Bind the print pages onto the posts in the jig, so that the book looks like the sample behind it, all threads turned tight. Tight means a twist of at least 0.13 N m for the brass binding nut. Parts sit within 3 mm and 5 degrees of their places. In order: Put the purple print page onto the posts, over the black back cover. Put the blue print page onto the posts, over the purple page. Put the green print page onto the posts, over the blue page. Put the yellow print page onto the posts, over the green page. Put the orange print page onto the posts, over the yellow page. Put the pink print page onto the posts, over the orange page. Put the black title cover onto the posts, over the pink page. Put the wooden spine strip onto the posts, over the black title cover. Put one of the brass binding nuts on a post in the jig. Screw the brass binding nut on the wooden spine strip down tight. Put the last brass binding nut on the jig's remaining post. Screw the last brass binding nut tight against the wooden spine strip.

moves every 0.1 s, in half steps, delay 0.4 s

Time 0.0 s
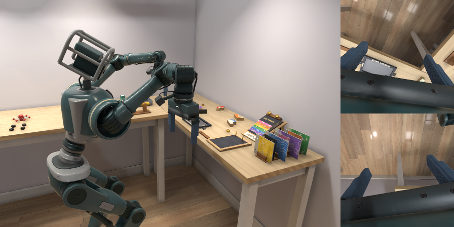C519 R513591440500600501441499581110e497547513 L487593598501600501440500580110e418550628

hold
R500496500 L500496500
R500484500e500484500 L500484500e500484500
R500470500e500468500 L500470500e500468500
R500458500e500458500 L500458500e500458500
R500450500e499456498 L500450500e499456498
R500450500e499456498 L500450500e499456498
R499456498e499458498 L500454500e499458498
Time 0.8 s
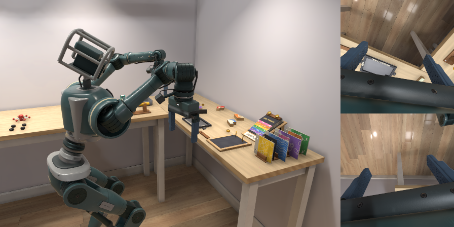C519 R513588440500600501441499581110e497546513 L487590598501600500440500580110e418549628

R500458500e500458500 L500458500e500460500
R500462500e500460500 L500462500e501460502
R500462500e501460502 L500462500e500460500
R500460500e500460500 L500460500e500460500
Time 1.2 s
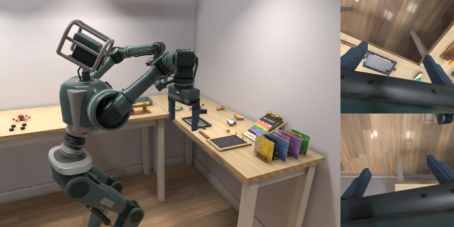C519 R513578440500600501441499581110e497537513 L487580598501600501440500580110e418539627

R500460500e500460500 L500460500e500460500
R500462500e500460500 L500462500e500460500
R500468500e503462501 L500470500e499462503
R500482500e503472503 L500482500e499472504
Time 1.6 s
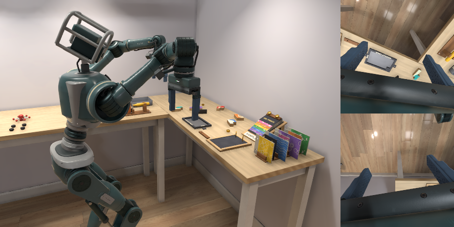C519 R513569440500600501441499581110e497528513 L487571598501600500440500580110e418530627

hold
hold
hold
R500496500
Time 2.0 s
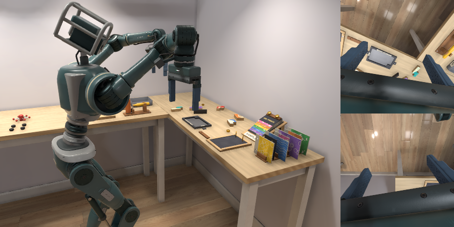C519 R513561440500600501441500581110e497519513 L487563598501600501440500580110e418522628

hold
B502499499
B508497496
B516495492
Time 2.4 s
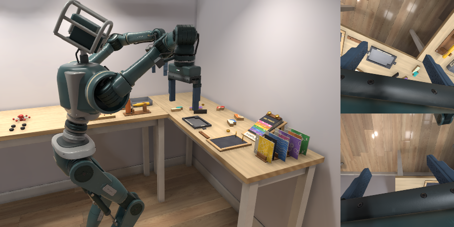C519 R513561440500600501441499581110e497517513 L487563598501600501440500580110e418520628

B526491488
B535488484
B542485480
B549482476
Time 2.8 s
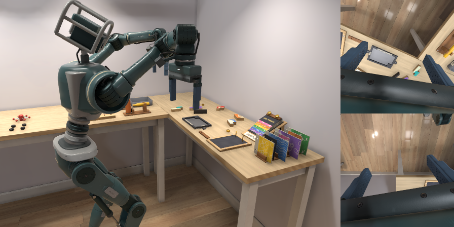C519 R514560440500600501442500581110e499517513 L489563598501600501441500581110e420520628

B554480473
B559479471
B562478470
B563477469
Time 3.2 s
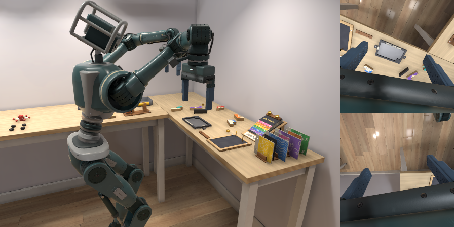C519 R527561438501600501447500585110e517517512 L513563597501600500446500584110e447520632

B563476469
B562476470
B560478471
B557480472
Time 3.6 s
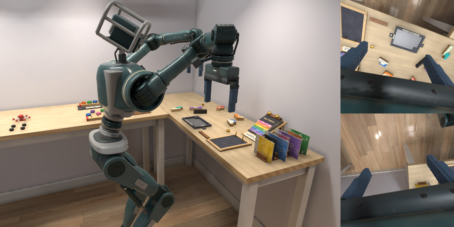C519 R544561435500600501454500589110e536517509 L542563595501600500453500588110e474520634

B552481474
B546483477
B539486481
B531489485
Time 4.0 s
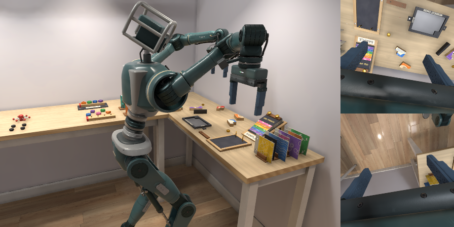C519 R562561429500600501462499593110e562517504 L575563588501600500461500592110e511520634

B523492489
B514495493
hold
hold
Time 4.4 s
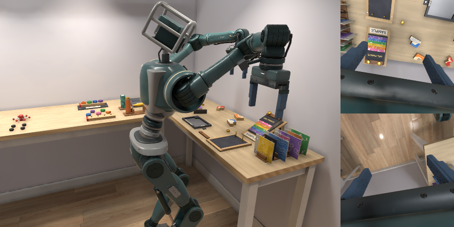C519 R575561424500600501469499595110e581517498 L599563582500600500467500595110e540520631

B500500500
L498504501499496496500
L500512500495492491500
L496518501492486484500
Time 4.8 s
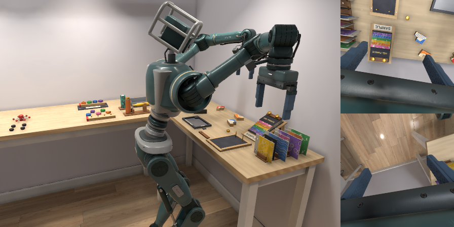C519 R578561422500600501470499595110e587517496 L605563580500600500469500595110e549520630

L494524502490480478500
L494528502489478474500
L494528502486476473500
L492528501486476473500
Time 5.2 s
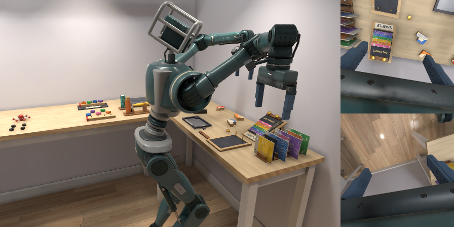C519 R578561422500600501470499595110e587517496 L604565580505600498465504594110e548520632

L492528503487478475500
L492526503489478474500
L493526505488476472500
L495526504486476473500e472490516
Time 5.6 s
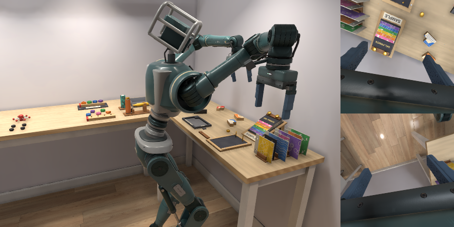C519 R578561422500600501470499595110e587517496 L603572580528595491451522584110e540520645

L495526504487476475500
L493526505489476474500
L491526505489476474500
L494524506487476475500
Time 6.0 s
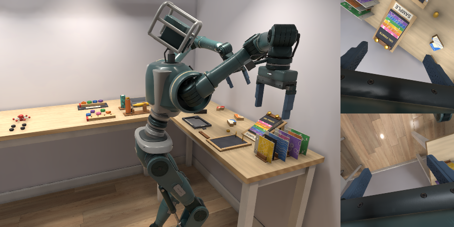C519 R578561422500600501470499595110e587517496 L602577581547588489444538574110e536520649

L494522506487478475500
L496518506491484480500
L497510503494488487500
hold
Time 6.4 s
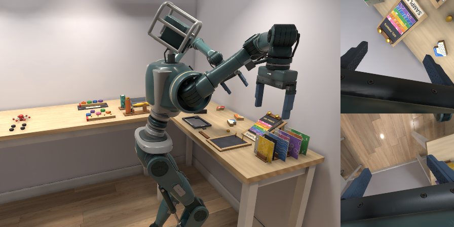C519 R578561422500600501470499595110e587517496 L600582582565576492442556559110e532518651

hold
hold
hold
R499500498498498501500
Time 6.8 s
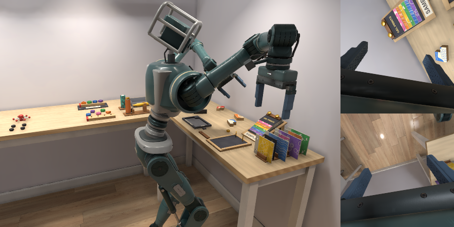C519 R578561422500600501470499595110e587517496 L599586583574567495444567549110e534520651

R497498497499496503500
R495494498498494505500e506508500
R494492496494492506500
R494490494492490507500e510514505
R491488493493486509500e513518502
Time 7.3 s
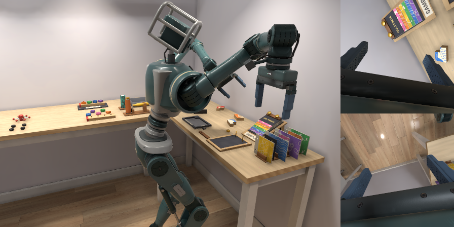C519 R578561422500600500469500595110e587518496 L599586583574567495444567549110e534520651

R488484491491484512500e514520504
R488482491488480515500e515522505
R488478491487478517500e515526507
R487474492488476521500e517530505
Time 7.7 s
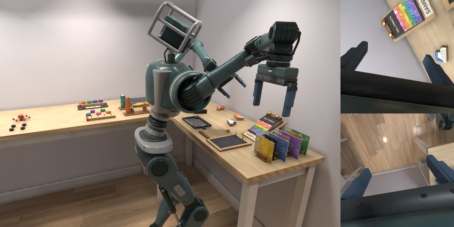C519 R576559421495600495463503593110e589519496 L599586583574567495444567549110e534520651

R487472494489474523500e518532504
R488468496488474525500e519536506
R490462497489472529500e519540506 L500502500
R494458500488468534500e519544506
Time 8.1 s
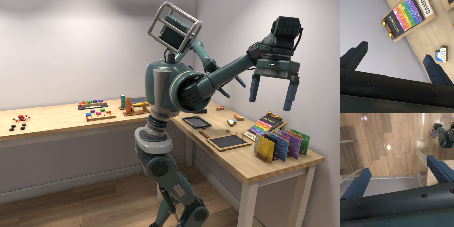C519 R573553419483597484446505584110e593526498 L599586583574567495444567549110e533520651

R495456504490466537500e520546508
R499454509491466541500e519550506
R505450513492466545500e517554507
R509448520494466549500e516556503
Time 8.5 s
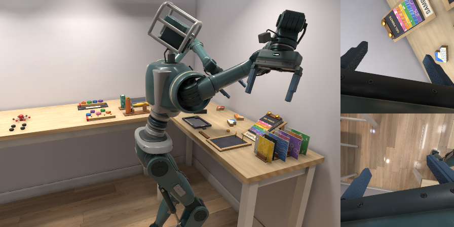C519 R571546418470591472431499572110e596532498 L599586583574567495444567549110e534520651

R516446526497468552500e514560504
R522448533499468558500e512564504
R528448539501470563500e510568503
R535450547502472567500e506572504
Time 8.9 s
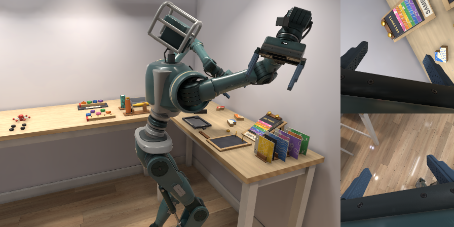C519 R571536420452576456418478552110e600543500 L599586583574567495444567549110e534520651

R541456556503476569500e503572501
R548462564506480572500e499574503
R557468571507484576500e495576498
R564478579509488580500e490580497
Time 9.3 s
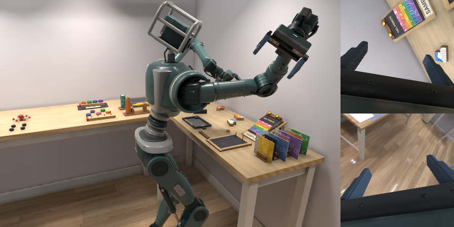C519 R577524428435550442426442533110e602557501 L599586583574567495444567549110e534519651

R569490588509494581500e486580496
R572502596509502581500e482578496
R571516600507508582500e477578493
R574530608506510583500e471578491
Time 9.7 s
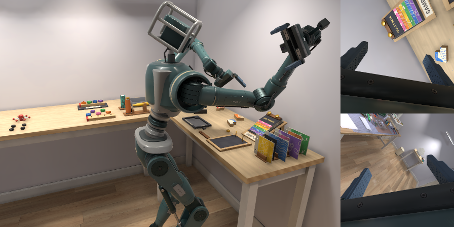C519 R588516443427514433464409521110e602573501 L599586583574567495444567549110e534519651

R579534610500506574500e473566484
R577530600493494558500e482542479
R572528591489486546500e488526477
R572530585485484541500e493514473
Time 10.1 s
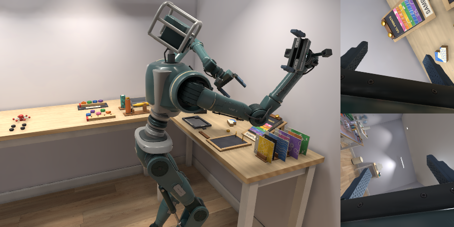C519 R604517464431472434525404514110e598591501 L599586583574567495444567549110e534520651

R583530575471486538500e499504460
R601524554450486532500e504488437
R609522534435484525500e504476420
R578518553414474509500e503474423
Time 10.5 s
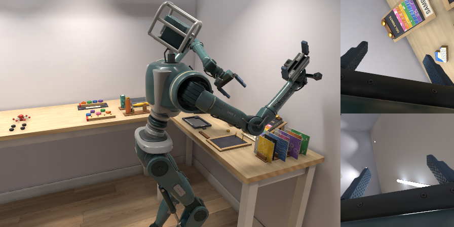C519 R621524486453442434562425522110e594602497 L599586583574567495444567549110e534520651

R518512606401458490500e497484442 L500500500
R472518645396448481500e495490461
R453538656397448485500e496494470
R452566648400450493500e495496472
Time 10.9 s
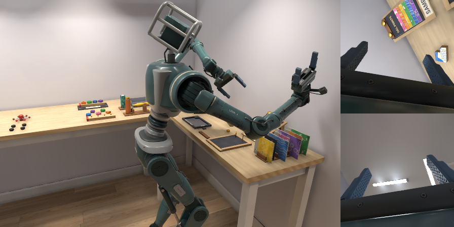C519 R643530498476411461572456554110e594600485 L599586583574567495444567549110e534520651

R456592636401456501500e495496474
R460610622401462507500e493496475
R460624603405468508500e494494477
R460628586411478501500e499486479
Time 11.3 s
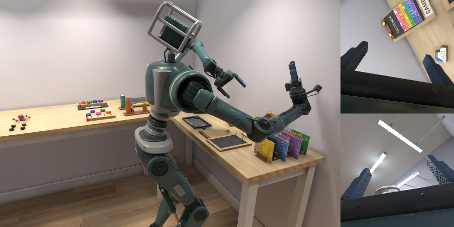C519 R638537529469408524542509590110e593598475 L599586583574567495444567549110e534519651

R456614568424488482500e508474487
R450588551441490453500e516460497
R450574534455486431500e523448505
R464570519461484425500e523442507
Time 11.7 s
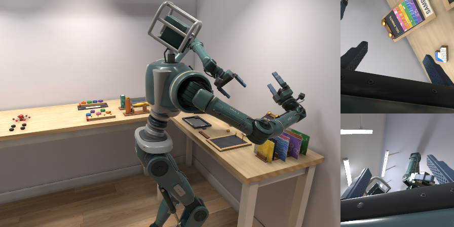C519 R629563554460442571517571568110e591597470 L599586583574567495444567549110e534519651

R480570503464482426500e519442506
R494566487466480432500e515446505
R508562474466480433500e511448502
R520558466466480438500e509446501
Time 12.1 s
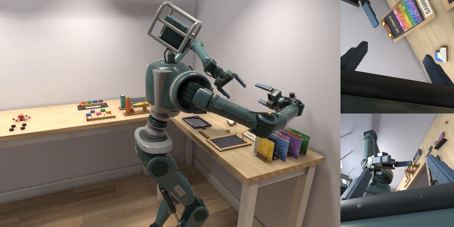C519 R619583564443494582544582537110e594590469 L599586583574567495444567549110e534520651

R530550458468480444500e507450502
R539540453467480448500e506452504
R544530449468482450500e506454504
R545520446470484456500e504458499
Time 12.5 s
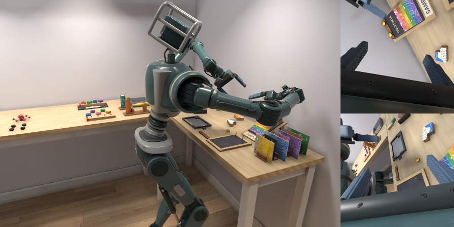C519 R619597561442545568577558526110e598578470 L599586583574567495444567549110e534520651

R547512446469484460500e501462502
R547506446470486464500e501460504
R545498448474488467500
R542494449475488471500
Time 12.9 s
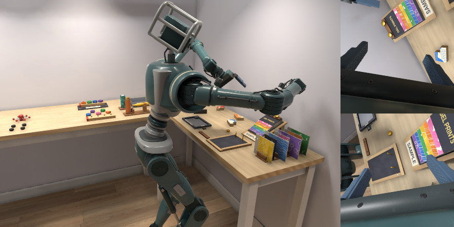C519 R628605550459579545591532527110e599567471 L599586583574567495444567549110e534519651

R539490453476490474500
R537490460479492478500
R532488464481492481500
R525488468484494484500
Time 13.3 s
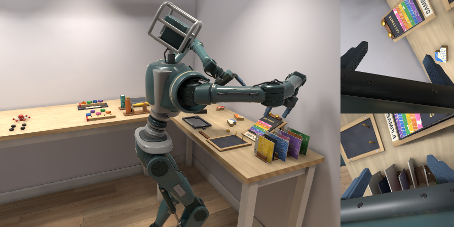C519 R638606538479595523594513532110e599559471 L599586583574567495444567549110e534520651

R521488474487496488500
R516490480490498491500
R510494486494498494500e497486499
R506496492495498498500
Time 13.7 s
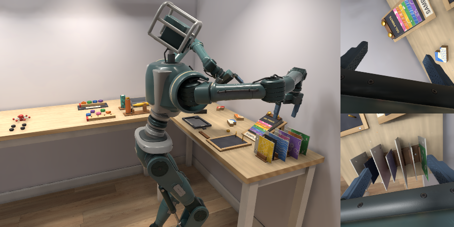C519 R645603530493600507593503537110e598555470 L599586583574567495444567549110e534520651

hold
hold
hold
R500506500500500500460
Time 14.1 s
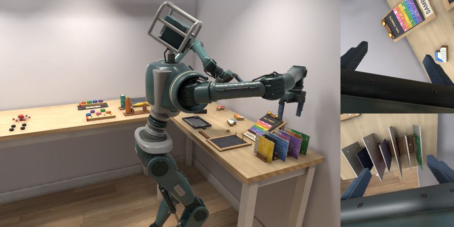C519 R648602525500600501592500538110e598552470 L599586583574567495444567549110e534520651

R500510500500500500460
R498514501500500500460
R497520499502500499460
R497528499501500497460
R496532499499500498460
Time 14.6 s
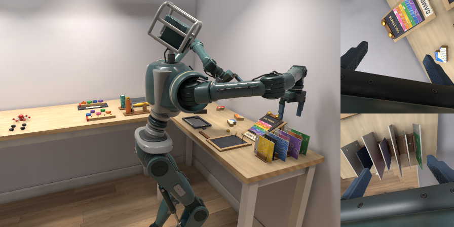C519 R648602525500600500592500539106e598552470 L599586583574567495444567549110e534520651

R496536499500500500460
R496536499500500500463
R497530499
R497522499
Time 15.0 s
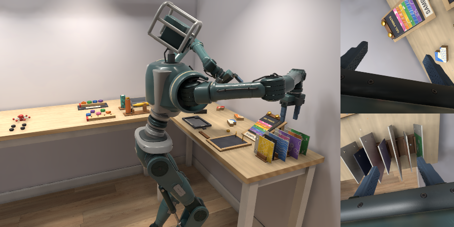C519 R648607525501600500592499539066e598554469 L599586583574567495444567549110e534520651

R498514501
R498512501
R500518500
R500524500
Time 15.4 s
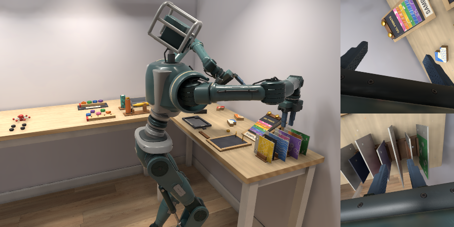C519 R647614525501600500592499539034e598557468 L599586583574567495444567549110e534520651

R500532500
R500538500
R500536500
R500528500
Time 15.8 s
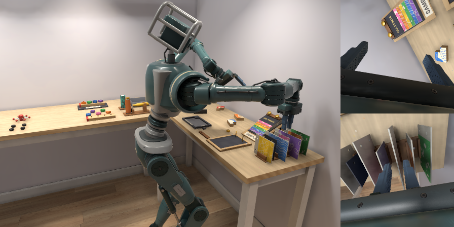C519 R647617525501600500592499539024e598558468 L599586583574567495444567549110e534520651

R500516500
hold
hold
R500498500500502500476
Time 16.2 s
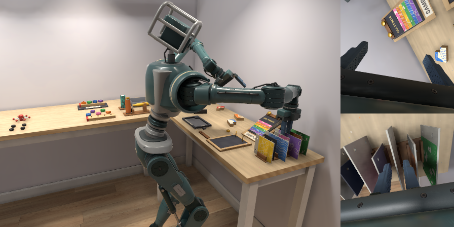C519 R647625525501600500592499539024e598561468 L599586583574567495444567549110e534520651

hold
hold
hold
hold
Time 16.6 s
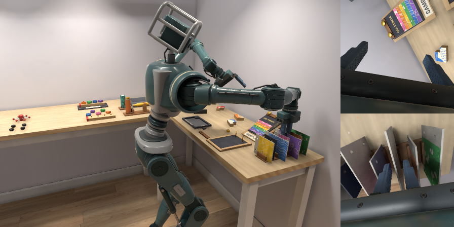C519 R647627525501600500592499539024e598562468 L599586583574567495444567549110e534520651

hold
hold
hold
R500486500 L499502496
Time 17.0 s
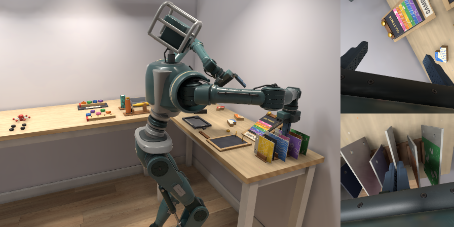C519 R647627525501600500593499538003e598562468 L599586583574567495444567549110e534520651

R500466500 L499502492
R500436500 L500502487
R500414500 L499504485
R501400502e494454500 L498506482
R501398502e496454508 L498508475
R495400504502502506500e495458510 L498508469
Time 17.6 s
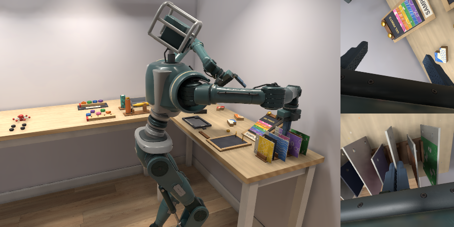C519 R647623525501600500593499538002e598561468 L599586582574567495444567549110e534519650

R490408508504508511500 L498510463
R484442514506514517500 L503510461
R475480519510518524500 L508510461
R473504520512520528500 L513510464
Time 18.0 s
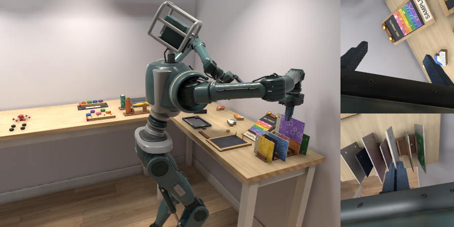C519 R647602525501600500593499538002e597552469 L599587578574567495444567549110e538519646

R474510522512520528500 L519510464e525502462
R474510524511520526500 L525508468e522502465
R474512522509522526500 L529506473
R474510522510522528500 L534506477
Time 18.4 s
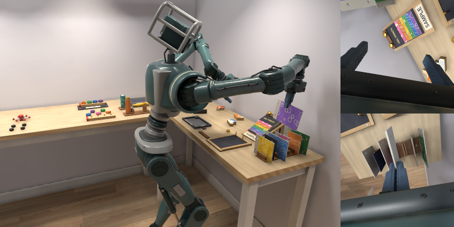C519 R643589528489599506595509529002e597548472 L599589569574567495444567549110e544519638

R474510522512520528500 L538504482
R476508523511520526500 L538502489
R476508523511520526500 L538502493
R474508524512520528500 L535500496
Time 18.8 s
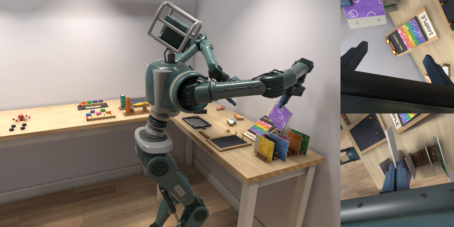C519 R637591533470594518595527516002e599551473 L604591562574567495444567549110e549520631

R476508523512520528500 L531500498
R478508521511520526500 L523500498
R479506520510520524500 L515500499
R484504516507514519500 L512500498
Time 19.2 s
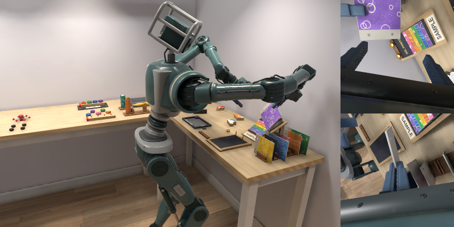C519 R632593538456584531589545504002e599556473 L613592559574567495444567549110e552523628

R489502510504508511500 L510500499
R495502504502504506500
hold
hold
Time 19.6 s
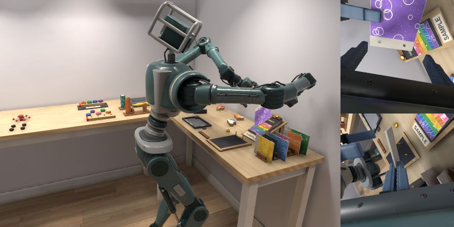C519 R626595543445570547577563496002e599562470 L618592559574567495444567549110e554525627

hold
L508506499
L518514498
L527522499
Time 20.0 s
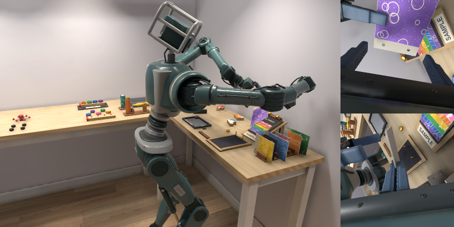C519 R625595544444567549574567495002e599563469 L619592559574567495444567549110e554525627

L532526500502500499500
L525524500e512512485
L518518498
hold
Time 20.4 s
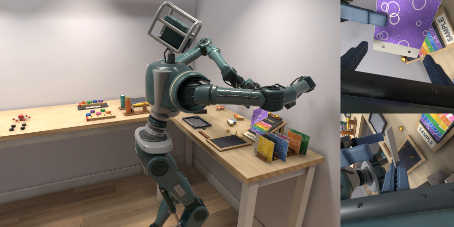C519 R625595544444567549575566495002e599563469 L622594558575566495444567549110e555526626

L502502499
hold
L500500500500500500487
hold
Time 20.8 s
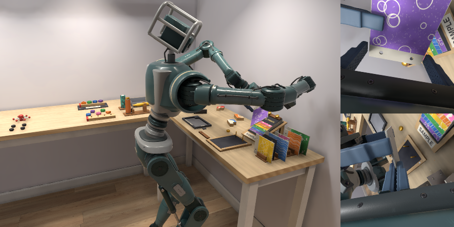C519 R625595544444567549575566495002e599563469 L627599558575566495444566550110e558530623

hold
hold
hold
L500500500500500500492
hold
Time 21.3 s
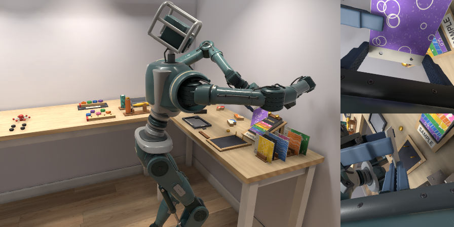C519 R625595544444567549575566495002e599563469 L627599558575566495444566550104e558530623

hold
R500500500500500500522
hold
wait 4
R505494496 L495506504
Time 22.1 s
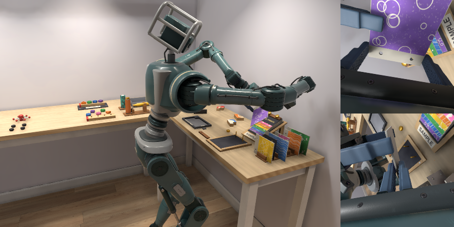C519 R625595544444567549575566495013e599563469 L627599558575566495444566550104e558530623

R513484489 L485516512
R522474478499498496500 L472526512502504506500
R530472464496492489500 L463530502506514517500
R523484458493486481500 L458530494509520526500
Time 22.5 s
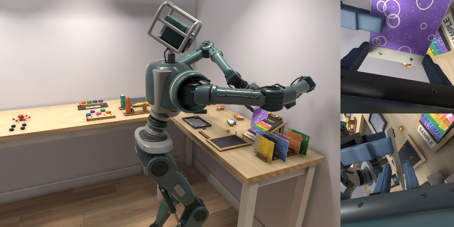C519 R626595544444567549575566495024e599563469 L627599558575566495444566550104e558530623

R509504465490480476500 L456528490511522530500
R500520470489478474500 L457526487512522530500
R499524473488478472500 L458526489512522528500
R498524471488480472500 L458526489511522530500
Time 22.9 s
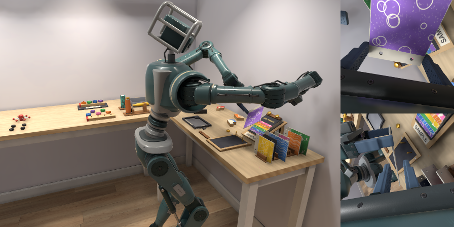C519 R631590538446571545579562496024e599560471 L621604560569572493442560556104e557530626

R497522473488478472500 L456524490511522530500
R499522473488478472500e488484477 L456524490512522528500
R499522473488478472500 L456524490512522528500
R500520470490480472500 L457524492512522530500
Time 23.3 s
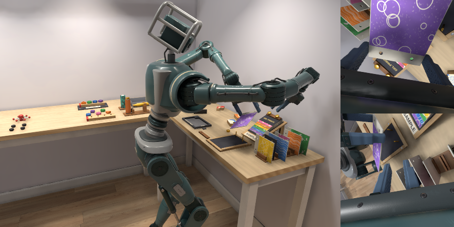C519 R631594531456584531589545505024e598558468 L611610557549586490442541570104e557530626

R501520472490480472500 L459522491512522530500
R500520475488478472500 L457524492510522528500
R500518475488478472500 L457524492510522528500
R500530477489480474500 L464536494510518524500
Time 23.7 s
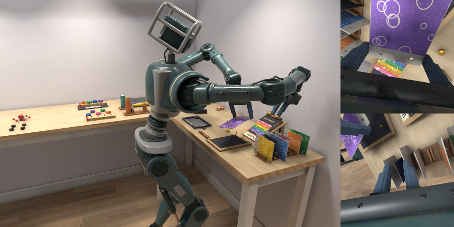C519 R631599525471594517595526517024e595555463 L602616555528596492447522582104e559534625

R500550477490482476500 L477556495508512516500
R500558483492488484500 L489562498503506509500e513532483
R500548494497494492500 L497550499
R499532498 L498532501
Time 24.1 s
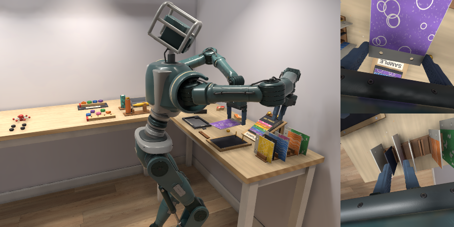C519 R631605519493600504594505533024e592555456 L591623553504600499460503591104e563541620

L500514500
hold
hold
hold
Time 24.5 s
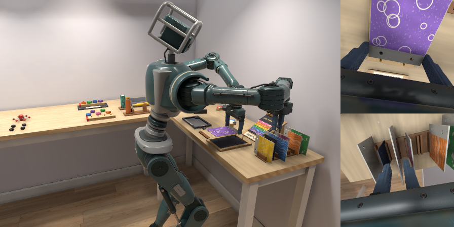C519 R631615517501600500592499538024e590558453 L590633553500600500462500593104e565546617

hold
R500500500 L515500505
L529504511
L539506516
L544508516
L532514512
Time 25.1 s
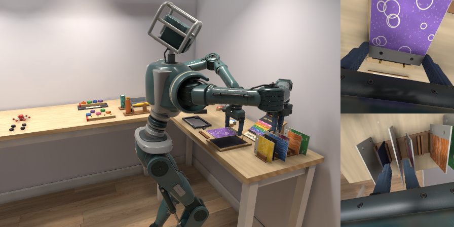C519 R631615517501600500592499538024e590558453 L590634553500600500462500593104e565547617

L515518505
L504516501500500500500
L500512500
L500510500
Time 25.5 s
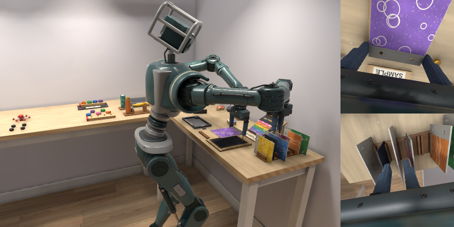C519 R631615517501600500592499538024e590558453 L598635556500600500462500593104e566550618

L500506500
hold
L500500500
hold
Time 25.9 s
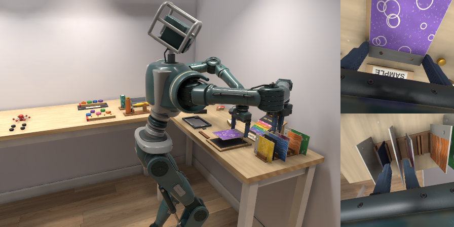C519 R631615517501600500592499538024e590558453 L600639557500600500462500593104e567553617

hold
R500512500 L499502498
R500526500 L499504498
R498538501 L499504498
R498542501 L500504500
R500538500 L500506500
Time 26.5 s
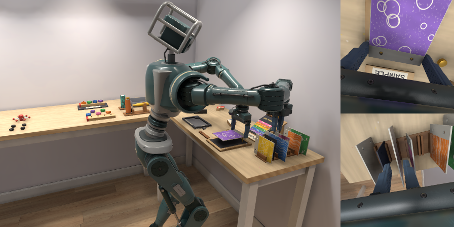C519 R631615517501600500592499538024e590558453 L600640557500600500462500593104e567553617

R499530498500500500476 L500508500
L498506501
R500504500 L498506501
hold
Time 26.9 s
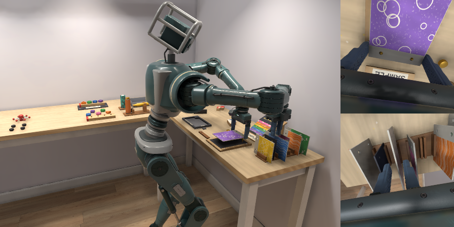C519 R631623517501600500592499538024e591561453 L600640556500600500462500593104e567554617

hold
hold
R500490500 L500514500
R500474500 L500528500
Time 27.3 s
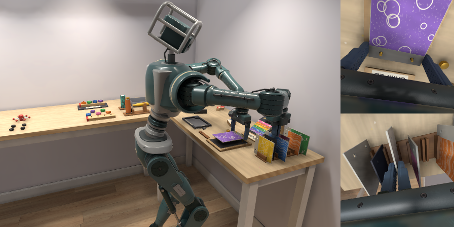C519 R631627517501600500592499538003e591563453 L599642556500600500462500593104e567555617

R500450500 L500526500
R500432500 L499516498
R500418500e499468503
R500414500e496460501 L500500500500500500510
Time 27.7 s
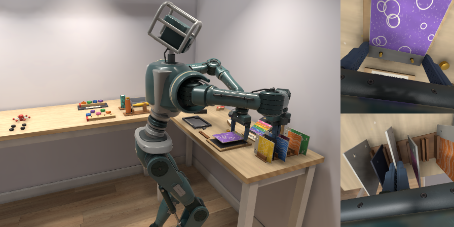C519 R631626517501600500592499538002e591562453 L599643556500600500462500593104e567556616

R501412502
R499414503501500502500 L501498502
R497422510503506508500 L500486500
R496438518505512515500 L500468500500498500500
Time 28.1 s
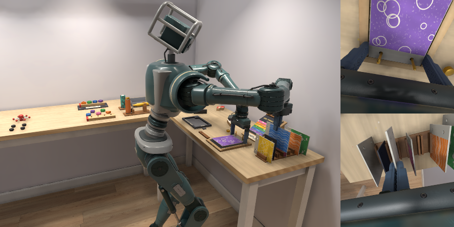C519 R630612516501600501592499538002e590557453 L599647556500600500462500593104e567558616

R496468525507514521500 L501444502497494492500
R494496525508516523500 L499428503493488486500e484436527
R492508526510518522500 L497422503491484480500
R493510528510518522500 L497424503491482475500
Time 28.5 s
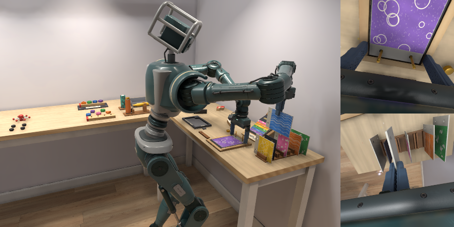C519 R630593517498600502593501537002e590550455 L599646556500600500462500593110e567557616

R495508527510518522500 L498424505491480474500
R495510527510518524500 L498424505489480474500
R495508527510518524500 L498424505489480474500
R495508527508518523500 L500426506491480474500
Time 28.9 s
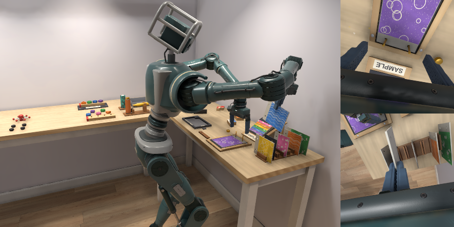C519 R629590524481598510596516524002e594551461 L599629557512599496454510588110e563542623

R495508529508518523500 L505430507491480474500
R495508529510518522500 L510436505489480474500
R495506529510518522500 L524446502489480474500e475462500
R495506527510518522500 L536456500491480474500
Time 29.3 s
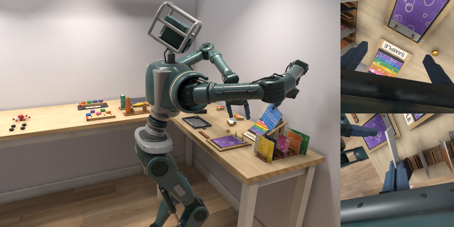C519 R628592529467592520594530515002e595553464 L599615558530595491446525580110e557531627

R495508527510518524500 L549470502491480474500
R497508527510518524500 L561480500489480474500
R497506527508516523500 L570488499489480474500
R498504524507514519500 L570494499491482475500
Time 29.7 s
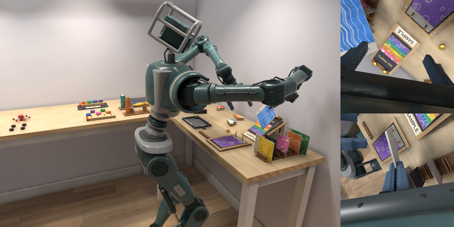C519 R626593535455584531589546505002e597557467 L602600559550586490441543569110e550522629

R498504518506512513500 L552496499493486481500
R500502511505508509500 L534496499496492489500
L516498499498496494500
R499500503
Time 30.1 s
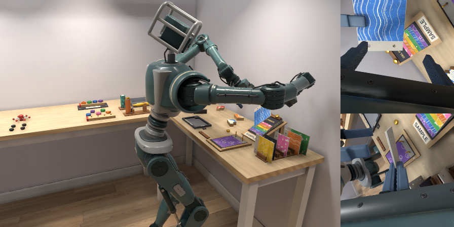C519 R626595541446572544579561497002e598561469 L614595559568573493442559556110e552521626

hold
R500500500
L500502500
L508508499
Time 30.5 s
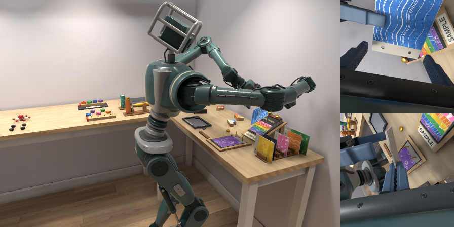C519 R625595544444566549574567495002e599563469 L622594558575566495444567549110e554524623

L519516500
L523518498
L518516498
L511510500
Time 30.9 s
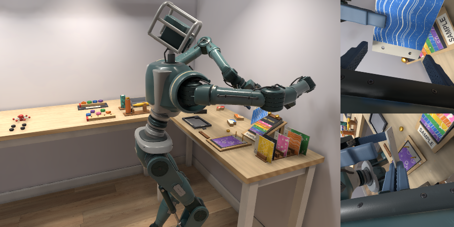C519 R625595544444567549575566495002e599563469 L623595558575566495444567549110e554524623

L504504501
hold
L500500500499500498487
hold
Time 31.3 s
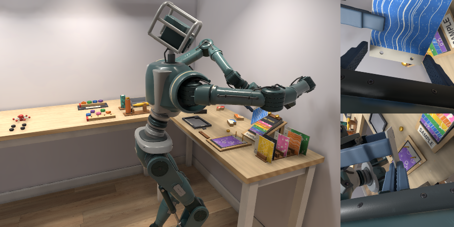C519 R625595544444567549575566495002e599563469 L627598558575566495444567549110e557527622

hold
hold
hold
L500498500500498500493
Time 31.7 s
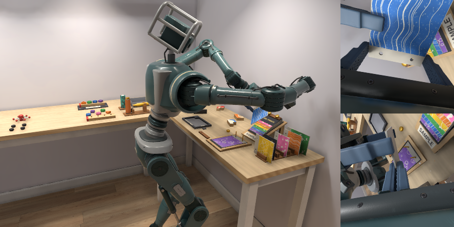C519 R625595544444567549575566495002e599563469 L627599558575566495445567549104e557528622

hold
L500500500500500500500
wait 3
R500500500498500501522
hold
hold
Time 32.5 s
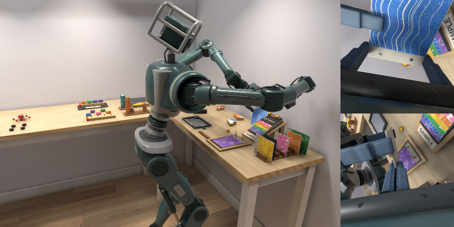C519 R625595544444567549575566495002e599563469 L627599558575566495444567549104e557528622

hold
hold
hold
R505494496 L495504504
R515484488 L487514511e498498505
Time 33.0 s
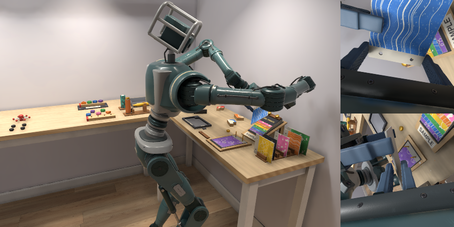C519 R625595544444567549575566495021e599563469 L627599558575566495444567549104e557528622

R528476477499498496500 L479526512503504508500
R544472468496492489500 L470534506506512517500
R551484470493486481500 L468538499509518525500
R546504480490482476500 L469536496512522528500
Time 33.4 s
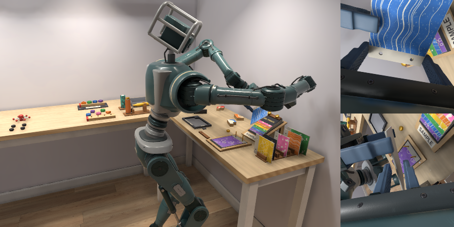C519 R627594543444567549574567494024e599562470 L626600559575566496444567549104e557528623

R540520486488478472500 L470534493512522528500
R538524487488478472500 L470534492510522528500
R540524488488478472500 L470532492510520528500
R540522488488478472500 L470532493510520528500
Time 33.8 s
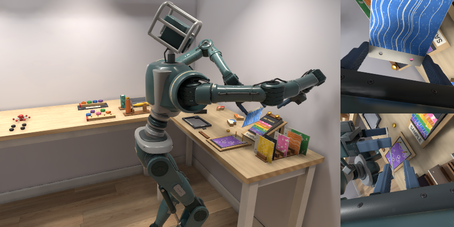C519 R635590537448574542581558498024e600559475 L620607560565576492441556558104e557528624

R540520488489478470500 L470530493510522528500
R542522487489480470500 L470530493511522530500
R540522488488480472500 L471530495512522528500
R540520488488478472500 L469530496512522528500
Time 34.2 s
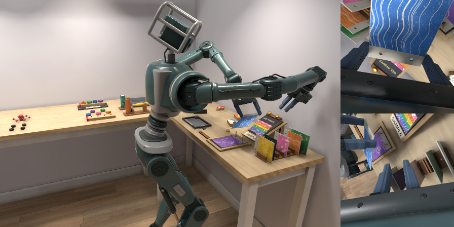C519 R644595535459587527591541508024e602556483 L614614558546588490441538571104e558530624

R543520489488478470500 L469530496510522528500
R543520489488480470500e499488504 L471530495510522528500
R539530491491480474500 L473534497509518525500
R535548490491482475500 L478542497509514520500
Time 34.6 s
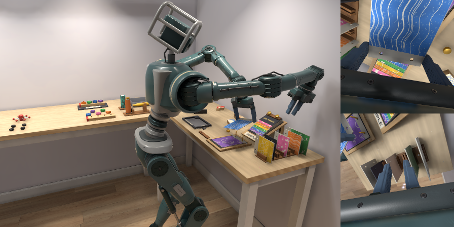C519 R653600532476596514596521520024e602555487 L607621557524597493448519583104e561536623

R526558491492488484500 L487548498506510513500
R513550495497494492500 L496550499502504506500
R503532501 L499544503
L500528500
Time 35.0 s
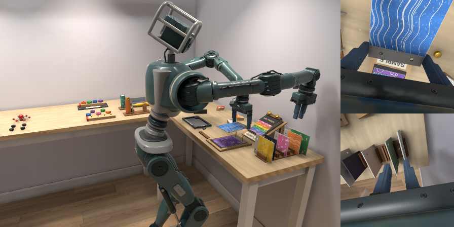C519 R662606530495600503594504534024e602553488 L601628556504600498458504591104e564544619

R500502500 L500516500
L500510500
L500506500
hold
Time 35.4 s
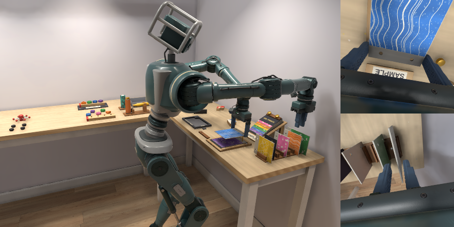C519 R665615529501600501592499538024e602557486 L599638556499600500461500592104e566551617

hold
hold
R500512500
R498524501 L502500499
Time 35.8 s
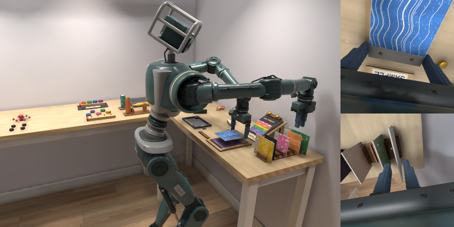C519 R665615529501600501592499538024e602558486 L599640556500600500461500592104e567552616

R497538499 L502502499
R499542498498500501500 L500504500
R499538498 L500506500
R500528500500498500476 L500506500
R500516500 L500506500
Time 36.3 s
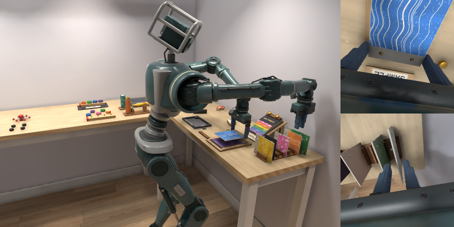C519 R665618529501600501592499538024e602559486 L600640556500600500461500592104e567553616

L500506500
L500504500
hold
hold
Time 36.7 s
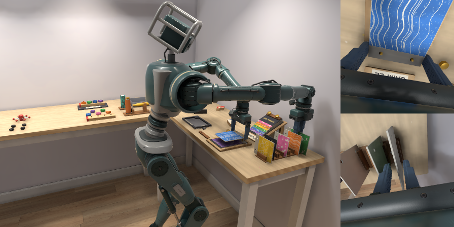C519 R664626529500600500592500538020e603563487 L600641556500600500461500592104e567553616

R500488500 L500514500
R500474500 L500528500
R500452500 L498526501e502508493
R500432500 L500514500
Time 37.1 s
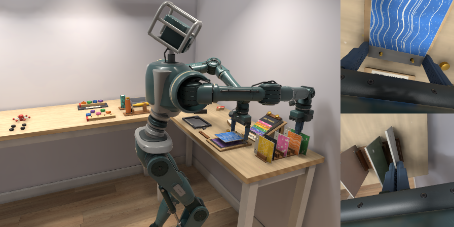C519 R664626529500600500592500539002e603563487 L600642556500600500461500592104e567554616

R500416500 L500504500
R500412500 L500502500500500500510
R501412502
R496414501501502502500 L500500500
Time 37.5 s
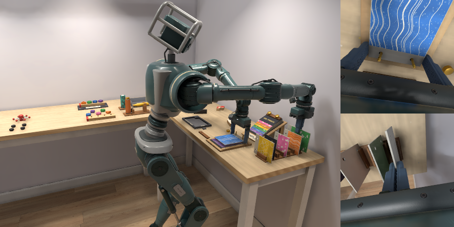C519 R665621529500600500592500539002e602560486 L600647556500600500461500592104e567556615

R485422505503508508500 L500486500
R474438509505512515500 L500468500
R467468514507514521500 L501444502495494493500
R461496516508516523500 L499426503493488486500
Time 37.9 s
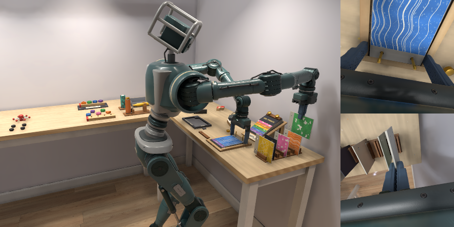C519 R664602528500600500592500539002e602552487 L600647556500600500461500592110e567556614

R458508514510518522500 L497420503493484479500
R460510512510518522500 L497422503491482475500
R460508514510518524500 L498426505491480474500
R459510516509518525500 L498426505491480474500e464428519
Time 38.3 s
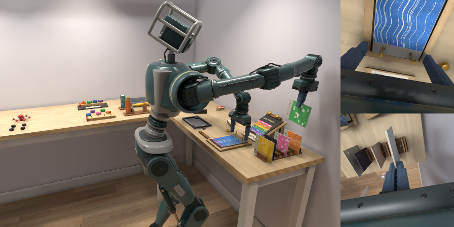C519 R659589530491599505595507532002e601547490 L600640556502600498460502591110e566551617

R459510516509518525500 L498424505491480474500
R458508514510518524500 L498424505491480474500
R460508514510518524500 L504430505491480474500
R461506516510518522500 L511436507491480474500
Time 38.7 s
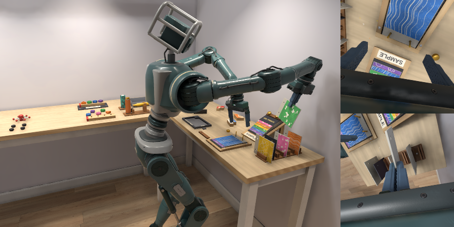C519 R650591534475596514595522520002e601550487 L599623557520598493449516585110e561536623

R461508516508518523500e497510473 L523446505489480474500
R461506516510518524500e496514472 L536456500489480474500
R461506516510518524500 L551468499491480474500
R463508515510518524500 L561478500491480474500
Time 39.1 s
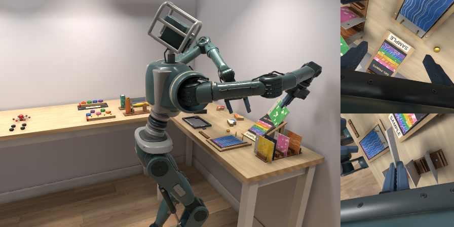C519 R641593537461588525592538509002e601554482 L599607558541591491442534575110e552523627

R465506516510516522500 L570488499491482474500
R469504515507514519500 L570494499491482475500e519512474
R476504510505510515500 L552496499493486481500e516510478
R485502505505508509500 L534498499496492489500e511508488
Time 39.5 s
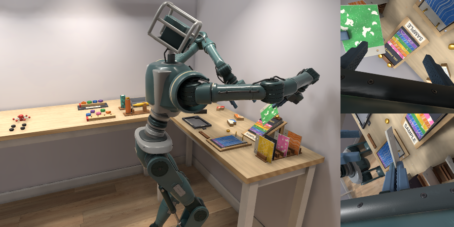C519 R633594541450578538585553500002e600558475 L607596559559580491441551562110e549517626

L517498500498496494500
hold
hold
hold
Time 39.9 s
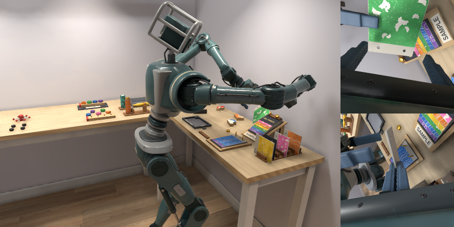C519 R626595544444568548575566495002e599562469 L621594558574567495444565551110e552520620

L509508501
L519516500499500498500
L523520498
L521518499
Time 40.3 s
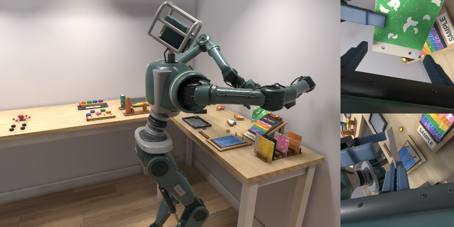C519 R625595544444567549575566495002e598562469 L622594558575566496444567550110e553520620

L513510500
hold
hold
L500500500500500500487
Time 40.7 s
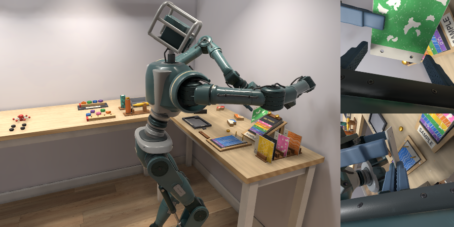C519 R625595544444567549575566495002e599562469 L626597558576565496445567550110e555523619

hold
hold
L500498500
hold
L500498500500500500493
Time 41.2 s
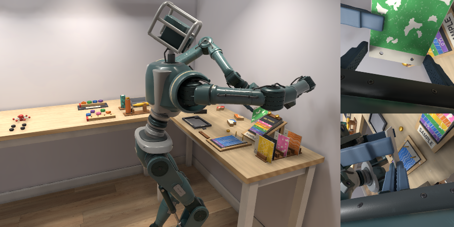C519 R625595544444567549575566495002e599562469 L627598558576565496445567550105e556524619

hold
hold
hold
hold
R500502500498500501522
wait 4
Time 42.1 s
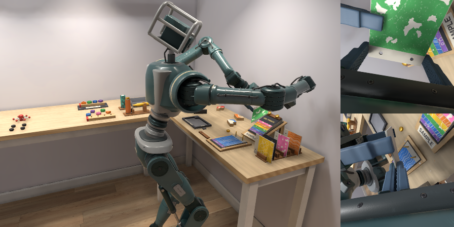C519 R625595544444567549575566495002e598562469 L627598558575566496445567550104e556524619

hold
R505494496 L495506504
R513484489 L487516511
R521476474501496496500 L477528512502504506500
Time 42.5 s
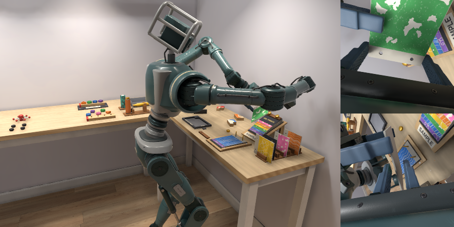C519 R625596544444567549575566494024e599562469 L627598558576565496445567550104e556524619

R522472459496490489500 L470536506506512517500
R513482451492486482500 L468538499509518525500
R494504453490482476500 L468536494510522528500
R481520458489480474500 L470534492511522530500
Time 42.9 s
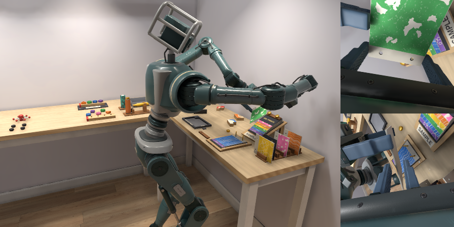C519 R627593542444567549575566495024e599562470 L625600560575566496445567550104e556525620

R479524459488478472500 L470532492510522528500
R479522459488478472500 L470532493512522528500
R480522460488478472500 L470530493512522528500
R480522460488478472500 L470530493512522528500
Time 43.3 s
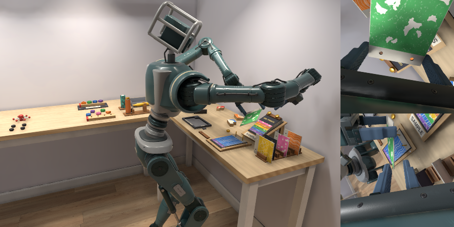C519 R628592532450578538584554500024e597558467 L619609560561579491441552562104e556525622

R482522460490478472500 L471530495510522528500
R482520460490480472500 L470532493510522528500
R480520460488480472500 L471530495512520528500
R482520460488478472500 L469530496512522528500
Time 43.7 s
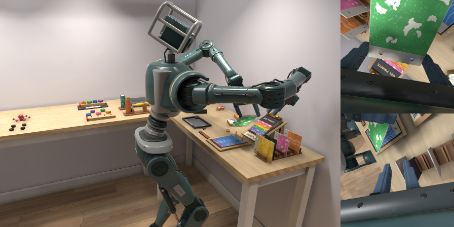C519 R623597523463590523593535511024e593557458 L612616558541591490443534575104e557528622

R482520462489478474500 L469530496512522528500
R484530465490480476500 L473534497511518526500
R484550467490482476500 L480542496507516521500
R489558474492488484500e479508478 L487548498505510513500
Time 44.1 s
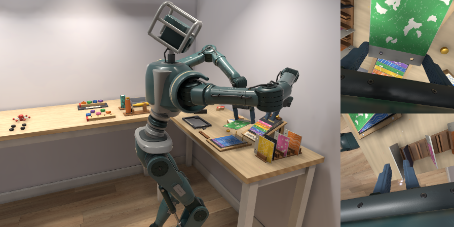C519 R619601515481598511596516524024e587557449 L606622557519598494451515586104e561536621

R494548489497494492500e490508489 L494550500
R499530498499498498500 L501544502
R500514500 L500530500
L500516500
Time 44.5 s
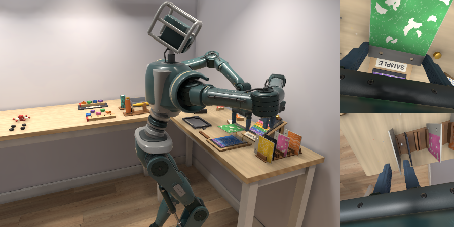C519 R616612507500600501593500537024e580559440 L600632556500600500462500592104e565546616

L500510500
hold
hold
hold
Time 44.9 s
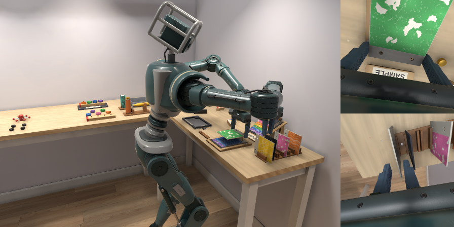C519 R615616507501600500592499538024e580560440 L600639556500600500462500592104e566550615

R500512500 L500500500
R500526500 L503502501
R497536499 L503504501
R497542499 L500504500
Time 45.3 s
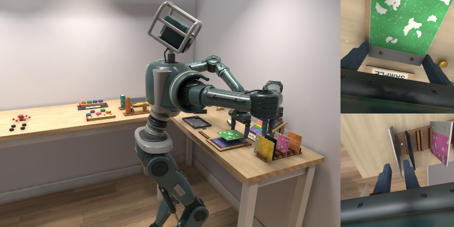C519 R615616507501600500592499538024e580560440 L600640556500600500462500592104e566550615

R500538500 L500506500
R500528500500500500476 L500506500
R500516500 L500506500
L500506500
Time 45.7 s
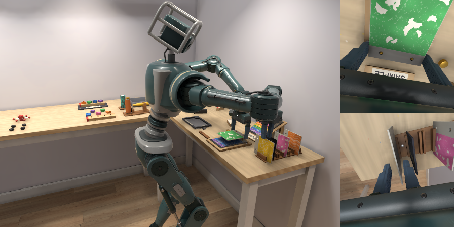C519 R615622507501600500592499538024e580562440 L600641557500600500462500592104e567551615

L500504500
hold
hold
hold
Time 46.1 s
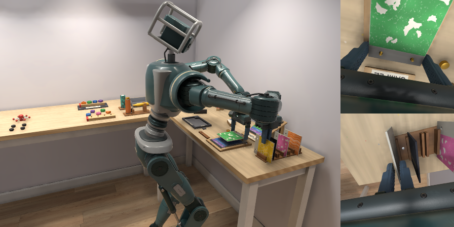C519 R615627507501600500592499538008e581564440 L600642557500600500462500592104e567551615

hold
R500488500 L500512500
R500474500 L500522500e502508493
R500452500 L498520501
R500432500 L500512500
R501418502e501472504
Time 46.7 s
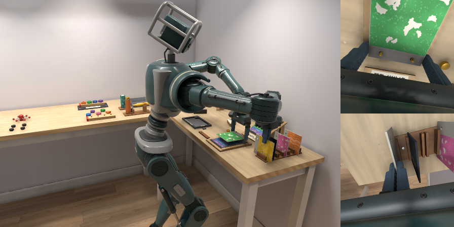C519 R615627507501600500592499538002e581564440 L600642557500600500462500592104e567552615

R501414502e502468506 L500502500500500500510
R500412500e503470508
R501414502501502502500e506476511 L500498500
R505424513503508509500e513474519 L500486500
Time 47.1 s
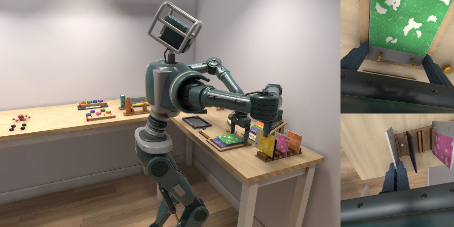C519 R615617506501600500592499538002e580561440 L600646557500600500462500592104e567554614

R506440523505512515500 L500468500
R507468532507514519500 L499444503497494492500
R509494537508516523500 L499426503493488486500
R509508537510518524500 L497422503491484480500
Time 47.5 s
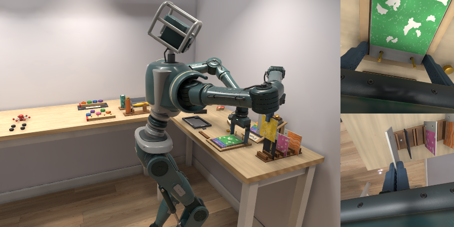C519 R615598507500600501593499538002e580555441 L600646557500600500462500592110e567553613

R509510537510518522500 L497424503491482475500
R509510537510518522500 L498426505491480474500e465422521
R509508539510518522500 L498426505489480474500
R509508539510518522500 L496426506489480474500
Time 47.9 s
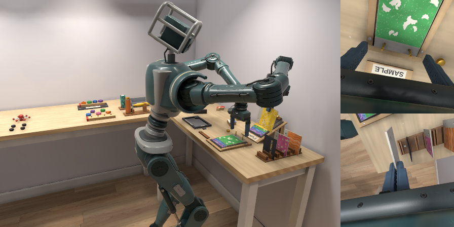C519 R617590513486599506595512528002e586552448 L600635557506600498458505591110e565545617

R509508539510518522500 L498426505491480474500
R511508538510518522500 L504430505491480474500
R511508538510518522500 L512438504489480474500
R509508539510518522500 L525448504489480474500
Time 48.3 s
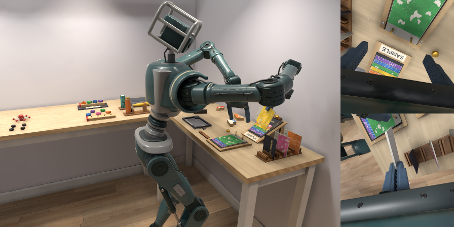C519 R619592521471594517595527516002e590553454 L599618558526596492448521583110e557529623

R509508539510518522500 L537456502491480474500e479472488
R511506538510518522500 L549470500491480474500e491484480
R511506538510518522500 L561480500489480474500e505498479
R513506536510516522500 L570488499489480474500
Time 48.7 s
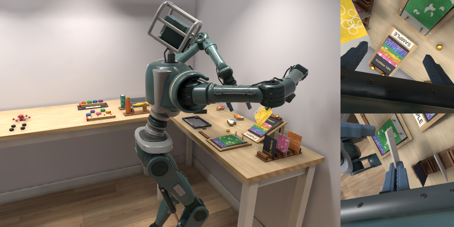C519 R621593530458586529591542507002e594556460 L600603559546588490442538572110e549517625

R511506532507514521500 L570494499491482475500
R506504523505510515500 L552498499493486481500
R503502514505508507500 L534498499495492487500
R502500506 L515498499498496494500
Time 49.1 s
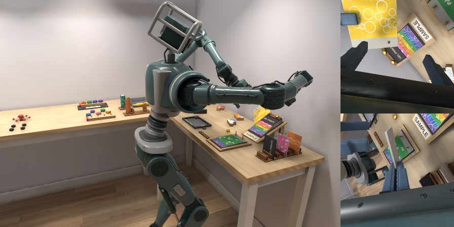C519 R623595539449575541582557498002e597560465 L610595559564576492442555559110e547514622

hold
R500500500
hold
L502500499
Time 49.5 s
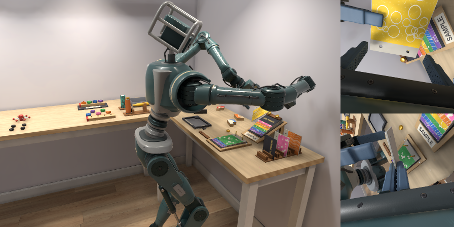C519 R625596544444567549575566495002e599563469 L622594559575566495445567550110e551517618

L510508499
L518516496
L522518497
L520518497
R500500500501500502500 L512510498
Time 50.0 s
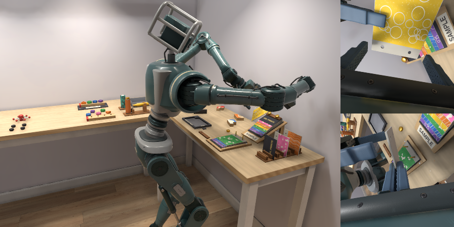C519 R625595544445567549575566495002e598563469 L623594559575565496445567550110e551518618

hold
hold
L500500500499500498487
hold
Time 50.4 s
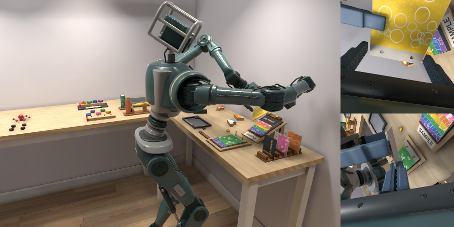C519 R625596544444567549575566495002e598563469 L627598558575566496445567550110e554521616

L501500502500500500500
hold
hold
L500500500500500500492
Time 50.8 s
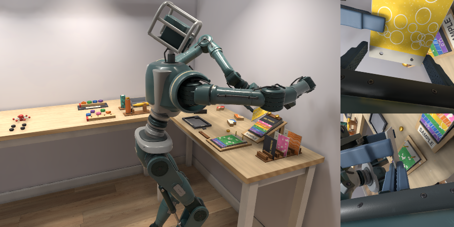C519 R625596544444567549574567495002e599563469 L627598558576565495445567550108e554522616

hold
hold
R500500500500500500522
hold
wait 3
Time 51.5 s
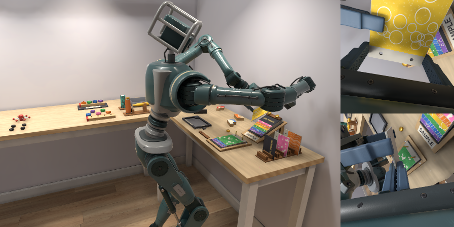C519 R625596544444566550574567495002e599563469 L627598558576565495445567550104e554522616

hold
R505494496 L495506504
R513484489 L487516511
R526474478499496496500 L479526512502504506500
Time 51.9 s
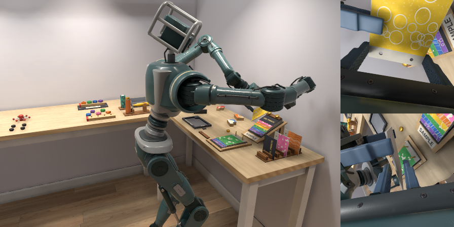C519 R625596544444566550574567495024e599563469 L627598558576565495445567550104e554522616

R541472465494490489500 L470534506506512517500e496496506
R546484463492486482500 L468538499509518526500
R539504472490482476500 L469534496510522528500
R533520478488480472500 L470532493510522528500
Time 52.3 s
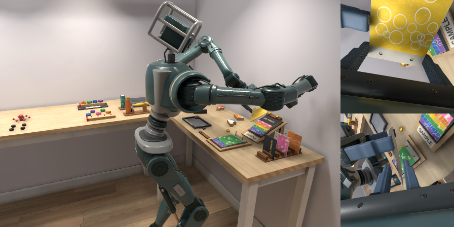C519 R627593542444567549575566495024e599562469 L625601559575566495445567550104e555522617

R531524479488478470500 L470532493512520528500
R531522479488478472500 L470532492512522528500
R531522479488478472500 L468532494510522528500
R531522481488478470500 L469532496510522528500
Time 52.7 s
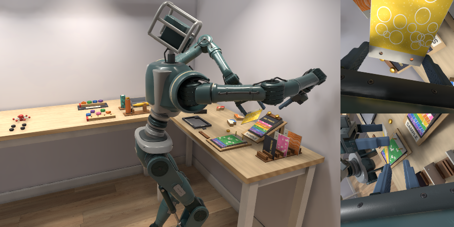C519 R636591535450577538584554500024e600558475 L619608559561579491442552562104e554522618

R531522481489478470500 L469530496512522528500
R533520480490478472500 L469530496512522530500
R535520479488480472500e497486497 L470530493511522530500
R534520482488480472500 L471530495510520528500
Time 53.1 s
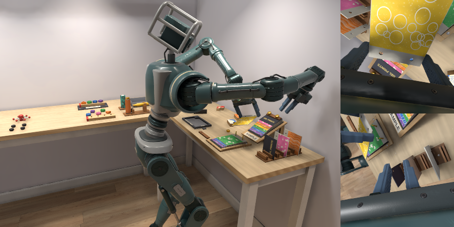C519 R643597531463590523593536511024e601556478 L612616558541591490443534575104e556525619

R533520480488480472500 L470528498511520526500
R531530481491480474500 L471532497510520524500
R528550484491482475500 L478542497507516521500
R519558489492488482500 L487550498505510513500
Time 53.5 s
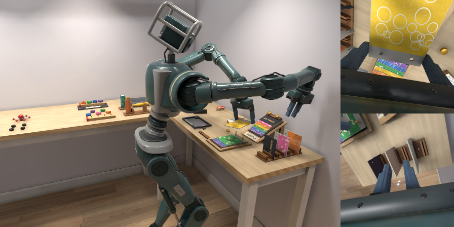C519 R650601526481598510596517524024e600554478 L605622557519598493451515586104e560533619

R509550495497494491500 L496552501
R502532499499498498500 L500542500
L500528500
R500502500 L500516500
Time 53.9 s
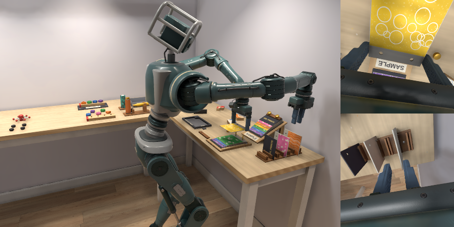C519 R657610522499600501593501537024e600554475 L600631556501600499461502592104e564542616

L500510500
L500506500501500502500
hold
hold
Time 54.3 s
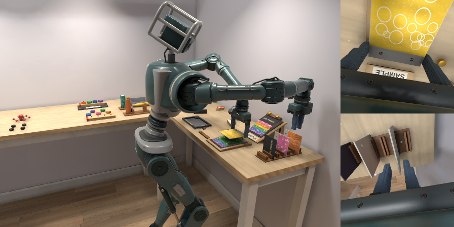C519 R658615522501600500592499538024e600557474 L599639556501600499462501592104e566548614

hold
R500512500
R500526500 L501502502499498498500
R499536498 L501504502
R499540498 L500504500
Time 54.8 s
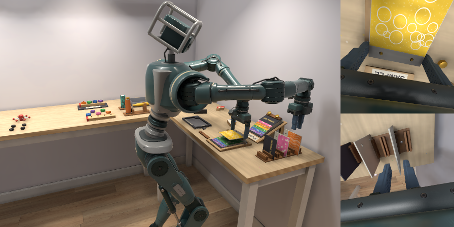C519 R658615522501600500592499538024e600557474 L599640556500600500462500592104e566549614

R500538500 L498504501
R500528500500500500476 L500506500
R500514500 L500508500
R500504500 L499506498
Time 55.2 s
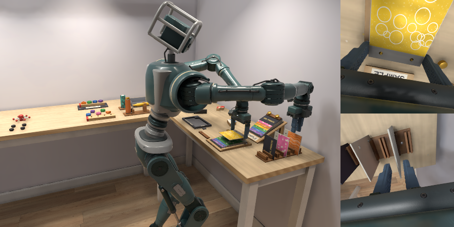C519 R658620522501600500592499538024e600559474 L600640557501600499461501592104e566549614

L500504500
L500502500
hold
hold
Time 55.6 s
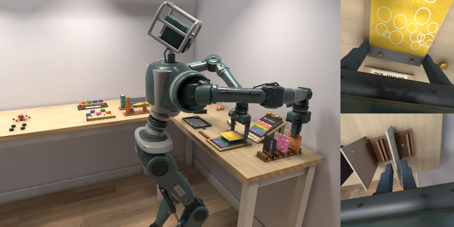C519 R658626522500600500592500538013e600562474 L600642557501600499461501592104e566549614

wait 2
R500486500 L500510500
R500470500 L500518500
R500446500 L500516500
R500424500 L500510500
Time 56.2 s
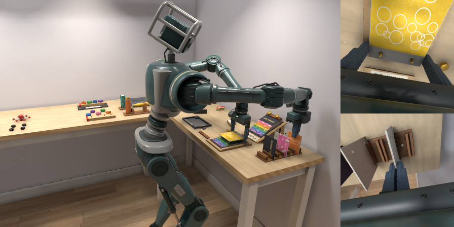C519 R658626522501600500592499538002e600562474 L599642557501600499461501592104e566550614

R500410500
R500406500 L500500500500500500510
R499406503501502502500
R495408504502504506500 L500498500e499492496
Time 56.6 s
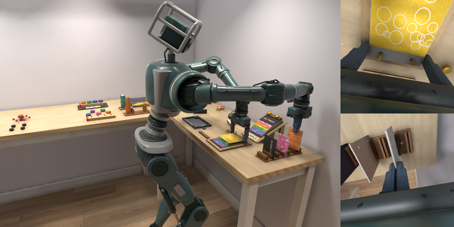C519 R658617522501600500592499538002e600559474 L600645556501600499461501592104e567551614

R483430512505508513500 L498484501
R471458519507514519500 L498462501499498498500
R463486521508518523500e501494510 L501436502497492491500
R464502523511520526500 L499418503493486481500
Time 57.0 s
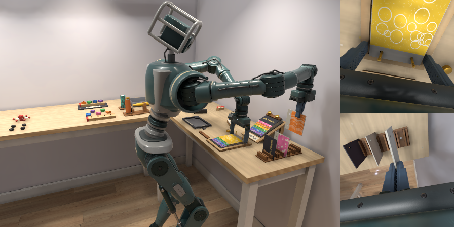C519 R657597522500600501593500537002e599551475 L599646556501600499461501592110e567552613

R464510523511520526500 L499414504491482474500
R462512524509520526500 L498416505490480472500
R464510523510518524500 L498420505488478472500e455418518
R464510523510518524500 L498420505488478470500
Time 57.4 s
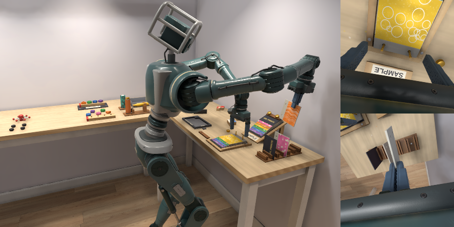C519 R651589526485599507595512527002e599547478 L599635557506600498457505590110e565545615

R464510523511520526500 L499420504489478470500
R464508525511520526500 L504424505490478472500
R466508524510520524500 L518432504488478472500
R466508524510518524500 L530444502488478470500
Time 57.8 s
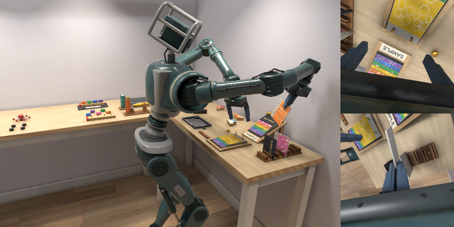C519 R643591531469593518595529515002e600551478 L599616558528596492447523582110e557527621

R466508524511518526500 L547460501489478470500
R466508524509518526500 L561472500490478472500
R470506523510518524500 L574484500488478472500
R472506523510516522500 L576492499488480472500
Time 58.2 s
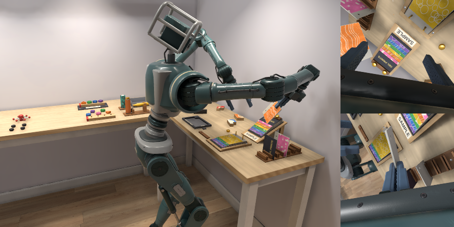C519 R634594538454583533588547503002e600557474 L602599559553584490442545568110e545511621

R478504516506514517500 L561496498492484477500e521516476
R486504509503508509500 L540496499495490485500e514510480
L519498500
R499500503 L507500502499498498500
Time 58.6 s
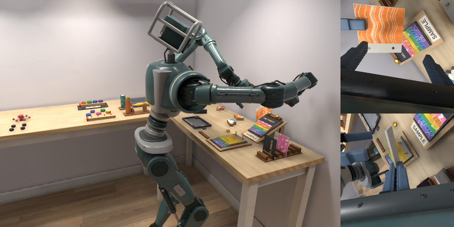C519 R628595542446572544579561497002e599560472 L615595559569572493443560556110e546511617

hold
hold
L508510499
L517518500498498501500
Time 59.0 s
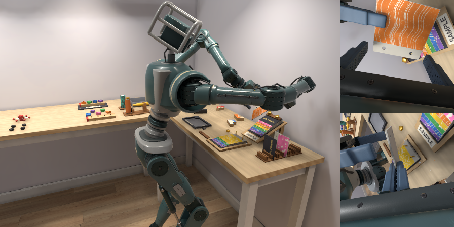C519 R625596544444567549575566495002e599563469 L623594558576565495445567550110e549514614

L522520501
R500500500501502502500 L519518500
L513510500
R499500498500500500500
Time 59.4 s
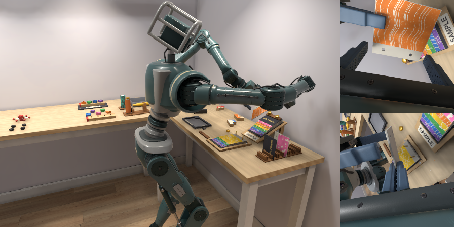C519 R625595544444567548575566495002e599563470 L624596558576565495445567550110e550515613

hold
L498500501500500500487
hold
hold
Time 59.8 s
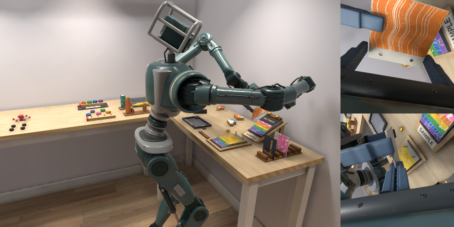C519 R625595544444567549574567494002e599563469 L627599558576565495445567549110e553518613

hold
hold
L500500500500500500492
hold
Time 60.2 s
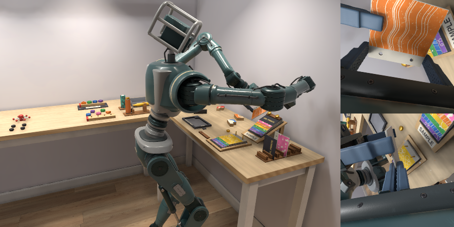C519 R625595544444567549575566494002e599563469 L627599558576565495445567549104e553518613

hold
R500500500500500500522
hold
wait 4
R505494496 L495504504
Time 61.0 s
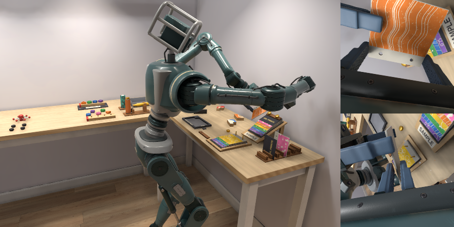C519 R625595544444567549575566494018e599563469 L627599558576565495445567549104e553518613

R515484488 L487516511
R526476476499496496500 L479526512502504506500
R534474463496492489500 L470534506506512517500
R532484457493486481500 L468538499509518525500
R522504460490482476500 L468536494510522528500e495494493
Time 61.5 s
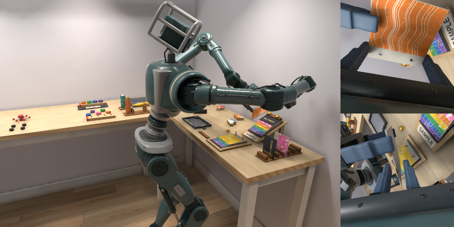C519 R626594543444567549575566494024e599563469 L626599559576565495445567549104e553518613

R514518468489480474500 L470534493512522528500e499498492
R510522469488478472500 L470530493512520528500
R510524469488478472500 L470530493510520528500
R512524468488478472500 L470530493510522528500
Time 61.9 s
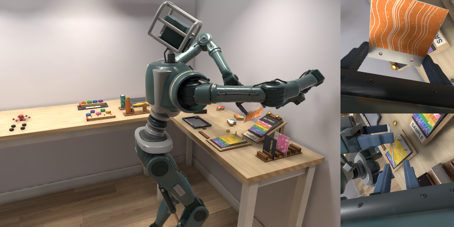C519 R632590535448574542581558498024e599559471 L620607560565575492442557558104e553519615

R514522468488478472500 L470532493512522528500
R515520469489478470500e490488478 L468532494512522530500
R513520470490480472500e490484478 L469530496511522530500
R513520470488480472500e490494478 L470528498510522528500
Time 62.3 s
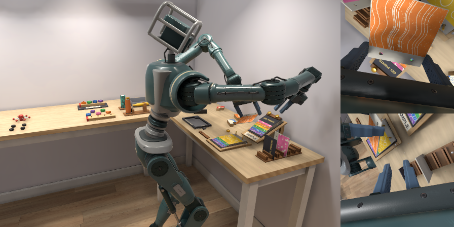C519 R635596528459587527591541508024e598557469 L614614559547588490441539571104e554520615

R513520470488478472500e486498473 L471528495511522526500
R513520470488478472500 L471528495512522528500
R513530470489480474500 L473534497511518526500
R512550475491482475500 L478544499507514521500
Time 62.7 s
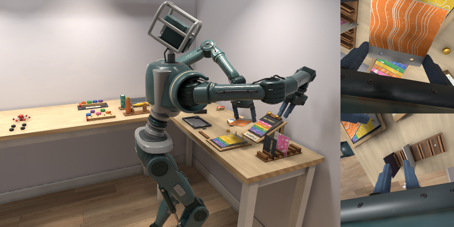C519 R638600522476596514596521520024e596554465 L607621557524597492447520583104e559529617

R509558482494488483500 L487550498504510511500
R504550492495494493500 L494552500
R501532497 L498542501501500502500
R500514500500500500500 L502528499
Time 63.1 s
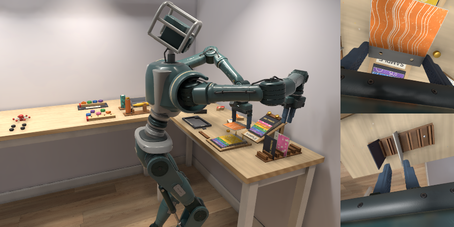C519 R641606515495600503594504534024e594554459 L601628557504600498458503591104e563537615

L502516499
L500510500
L500504500
L500502500
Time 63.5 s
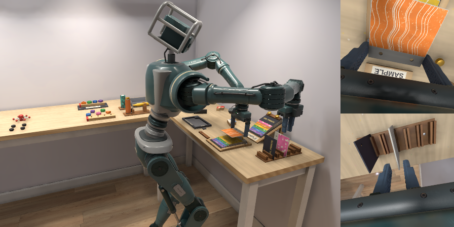C519 R642615514500600500592500538024e593558457 L600638557500600500460500592104e565545613

hold
hold
hold
R500512500 L500502500
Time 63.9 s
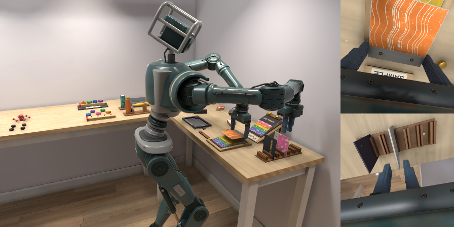C519 R642615514501600500592499538024e593558457 L600640557500600500460500592104e566547613

R500524500 L500506500
R500536500 L500508500
R500542500 L500506500
R500538500 L500506500
R498528501 L500506500
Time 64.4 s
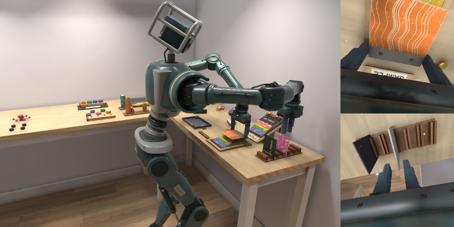C519 R642617514501600500592499538024e593558457 L600641557500600500460500592104e566547613

R500514500
hold
R500500500
R500500500500500500476
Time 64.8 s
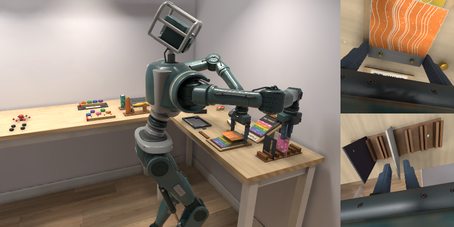C519 R642625514500600500593500538024e593562457 L600642557500600500460500592104e566548613

hold
hold
hold
hold
hold
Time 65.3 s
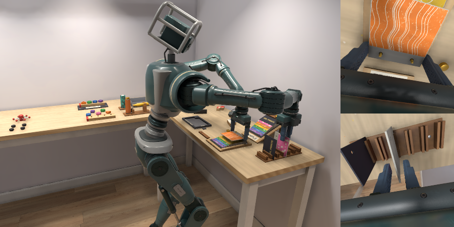C519 R642626514501600500593499538021e593562457 L600642557500600500460500592104e566548612

hold
hold
R500486500 L500510500
R500470500 L500516500
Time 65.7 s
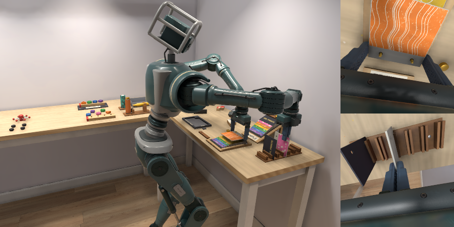C519 R642626514500600500593499538002e593562457 L600642557500600500460500592104e566548612

R500446500 L498512501
R500424500e498466501 L500506500500500500510
R500412500
R500406500 L500498500
R499406503501502502500 L498486501
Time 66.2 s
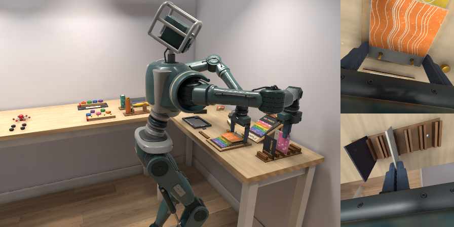C519 R642622513501600500592499538002e593561457 L600644557500600500460500592104e567549612

R496410508501504504500 L498468501499500498500
R491430516504510511500 L500446500497496491500e486450509
R485456524507516521500 L499428503495490485500
R481484532509518525500 L497422503493484479500
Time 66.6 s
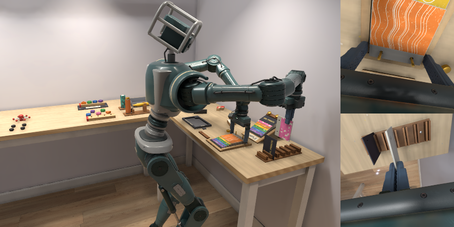C519 R642602513501600501593499538002e592554457 L599645557500600500461500592110e567550612

R480504534511518526500 L498426505491480475500
R480512533511518526500 L498428505491480474500
R481510532510518524500 L498428505489480474500
R482510534510520524500 L498428505489480474500e451428506
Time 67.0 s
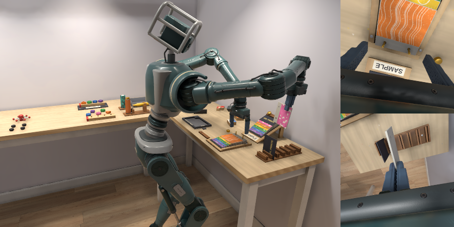C519 R639589519487599506595510528002e594549463 L599629557511599496455508589110e562536616

R482510534510520524500 L499430504491480474500
R481510532510518524500 L506434504491480474500
R482508534511518526500e506510513 L514440504489480474500
R483508536511520526500 L525452504489480474500
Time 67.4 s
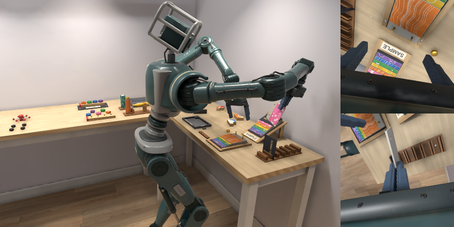C519 R635591525472595516595525518002e596551465 L599615558529595492446524581110e555523619

R482508534509520525500 L537462504491480474500
R483508531510520524500 L551472499491480474500
R484506533510518524500 L563480497489480474500
R486508532510518524500 L568490500489482474500
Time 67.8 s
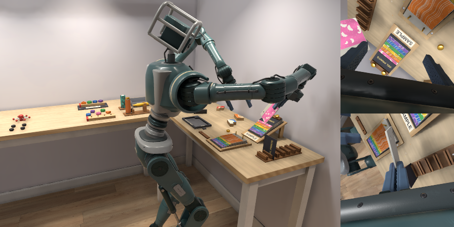C519 R630593534456585530590544506002e598555469 L602600559552585490441544568110e543508618

R485506531510516522500 L568494500491482475500e522516473
R490504520508512516500 L552496499493486481500e520516478
R494502513503508509500 L533498497496492489500e513512489
R498500507501504504500 L515500501498496494500
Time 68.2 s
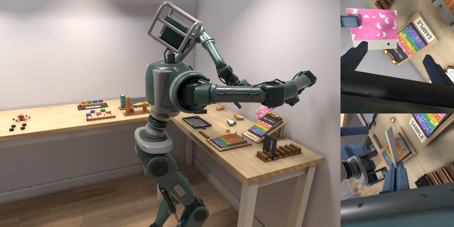C519 R627595540448575541582558498002e598559469 L612595559566574492442558557110e542507614

R499500503
hold
hold
L511506500
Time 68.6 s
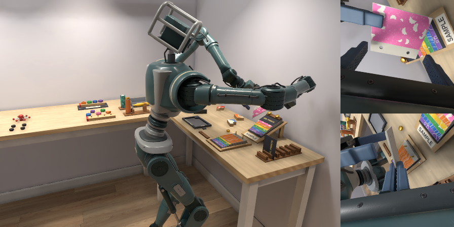C519 R625595544444567549575566495002e599562469 L622595559576565495445567549110e547511609

L521512499e520522508
L525516498e525530512
L523516498e521528512
L513508500
hold
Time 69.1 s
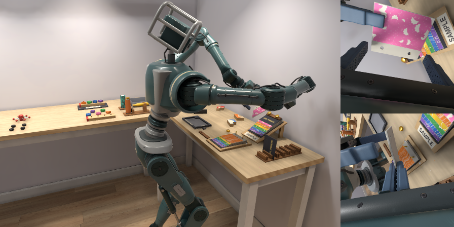C519 R625595544444567549575566495002e599562469 L623595559576565495445567549110e547512609

L500498500
L500500500500500500487
hold
hold
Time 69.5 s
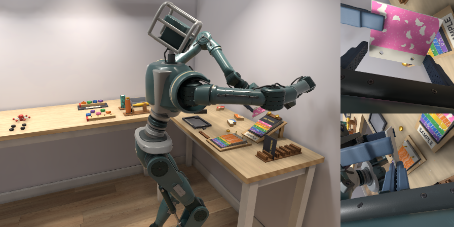C519 R625596544444567549575566495002e599562469 L628598558576565495445567549110e552517611

hold
hold
L499500498499500498492
hold
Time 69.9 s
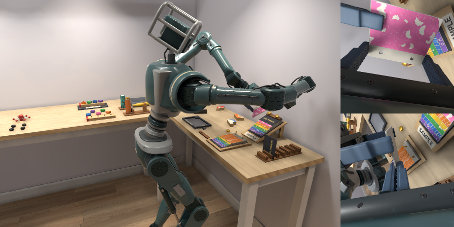C519 R625595544444567549575566495002e599562469 L628598559576565496445567549104e552517611

hold
hold
R498500501501500502522
hold
hold
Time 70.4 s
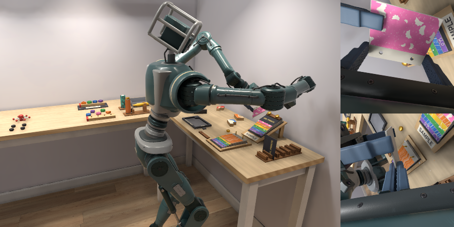C519 R625595544444567549575566495002e599562469 L627598558576565496445567549104e552517611

L501500502
hold
hold
R507494495 L495506504
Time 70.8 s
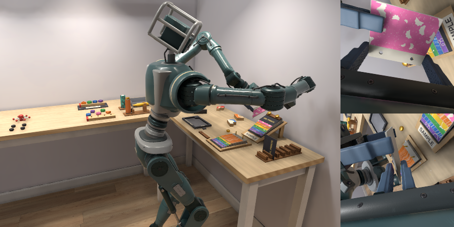C519 R625595544444567549574567495020e599562469 L627598558576565495445568549104e552517611

R515484488 L487516511501502502500
R523476475498498494500 L479526512503506508500
R526472459496492489500 L470534506506512517500
R520482448492486482500 L466538501509518525500
R504504452490482476500 L469536496510520528500
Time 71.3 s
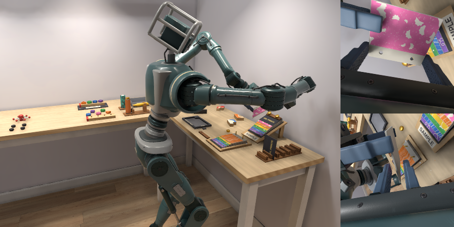C519 R626595544444566549574567495024e599562470 L627599559576565495445568549104e552517611

R494520458488480472500 L470534493512520528500
R492524458488478472500 L470532492512522528500
R493522456488478472500 L470532493510522528500
R492522458488478472500 L471532495510522528500
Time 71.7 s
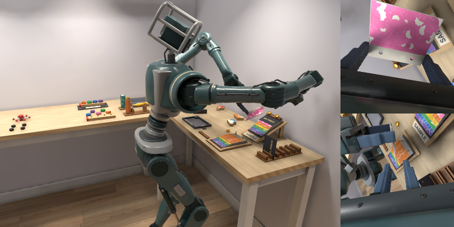C519 R630590536447572544580560497024e598559469 L621606560568573492443559557104e552517614

R492522460488478472500 L470530493512522528500
R494522460488478472500 L470530493512522530500
R494522458488478472500 L471530495512522530500
R494520458488480472500e477490464 L471530495512522528500
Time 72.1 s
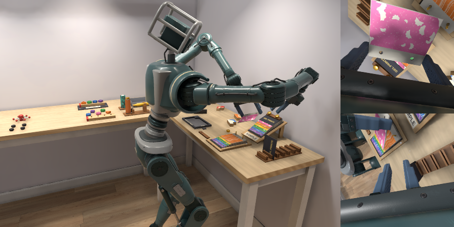C519 R629595526458586529590542506024e595557462 L615613559549586490442541570104e553520614

R494520458488480472500 L469530496512520528500
R494520460491478474500 L470528498512520528500
R496530463489480474500 L473534497509520525500
R494548466490482476500 L478542497507516519500
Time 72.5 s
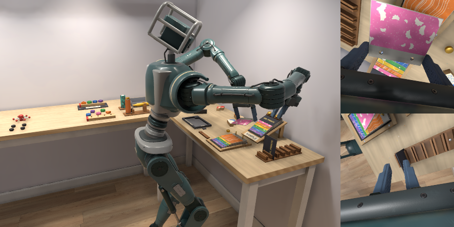C519 R627600517474595515595523519024e591556455 L608620558527596492447522582104e558528617

R496556476494486483500 L485550499506510513500
R498548488497494492500 L496552499
R501534496 L500542500501500502500
L501528502e504510492
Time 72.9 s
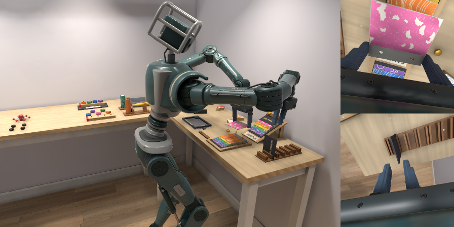C519 R626605508493600504594505532024e585556446 L602627557507600498458505590104e563537615

L501516502
L500508500
L500506500
R501500502
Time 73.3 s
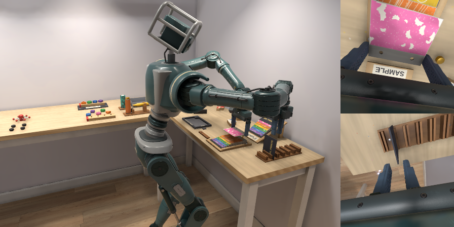C519 R626615505501600500592499538024e583559443 L600637557500600500462500592104e565545613

hold
hold
R498512501 L500500500
R498524501 L500502500
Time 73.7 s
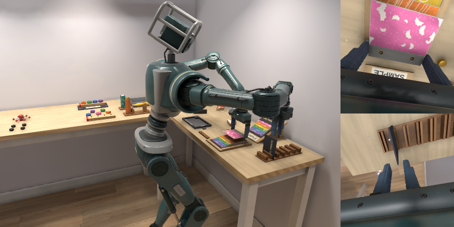C519 R626616505501600500593499538024e583560443 L600640557500600500462500592104e566545612

R500536500 L500504500
R500542500 L500506500
R500538500 L500506500
R499528498498500501476 L500506500
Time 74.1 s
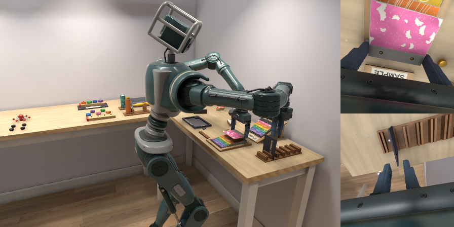C519 R626617505501600500592499538024e583560443 L600640557501600500462500592104e566545612

R499516498 L500506500
L500506500
hold
hold
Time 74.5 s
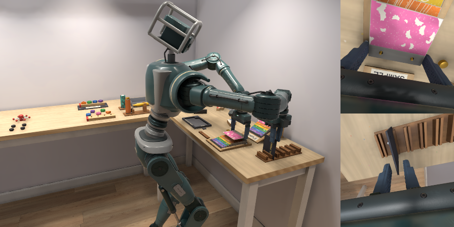C519 R626625505501600500593499538024e583562443 L600641557500600500462500592104e566546612

hold
hold
hold
R500486500 L500506500
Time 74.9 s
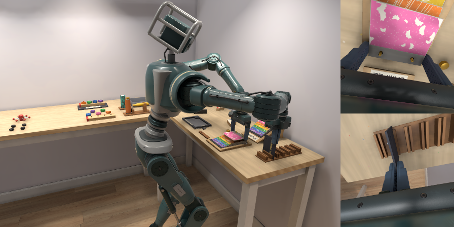C519 R626627505500600499593500538003e584563444 L600642557501600500462500592104e566547611

R501470502 L502512499e503516503
R501446502 L500510500e503520509
R500424500 L500504500500500500510e501514510
R500410500 Le500506506
R500406500501500502500 L500498500
R501406502 L500486500
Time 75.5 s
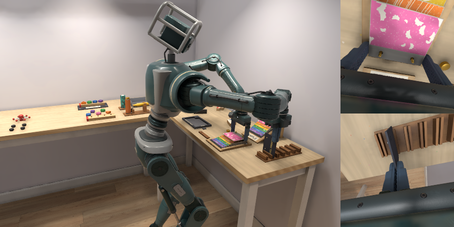C519 R626624505501600500593500538002e584562444 L600643557501600500462500592104e566548612

R500410506501504504500e505464513 L500470500499500498500
R498430520504510511500 L498446501497494491500
R497458535507516521500 L497428503495488485500
R497486541510518524500 L497422503491484480500
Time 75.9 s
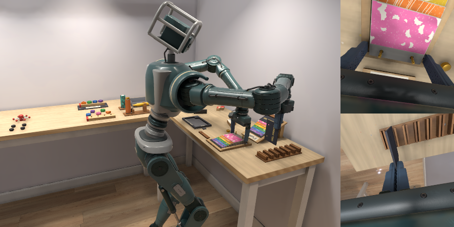C519 R626602505500600500593500538002e583555444 L600644557500600500462500592110e567550613

R500504542510518524500 L497426503490482476500
R500510542510520524500 L497428503491482474500
R498510543510520524500 L498428505491480474500e458426514
R498510543510520524500 L498428505489480474500e455430511
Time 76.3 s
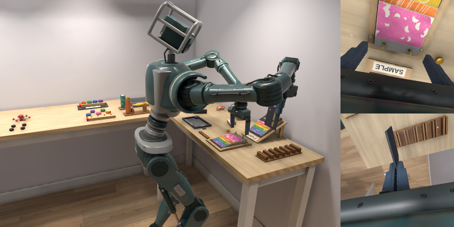C519 R625590509492600504595507532002e586551449 L600633557507600498458505590110e564542616

R498510543511518526500 L498430505489480474500e454436508
R500510542511518526500 L505436507489480474500
R500508542510520524500 L512442504489480474500
R500508542510520524500 L526450502489480474500
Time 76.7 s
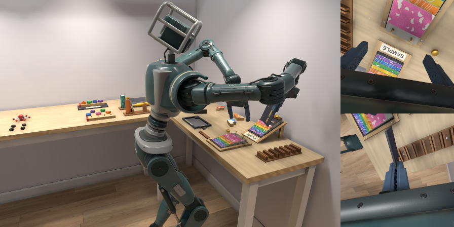C519 R625591519475596514596523519002e591552455 L599616558527596493448521583110e556526621

R500508542510520524500 L539460501491480474500
R500508542510518524500 L551474501491480474500
R501506544510518524500 L561482498489480474500
R502506542510518524500 L567490498489480474500e515508471
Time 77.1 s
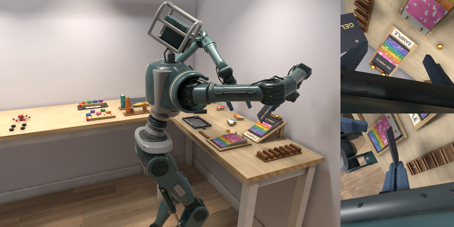C519 R625593528460588526591540508002e595555461 L600602559547588490442539572110e546514623

R502508537510518522500 L567496498491482475500
R501506527507514514500 L552498499493486481500
R500502517503508509500 L534496499494492489500
L515498501496496495500
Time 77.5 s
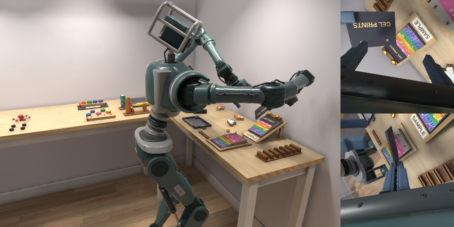C519 R625594538449576540583556499002e597559466 L611595559565576492442556559110e545511619

R499500503
R500500500
hold
L500500500
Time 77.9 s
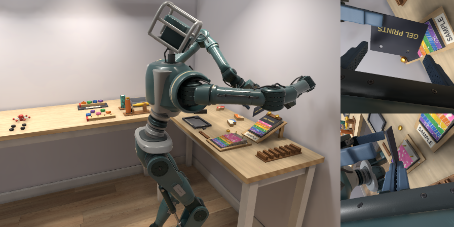C519 R625595544444567549575566495002e599563469 L622594558575566495445567550110e549514615

L510508499
L518516496501500502500
L522518497
L520516497
L512510498
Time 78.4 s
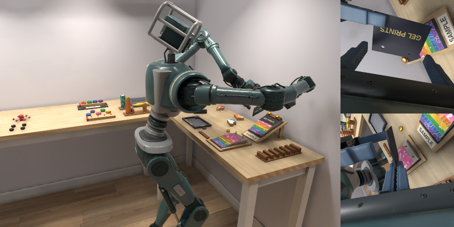C519 R625595544444567549575566494002e599563469 L623594559576565495445568549110e549515615

hold
hold
L498500501500500500487
hold
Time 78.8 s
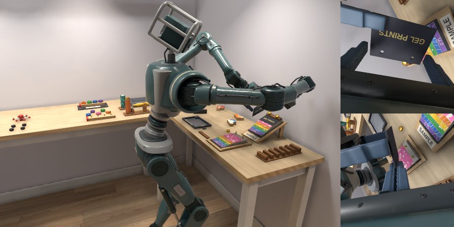C519 R625595544444567549575566494002e599563469 L627598558575566495444567549110e552518613

hold
hold
hold
L500500500500500500492
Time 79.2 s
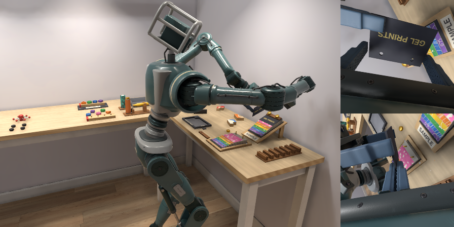C519 R625595544444567549575566494002e599563469 L627598558575566495444567549109e553518613

hold
hold
R500500500500500500522
hold
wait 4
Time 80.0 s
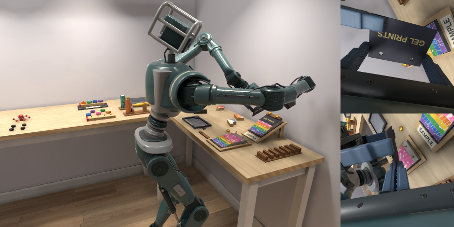C519 R625595544444567549575566495005e599563469 L627598558575566495444567549104e553518613

R503496497 L497504503
R511486490 L487514511
R522474478499498498500 L477526512502506506500
R532464464497494492500 L470536506506514517500e497496503
R527468457495490487500 L468538500510518524500e496494495
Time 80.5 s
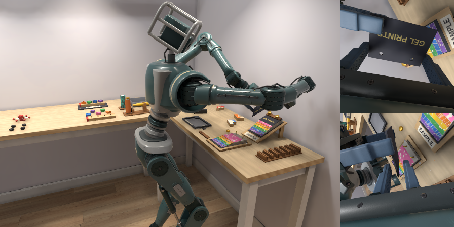C519 R625595544444567549575566495024e599563469 L627598558575566495444567549104e553518613

R510484456491484480500 L469536496512520528500
R499498460490480476500 L468534494512520528500
R498502463489480474500 L470532493512520528500
R498502463489480474500 L470532493510522528500
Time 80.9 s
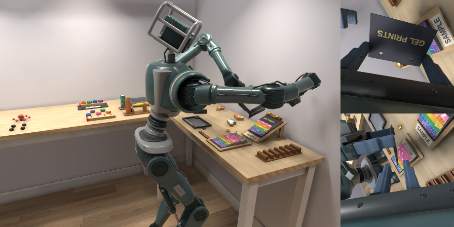C519 R630590539445569547576564495024e599560470 L623603560571570493443563554104e553519615

R498502463489480474500e487480475 L470532493510522528500
R498502465490480476500e484480474 L470530493512520528500
R498500463490480476500 L468530494512522528500
R498500463490482476500 L468530494510522528500
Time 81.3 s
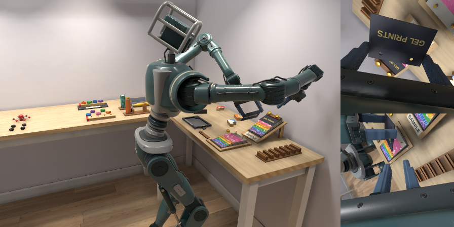C519 R631588530452581535586550502024e597556467 L616611559554584491441545567104e553519614

R501500466491482475500 L470530498510522528500
R501500472493484479500 L470528498512522528500
R500500481494490487500 L471528495512520528500
R499500490495494493500 L473534497511518526500
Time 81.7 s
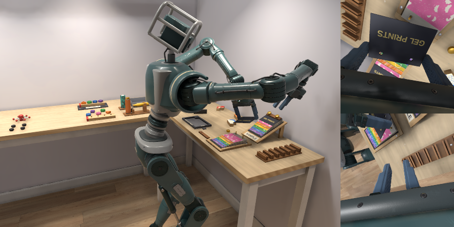C519 R630589521466592520594531513024e593551460 L609619557530595492446524581104e559529618

L478544499507516521500
L487548498504510511500
L496550499
L500542500e507520489
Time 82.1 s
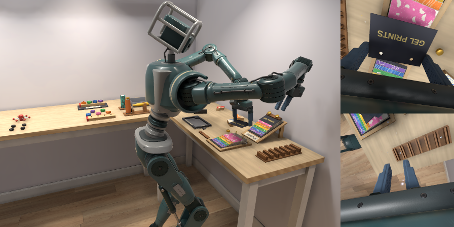C519 R630589516477596513596520521024e591551457 L603625557511599496455508589104e562535616

R500500500 L500528500500500500500e504512492
L500516500e502506495
L500510500
L500506500
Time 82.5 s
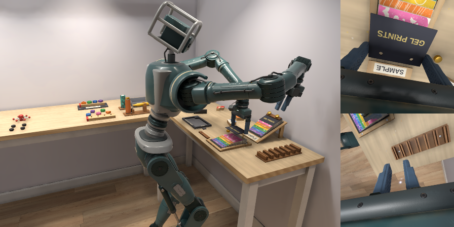C519 R630589516478597511596519522024e591551456 L599636557501600500461500592104e565544613

hold
hold
hold
L500500500
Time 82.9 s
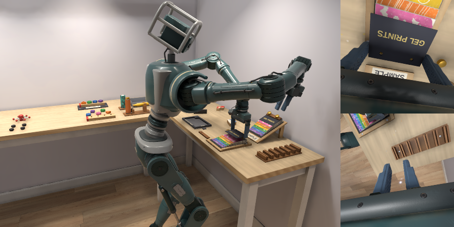C519 R630589516478597512596519522024e591550456 L599639556501600500462500592104e566545612

L500502500
L500504500
L500504500
L500506500
L500506500
L500506500
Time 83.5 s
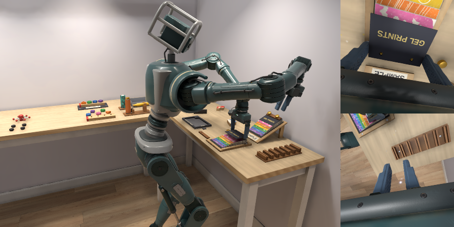C519 R630589516478597512596519522024e591550456 L599640556501600500461500592104e566546612

L500506500
hold
L500502500
hold
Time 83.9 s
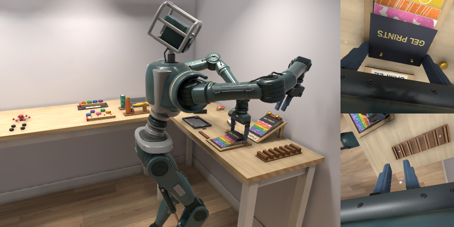C519 R630589516478597512596519522024e591550456 L599641556501600500461500592104e566547612

hold
L500504500
L500508500
L500508500
L500504500500500500510
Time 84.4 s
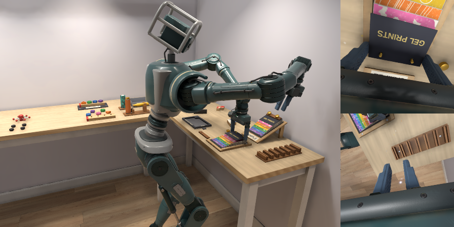C519 R630589516478597512596519522024e591550456 L599642556501600500461500592104e566547612

hold
hold
hold
L500498500
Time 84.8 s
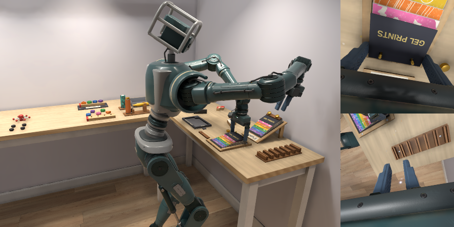C519 R630589516478597512596519522024e591550456 L599643556501600500461500592104e566548612

L500486500
L498470501500500500496
L482456508
L461450516
L437466526
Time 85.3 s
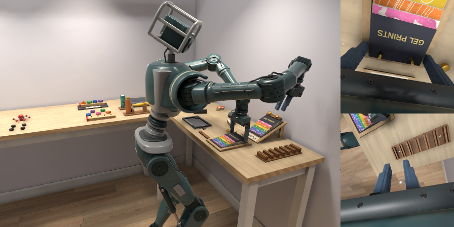C519 R630589516478597512596519522024e591550456 L599643557501600500461500592110e566548612

L419488535e476454534
L409498538e474456530
L407502537e474458528
L409506536
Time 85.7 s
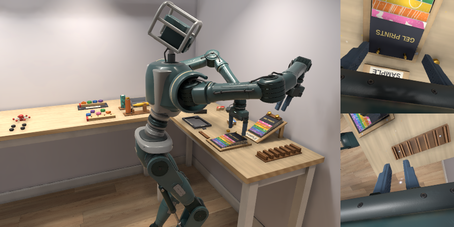C519 R630589516478597512596519522024e591550456 L595635558501600500461500592106e564541616

L413514535
L419524535
L428532529
L446530521
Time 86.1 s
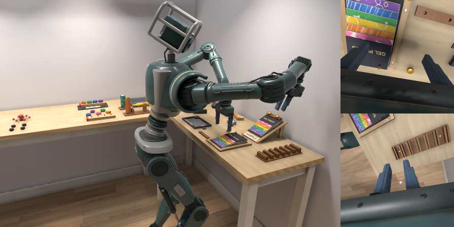C519 R630589516478597512596519522024e591551456 L576633566501600500461501592106e558531623

L467520514
L485510505
hold
L500500500
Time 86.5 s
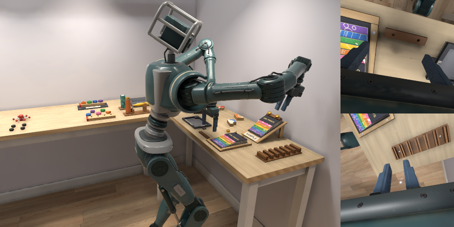C519 R630589516478597512596519522024e591551456 L559638574501600500461501592106e556527624

hold
L500502500
L500510500
L500520500
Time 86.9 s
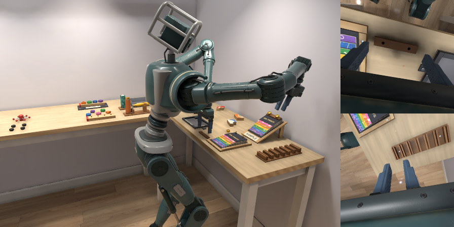C519 R630589516478597512596519522024e591551456 L554641575501600500462500592106e557528624

L502528499501502502500
L501532497e515522482
L499528498500500500500
L500522500
L500512500
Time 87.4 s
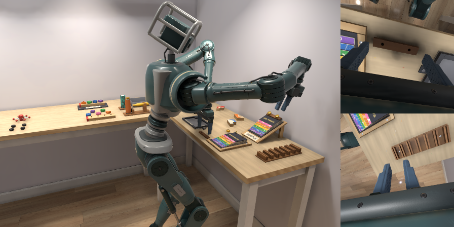C519 R630589516478597512596519522024e591551456 L554643575500600500462500592106e558530623

hold
hold
L500500500500500500486
hold
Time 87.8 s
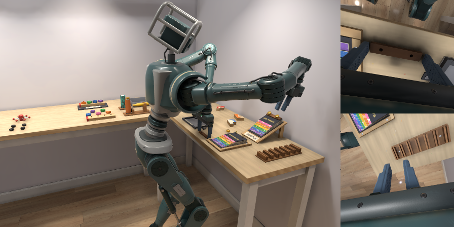C519 R630589516478597512596519522024e591551456 L554649575500600500462500593106e560534620

hold
hold
hold
L500500500500500500493
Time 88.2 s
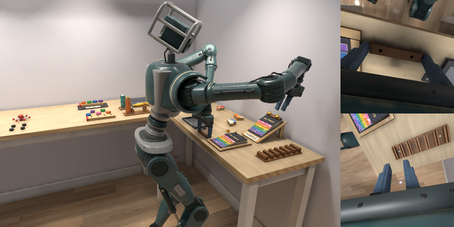C519 R630589516478597512596519522024e591551456 L554650575500600500462500593100e561534620

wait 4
L500484500
L500464500
L502438499
L506418498
L525414491
L549426483
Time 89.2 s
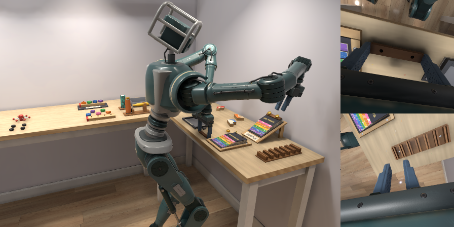C519 R630589516478597512596519522024e591551456 L554649575500600500462500593099e560533620

L575454472
L590482467e519520483
L596496465
L599498461
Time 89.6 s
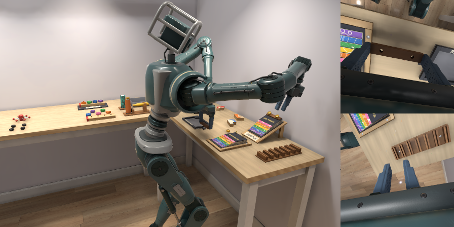C519 R630589516478597512596519522024e591551456 L557632574500600500462500592099e553523627

L599500463
L598504464
L588512467
L571524473
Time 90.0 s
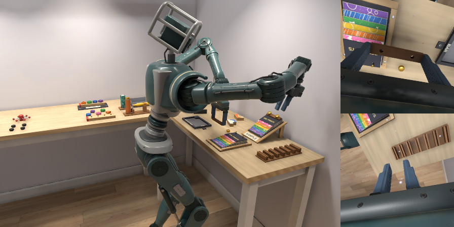C519 R630589516478597511596519522024e591551456 L578626566499600500462499592099e557529624

L543542485500498500500e519538468
L517554494
L504544499
L500526500
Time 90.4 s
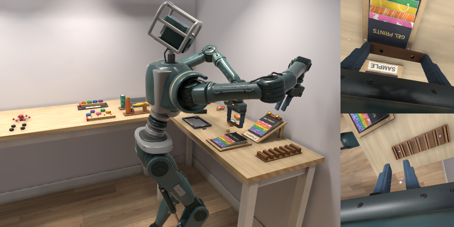C519 R630589516478597511596519522024e591551456 L595627559499600500462499592099e562537617

L501516502
L500512500
L500510500
L500506500
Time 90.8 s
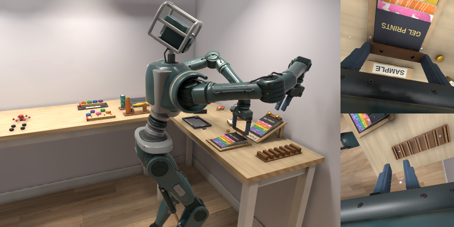C519 R630589516478597511596519522024e591551456 L601636557499600500461499592099e565544612

L500504500
hold
hold
hold
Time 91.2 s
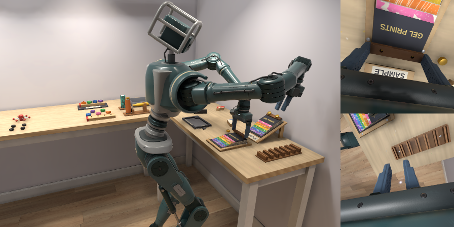C519 R630589516478597512596519522024e591551456 L601639557499600500461499592099e566546612

hold
L500502500
L500504500
L500508500
L500510500
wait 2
L500508500
L500504500
L498502501
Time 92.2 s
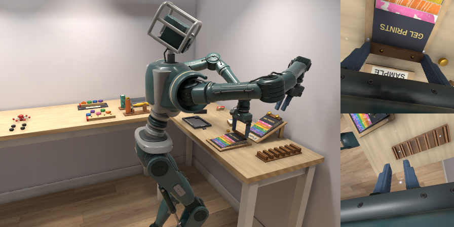C519 R630589516478597511596519522024e591551456 L601640557499600500461500592099e566546612

L499500503
hold
L500498500
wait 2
L502500499498500501500
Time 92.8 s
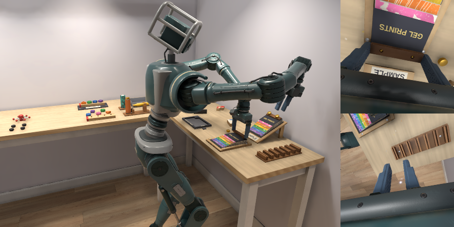C519 R630589516478597512596519522024e591551456 L601640557499600500461499592099e566546612

hold
L502502499
L500504500
L500506500
L500508500
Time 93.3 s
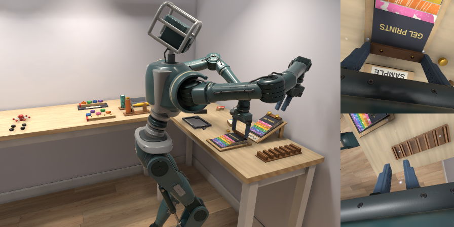C519 R630589516478597512596519522024e591551456 L601640557499600500461500592099e566546612

hold
hold
hold
L500506500
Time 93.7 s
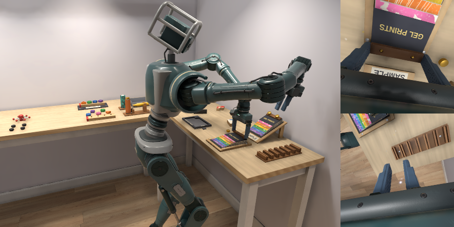C519 R630589516478597512596519522024e591551456 L601641557499600500461500592099e566547612

L500512500500500500511
hold
hold
hold
L500498500
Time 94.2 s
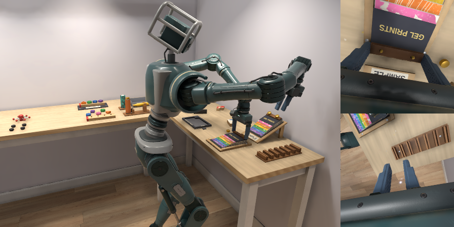C519 R630589516478597512596519522024e591551456 L601642557499600500461500592099e566548612

L500488500500496500500
L501474502500490500460
L498458511500482500460
L492452526500474500460
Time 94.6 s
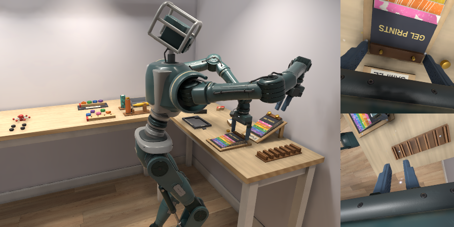C519 R630589516478597512596519522024e591551456 L601642557499600500461500592110e566548612

L485468554500470500460e478454541
L478488577500468500460e475460555
L476502589502468499460
L477512586502468499461
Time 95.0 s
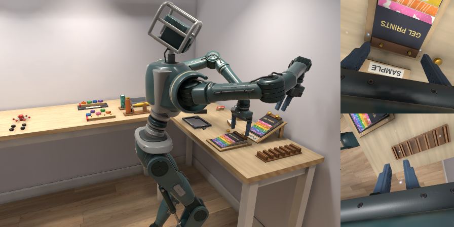C519 R630589516478597512596519522024e591551456 L601636559499600499452500588096e565544614

L480528575500470500500e481510562
L484540563500472500500e488534562
L489538546502480499500e494544549
L494524525502488499500e495534534
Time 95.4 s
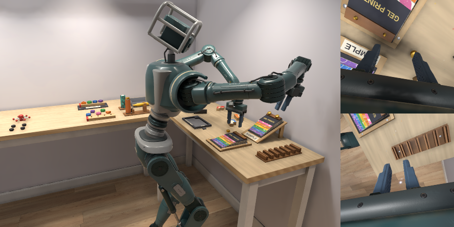C519 R630589516478597512596519522024e591551456 L596633576500600500432500574060e560536625

L497512510500494500500
L499504503
hold
hold
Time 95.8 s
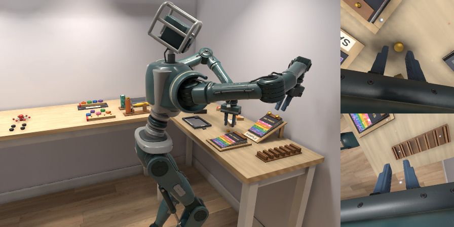C519 R630589516478597512596519522024e591551456 L593641588500600500420500560034e557541638

L500508500
L500518500501500502500
L499528498
L499530498e508528499
L500526500e505532507
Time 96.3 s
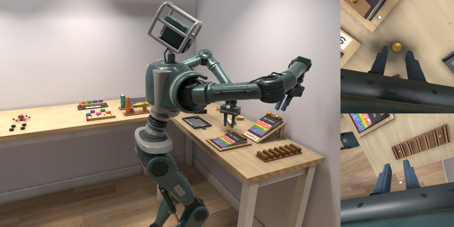C519 R630589516478597512596519522024e591551456 L593642589500600500419501559034e557543640

L500520500e503526508
L500512500e501514504
Le500502500
hold
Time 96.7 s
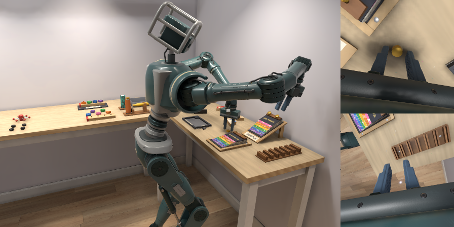C519 R630589516478597512596519522024e591551456 L593648589499600500419499559034e558548639

L500498500500500500479
hold
hold
hold
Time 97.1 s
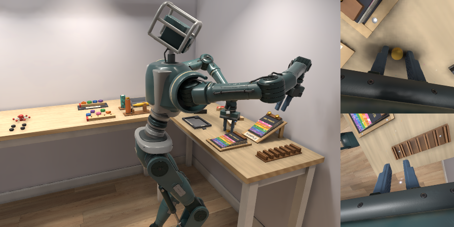C519 R630589516478597511596519522024e591551456 L593650589500600500419500559034e558551640

hold
hold
L500484500500494500500
L500464500500488500500
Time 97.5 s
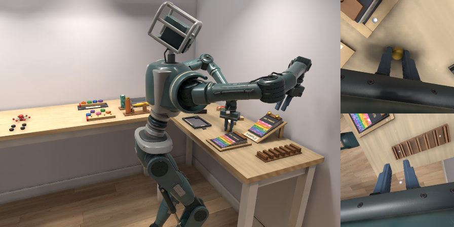C519 R630589516478597512596519522024e591551456 L593650589500600500419500559020e558551640

L500438500500478500500
L501416497500470500500
L505416485502466499500
L508430468503464501500
L516458442501464502500
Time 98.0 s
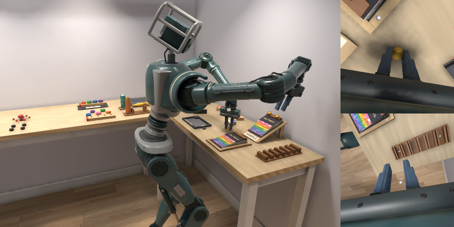C519 R630589516478597512596519522024e591551456 L593644589500600500415500553020e557548641

L524482417500464500500
L528496405500464500500
L527500402500464500500e532504410
L526504404500464500500
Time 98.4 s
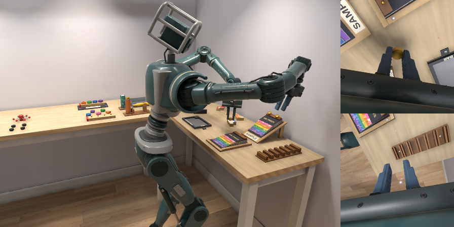C519 R630589516478597511596519522024e591551456 L594628584500600500404500529020e555539640

L525510413499466498500
L520514436499476498500
L512516462500478500500
L505510483500450500500
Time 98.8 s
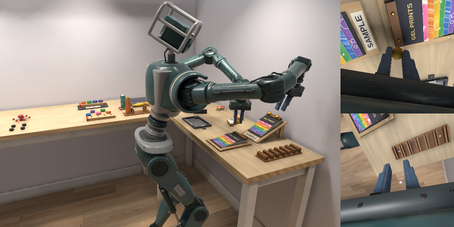C519 R630589516478597511596519522024e591551456 L600627563499600500400499502020e562539622

L501504496500418500500
L500500500500404500500e497490497
L501498502502400499500e499494496
L503498501502400499500e501502502
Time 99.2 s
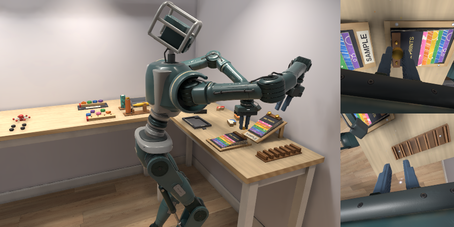C519 R630589516478597511596519522024e591551456 L603630550499600500402500479020e565543608

L500500500503400501500
L500500500501400502500e502504499
L500500500500398500500e501502502
L498500501502400499500
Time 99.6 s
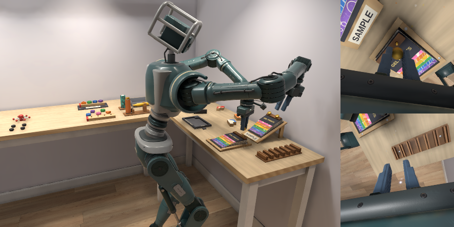C519 R630589516478597511596519522024e591551456 L603630550500600500441500419020e565541607

L500500500503400501500e500500500
L500500500501400502500e502506506
L501500502500398500500e502506506
L500500500502398499500
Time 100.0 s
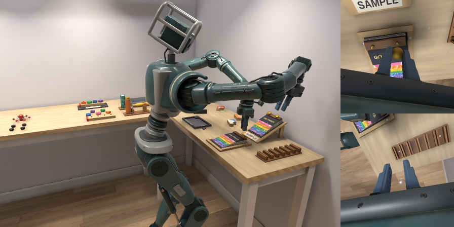C519 R630589516478597511596519522024e591551456 L603630550500600500513500401020e565542607

L499500498503400501500e500502500
L500500500503400501500
L501500502500406500500
L500498500500440500500
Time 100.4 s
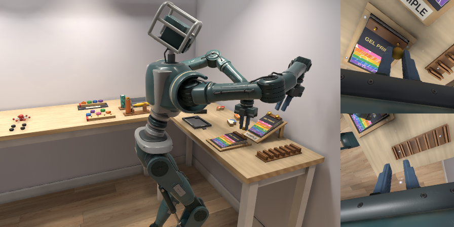C519 R630589516478597511596519522024e591551456 L603630550500600500578500437020e565542607

hold
hold
hold
L502512499500500500500
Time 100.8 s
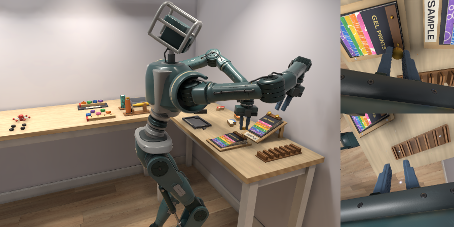C519 R630589516478597512596519522024e591551456 L604630550500600500600500502020e565540606

L504526499
L504530499
L502528499
L500522500
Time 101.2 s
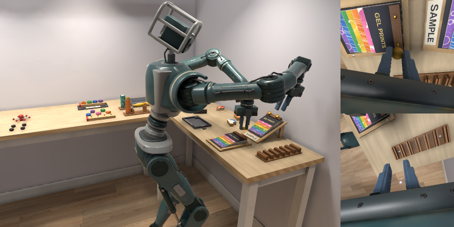C519 R630589516478597511596519522024e591551456 L603630550500600500600500506020e564540605

L500516500
L500512500
L500510500
L500510500e504514505
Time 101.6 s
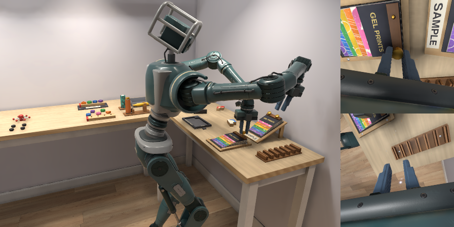C519 R630589516478597512596519522024e591551456 L604636550500600500600500506020e566544604

L500508500e505516507
L500504500500500500504
hold
hold
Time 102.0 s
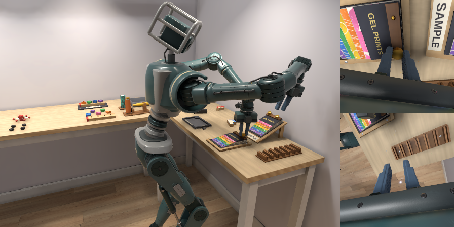C519 R630589516478597512596519522024e591551456 L604639550500600500600500505020e566545604

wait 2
L502504499500542500500
L502504499498586501500
L502504499497604499500
L503504501497606499500
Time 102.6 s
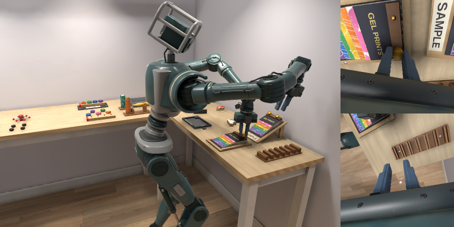C519 R630589516478597511596519522024e591551456 L604639550500600500600500505020e567547605

L503504501497604499500
L504502501497604499500
L504502499499604498500
L504502499497606499500
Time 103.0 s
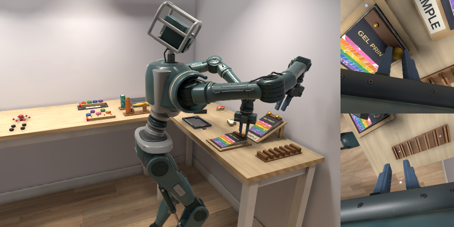C519 R630589516478597512596519522024e591551456 L604639550500600500585500448020e567550607

L504502499497606499500
L504502499497604497500
L504502499497604497500
L504502499497604499500
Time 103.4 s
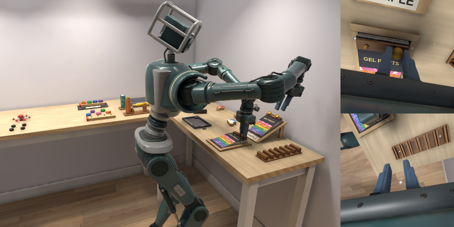C519 R630589516478597512596519522024e591551456 L603639550499600501524501403020e568554609

L504502499497606499500
L504502499497606499500e501506502
L504502499497604499500
L504502499497604499500
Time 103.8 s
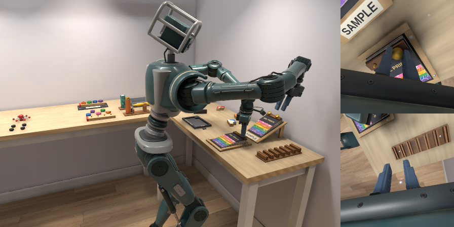C519 R630589516478597511596519522024e591551456 L603639550500600501448501414020e568557611

L504502499497606499500
L504502499497606499500
L504502499497604499500
L504502499497604499500
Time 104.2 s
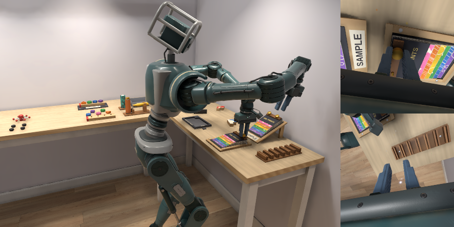C519 R630589516478597512596519522024e591551456 L604639550500600500403500476020e568559612

L504502499499606498500
L502502499499604498500
L502502499497604499500
L502502499497604499500
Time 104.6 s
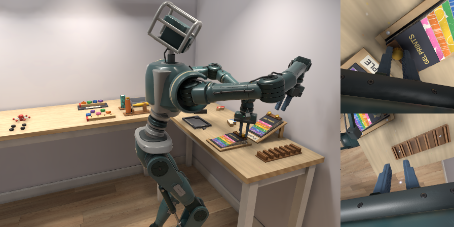C519 R630589516478597512596519522024e591551456 L604640550500600500414500551020e568561613

L502500499497606499500e500498500
L502500499499606498500
L502500499499604498500
L502500499499598498500
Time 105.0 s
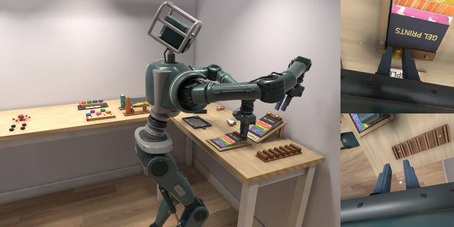C519 R630589516478597512596519522024e591551456 L604640550500600500475500597020e568563613

L503500501500562500500
hold
hold
hold
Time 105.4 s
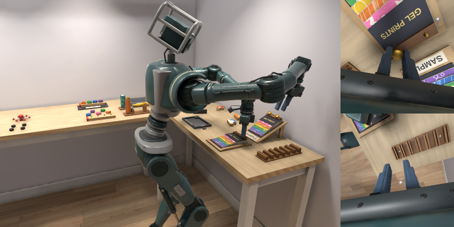C519 R630589516478597512596519522024e591551456 L604640550500600500551500586020e568564613

L503500501500456500510
L503500501500412500508
L500502500500394500500
L500500500503394501500
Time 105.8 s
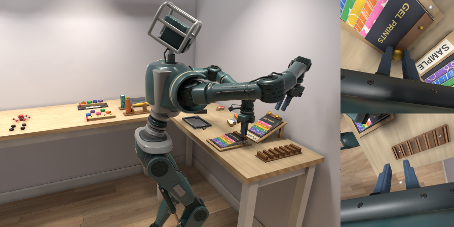C519 R630589516478597512596519522024e591551456 L604640550500600500566500576020e568564613

L500500500501396502500
L499500498500396500500
L498500501500394500500
L498500501501396502500
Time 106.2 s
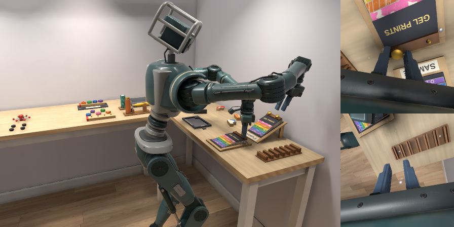C519 R630589516478597511596519522024e591551456 L604640550500600500499500600028e568564613

L500500500501396502500e501490496
L500500500503396501500
L500500500503394501500
L500500500500394500500
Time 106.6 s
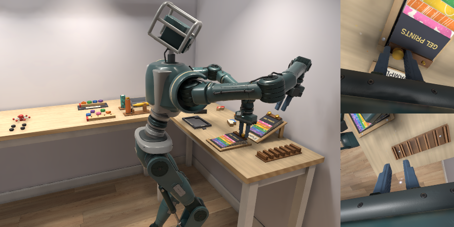C519 R630589516478597512596519522024e591551456 L604640550500600500435500576028e568563613

L500500500500396500500
L500500500503396501500e498484494
L500500500503394501500
L500500500502396499500
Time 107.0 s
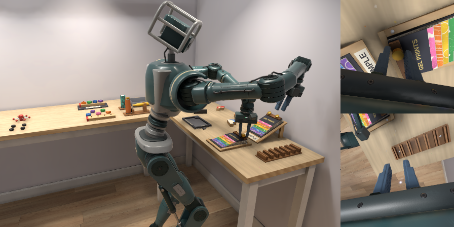C519 R630589516478597511596519522024e591550456 L604640550500600500400500497028e568561612

L499500498500396500500
L500500500501394502500
L500500500501394502500
L500500500502394499500
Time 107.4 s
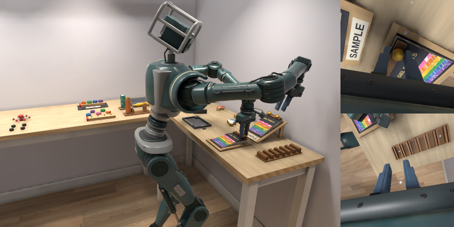C519 R630589516478597512596519522024e591551456 L604640550500600500431500427028e568558611

L498500501503396501500
L500500500501396502500
L500500500500394500500
L500502500503396501500
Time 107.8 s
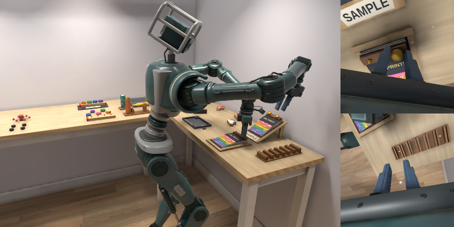C519 R630589516478597512596519522024e591551456 L604640550500600500494500400028e568556610

L500500500503396501500e499482484
L499500498503394501500
L498500501501396502500
L500500500500410500486
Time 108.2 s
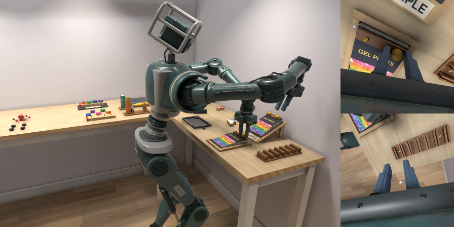C519 R630589516478597511596519522024e591551456 L604640550500600500567500426028e568553609

L500500500500484500500
L500500500500564500500
L502500499499600498500
L502500499497606499500
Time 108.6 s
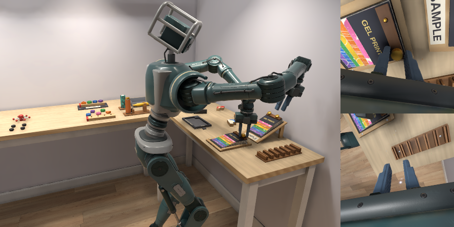C519 R630589516478597512596519522024e591551456 L604640550500600500600500494027e567550606

L502500499497606499500
L502500499497606499500
L502500499497608499500
L503500501499608498500
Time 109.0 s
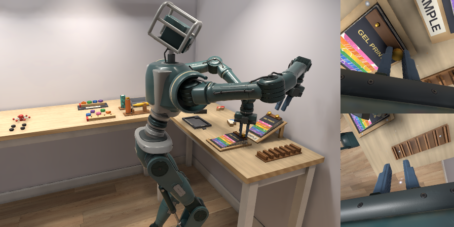C519 R630589516478597512596519522024e591551456 L604640550500600500588500452020e567551607

L503500501499606498500
L503500501497606499500e500506506
L503500501497606499500
L503500501497606499500
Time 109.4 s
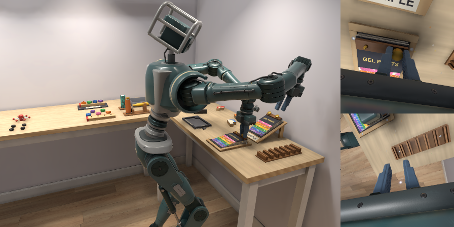C519 R630589516478597512596519522024e591551456 L604640550499600500526500403020e568555609

L503500501497606499500
L503500501497606499500
L503500501497608499500
L503500501499606498500
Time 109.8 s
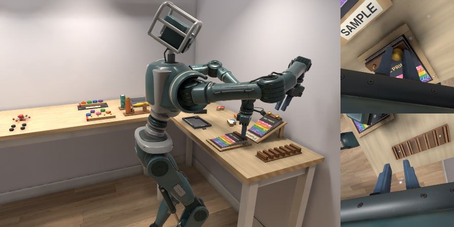C519 R630589516478597512596519522024e591551456 L604640550500600500449500414020e568557610

L503498501499606498500
L503498501499606498500
L503498501497606499500
L503498501497606499500
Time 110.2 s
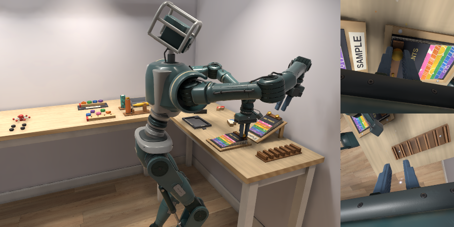C519 R630589516478597512596519522024e591551456 L604640550500600500402500478020e568560612

L503498501499606498500e500498500
L503498501499606498500
L503498501499606498500
L503498501499606498500
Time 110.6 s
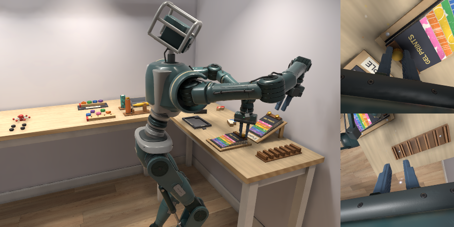C519 R630589516478597512596519522024e591551456 L604640550500600500416500555020e568562613

L504498501497608499500
L504498501497608499500
L503498501499606498500
L503500501499598498500
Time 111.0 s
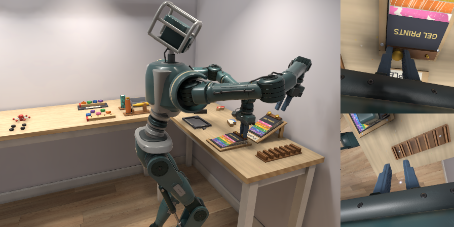C519 R630589516478597512596519522024e591550456 L604640550500600500481500598020e568563613

L503498501499562498500
L503498501499522498500
hold
hold
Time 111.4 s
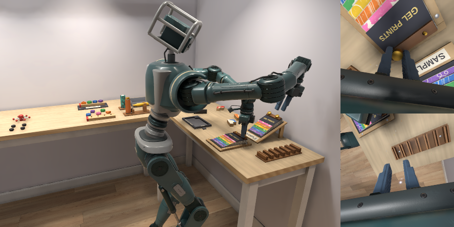C519 R630589516478597512596519522024e591551456 L604640550500600500557500582020e568565614

L502498499500454500510
L502498499500410500508
L502500499503394501500e501488496
L500502500503394501500
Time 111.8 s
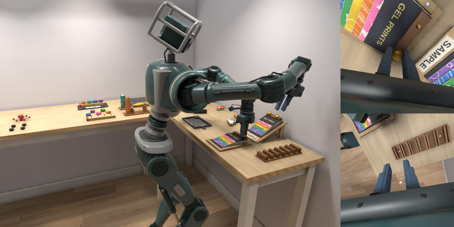C519 R630589516478597512596519522024e591551456 L604640550500600500572500570020e568565614

L500500500500394500500
L498500501500392500500
L500500500501392502500
L499500498501394502500
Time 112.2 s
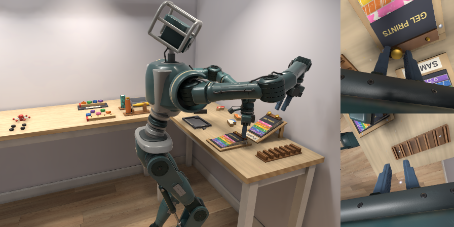C519 R630589516478597512596519522024e591550456 L604640550500600500517500599028e568564613

L500500500503394501500
L500500500502394499500e500484494
L500500500500394500500
L498500501501394502500
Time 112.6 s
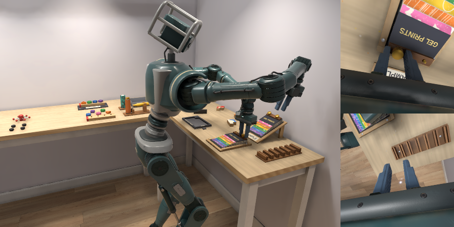C519 R630589516478597511596519522024e591550456 L604640550500600500440500580028e568563613

L498500501501394502500
L500500500502394499500
L500500500502394499500
L500500500501394502500
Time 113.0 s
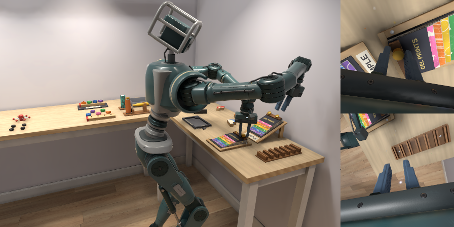C519 R630589516478597512596519522024e591551456 L604640550500600500401500512028e568561612

L500500500501394502500
L500500500503392501500
L499500498502392499500
L500500500502394499500
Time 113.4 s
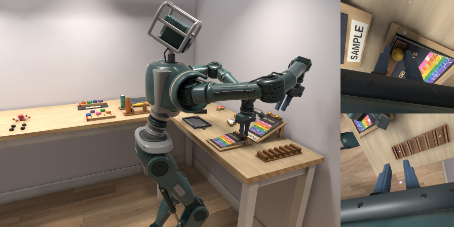C519 R630589516478597512596519522024e591551456 L604640550500600500429500430028e568559611

L500500500501394502500e499482490
L500500500501394502500
L500500500502394499500
L498500501502394499500
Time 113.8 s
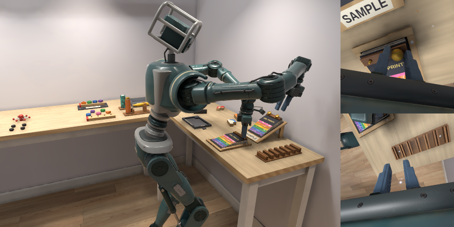C519 R630589516478597512596519522024e591551456 L604640550500600500492500400028e568557610

L500500500501394502500
L500500500501394502500
L500500500503394501500
L498500501503408501486
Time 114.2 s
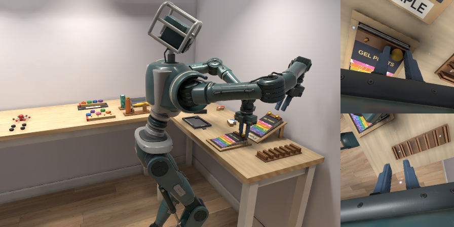C519 R630589516478597512596519522024e591551456 L604640550500600500566500425028e568553608

L500500500500482500500
L500500500497564499500
L500500500497600499500
L500500500499606498500
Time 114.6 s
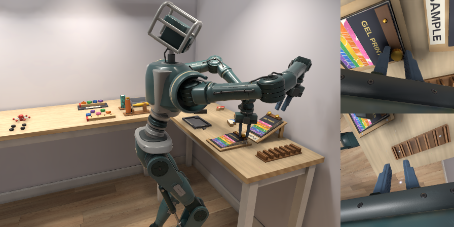C519 R630589516478597512596519522024e591551456 L604640550500600500600500494028e567550606

L502500499499606498500
L502500499498606501500
L503500501497606499500
L503500501497608499500
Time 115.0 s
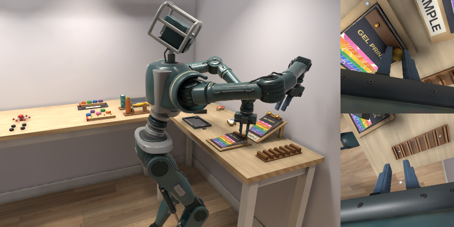C519 R630589516478597512596519522024e591551456 L604640550500600500588500452020e567551607

L503500501497606499500
L503500501497606499500
L503500501497606499500
L503500501497606499500e501504502
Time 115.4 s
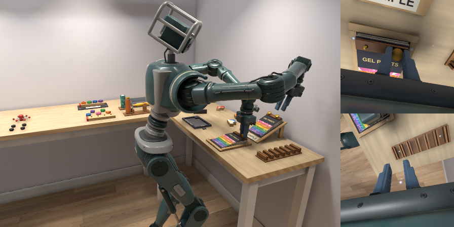C519 R630589516478597512596519522024e591551456 L604640550500600500526500403020e568555609

L503500501497606499500
L503500501499606498500
L503500501499608498500
L503500501497608499500
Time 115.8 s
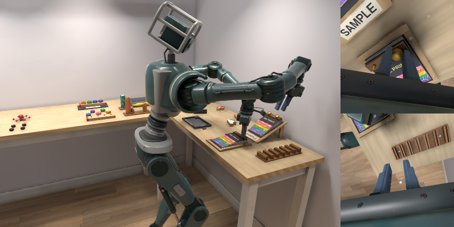C519 R630589516478597512596519522024e591551456 L604640550499600500449500414020e568559611

L503498501497606499500
L503498501497606499500
L503500501497606499500
L503500501499606498500
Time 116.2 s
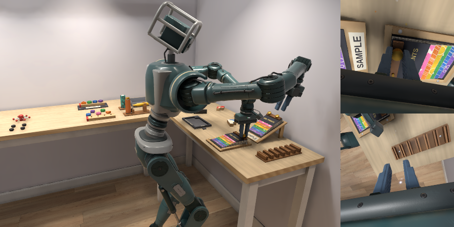C519 R630589516478597512596519522024e591551456 L604640550500600500402500478020e568560611

L503498501499606498500
L503498501499608498500
L503498501497608499500e501502502
L504498501497606499500
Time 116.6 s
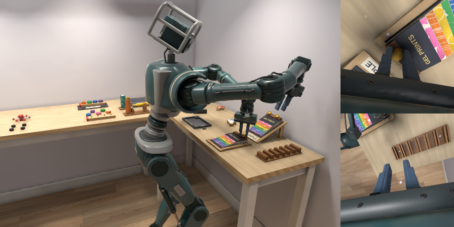C519 R630589516478597512596519522024e591551456 L604640550499600500416500555020e568563613

L504500501499606498500
L504500501499606498500
L504500501497606499500
L504500501497600499500
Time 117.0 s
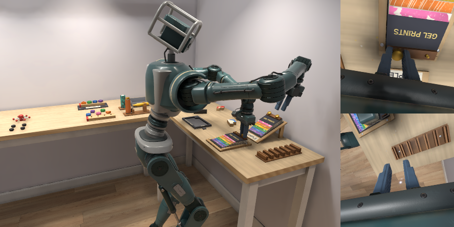C519 R630589516478597512596519522024e591550456 L604640550499600500482500598020e568564613

L503500501499562498500
L503500501499522498500
hold
hold
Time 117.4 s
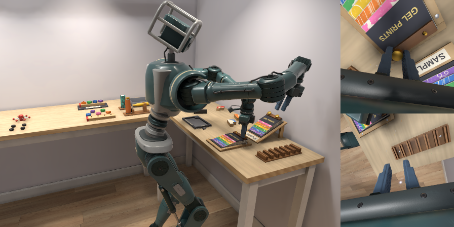C519 R630589516478597511596519522024e591550456 L604640550499600500565501576020e568566614

L503500501500454500510
L503500501502410499508
L502498499502394499500e501488497
L499500496500392500500
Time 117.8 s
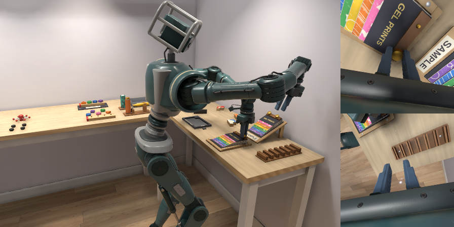C519 R630589516478597512596519522024e591550456 L604640550499600500572500569020e568566614

L497500499501392502500
L500500500501394502500
L500500500500394500500
L500500500500394500500
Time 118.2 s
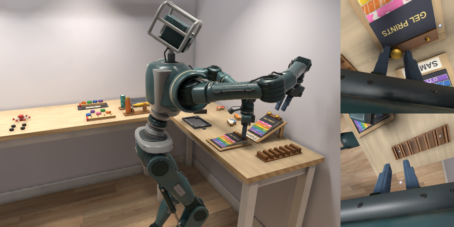C519 R630589516478597511596519522024e591550456 L604640550500600500517500599028e568565613

L500500500501394502500e501490496
L500500500503392501500
L500500500503394501500
L500500500500394500500
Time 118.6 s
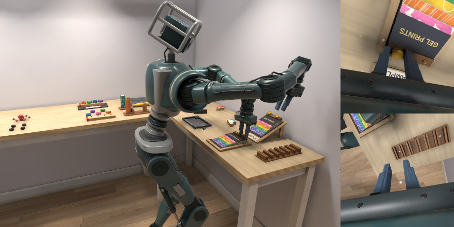C519 R630589516478597512596519522024e591550456 L604640550500600500440500580028e568564613

L500500500500392500500
L500500500501394502500
L500500500503394501500e499484492
L500500500502394499500
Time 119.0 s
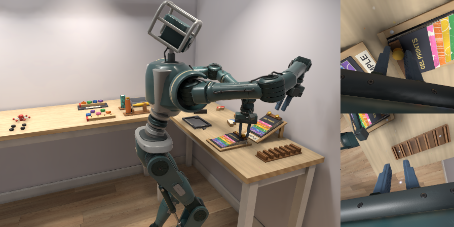C519 R630589516478597512596519522024e591550456 L604640550500600500401500513028e568562612

L498500501502394499500
L498500501501394502500
L499500498501394502500
L500500500500392500500
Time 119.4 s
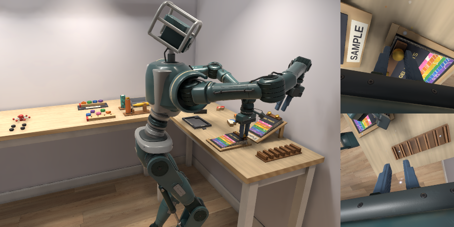C519 R630589516478597511596519522024e591550456 L604640550500600500422500437028e568560612

L500500500502392499500
L500500500503394501500
L500500500501394502500
L500500500501394502500
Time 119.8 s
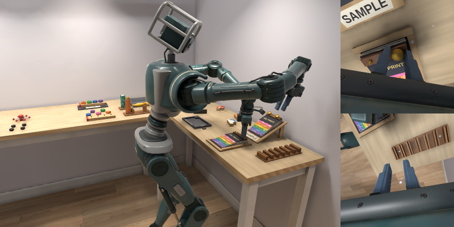C519 R630589516478597512596519522024e591551456 L604640550500600500491500400028e568557610

L498500501501394502500
L500500500503394501500
L500500500503394501500e497478484
L500502500502408499486
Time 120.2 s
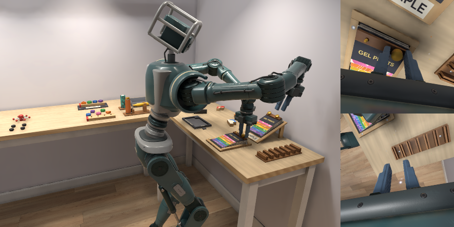C519 R630589516478597512596519522024e591551456 L604640550500600500566500425028e568555609

L500500500500482500500
L500500500498562501500
L502500499497600499500
L500500500499608498500
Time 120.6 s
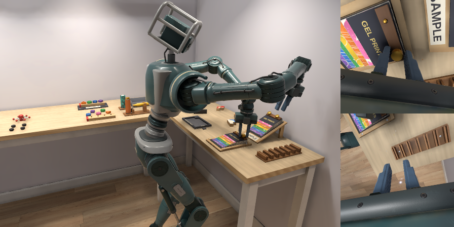C519 R630589516478597511596519522024e591551456 L604640550500600500600500494027e567551607

L500498500499608498500
L500500500498608501500
L500500500497606499500
L500500500497606499500
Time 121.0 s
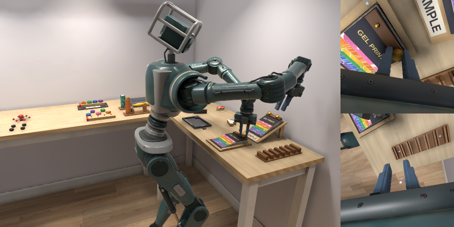C519 R630589516478597512596519522024e591551456 L604640550500600500588500453020e567552608

L500500500497606499500
L500500500497606499500
L500500500497606499500
L500500500497608499500
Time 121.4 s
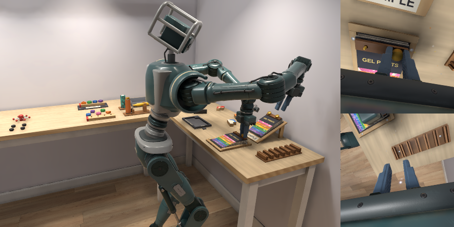C519 R630589516478597512596519522024e591551456 L604640550500600500527500404020e568556610

L503500501498606501500e501508502
L503500501500606500500
L503500501499606498500
L503500501497606499500
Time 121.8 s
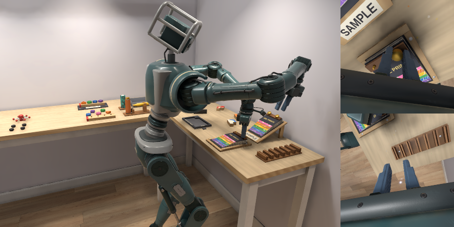C519 R630589516478597512596519522024e591551456 L604640550500600500449500414020e568559611

L503500501497608499500
L503500501497608499500
L503500501499606498500
L503500501499606498500
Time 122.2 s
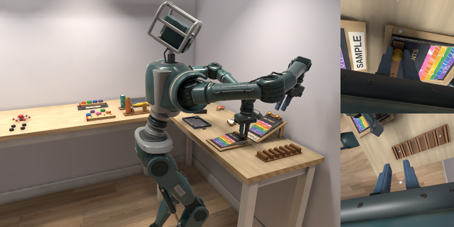C519 R630589516478597512596519522024e591551456 L604640550500600500403500477020e568560612

L503500501499606498500
L504498501500606500500
L504498501498606501500e500502500
L504498501497606499500
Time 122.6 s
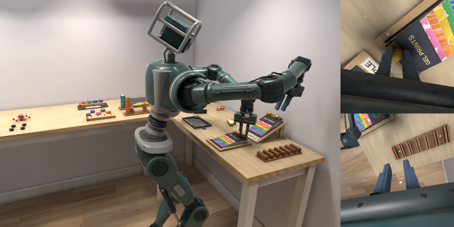C519 R630589516478597512596519522024e591551456 L604640550500600500416500555020e568563613

L504498501499606496500
L504498501499606496500
L504498501497606499500
L504498501499600498500
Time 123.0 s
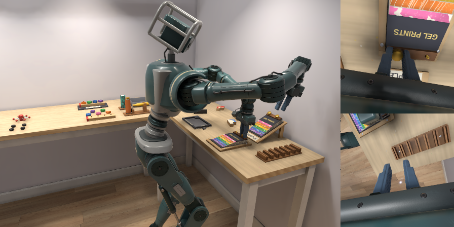C519 R630589516478597512596519522024e591550456 L604640550499600500481500598020e568564613

L504498499499562498500
L504498499499522498500
hold
hold
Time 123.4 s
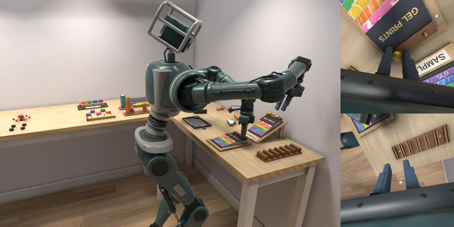C519 R630589516478597511596519522024e591550456 L604641550499600500557501582020e568565614

L504498499500456500510
L504498499500412500508
L502498499502396499500e501490497
L500500500502396499500
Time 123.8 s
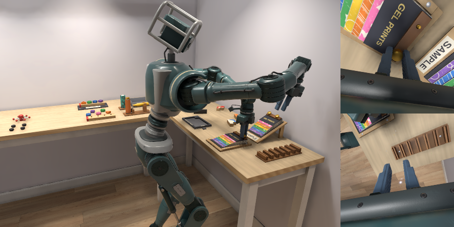C519 R630589516478597512596519522024e591550456 L604641550500600500572500570020e568566614

L500500500501398502500
L500500500501398502500
L500500500500396500500
L500500500500396500500e500490500
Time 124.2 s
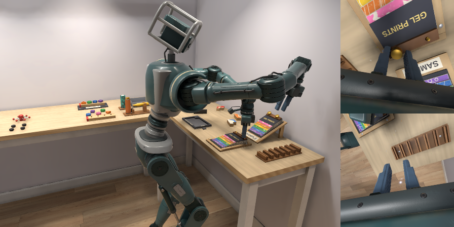C519 R630589516478597512596519522024e591551456 L604640550500600500509500600028e568565613

L498500501501396502500
L500500500501398502500
L500502500502398499500
L500500500502396499500
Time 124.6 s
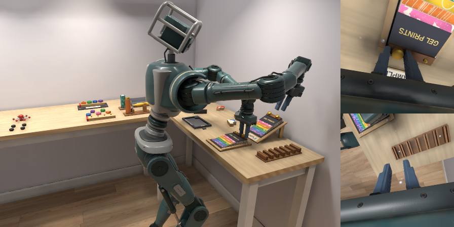C519 R630589516478597512596519522024e591551456 L604640550500600500444500583028e568564613

L500500500501396502500
L500500500501398502500e499486496
L500500500502398499500
L500498500502396499500
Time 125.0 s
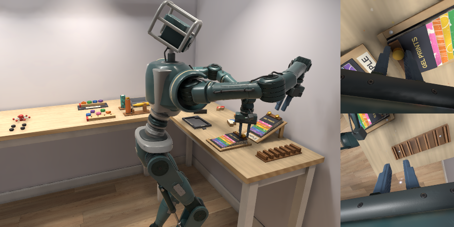C519 R630589516478597511596519522024e591550456 L604640550500600500402500519028e568562613

L500500500501396502500
L497502499501398502500
L499500498500398500500
L500500500502396499500
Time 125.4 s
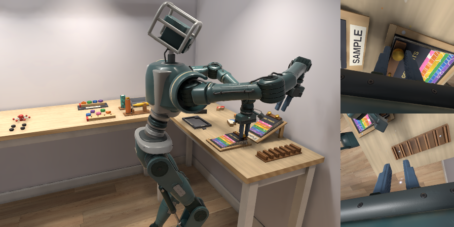C519 R630589516478597512596519522024e591551456 L604640550500600500417500445028e568560612

L501500502503396501500
L500500500501398502500
L500500500501398502500
L498500501503410501484
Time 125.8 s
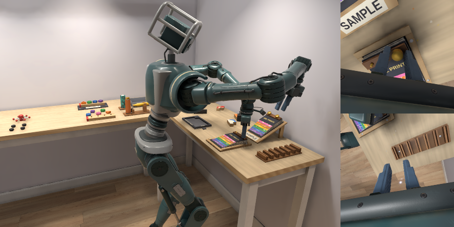C519 R630589516478597512596519522024e591551456 L604640550500600500489500401028e568557611

L500500500500484500500
L499500498499562498500
L500500500499596498500
L500500500498602501500
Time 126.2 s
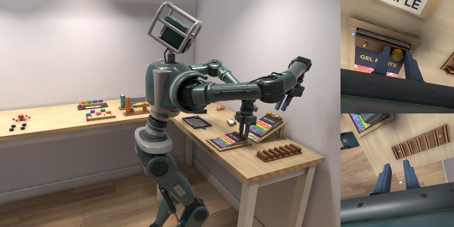C519 R630589516478597511596519522024e591551456 L604640550500600500553500415028e568556610

L501500502498604501491e500508506
L500500500497604499500
L500500500497604499500
L500500500497602499500
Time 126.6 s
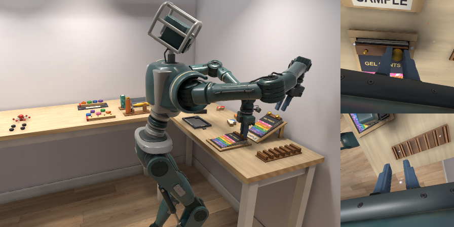C519 R630589516478597512596519522024e591551456 L604640550500600500514500401020e568557610

L501500502497604499500
L503500501498604501500
L503500501500602500500
L503500501499602498500
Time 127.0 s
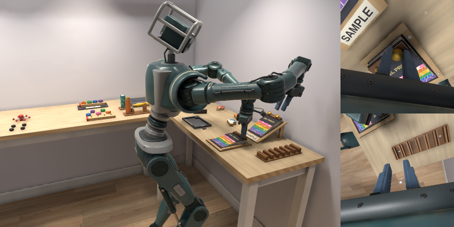C519 R630589516478597512596519522024e591551456 L604640550500600500440500420020e568559611

L503500501497604499500
L503500501497602499500
L503500501499602498500
L505500502499604498500e500500500
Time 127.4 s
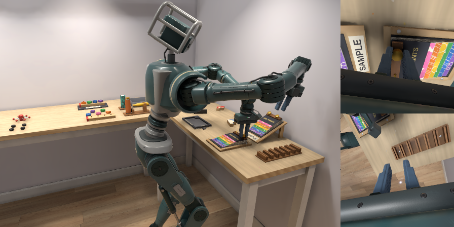C519 R630589516478597512596519522024e591551456 L604640550500600500401500486020e568561612

L505500502497604499500
L504500501497598499500
L504500501499574498500
L500500500500484500500
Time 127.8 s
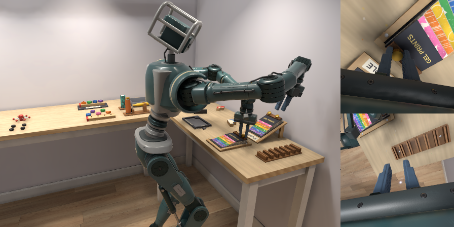C519 R630589516478597512596519522024e591551456 L603640550500600500419500559020e568563613

hold
hold
hold
hold
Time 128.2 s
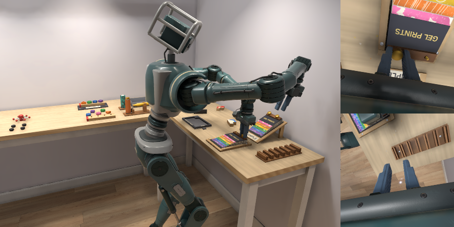C519 R630589516478597512596519522024e591551456 L604641550499600500464500593020e568564613

L500500500500546500500
L500500500498592501500
L500500500497610499500
L500500500497604499500
L500500500499566498500
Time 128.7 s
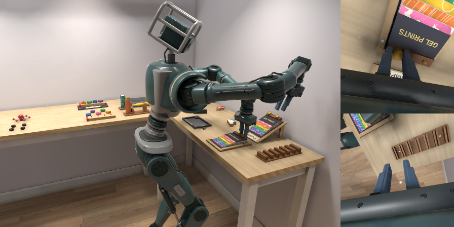C519 R630589516478597512596519522024e591551456 L604641550499600500449500586020e568564613

L500500500500524500500
hold
hold
L500500500500500500512
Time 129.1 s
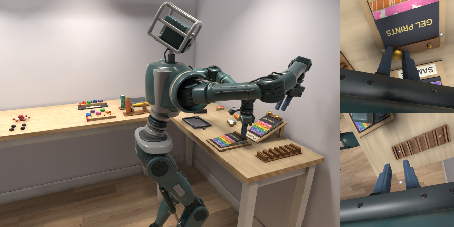C519 R630589516478597512596519522024e591551456 L603641550499600500520501598020e568565614

hold
hold
hold
L500496500
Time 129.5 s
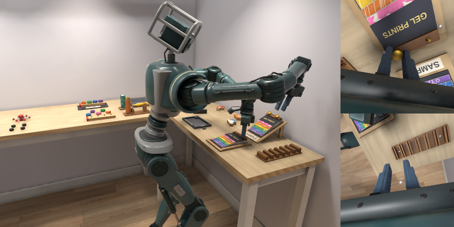C519 R630589516478597512596519522024e591551456 L603641550499600500530500596020e568566614

L500484500500496500500
L498470507500488500500
L494464532500476500503
L489468561500468500500
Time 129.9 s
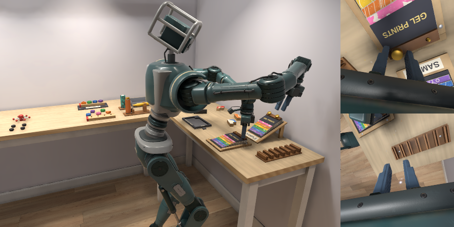C519 R630589516478597512596519522024e591551456 L603641550499600500530500596032e568566614

L483482586500464500500e479472579
L481496602500462500500
L480500607500462500500
L480500607501462502500
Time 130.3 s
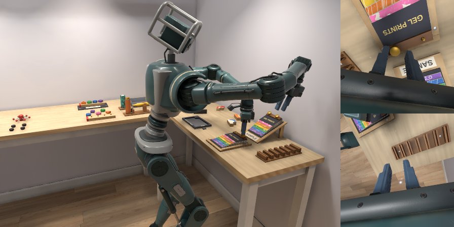C519 R630589515478597512596519522024e591551456 L603635553499600500520500598035e567562617

L480500607501462502500
L480500607500462500500
L480502607502462499500e443490573
L480502607501462502500e440488565
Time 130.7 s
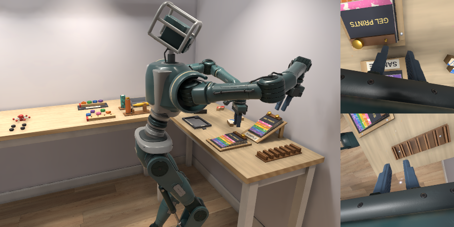C519 R630589516478597512596519522024e591551456 L599633574500600499492501600035e561558637

L481500604501464502500
L482500606500462500500
L480500607500462500500
L480500607503462501500
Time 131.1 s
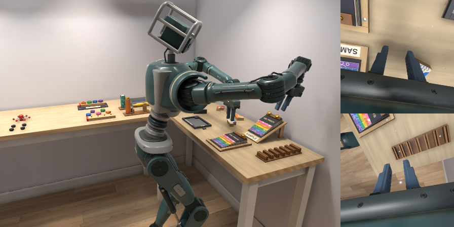C519 R630589516478597512596519522024e591551456 L595633598500600499463501593035e549556655

L482500606503462501500
L482500606500462500500
L482500606500464500500e440498527
L482500606500464500500
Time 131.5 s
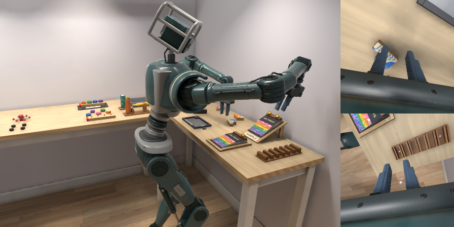C519 R630589516478597512596519522024e591551456 L591633621500600499438501579035e534556668

L482500606500462500500
L480502607501462502500
L482502606501462502500
L482500606502462499500
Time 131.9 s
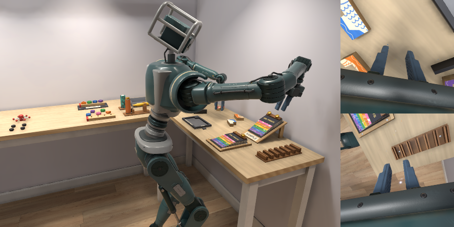C519 R630589516478597512596519522024e591551456 L586633645500600499418501558035e520556676

L482500608502462499500
L482502608500462500500
L482502606501462502500e492500501
L482500606501462502500e504496499
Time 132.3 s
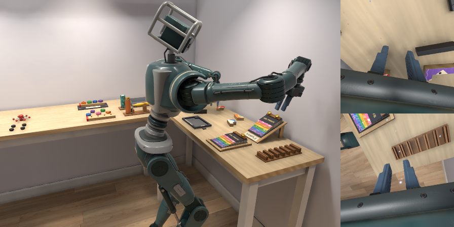C519 R630589516478597512596519522024e591551456 L582633669500600499405500532035e510558679

L482500608502464499500
L481508604502464499500
L482526595500462500500
L487540583500466500500
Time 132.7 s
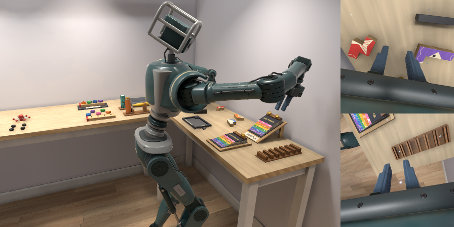C519 R630589516478597512596519522024e591551456 L578633692500600499400500503035e506560680

L491540560501474502500
L495532535503482501500
L499518515
hold
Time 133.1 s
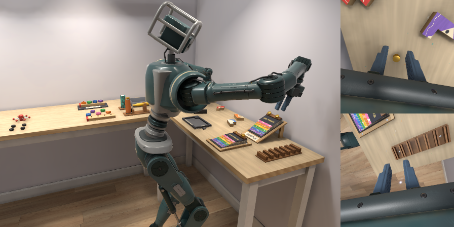C519 R630589516478597512596519522024e591551456 L574635715500600499403500475035e510562680

hold
L494506500
L487514498
L487522498
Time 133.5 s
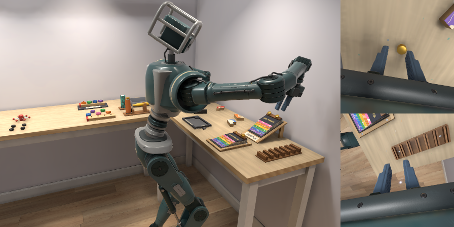C519 R630589516478597512596519522024e591551456 L572642724500600500408500461035e516567678

L489528500
L493526498
L497520499
L500512500
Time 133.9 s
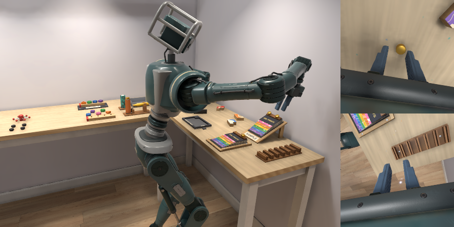C519 R630589516478597512596519522024e591551456 L571644724500600500408500462035e514568678

hold
hold
L500500500500500500479
hold
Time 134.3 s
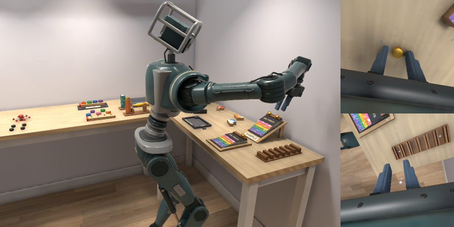C519 R630589516478597512596519522024e591551456 L569649724500600500408500462035e514570678

hold
hold
hold
hold
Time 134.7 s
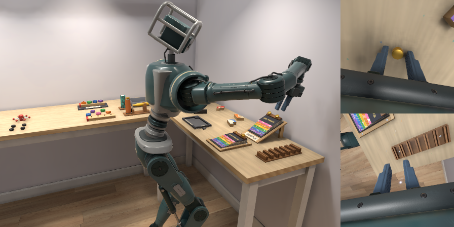C519 R630589516478597512596519522024e591551456 L570650724500600500408500462027e514570678

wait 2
L500482500500494500500
L500462500500486500500
L499434498500476500500
L500416494498470501500
L504420475498466501500
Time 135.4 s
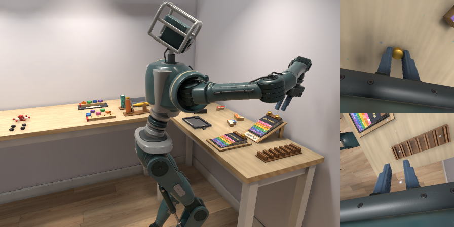C519 R630589516478597512596519522024e591551456 L570650724500600500408500462020e515570678

L508436455500462500500
L512462430500462500500e466470506
L515484410498462501500
L518494399499462503500
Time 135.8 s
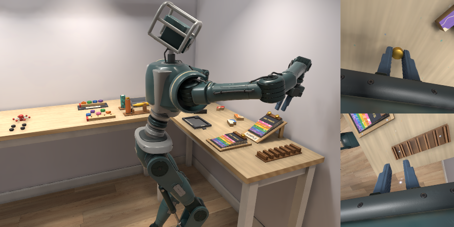C519 R630589516478597512596519522024e591551456 L570637723500600500415500447020e510564679

L519498396499462503500
L520500393498462501500
L518500394500462500500
L518498394500462500500
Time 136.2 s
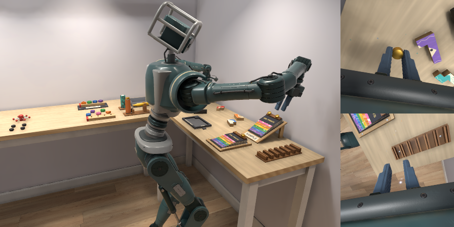C519 R630589516478597512596519522024e591551456 L572627709501600500434501425020e503558681

L520498393498462501500e521484495
L520500393498462501500
L518500394498462501500
L518500394498462501500
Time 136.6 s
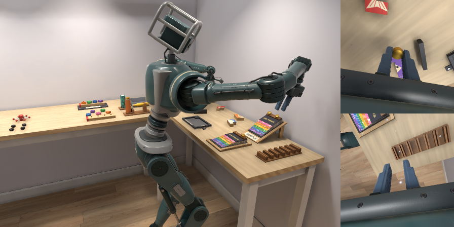C519 R630589516478597511596519522024e591551456 L576627686500600501457500410020e502557681

L517500397500460500500
L519500396501460502500e557486480
L519500396498462501500e561482474
L518500394498462501500e563482469
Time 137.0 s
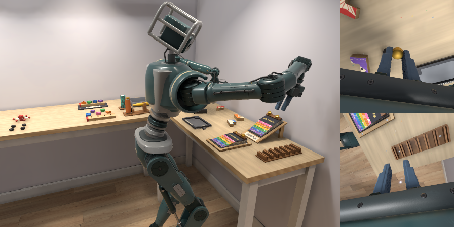C519 R630589516478597511596519522024e591551456 L581627662500600500484500401020e509554679

L518498394500462500500
L519498396500462500500
L519500398500462500500
L519500396498462501500
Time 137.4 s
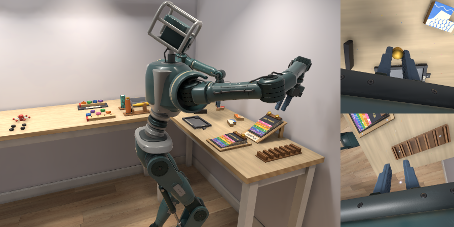C519 R630589516478597511596519522024e591550456 L585627639500600500513500401020e521551675

L518500394498462501500e567488438
L519500396500462500500
L521498395500462500500
L521500395500462500500
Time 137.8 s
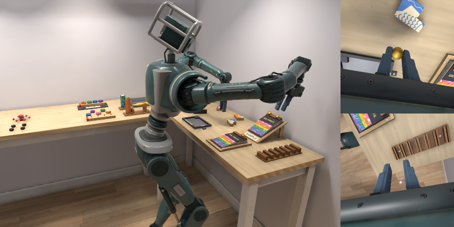C519 R630589516478597511596519522024e591551456 L589627616500600500541500409020e536549665

L519500398500462500500
L518504400500462500500
L516508407500464500500
L512512432500474500500
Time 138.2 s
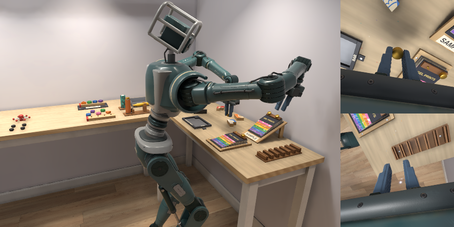C519 R630589516478597511596519522024e591551456 L593627592500600500565500424020e551547650

L509514459498484501500
L504510482498492501500
hold
hold
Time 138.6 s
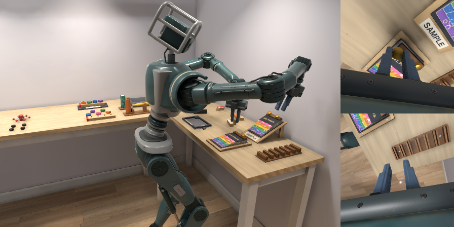C519 R630589516478597511596519522024e591551456 L597628570500600500584500445020e561548632

hold
L501510497
L501522497
L501528497501500497500
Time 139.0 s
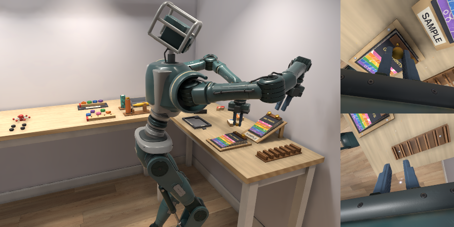C519 R630589516478597511596519522024e591551456 L598630564500600500588500452020e564550627

L500528500
L498524501500500500500
L500516500
L500512500
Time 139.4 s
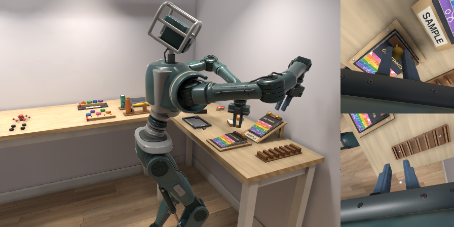C519 R630589516478597512596519522024e591551456 L598633564500600500587500452020e564551626

L500510500
L500508500
L500510500
L500512500
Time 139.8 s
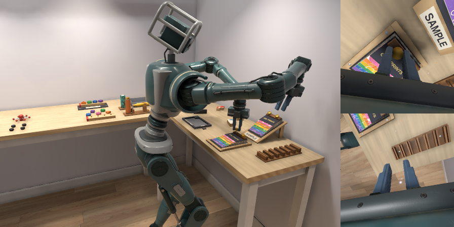C519 R630589516478597512596519522024e591551456 L598638564501600500587500452020e565554626

hold
hold
hold
L500504500
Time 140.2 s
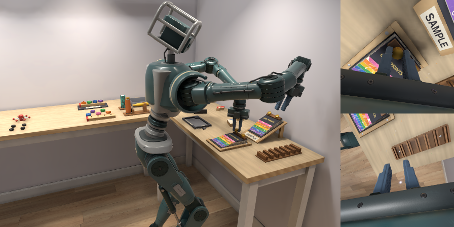C519 R630589516478597512596519522024e591551456 L598638564501600500587499452020e565554626

L500498500
L497498499
L497498497
L499500498
L499504498
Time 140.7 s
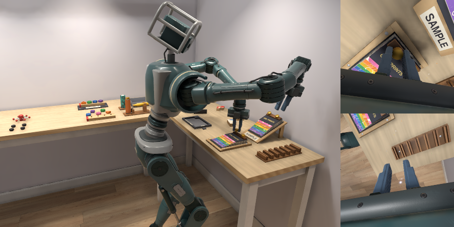C519 R630589516478597512596519522024e591551456 L598638564501600500587499452020e565554626

L500508500
L500508500
L500506500
L500506500
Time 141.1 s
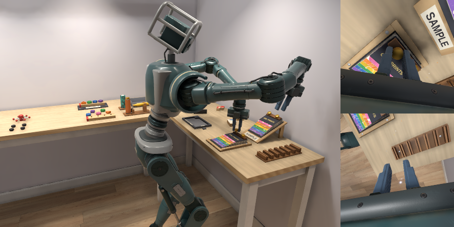C519 R630589516478597512596519522024e591551456 L598638563501600500587499452020e565554625

hold
hold
L500504500500542500500
L498504501500586500500
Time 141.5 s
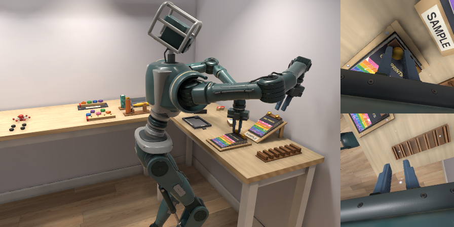C519 R630589516478597512596519522024e591551456 L598640563501600500587500452020e565555625

L499504503500602500500e499506504
L499504503500604500500
L499504503500604500500
L501504502498604501500
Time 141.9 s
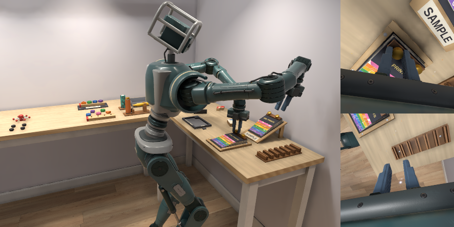C519 R630589516478597512596519522024e591551456 L598640563501600500575500434020e565555625

L501504502497604499500
L501504504499604498500
L501502504500604500500
L501502504500598500500e499500503
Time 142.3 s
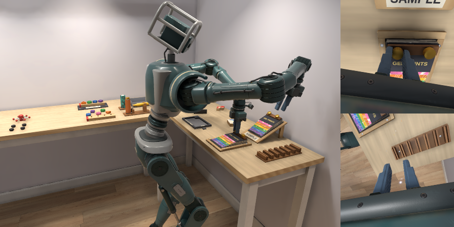C519 R630589516478597512596519522024e591551456 L597640564500600500508500400020e565557626

L501502502500574500500
L501502502500550500500
L501502502500538500500
L501502502500534500500
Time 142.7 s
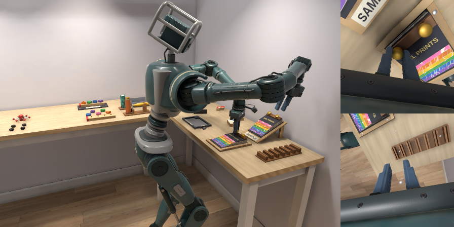C519 R630589516478597512596519522024e591551456 L597640564500600500436500423020e565559628

L501502502500534500500
L503502501500538500500
L503502501500562500500
L503502501499588498500
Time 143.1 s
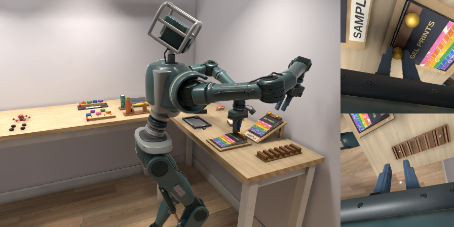C519 R630589516478597512596519522024e591551456 L598640564500600500412500453020e565559628

L503502501499600498500
L504502501500604500500
L504502501500604500500
L504502501499602498500e500500500
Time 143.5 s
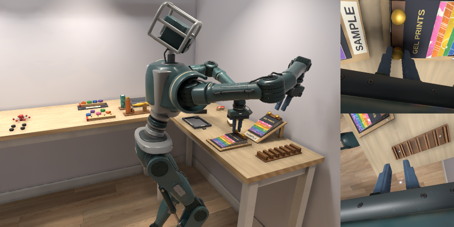C519 R630589516478597512596519522024e591551456 L598640564500600500400500491020e565560628

L504502501499602498500
L504502499499602498500
L504502499499602498500
L504502499499602498500
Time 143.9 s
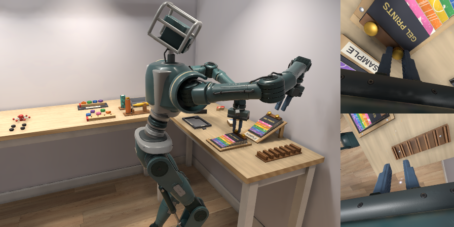C519 R630589516478597512596519522024e591551456 L598640564500600500423500563020e565562628

L502502499499604498500
L502502499499604498500
L502502499500602500500
L502502499500594500500
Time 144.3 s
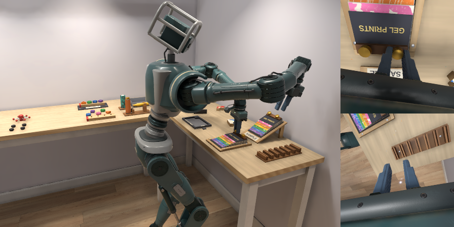C519 R630589516478597511596519522024e591551456 L598640564500600500489500599020e565562628

L502502499499560498500
hold
hold
L503502501500500500500
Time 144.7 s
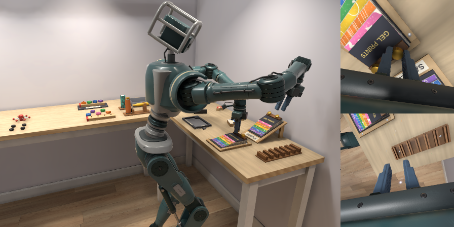C519 R630589516478597512596519522024e591551456 L598640564500600500561500579020e565563628

hold
hold
L500500500500500500500
hold
hold
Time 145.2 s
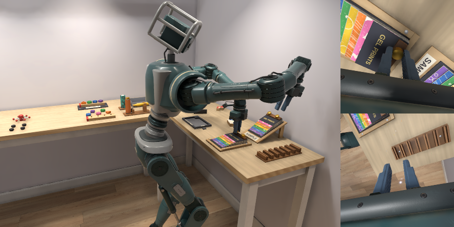C519 R630589516478597512596519522024e591551456 L598640563500600500575500566020e565564628

hold
L502502499500454500510
L503502501500408500508
L501502502500394500500
L498498501500394500500
L498496501500394500500
L501498502499394503500
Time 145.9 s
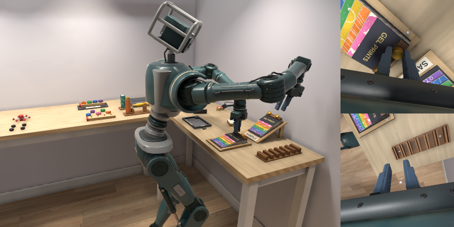C519 R630589516478597512596519522024e591551456 L598640564501600500549499587029e565564628

L499498503499392503500
L498498501500392500500e500492500
L500498500502394499500
L500500500500394500500
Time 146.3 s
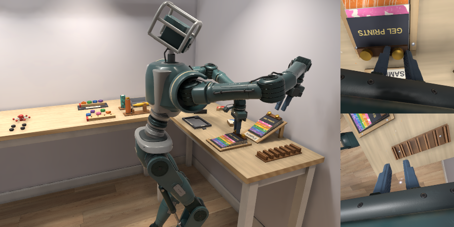C519 R630589516478597512596519522024e591551456 L598640564501600500481500598028e565563628

L500502500500394500500
L500500500500394500500
L500500500500394500500e501490496
L500500500498394501500
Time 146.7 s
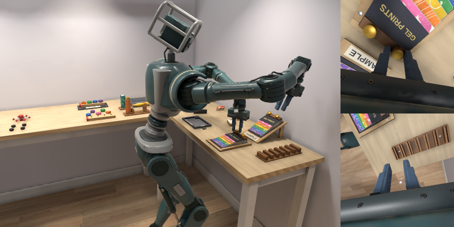C519 R630589516478597512596519522024e591550456 L598640564501600500416500554028e565562628

L499498498499394503500
L500498500501394502500
L500500500501394502500
L500500500500392500500
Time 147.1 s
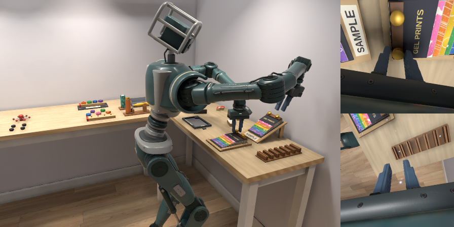C519 R630589516478597512596519522024e591551457 L598640564501600500406501467028e565561628

L500500500502392499500
L500500500500394500500
L500500500500394500500
L500502500501394502500
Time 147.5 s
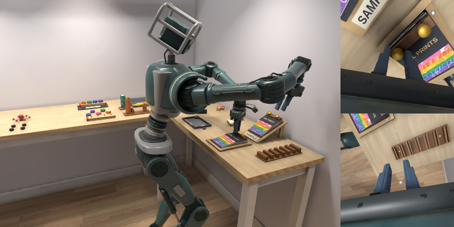C519 R630589516478597512596519522024e591551457 L598640564500600500450500414028e565561628

L499502498501394502500
L500500500501394502500
L500500500500394500500
L500500500500394500500
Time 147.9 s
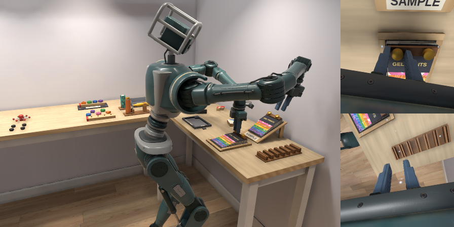C519 R630589516478597511596519522024e591551457 L598639564501600500528500404028e565559628

L500500500501394502500
L500500500501408502486
L500500500500482500500
L500500500499564498500
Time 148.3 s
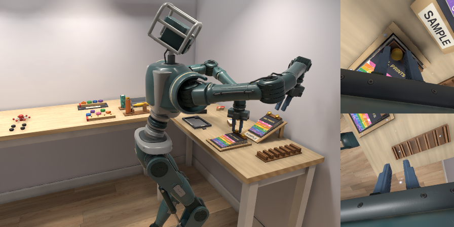C519 R630589516478597512596519522024e591551457 L598640564501600500588499453028e565558627

L501500502499600498500e501500502
L501500502499606498500
L500500500499606498500
L502500499500608500500
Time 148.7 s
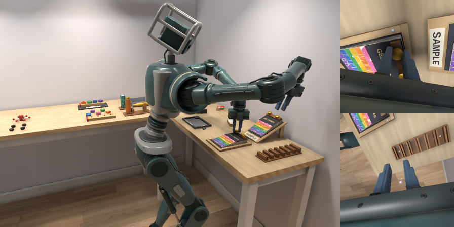C519 R630589516478597512596519522024e591551457 L598640564500600500599500486020e565557627

L502500499500606500500
L502500499499606498500
L502500499499606498500
L500500500499606498500
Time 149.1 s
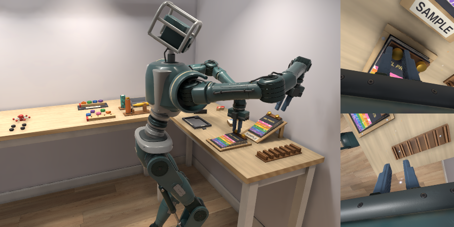C519 R630589516478597511596519522024e591551456 L598640564500600500559500419020e565558627

L502500499497606499500
L502500499497608499500
L502500499499608498500
L500500500499606498500e500498500
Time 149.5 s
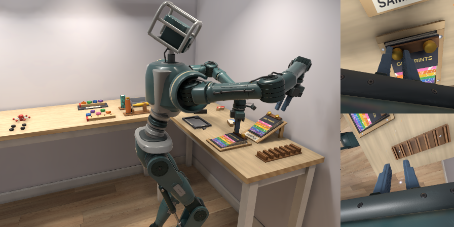C519 R630589516478597512596519522024e591551456 L598640564500600501473501404020e565561628

L501500502500606500500
L503500501500606500500
L503500501500606500500
L503500501499602498500
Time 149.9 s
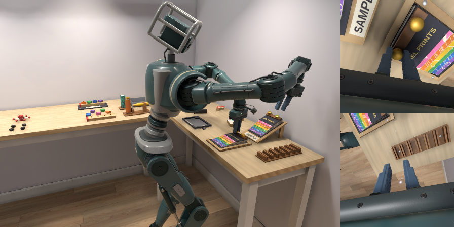C519 R630589516478597512596519522024e591551456 L598640564501600500417501445020e565562628

L503500501499576498500
L503500501500550500500
L503500501500538500500
L503500501499536498500
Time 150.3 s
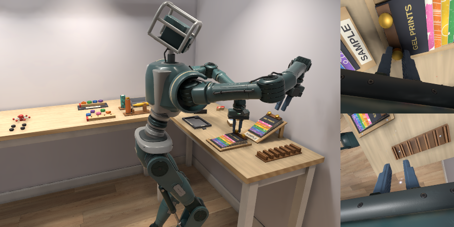C519 R630589516478597512596519522024e591551456 L598640564500600500402500521020e565562628

L503500501499534498500
L503500501499540498500
L503500501499564498500
L503500501499590498500e501498497
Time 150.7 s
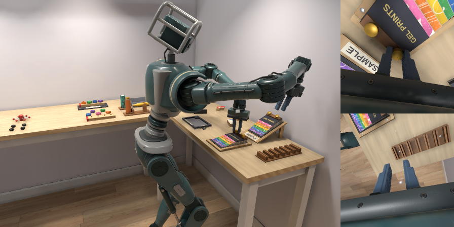C519 R630589516478597512596519522024e591551456 L598640564500600500418500557020e565563629

L503500501499604498500
L503500501499602498500
L503500501499576498500
L503500501499550498500
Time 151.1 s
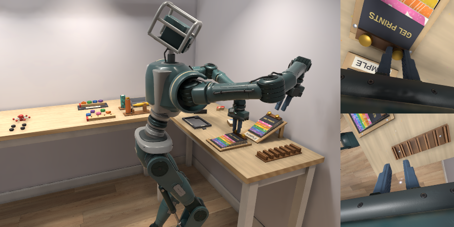C519 R630589516478597512596519522024e591550456 L598640564500600500457500590020e565563629

L503500501500538500500
L503500501500534500500
L503500501499534498500
L503500501499540498500
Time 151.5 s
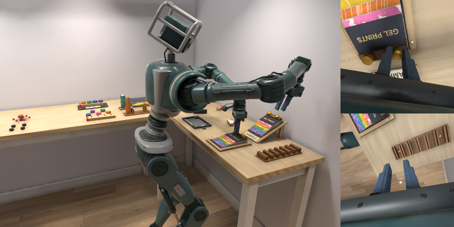C519 R630589516478597511596519522024e591550456 L598640564500600500511500599020e565564629

L503500501500564500500
L503500501500584500500
L502500499499558498500
L502500499499520498500
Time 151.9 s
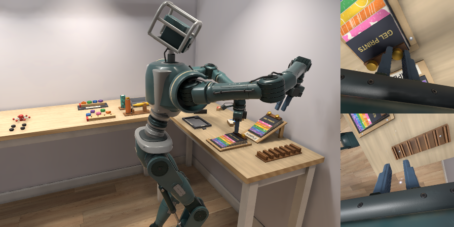C519 R630589516478597512596519522024e591550456 L598640564500600500538500593020e564564629

hold
L503500501500500500500
hold
hold
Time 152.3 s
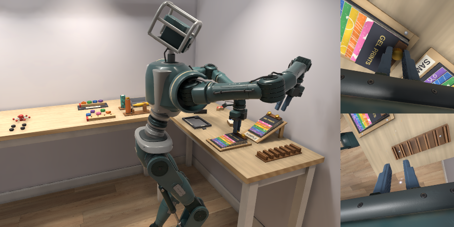C519 R630589516478597512596519522024e591550456 L598640564500600500574500567020e564564629

L502500499500454500510
L502500499500410500508e501492497
L502500499500394500500
L500500500501392502500
L498500501501392502500
L500500500500394500500
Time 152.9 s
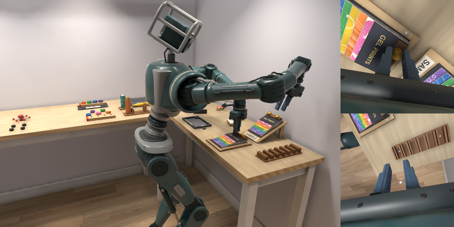C519 R630589516478597512596519522024e591550456 L598640564500600500558500582026e564564629

L500500500500394500500
L498500501501394502500e499494498
L500500500501394502500
L500500500500394500500
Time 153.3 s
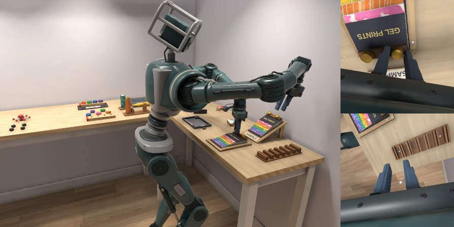C519 R630589516478597511596519522024e591550456 L598640564500600500490500600028e565564629

L500498500500394500500
L500500500500394500500
L500500500500394500500
L500500500500394500500
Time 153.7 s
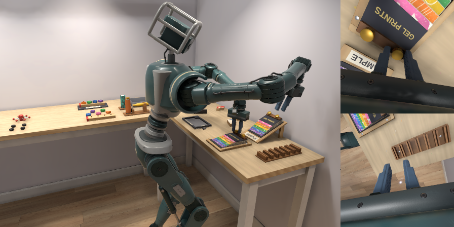C519 R630589516478597511596519522024e591551456 L598640564500600500422500562028e565563628

L500500500501392502500
L500500500501394502500e501488496
L500500500500394500500
L500500500500394500500
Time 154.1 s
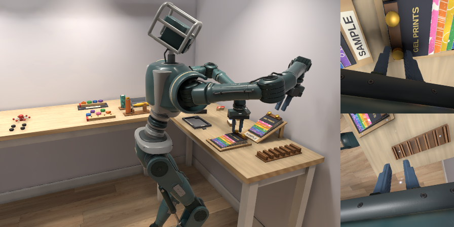C519 R630589516478597512596519522024e591551456 L598640564501600500401501487028e565562628

L500500500500392500500
L500500500500392500500
L499500498501394502500
L500500500501394502500
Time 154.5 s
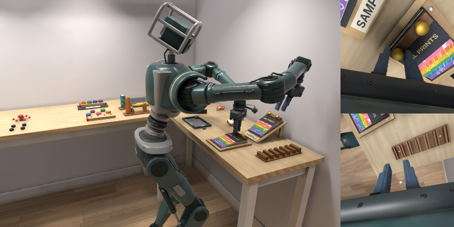C519 R630589516478597512596519522024e591551456 L598640564501600500441501419028e565560628

L500500500500394500500
L498500501500394500500
L500500500501394502500
L500500500501394502500
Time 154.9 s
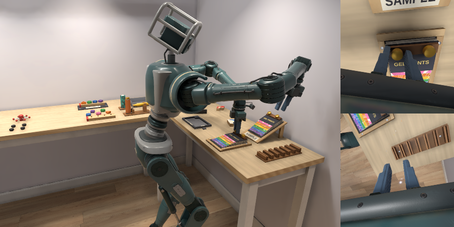C519 R630589516478597512596519522024e591551457 L598640564500600500527500404028e565559627

L500500500500394500500
L500500500500408500486
L500500500500482500500
L500500500500562500500
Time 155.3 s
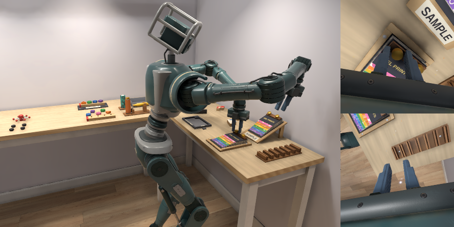C519 R630589516478597512596519522024e591551457 L598640564500600500588500453028e565558627

L501500502500600500500
L501500502500606500500
L503500501499606498500e501504502
L503500501499608498500
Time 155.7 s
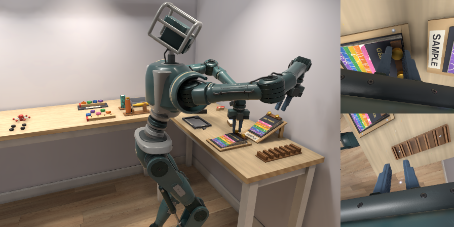C519 R630589516478597512596519522024e591551457 L598640564501600500600499493020e565558627

L503500501499608498500
L503500501499606498500
L502500499499606498500
L502500499499606498500
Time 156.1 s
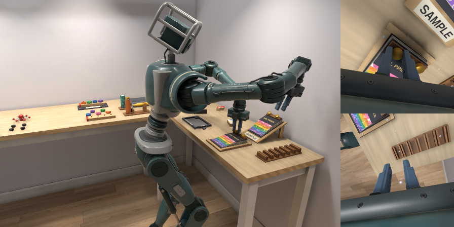C519 R630589516478597512596519522024e591550456 L598640564500600500559500419020e565559627

L502500499499606498500
L502500499497606499500
L502500499498608501500e499498503
L502500499500602500500
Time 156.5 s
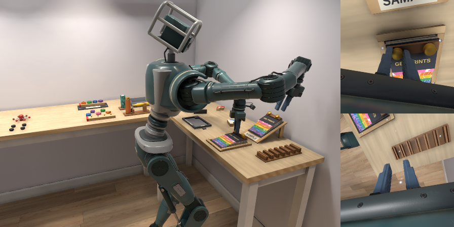C519 R630589516478597511596519522024e591550456 L598640564500600500492500400020e565561628

L502500499499576498500
L502500499499550498500
L502500499500538500500
L502500499500536500500
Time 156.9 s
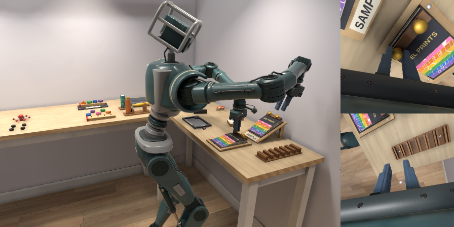C519 R630589516478597512596519522024e591550456 L598640564500600500423500437020e565561628

L502500499499536498500
L502500499499540498500
L502500499500564500500
L502500499500590500500
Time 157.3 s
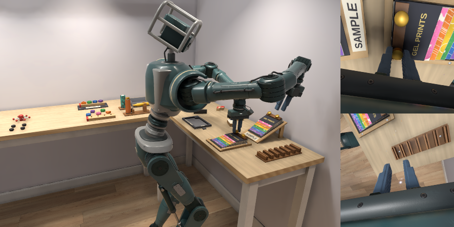C519 R630589516478597511596519522024e591550456 L598640564500600500403500477020e565562628

L502500499499604498500
L502500499499608498500
L502500499499606498500
L502500499499606498500
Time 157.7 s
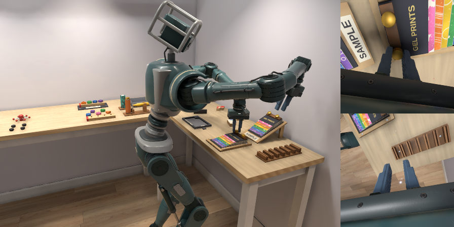C519 R630589516478597512596519522024e591550456 L598640564500600500401500513020e565562628

L502500499500606500500
L502500499500606500500
L502500499499606498500
L503500501497608499500
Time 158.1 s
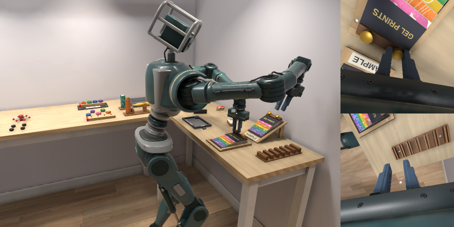C519 R630589516478597512596519522024e591550456 L598640564500600500440500580020e565563629

L503500501498608501500
Re501500502 L501500502499598498500e499494498
L500500500499560498500
L503500501500522500500
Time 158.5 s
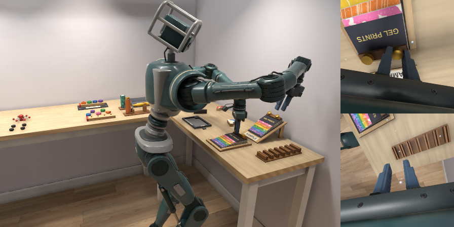C519 R630589516478597512596519522024e591550456 L598640564500600501515499599020e565564629

hold
hold
L501500502502454499510
L501500502502410499508
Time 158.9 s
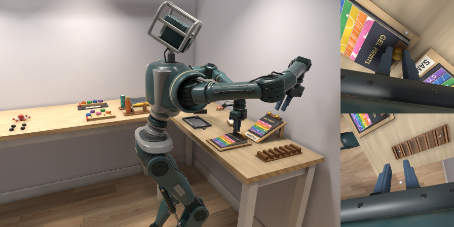C519 R630589516478597512596519522024e591550456 L598640564501600500573500568020e565564629

L500500500500394500500
L499500498500392500500
L500500500501394502500
L500500500501394502500
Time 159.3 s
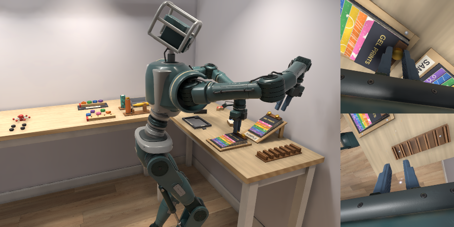C519 R630589516478597512596519522024e591550456 L598640564500600500565500576022e565564629

L500500500500394500500
L500500500500394500500
L500500500500394500500e500494500
L500502500500392500500
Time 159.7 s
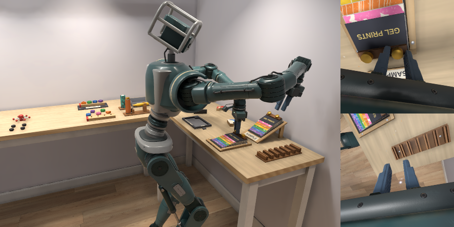C519 R630589516478597512596519522024e591550456 L598640564501600500491500600028e565563629

L500502500500392500500
L499500498498394501500
L499498498498394501500e499492498
L498500501501394502500
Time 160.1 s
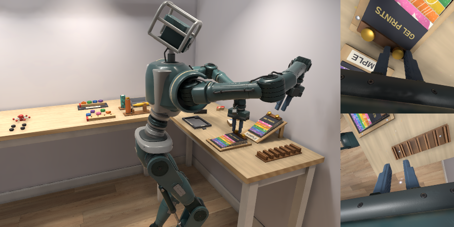C519 R630589516478597512596519522024e591550456 L598640564501600500422500562028e565563629

L500500500501394502500
L500498500500394500500
L498500501500394500500
L500500500501394502500
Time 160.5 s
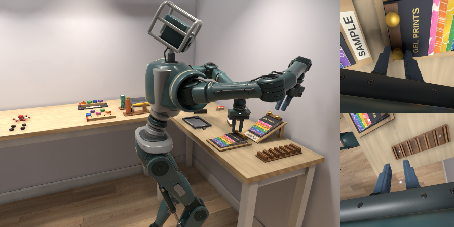C519 R630589516478597511596519522024e591551456 L598640564501600500401501486028e565562628

L500500500501394502500
L500500500500394500500
L500500500500394500500
L500500500501394502500
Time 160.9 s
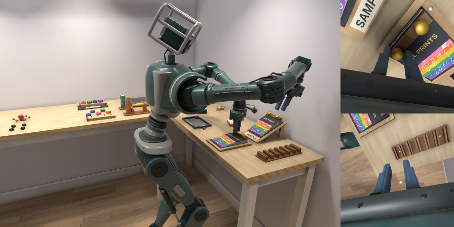C519 R630589516478597512596519522024e591551457 L598640564501600500441500419028e565561628

L500500500501394502500
L500500500500392500500
L500502500500392500500
L500502500501394502500
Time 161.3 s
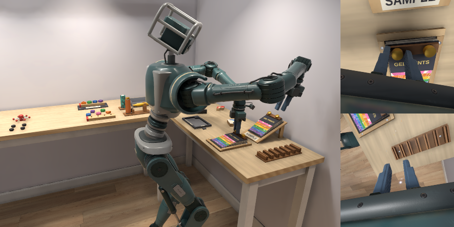C519 R630589516478597512596519522024e591551457 L598640564501600500517500402028e565560628

L500500500501394502500
L500498500501408502486
L500500500500484500500
L500500500499562498500e501498502
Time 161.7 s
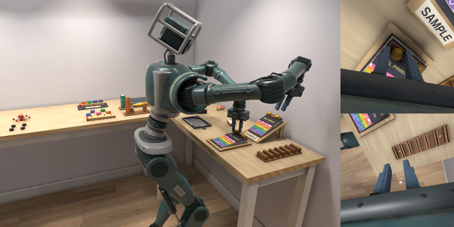C519 R630589516478597512596519522024e591551457 L598640564501600500583499445028e565559628

L500500500499600498500
L502500499500608500500
L503500501500606500500
L503500501499606498500
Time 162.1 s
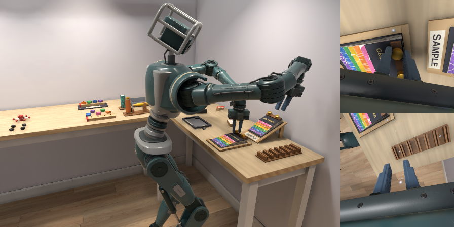C519 R630589516478597512596519522024e591551457 L598640564500600500600500493020e565558627

L503500501499606498500
L502500499499606498500
L502500499499606498500
L502500499499608498500
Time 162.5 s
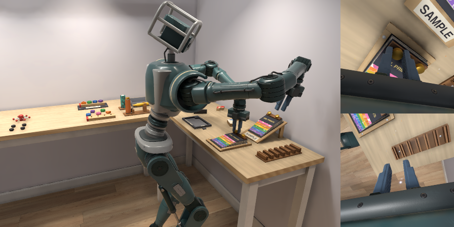C519 R630589516478597511596519522024e591550456 L598640564500600500559500419020e565560627

L503500501499608498500
L503500501497606499500e499496503
L502500499497606499500
L502500499499606498500
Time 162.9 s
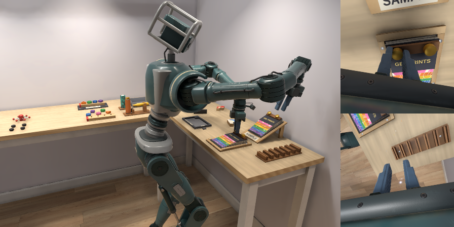C519 R630589516478597512596519522024e591550456 L598640564500600500493501400020e565561628

L502500499499606498500
L503500501500606500500
L503500501500606500500
L503500501499608498500
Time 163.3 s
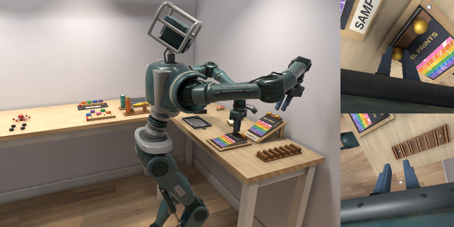C519 R630589516478597512596519522024e591550456 L598640564500600500423500436020e565561628

L503500501499608498500
L503500501499606498500
L503500501499606498500
L503500501499606498500e500496500
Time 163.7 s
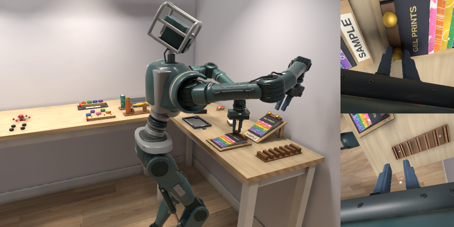C519 R630589516478597512596519522024e591550456 L598640564500600500401500511020e565563628

L503500501499606498500
L503500501499608498500
L503500501499606498500
L503500501499606498500
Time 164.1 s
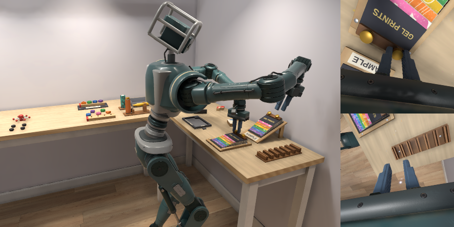C519 R630589516478597512596519522024e591550456 L598640564500600500440500580020e565564629

L503500501499608498500
L503500501499600498500
L503500501500560500500
L503500501500522500500
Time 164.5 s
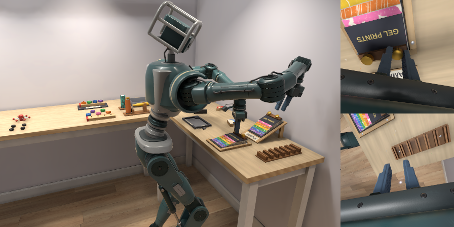C519 R630589516478597511596519522024e591550456 L598640564500600500515500599020e565564629

hold
hold
L503500501500456500510
L503500501500412500508
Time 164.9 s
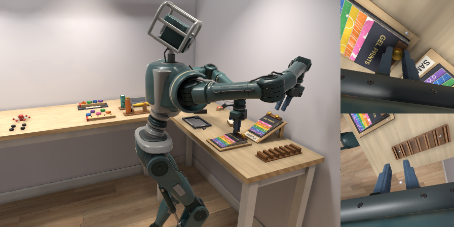C519 R630589516478597512596519522024e591550456 L598640564500600500573500568020e565565629

L500500500500398500500e501494496
L497500499500398500500
L498500501500398500500
L500500500501398502500
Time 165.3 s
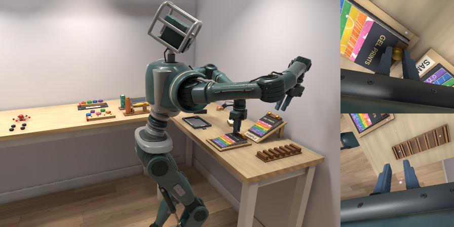C519 R630589516478597512596519522024e591550456 L598640564500600500566500575025e565565629

L500500500501396502500
L500500500500396500500
L500500500500398500500
L500500500500398500500e500494500
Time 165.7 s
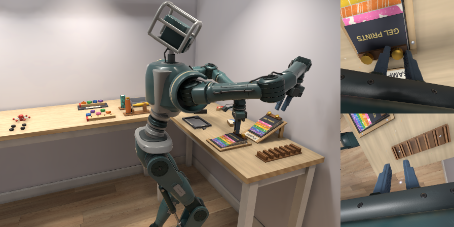C519 R630589516478597512596519522024e591550456 L598640564501600500494500600028e565564629

L500500500500398500500
L500500500500398500500
L499500498498398501500
L499500498498398501500e499492498
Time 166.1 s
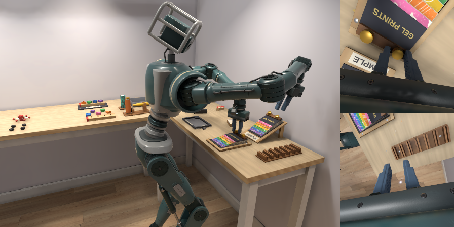C519 R630589516478597512596519522024e591550456 L598640564501600500426500567028e565564629

L500500500501398502500
L500498500501398502500
L500498500500398500500
L498502501500398500500
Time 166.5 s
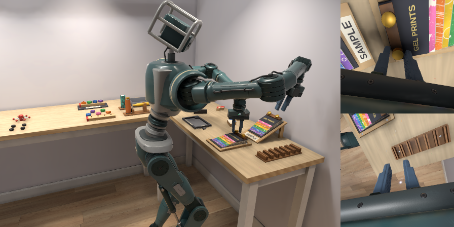C519 R630589516478597512596519522024e591550456 L598640564501600500400501496028e565563629

L500500500501398502500
L500500500501396502500
L500500500500396500500
L500500500500398500500
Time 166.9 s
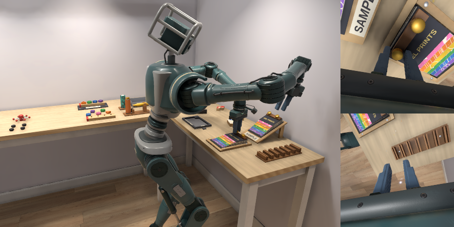C519 R630589516478597512596519522024e591551457 L598640564501600500431500428028e565561628

L500500500501398502500
L500500500501398502500
L500500500500398500500
L500500500500412500484
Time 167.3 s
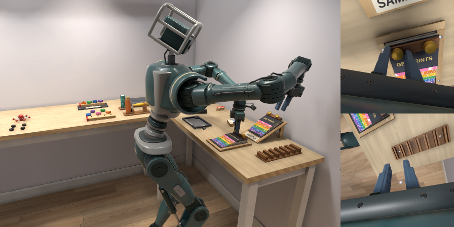C519 R630589516478597512596519522024e591551457 L598640564501600500512500401028e565560628

L500500500500484500500
L500500500500560500500
L500500500500596500500
L500500500500602500500
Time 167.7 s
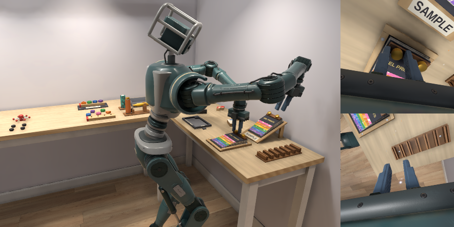C519 R630589516478597512596519522024e591551457 L598640564501600500571499430028e565559627

L500500500500602500491e500498500
L500500500499602498500
L500500500499602498500
L500500500499602498500
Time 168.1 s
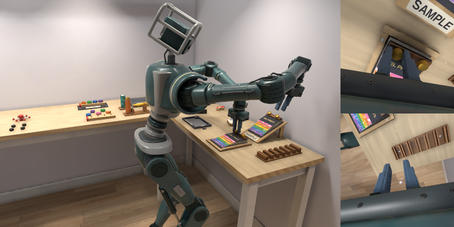C519 R630589516478597512596519522024e591551457 L598640564500600500552500415020e565560628

L500500500500602500500
L500500500500604500500
L500500500500604500500
L501500502499602498500
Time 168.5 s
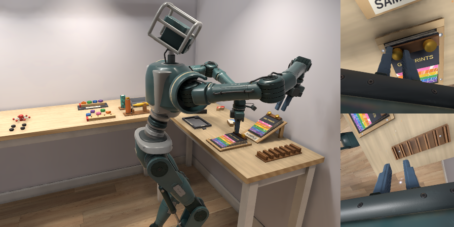C519 R630589516478597511596519522024e591551457 L598640564501600500478500403020e565561628

L501500502499602498500e500496500
L503500501500602500500
L503500501500602500500
L503500501499602498500
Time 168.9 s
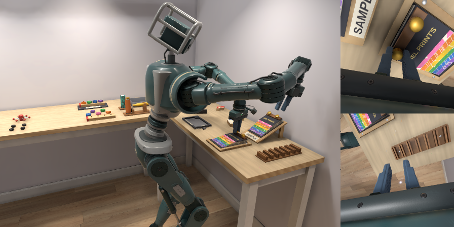C519 R630589516478597512596519522024e591551457 L598640564500600500416500446020e565562628

L503500501499604498500
L503500501499602498500
L503500501499602498500
L503500501499602498500e500496500
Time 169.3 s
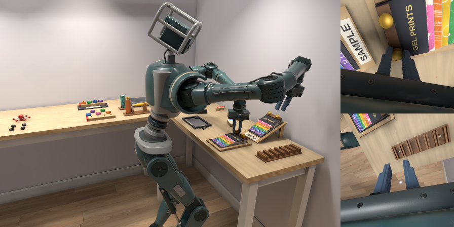C519 R630589516478597512596519522024e591551457 L598640564500600500402500520020e565563628

L503500501499602498500
L503500501499602498500
L503500501499604498500
L500500500500488500500
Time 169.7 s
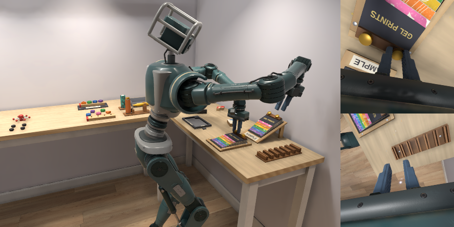C519 R630589516478597512596519522024e591551457 L598640564500600500444500583020e565564629

hold
hold
hold
hold
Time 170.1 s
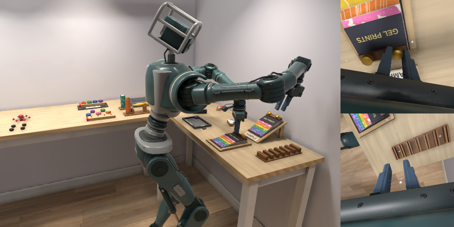C519 R630589516478597511596519522024e591551456 L598640564501600500517500599020e565564629

L500500500500546500500
L500500500500592500500
L500500500500608500500
L500500500500602500500
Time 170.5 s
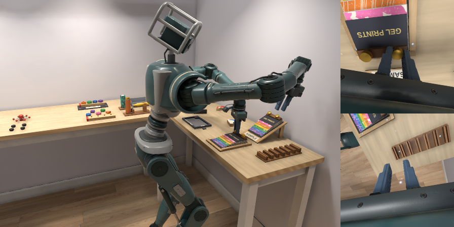C519 R630589516478597512596519522024e591551456 L598640564500600500493500600020e565564629

L500500500500566500500
hold
hold
L501500502500502500500
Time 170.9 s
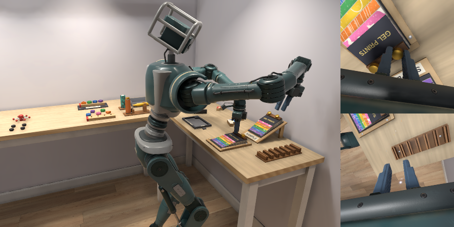C519 R630589516478597512596519522024e591551456 L598640564500600500553500585020e565565629

hold
hold
L500500500500500500520
hold
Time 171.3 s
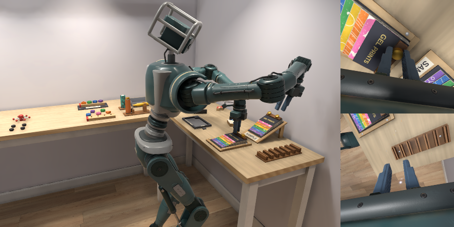C519 R630589516478597512596519522024e591551456 L598640564500600500569500573020e565565629

hold
L500500500
hold
hold
L500498500
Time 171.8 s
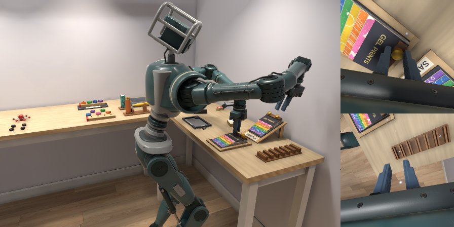C519 R630589516478597512596519522024e591551456 L598640564500600500569500572029e565565629

L500486500
L498468501500500500540
L490444508500500500540e493460515
L476428517500500500540
L457426530500500500540
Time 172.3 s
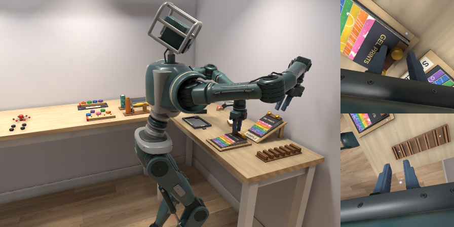C519 R630589516478597512596519522024e591551456 L598639564500600500569500572040e564564629

L440438542500500500540
L435444546500500500537
L437450543
L452464532
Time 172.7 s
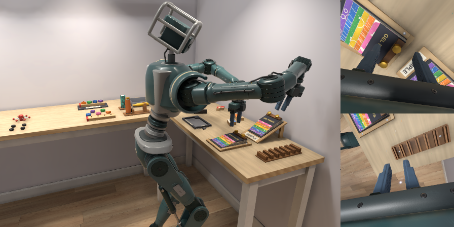C519 R630589516478597512596519522024e591550456 L594627566500600500569500572068e563557632

L469478521
L487490511
hold
hold
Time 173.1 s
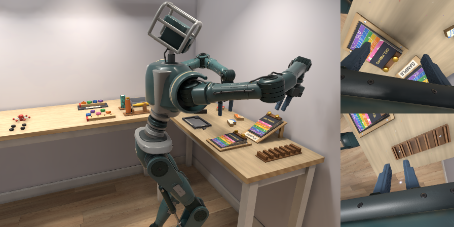C519 R630589516478597512596519522024e591551456 L581615576501600500569500573104e555550645

hold
hold
hold
hold
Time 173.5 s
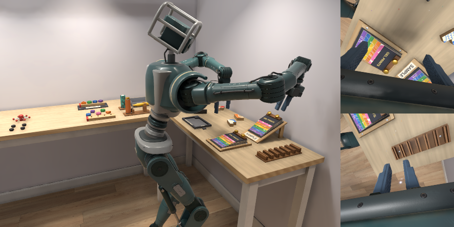C519 R630589516478597512596519522024e591551456 L578613578500600500569500573110e552548649

hold
hold
hold
hold
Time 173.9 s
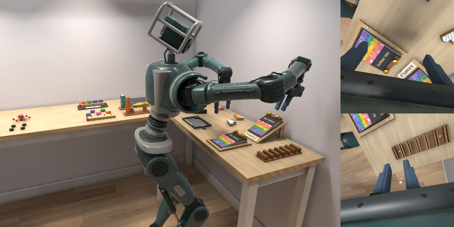C519 R630589516478597512596519522024e591550456 L578613578500600500569500573110e552548648

hold
hold
hold
hold
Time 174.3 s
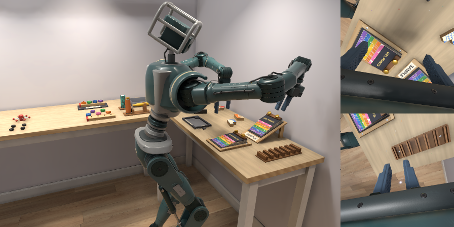C519 R630589516478597512596519522024e591550456 L578613578500600500569500573110e552548648

done
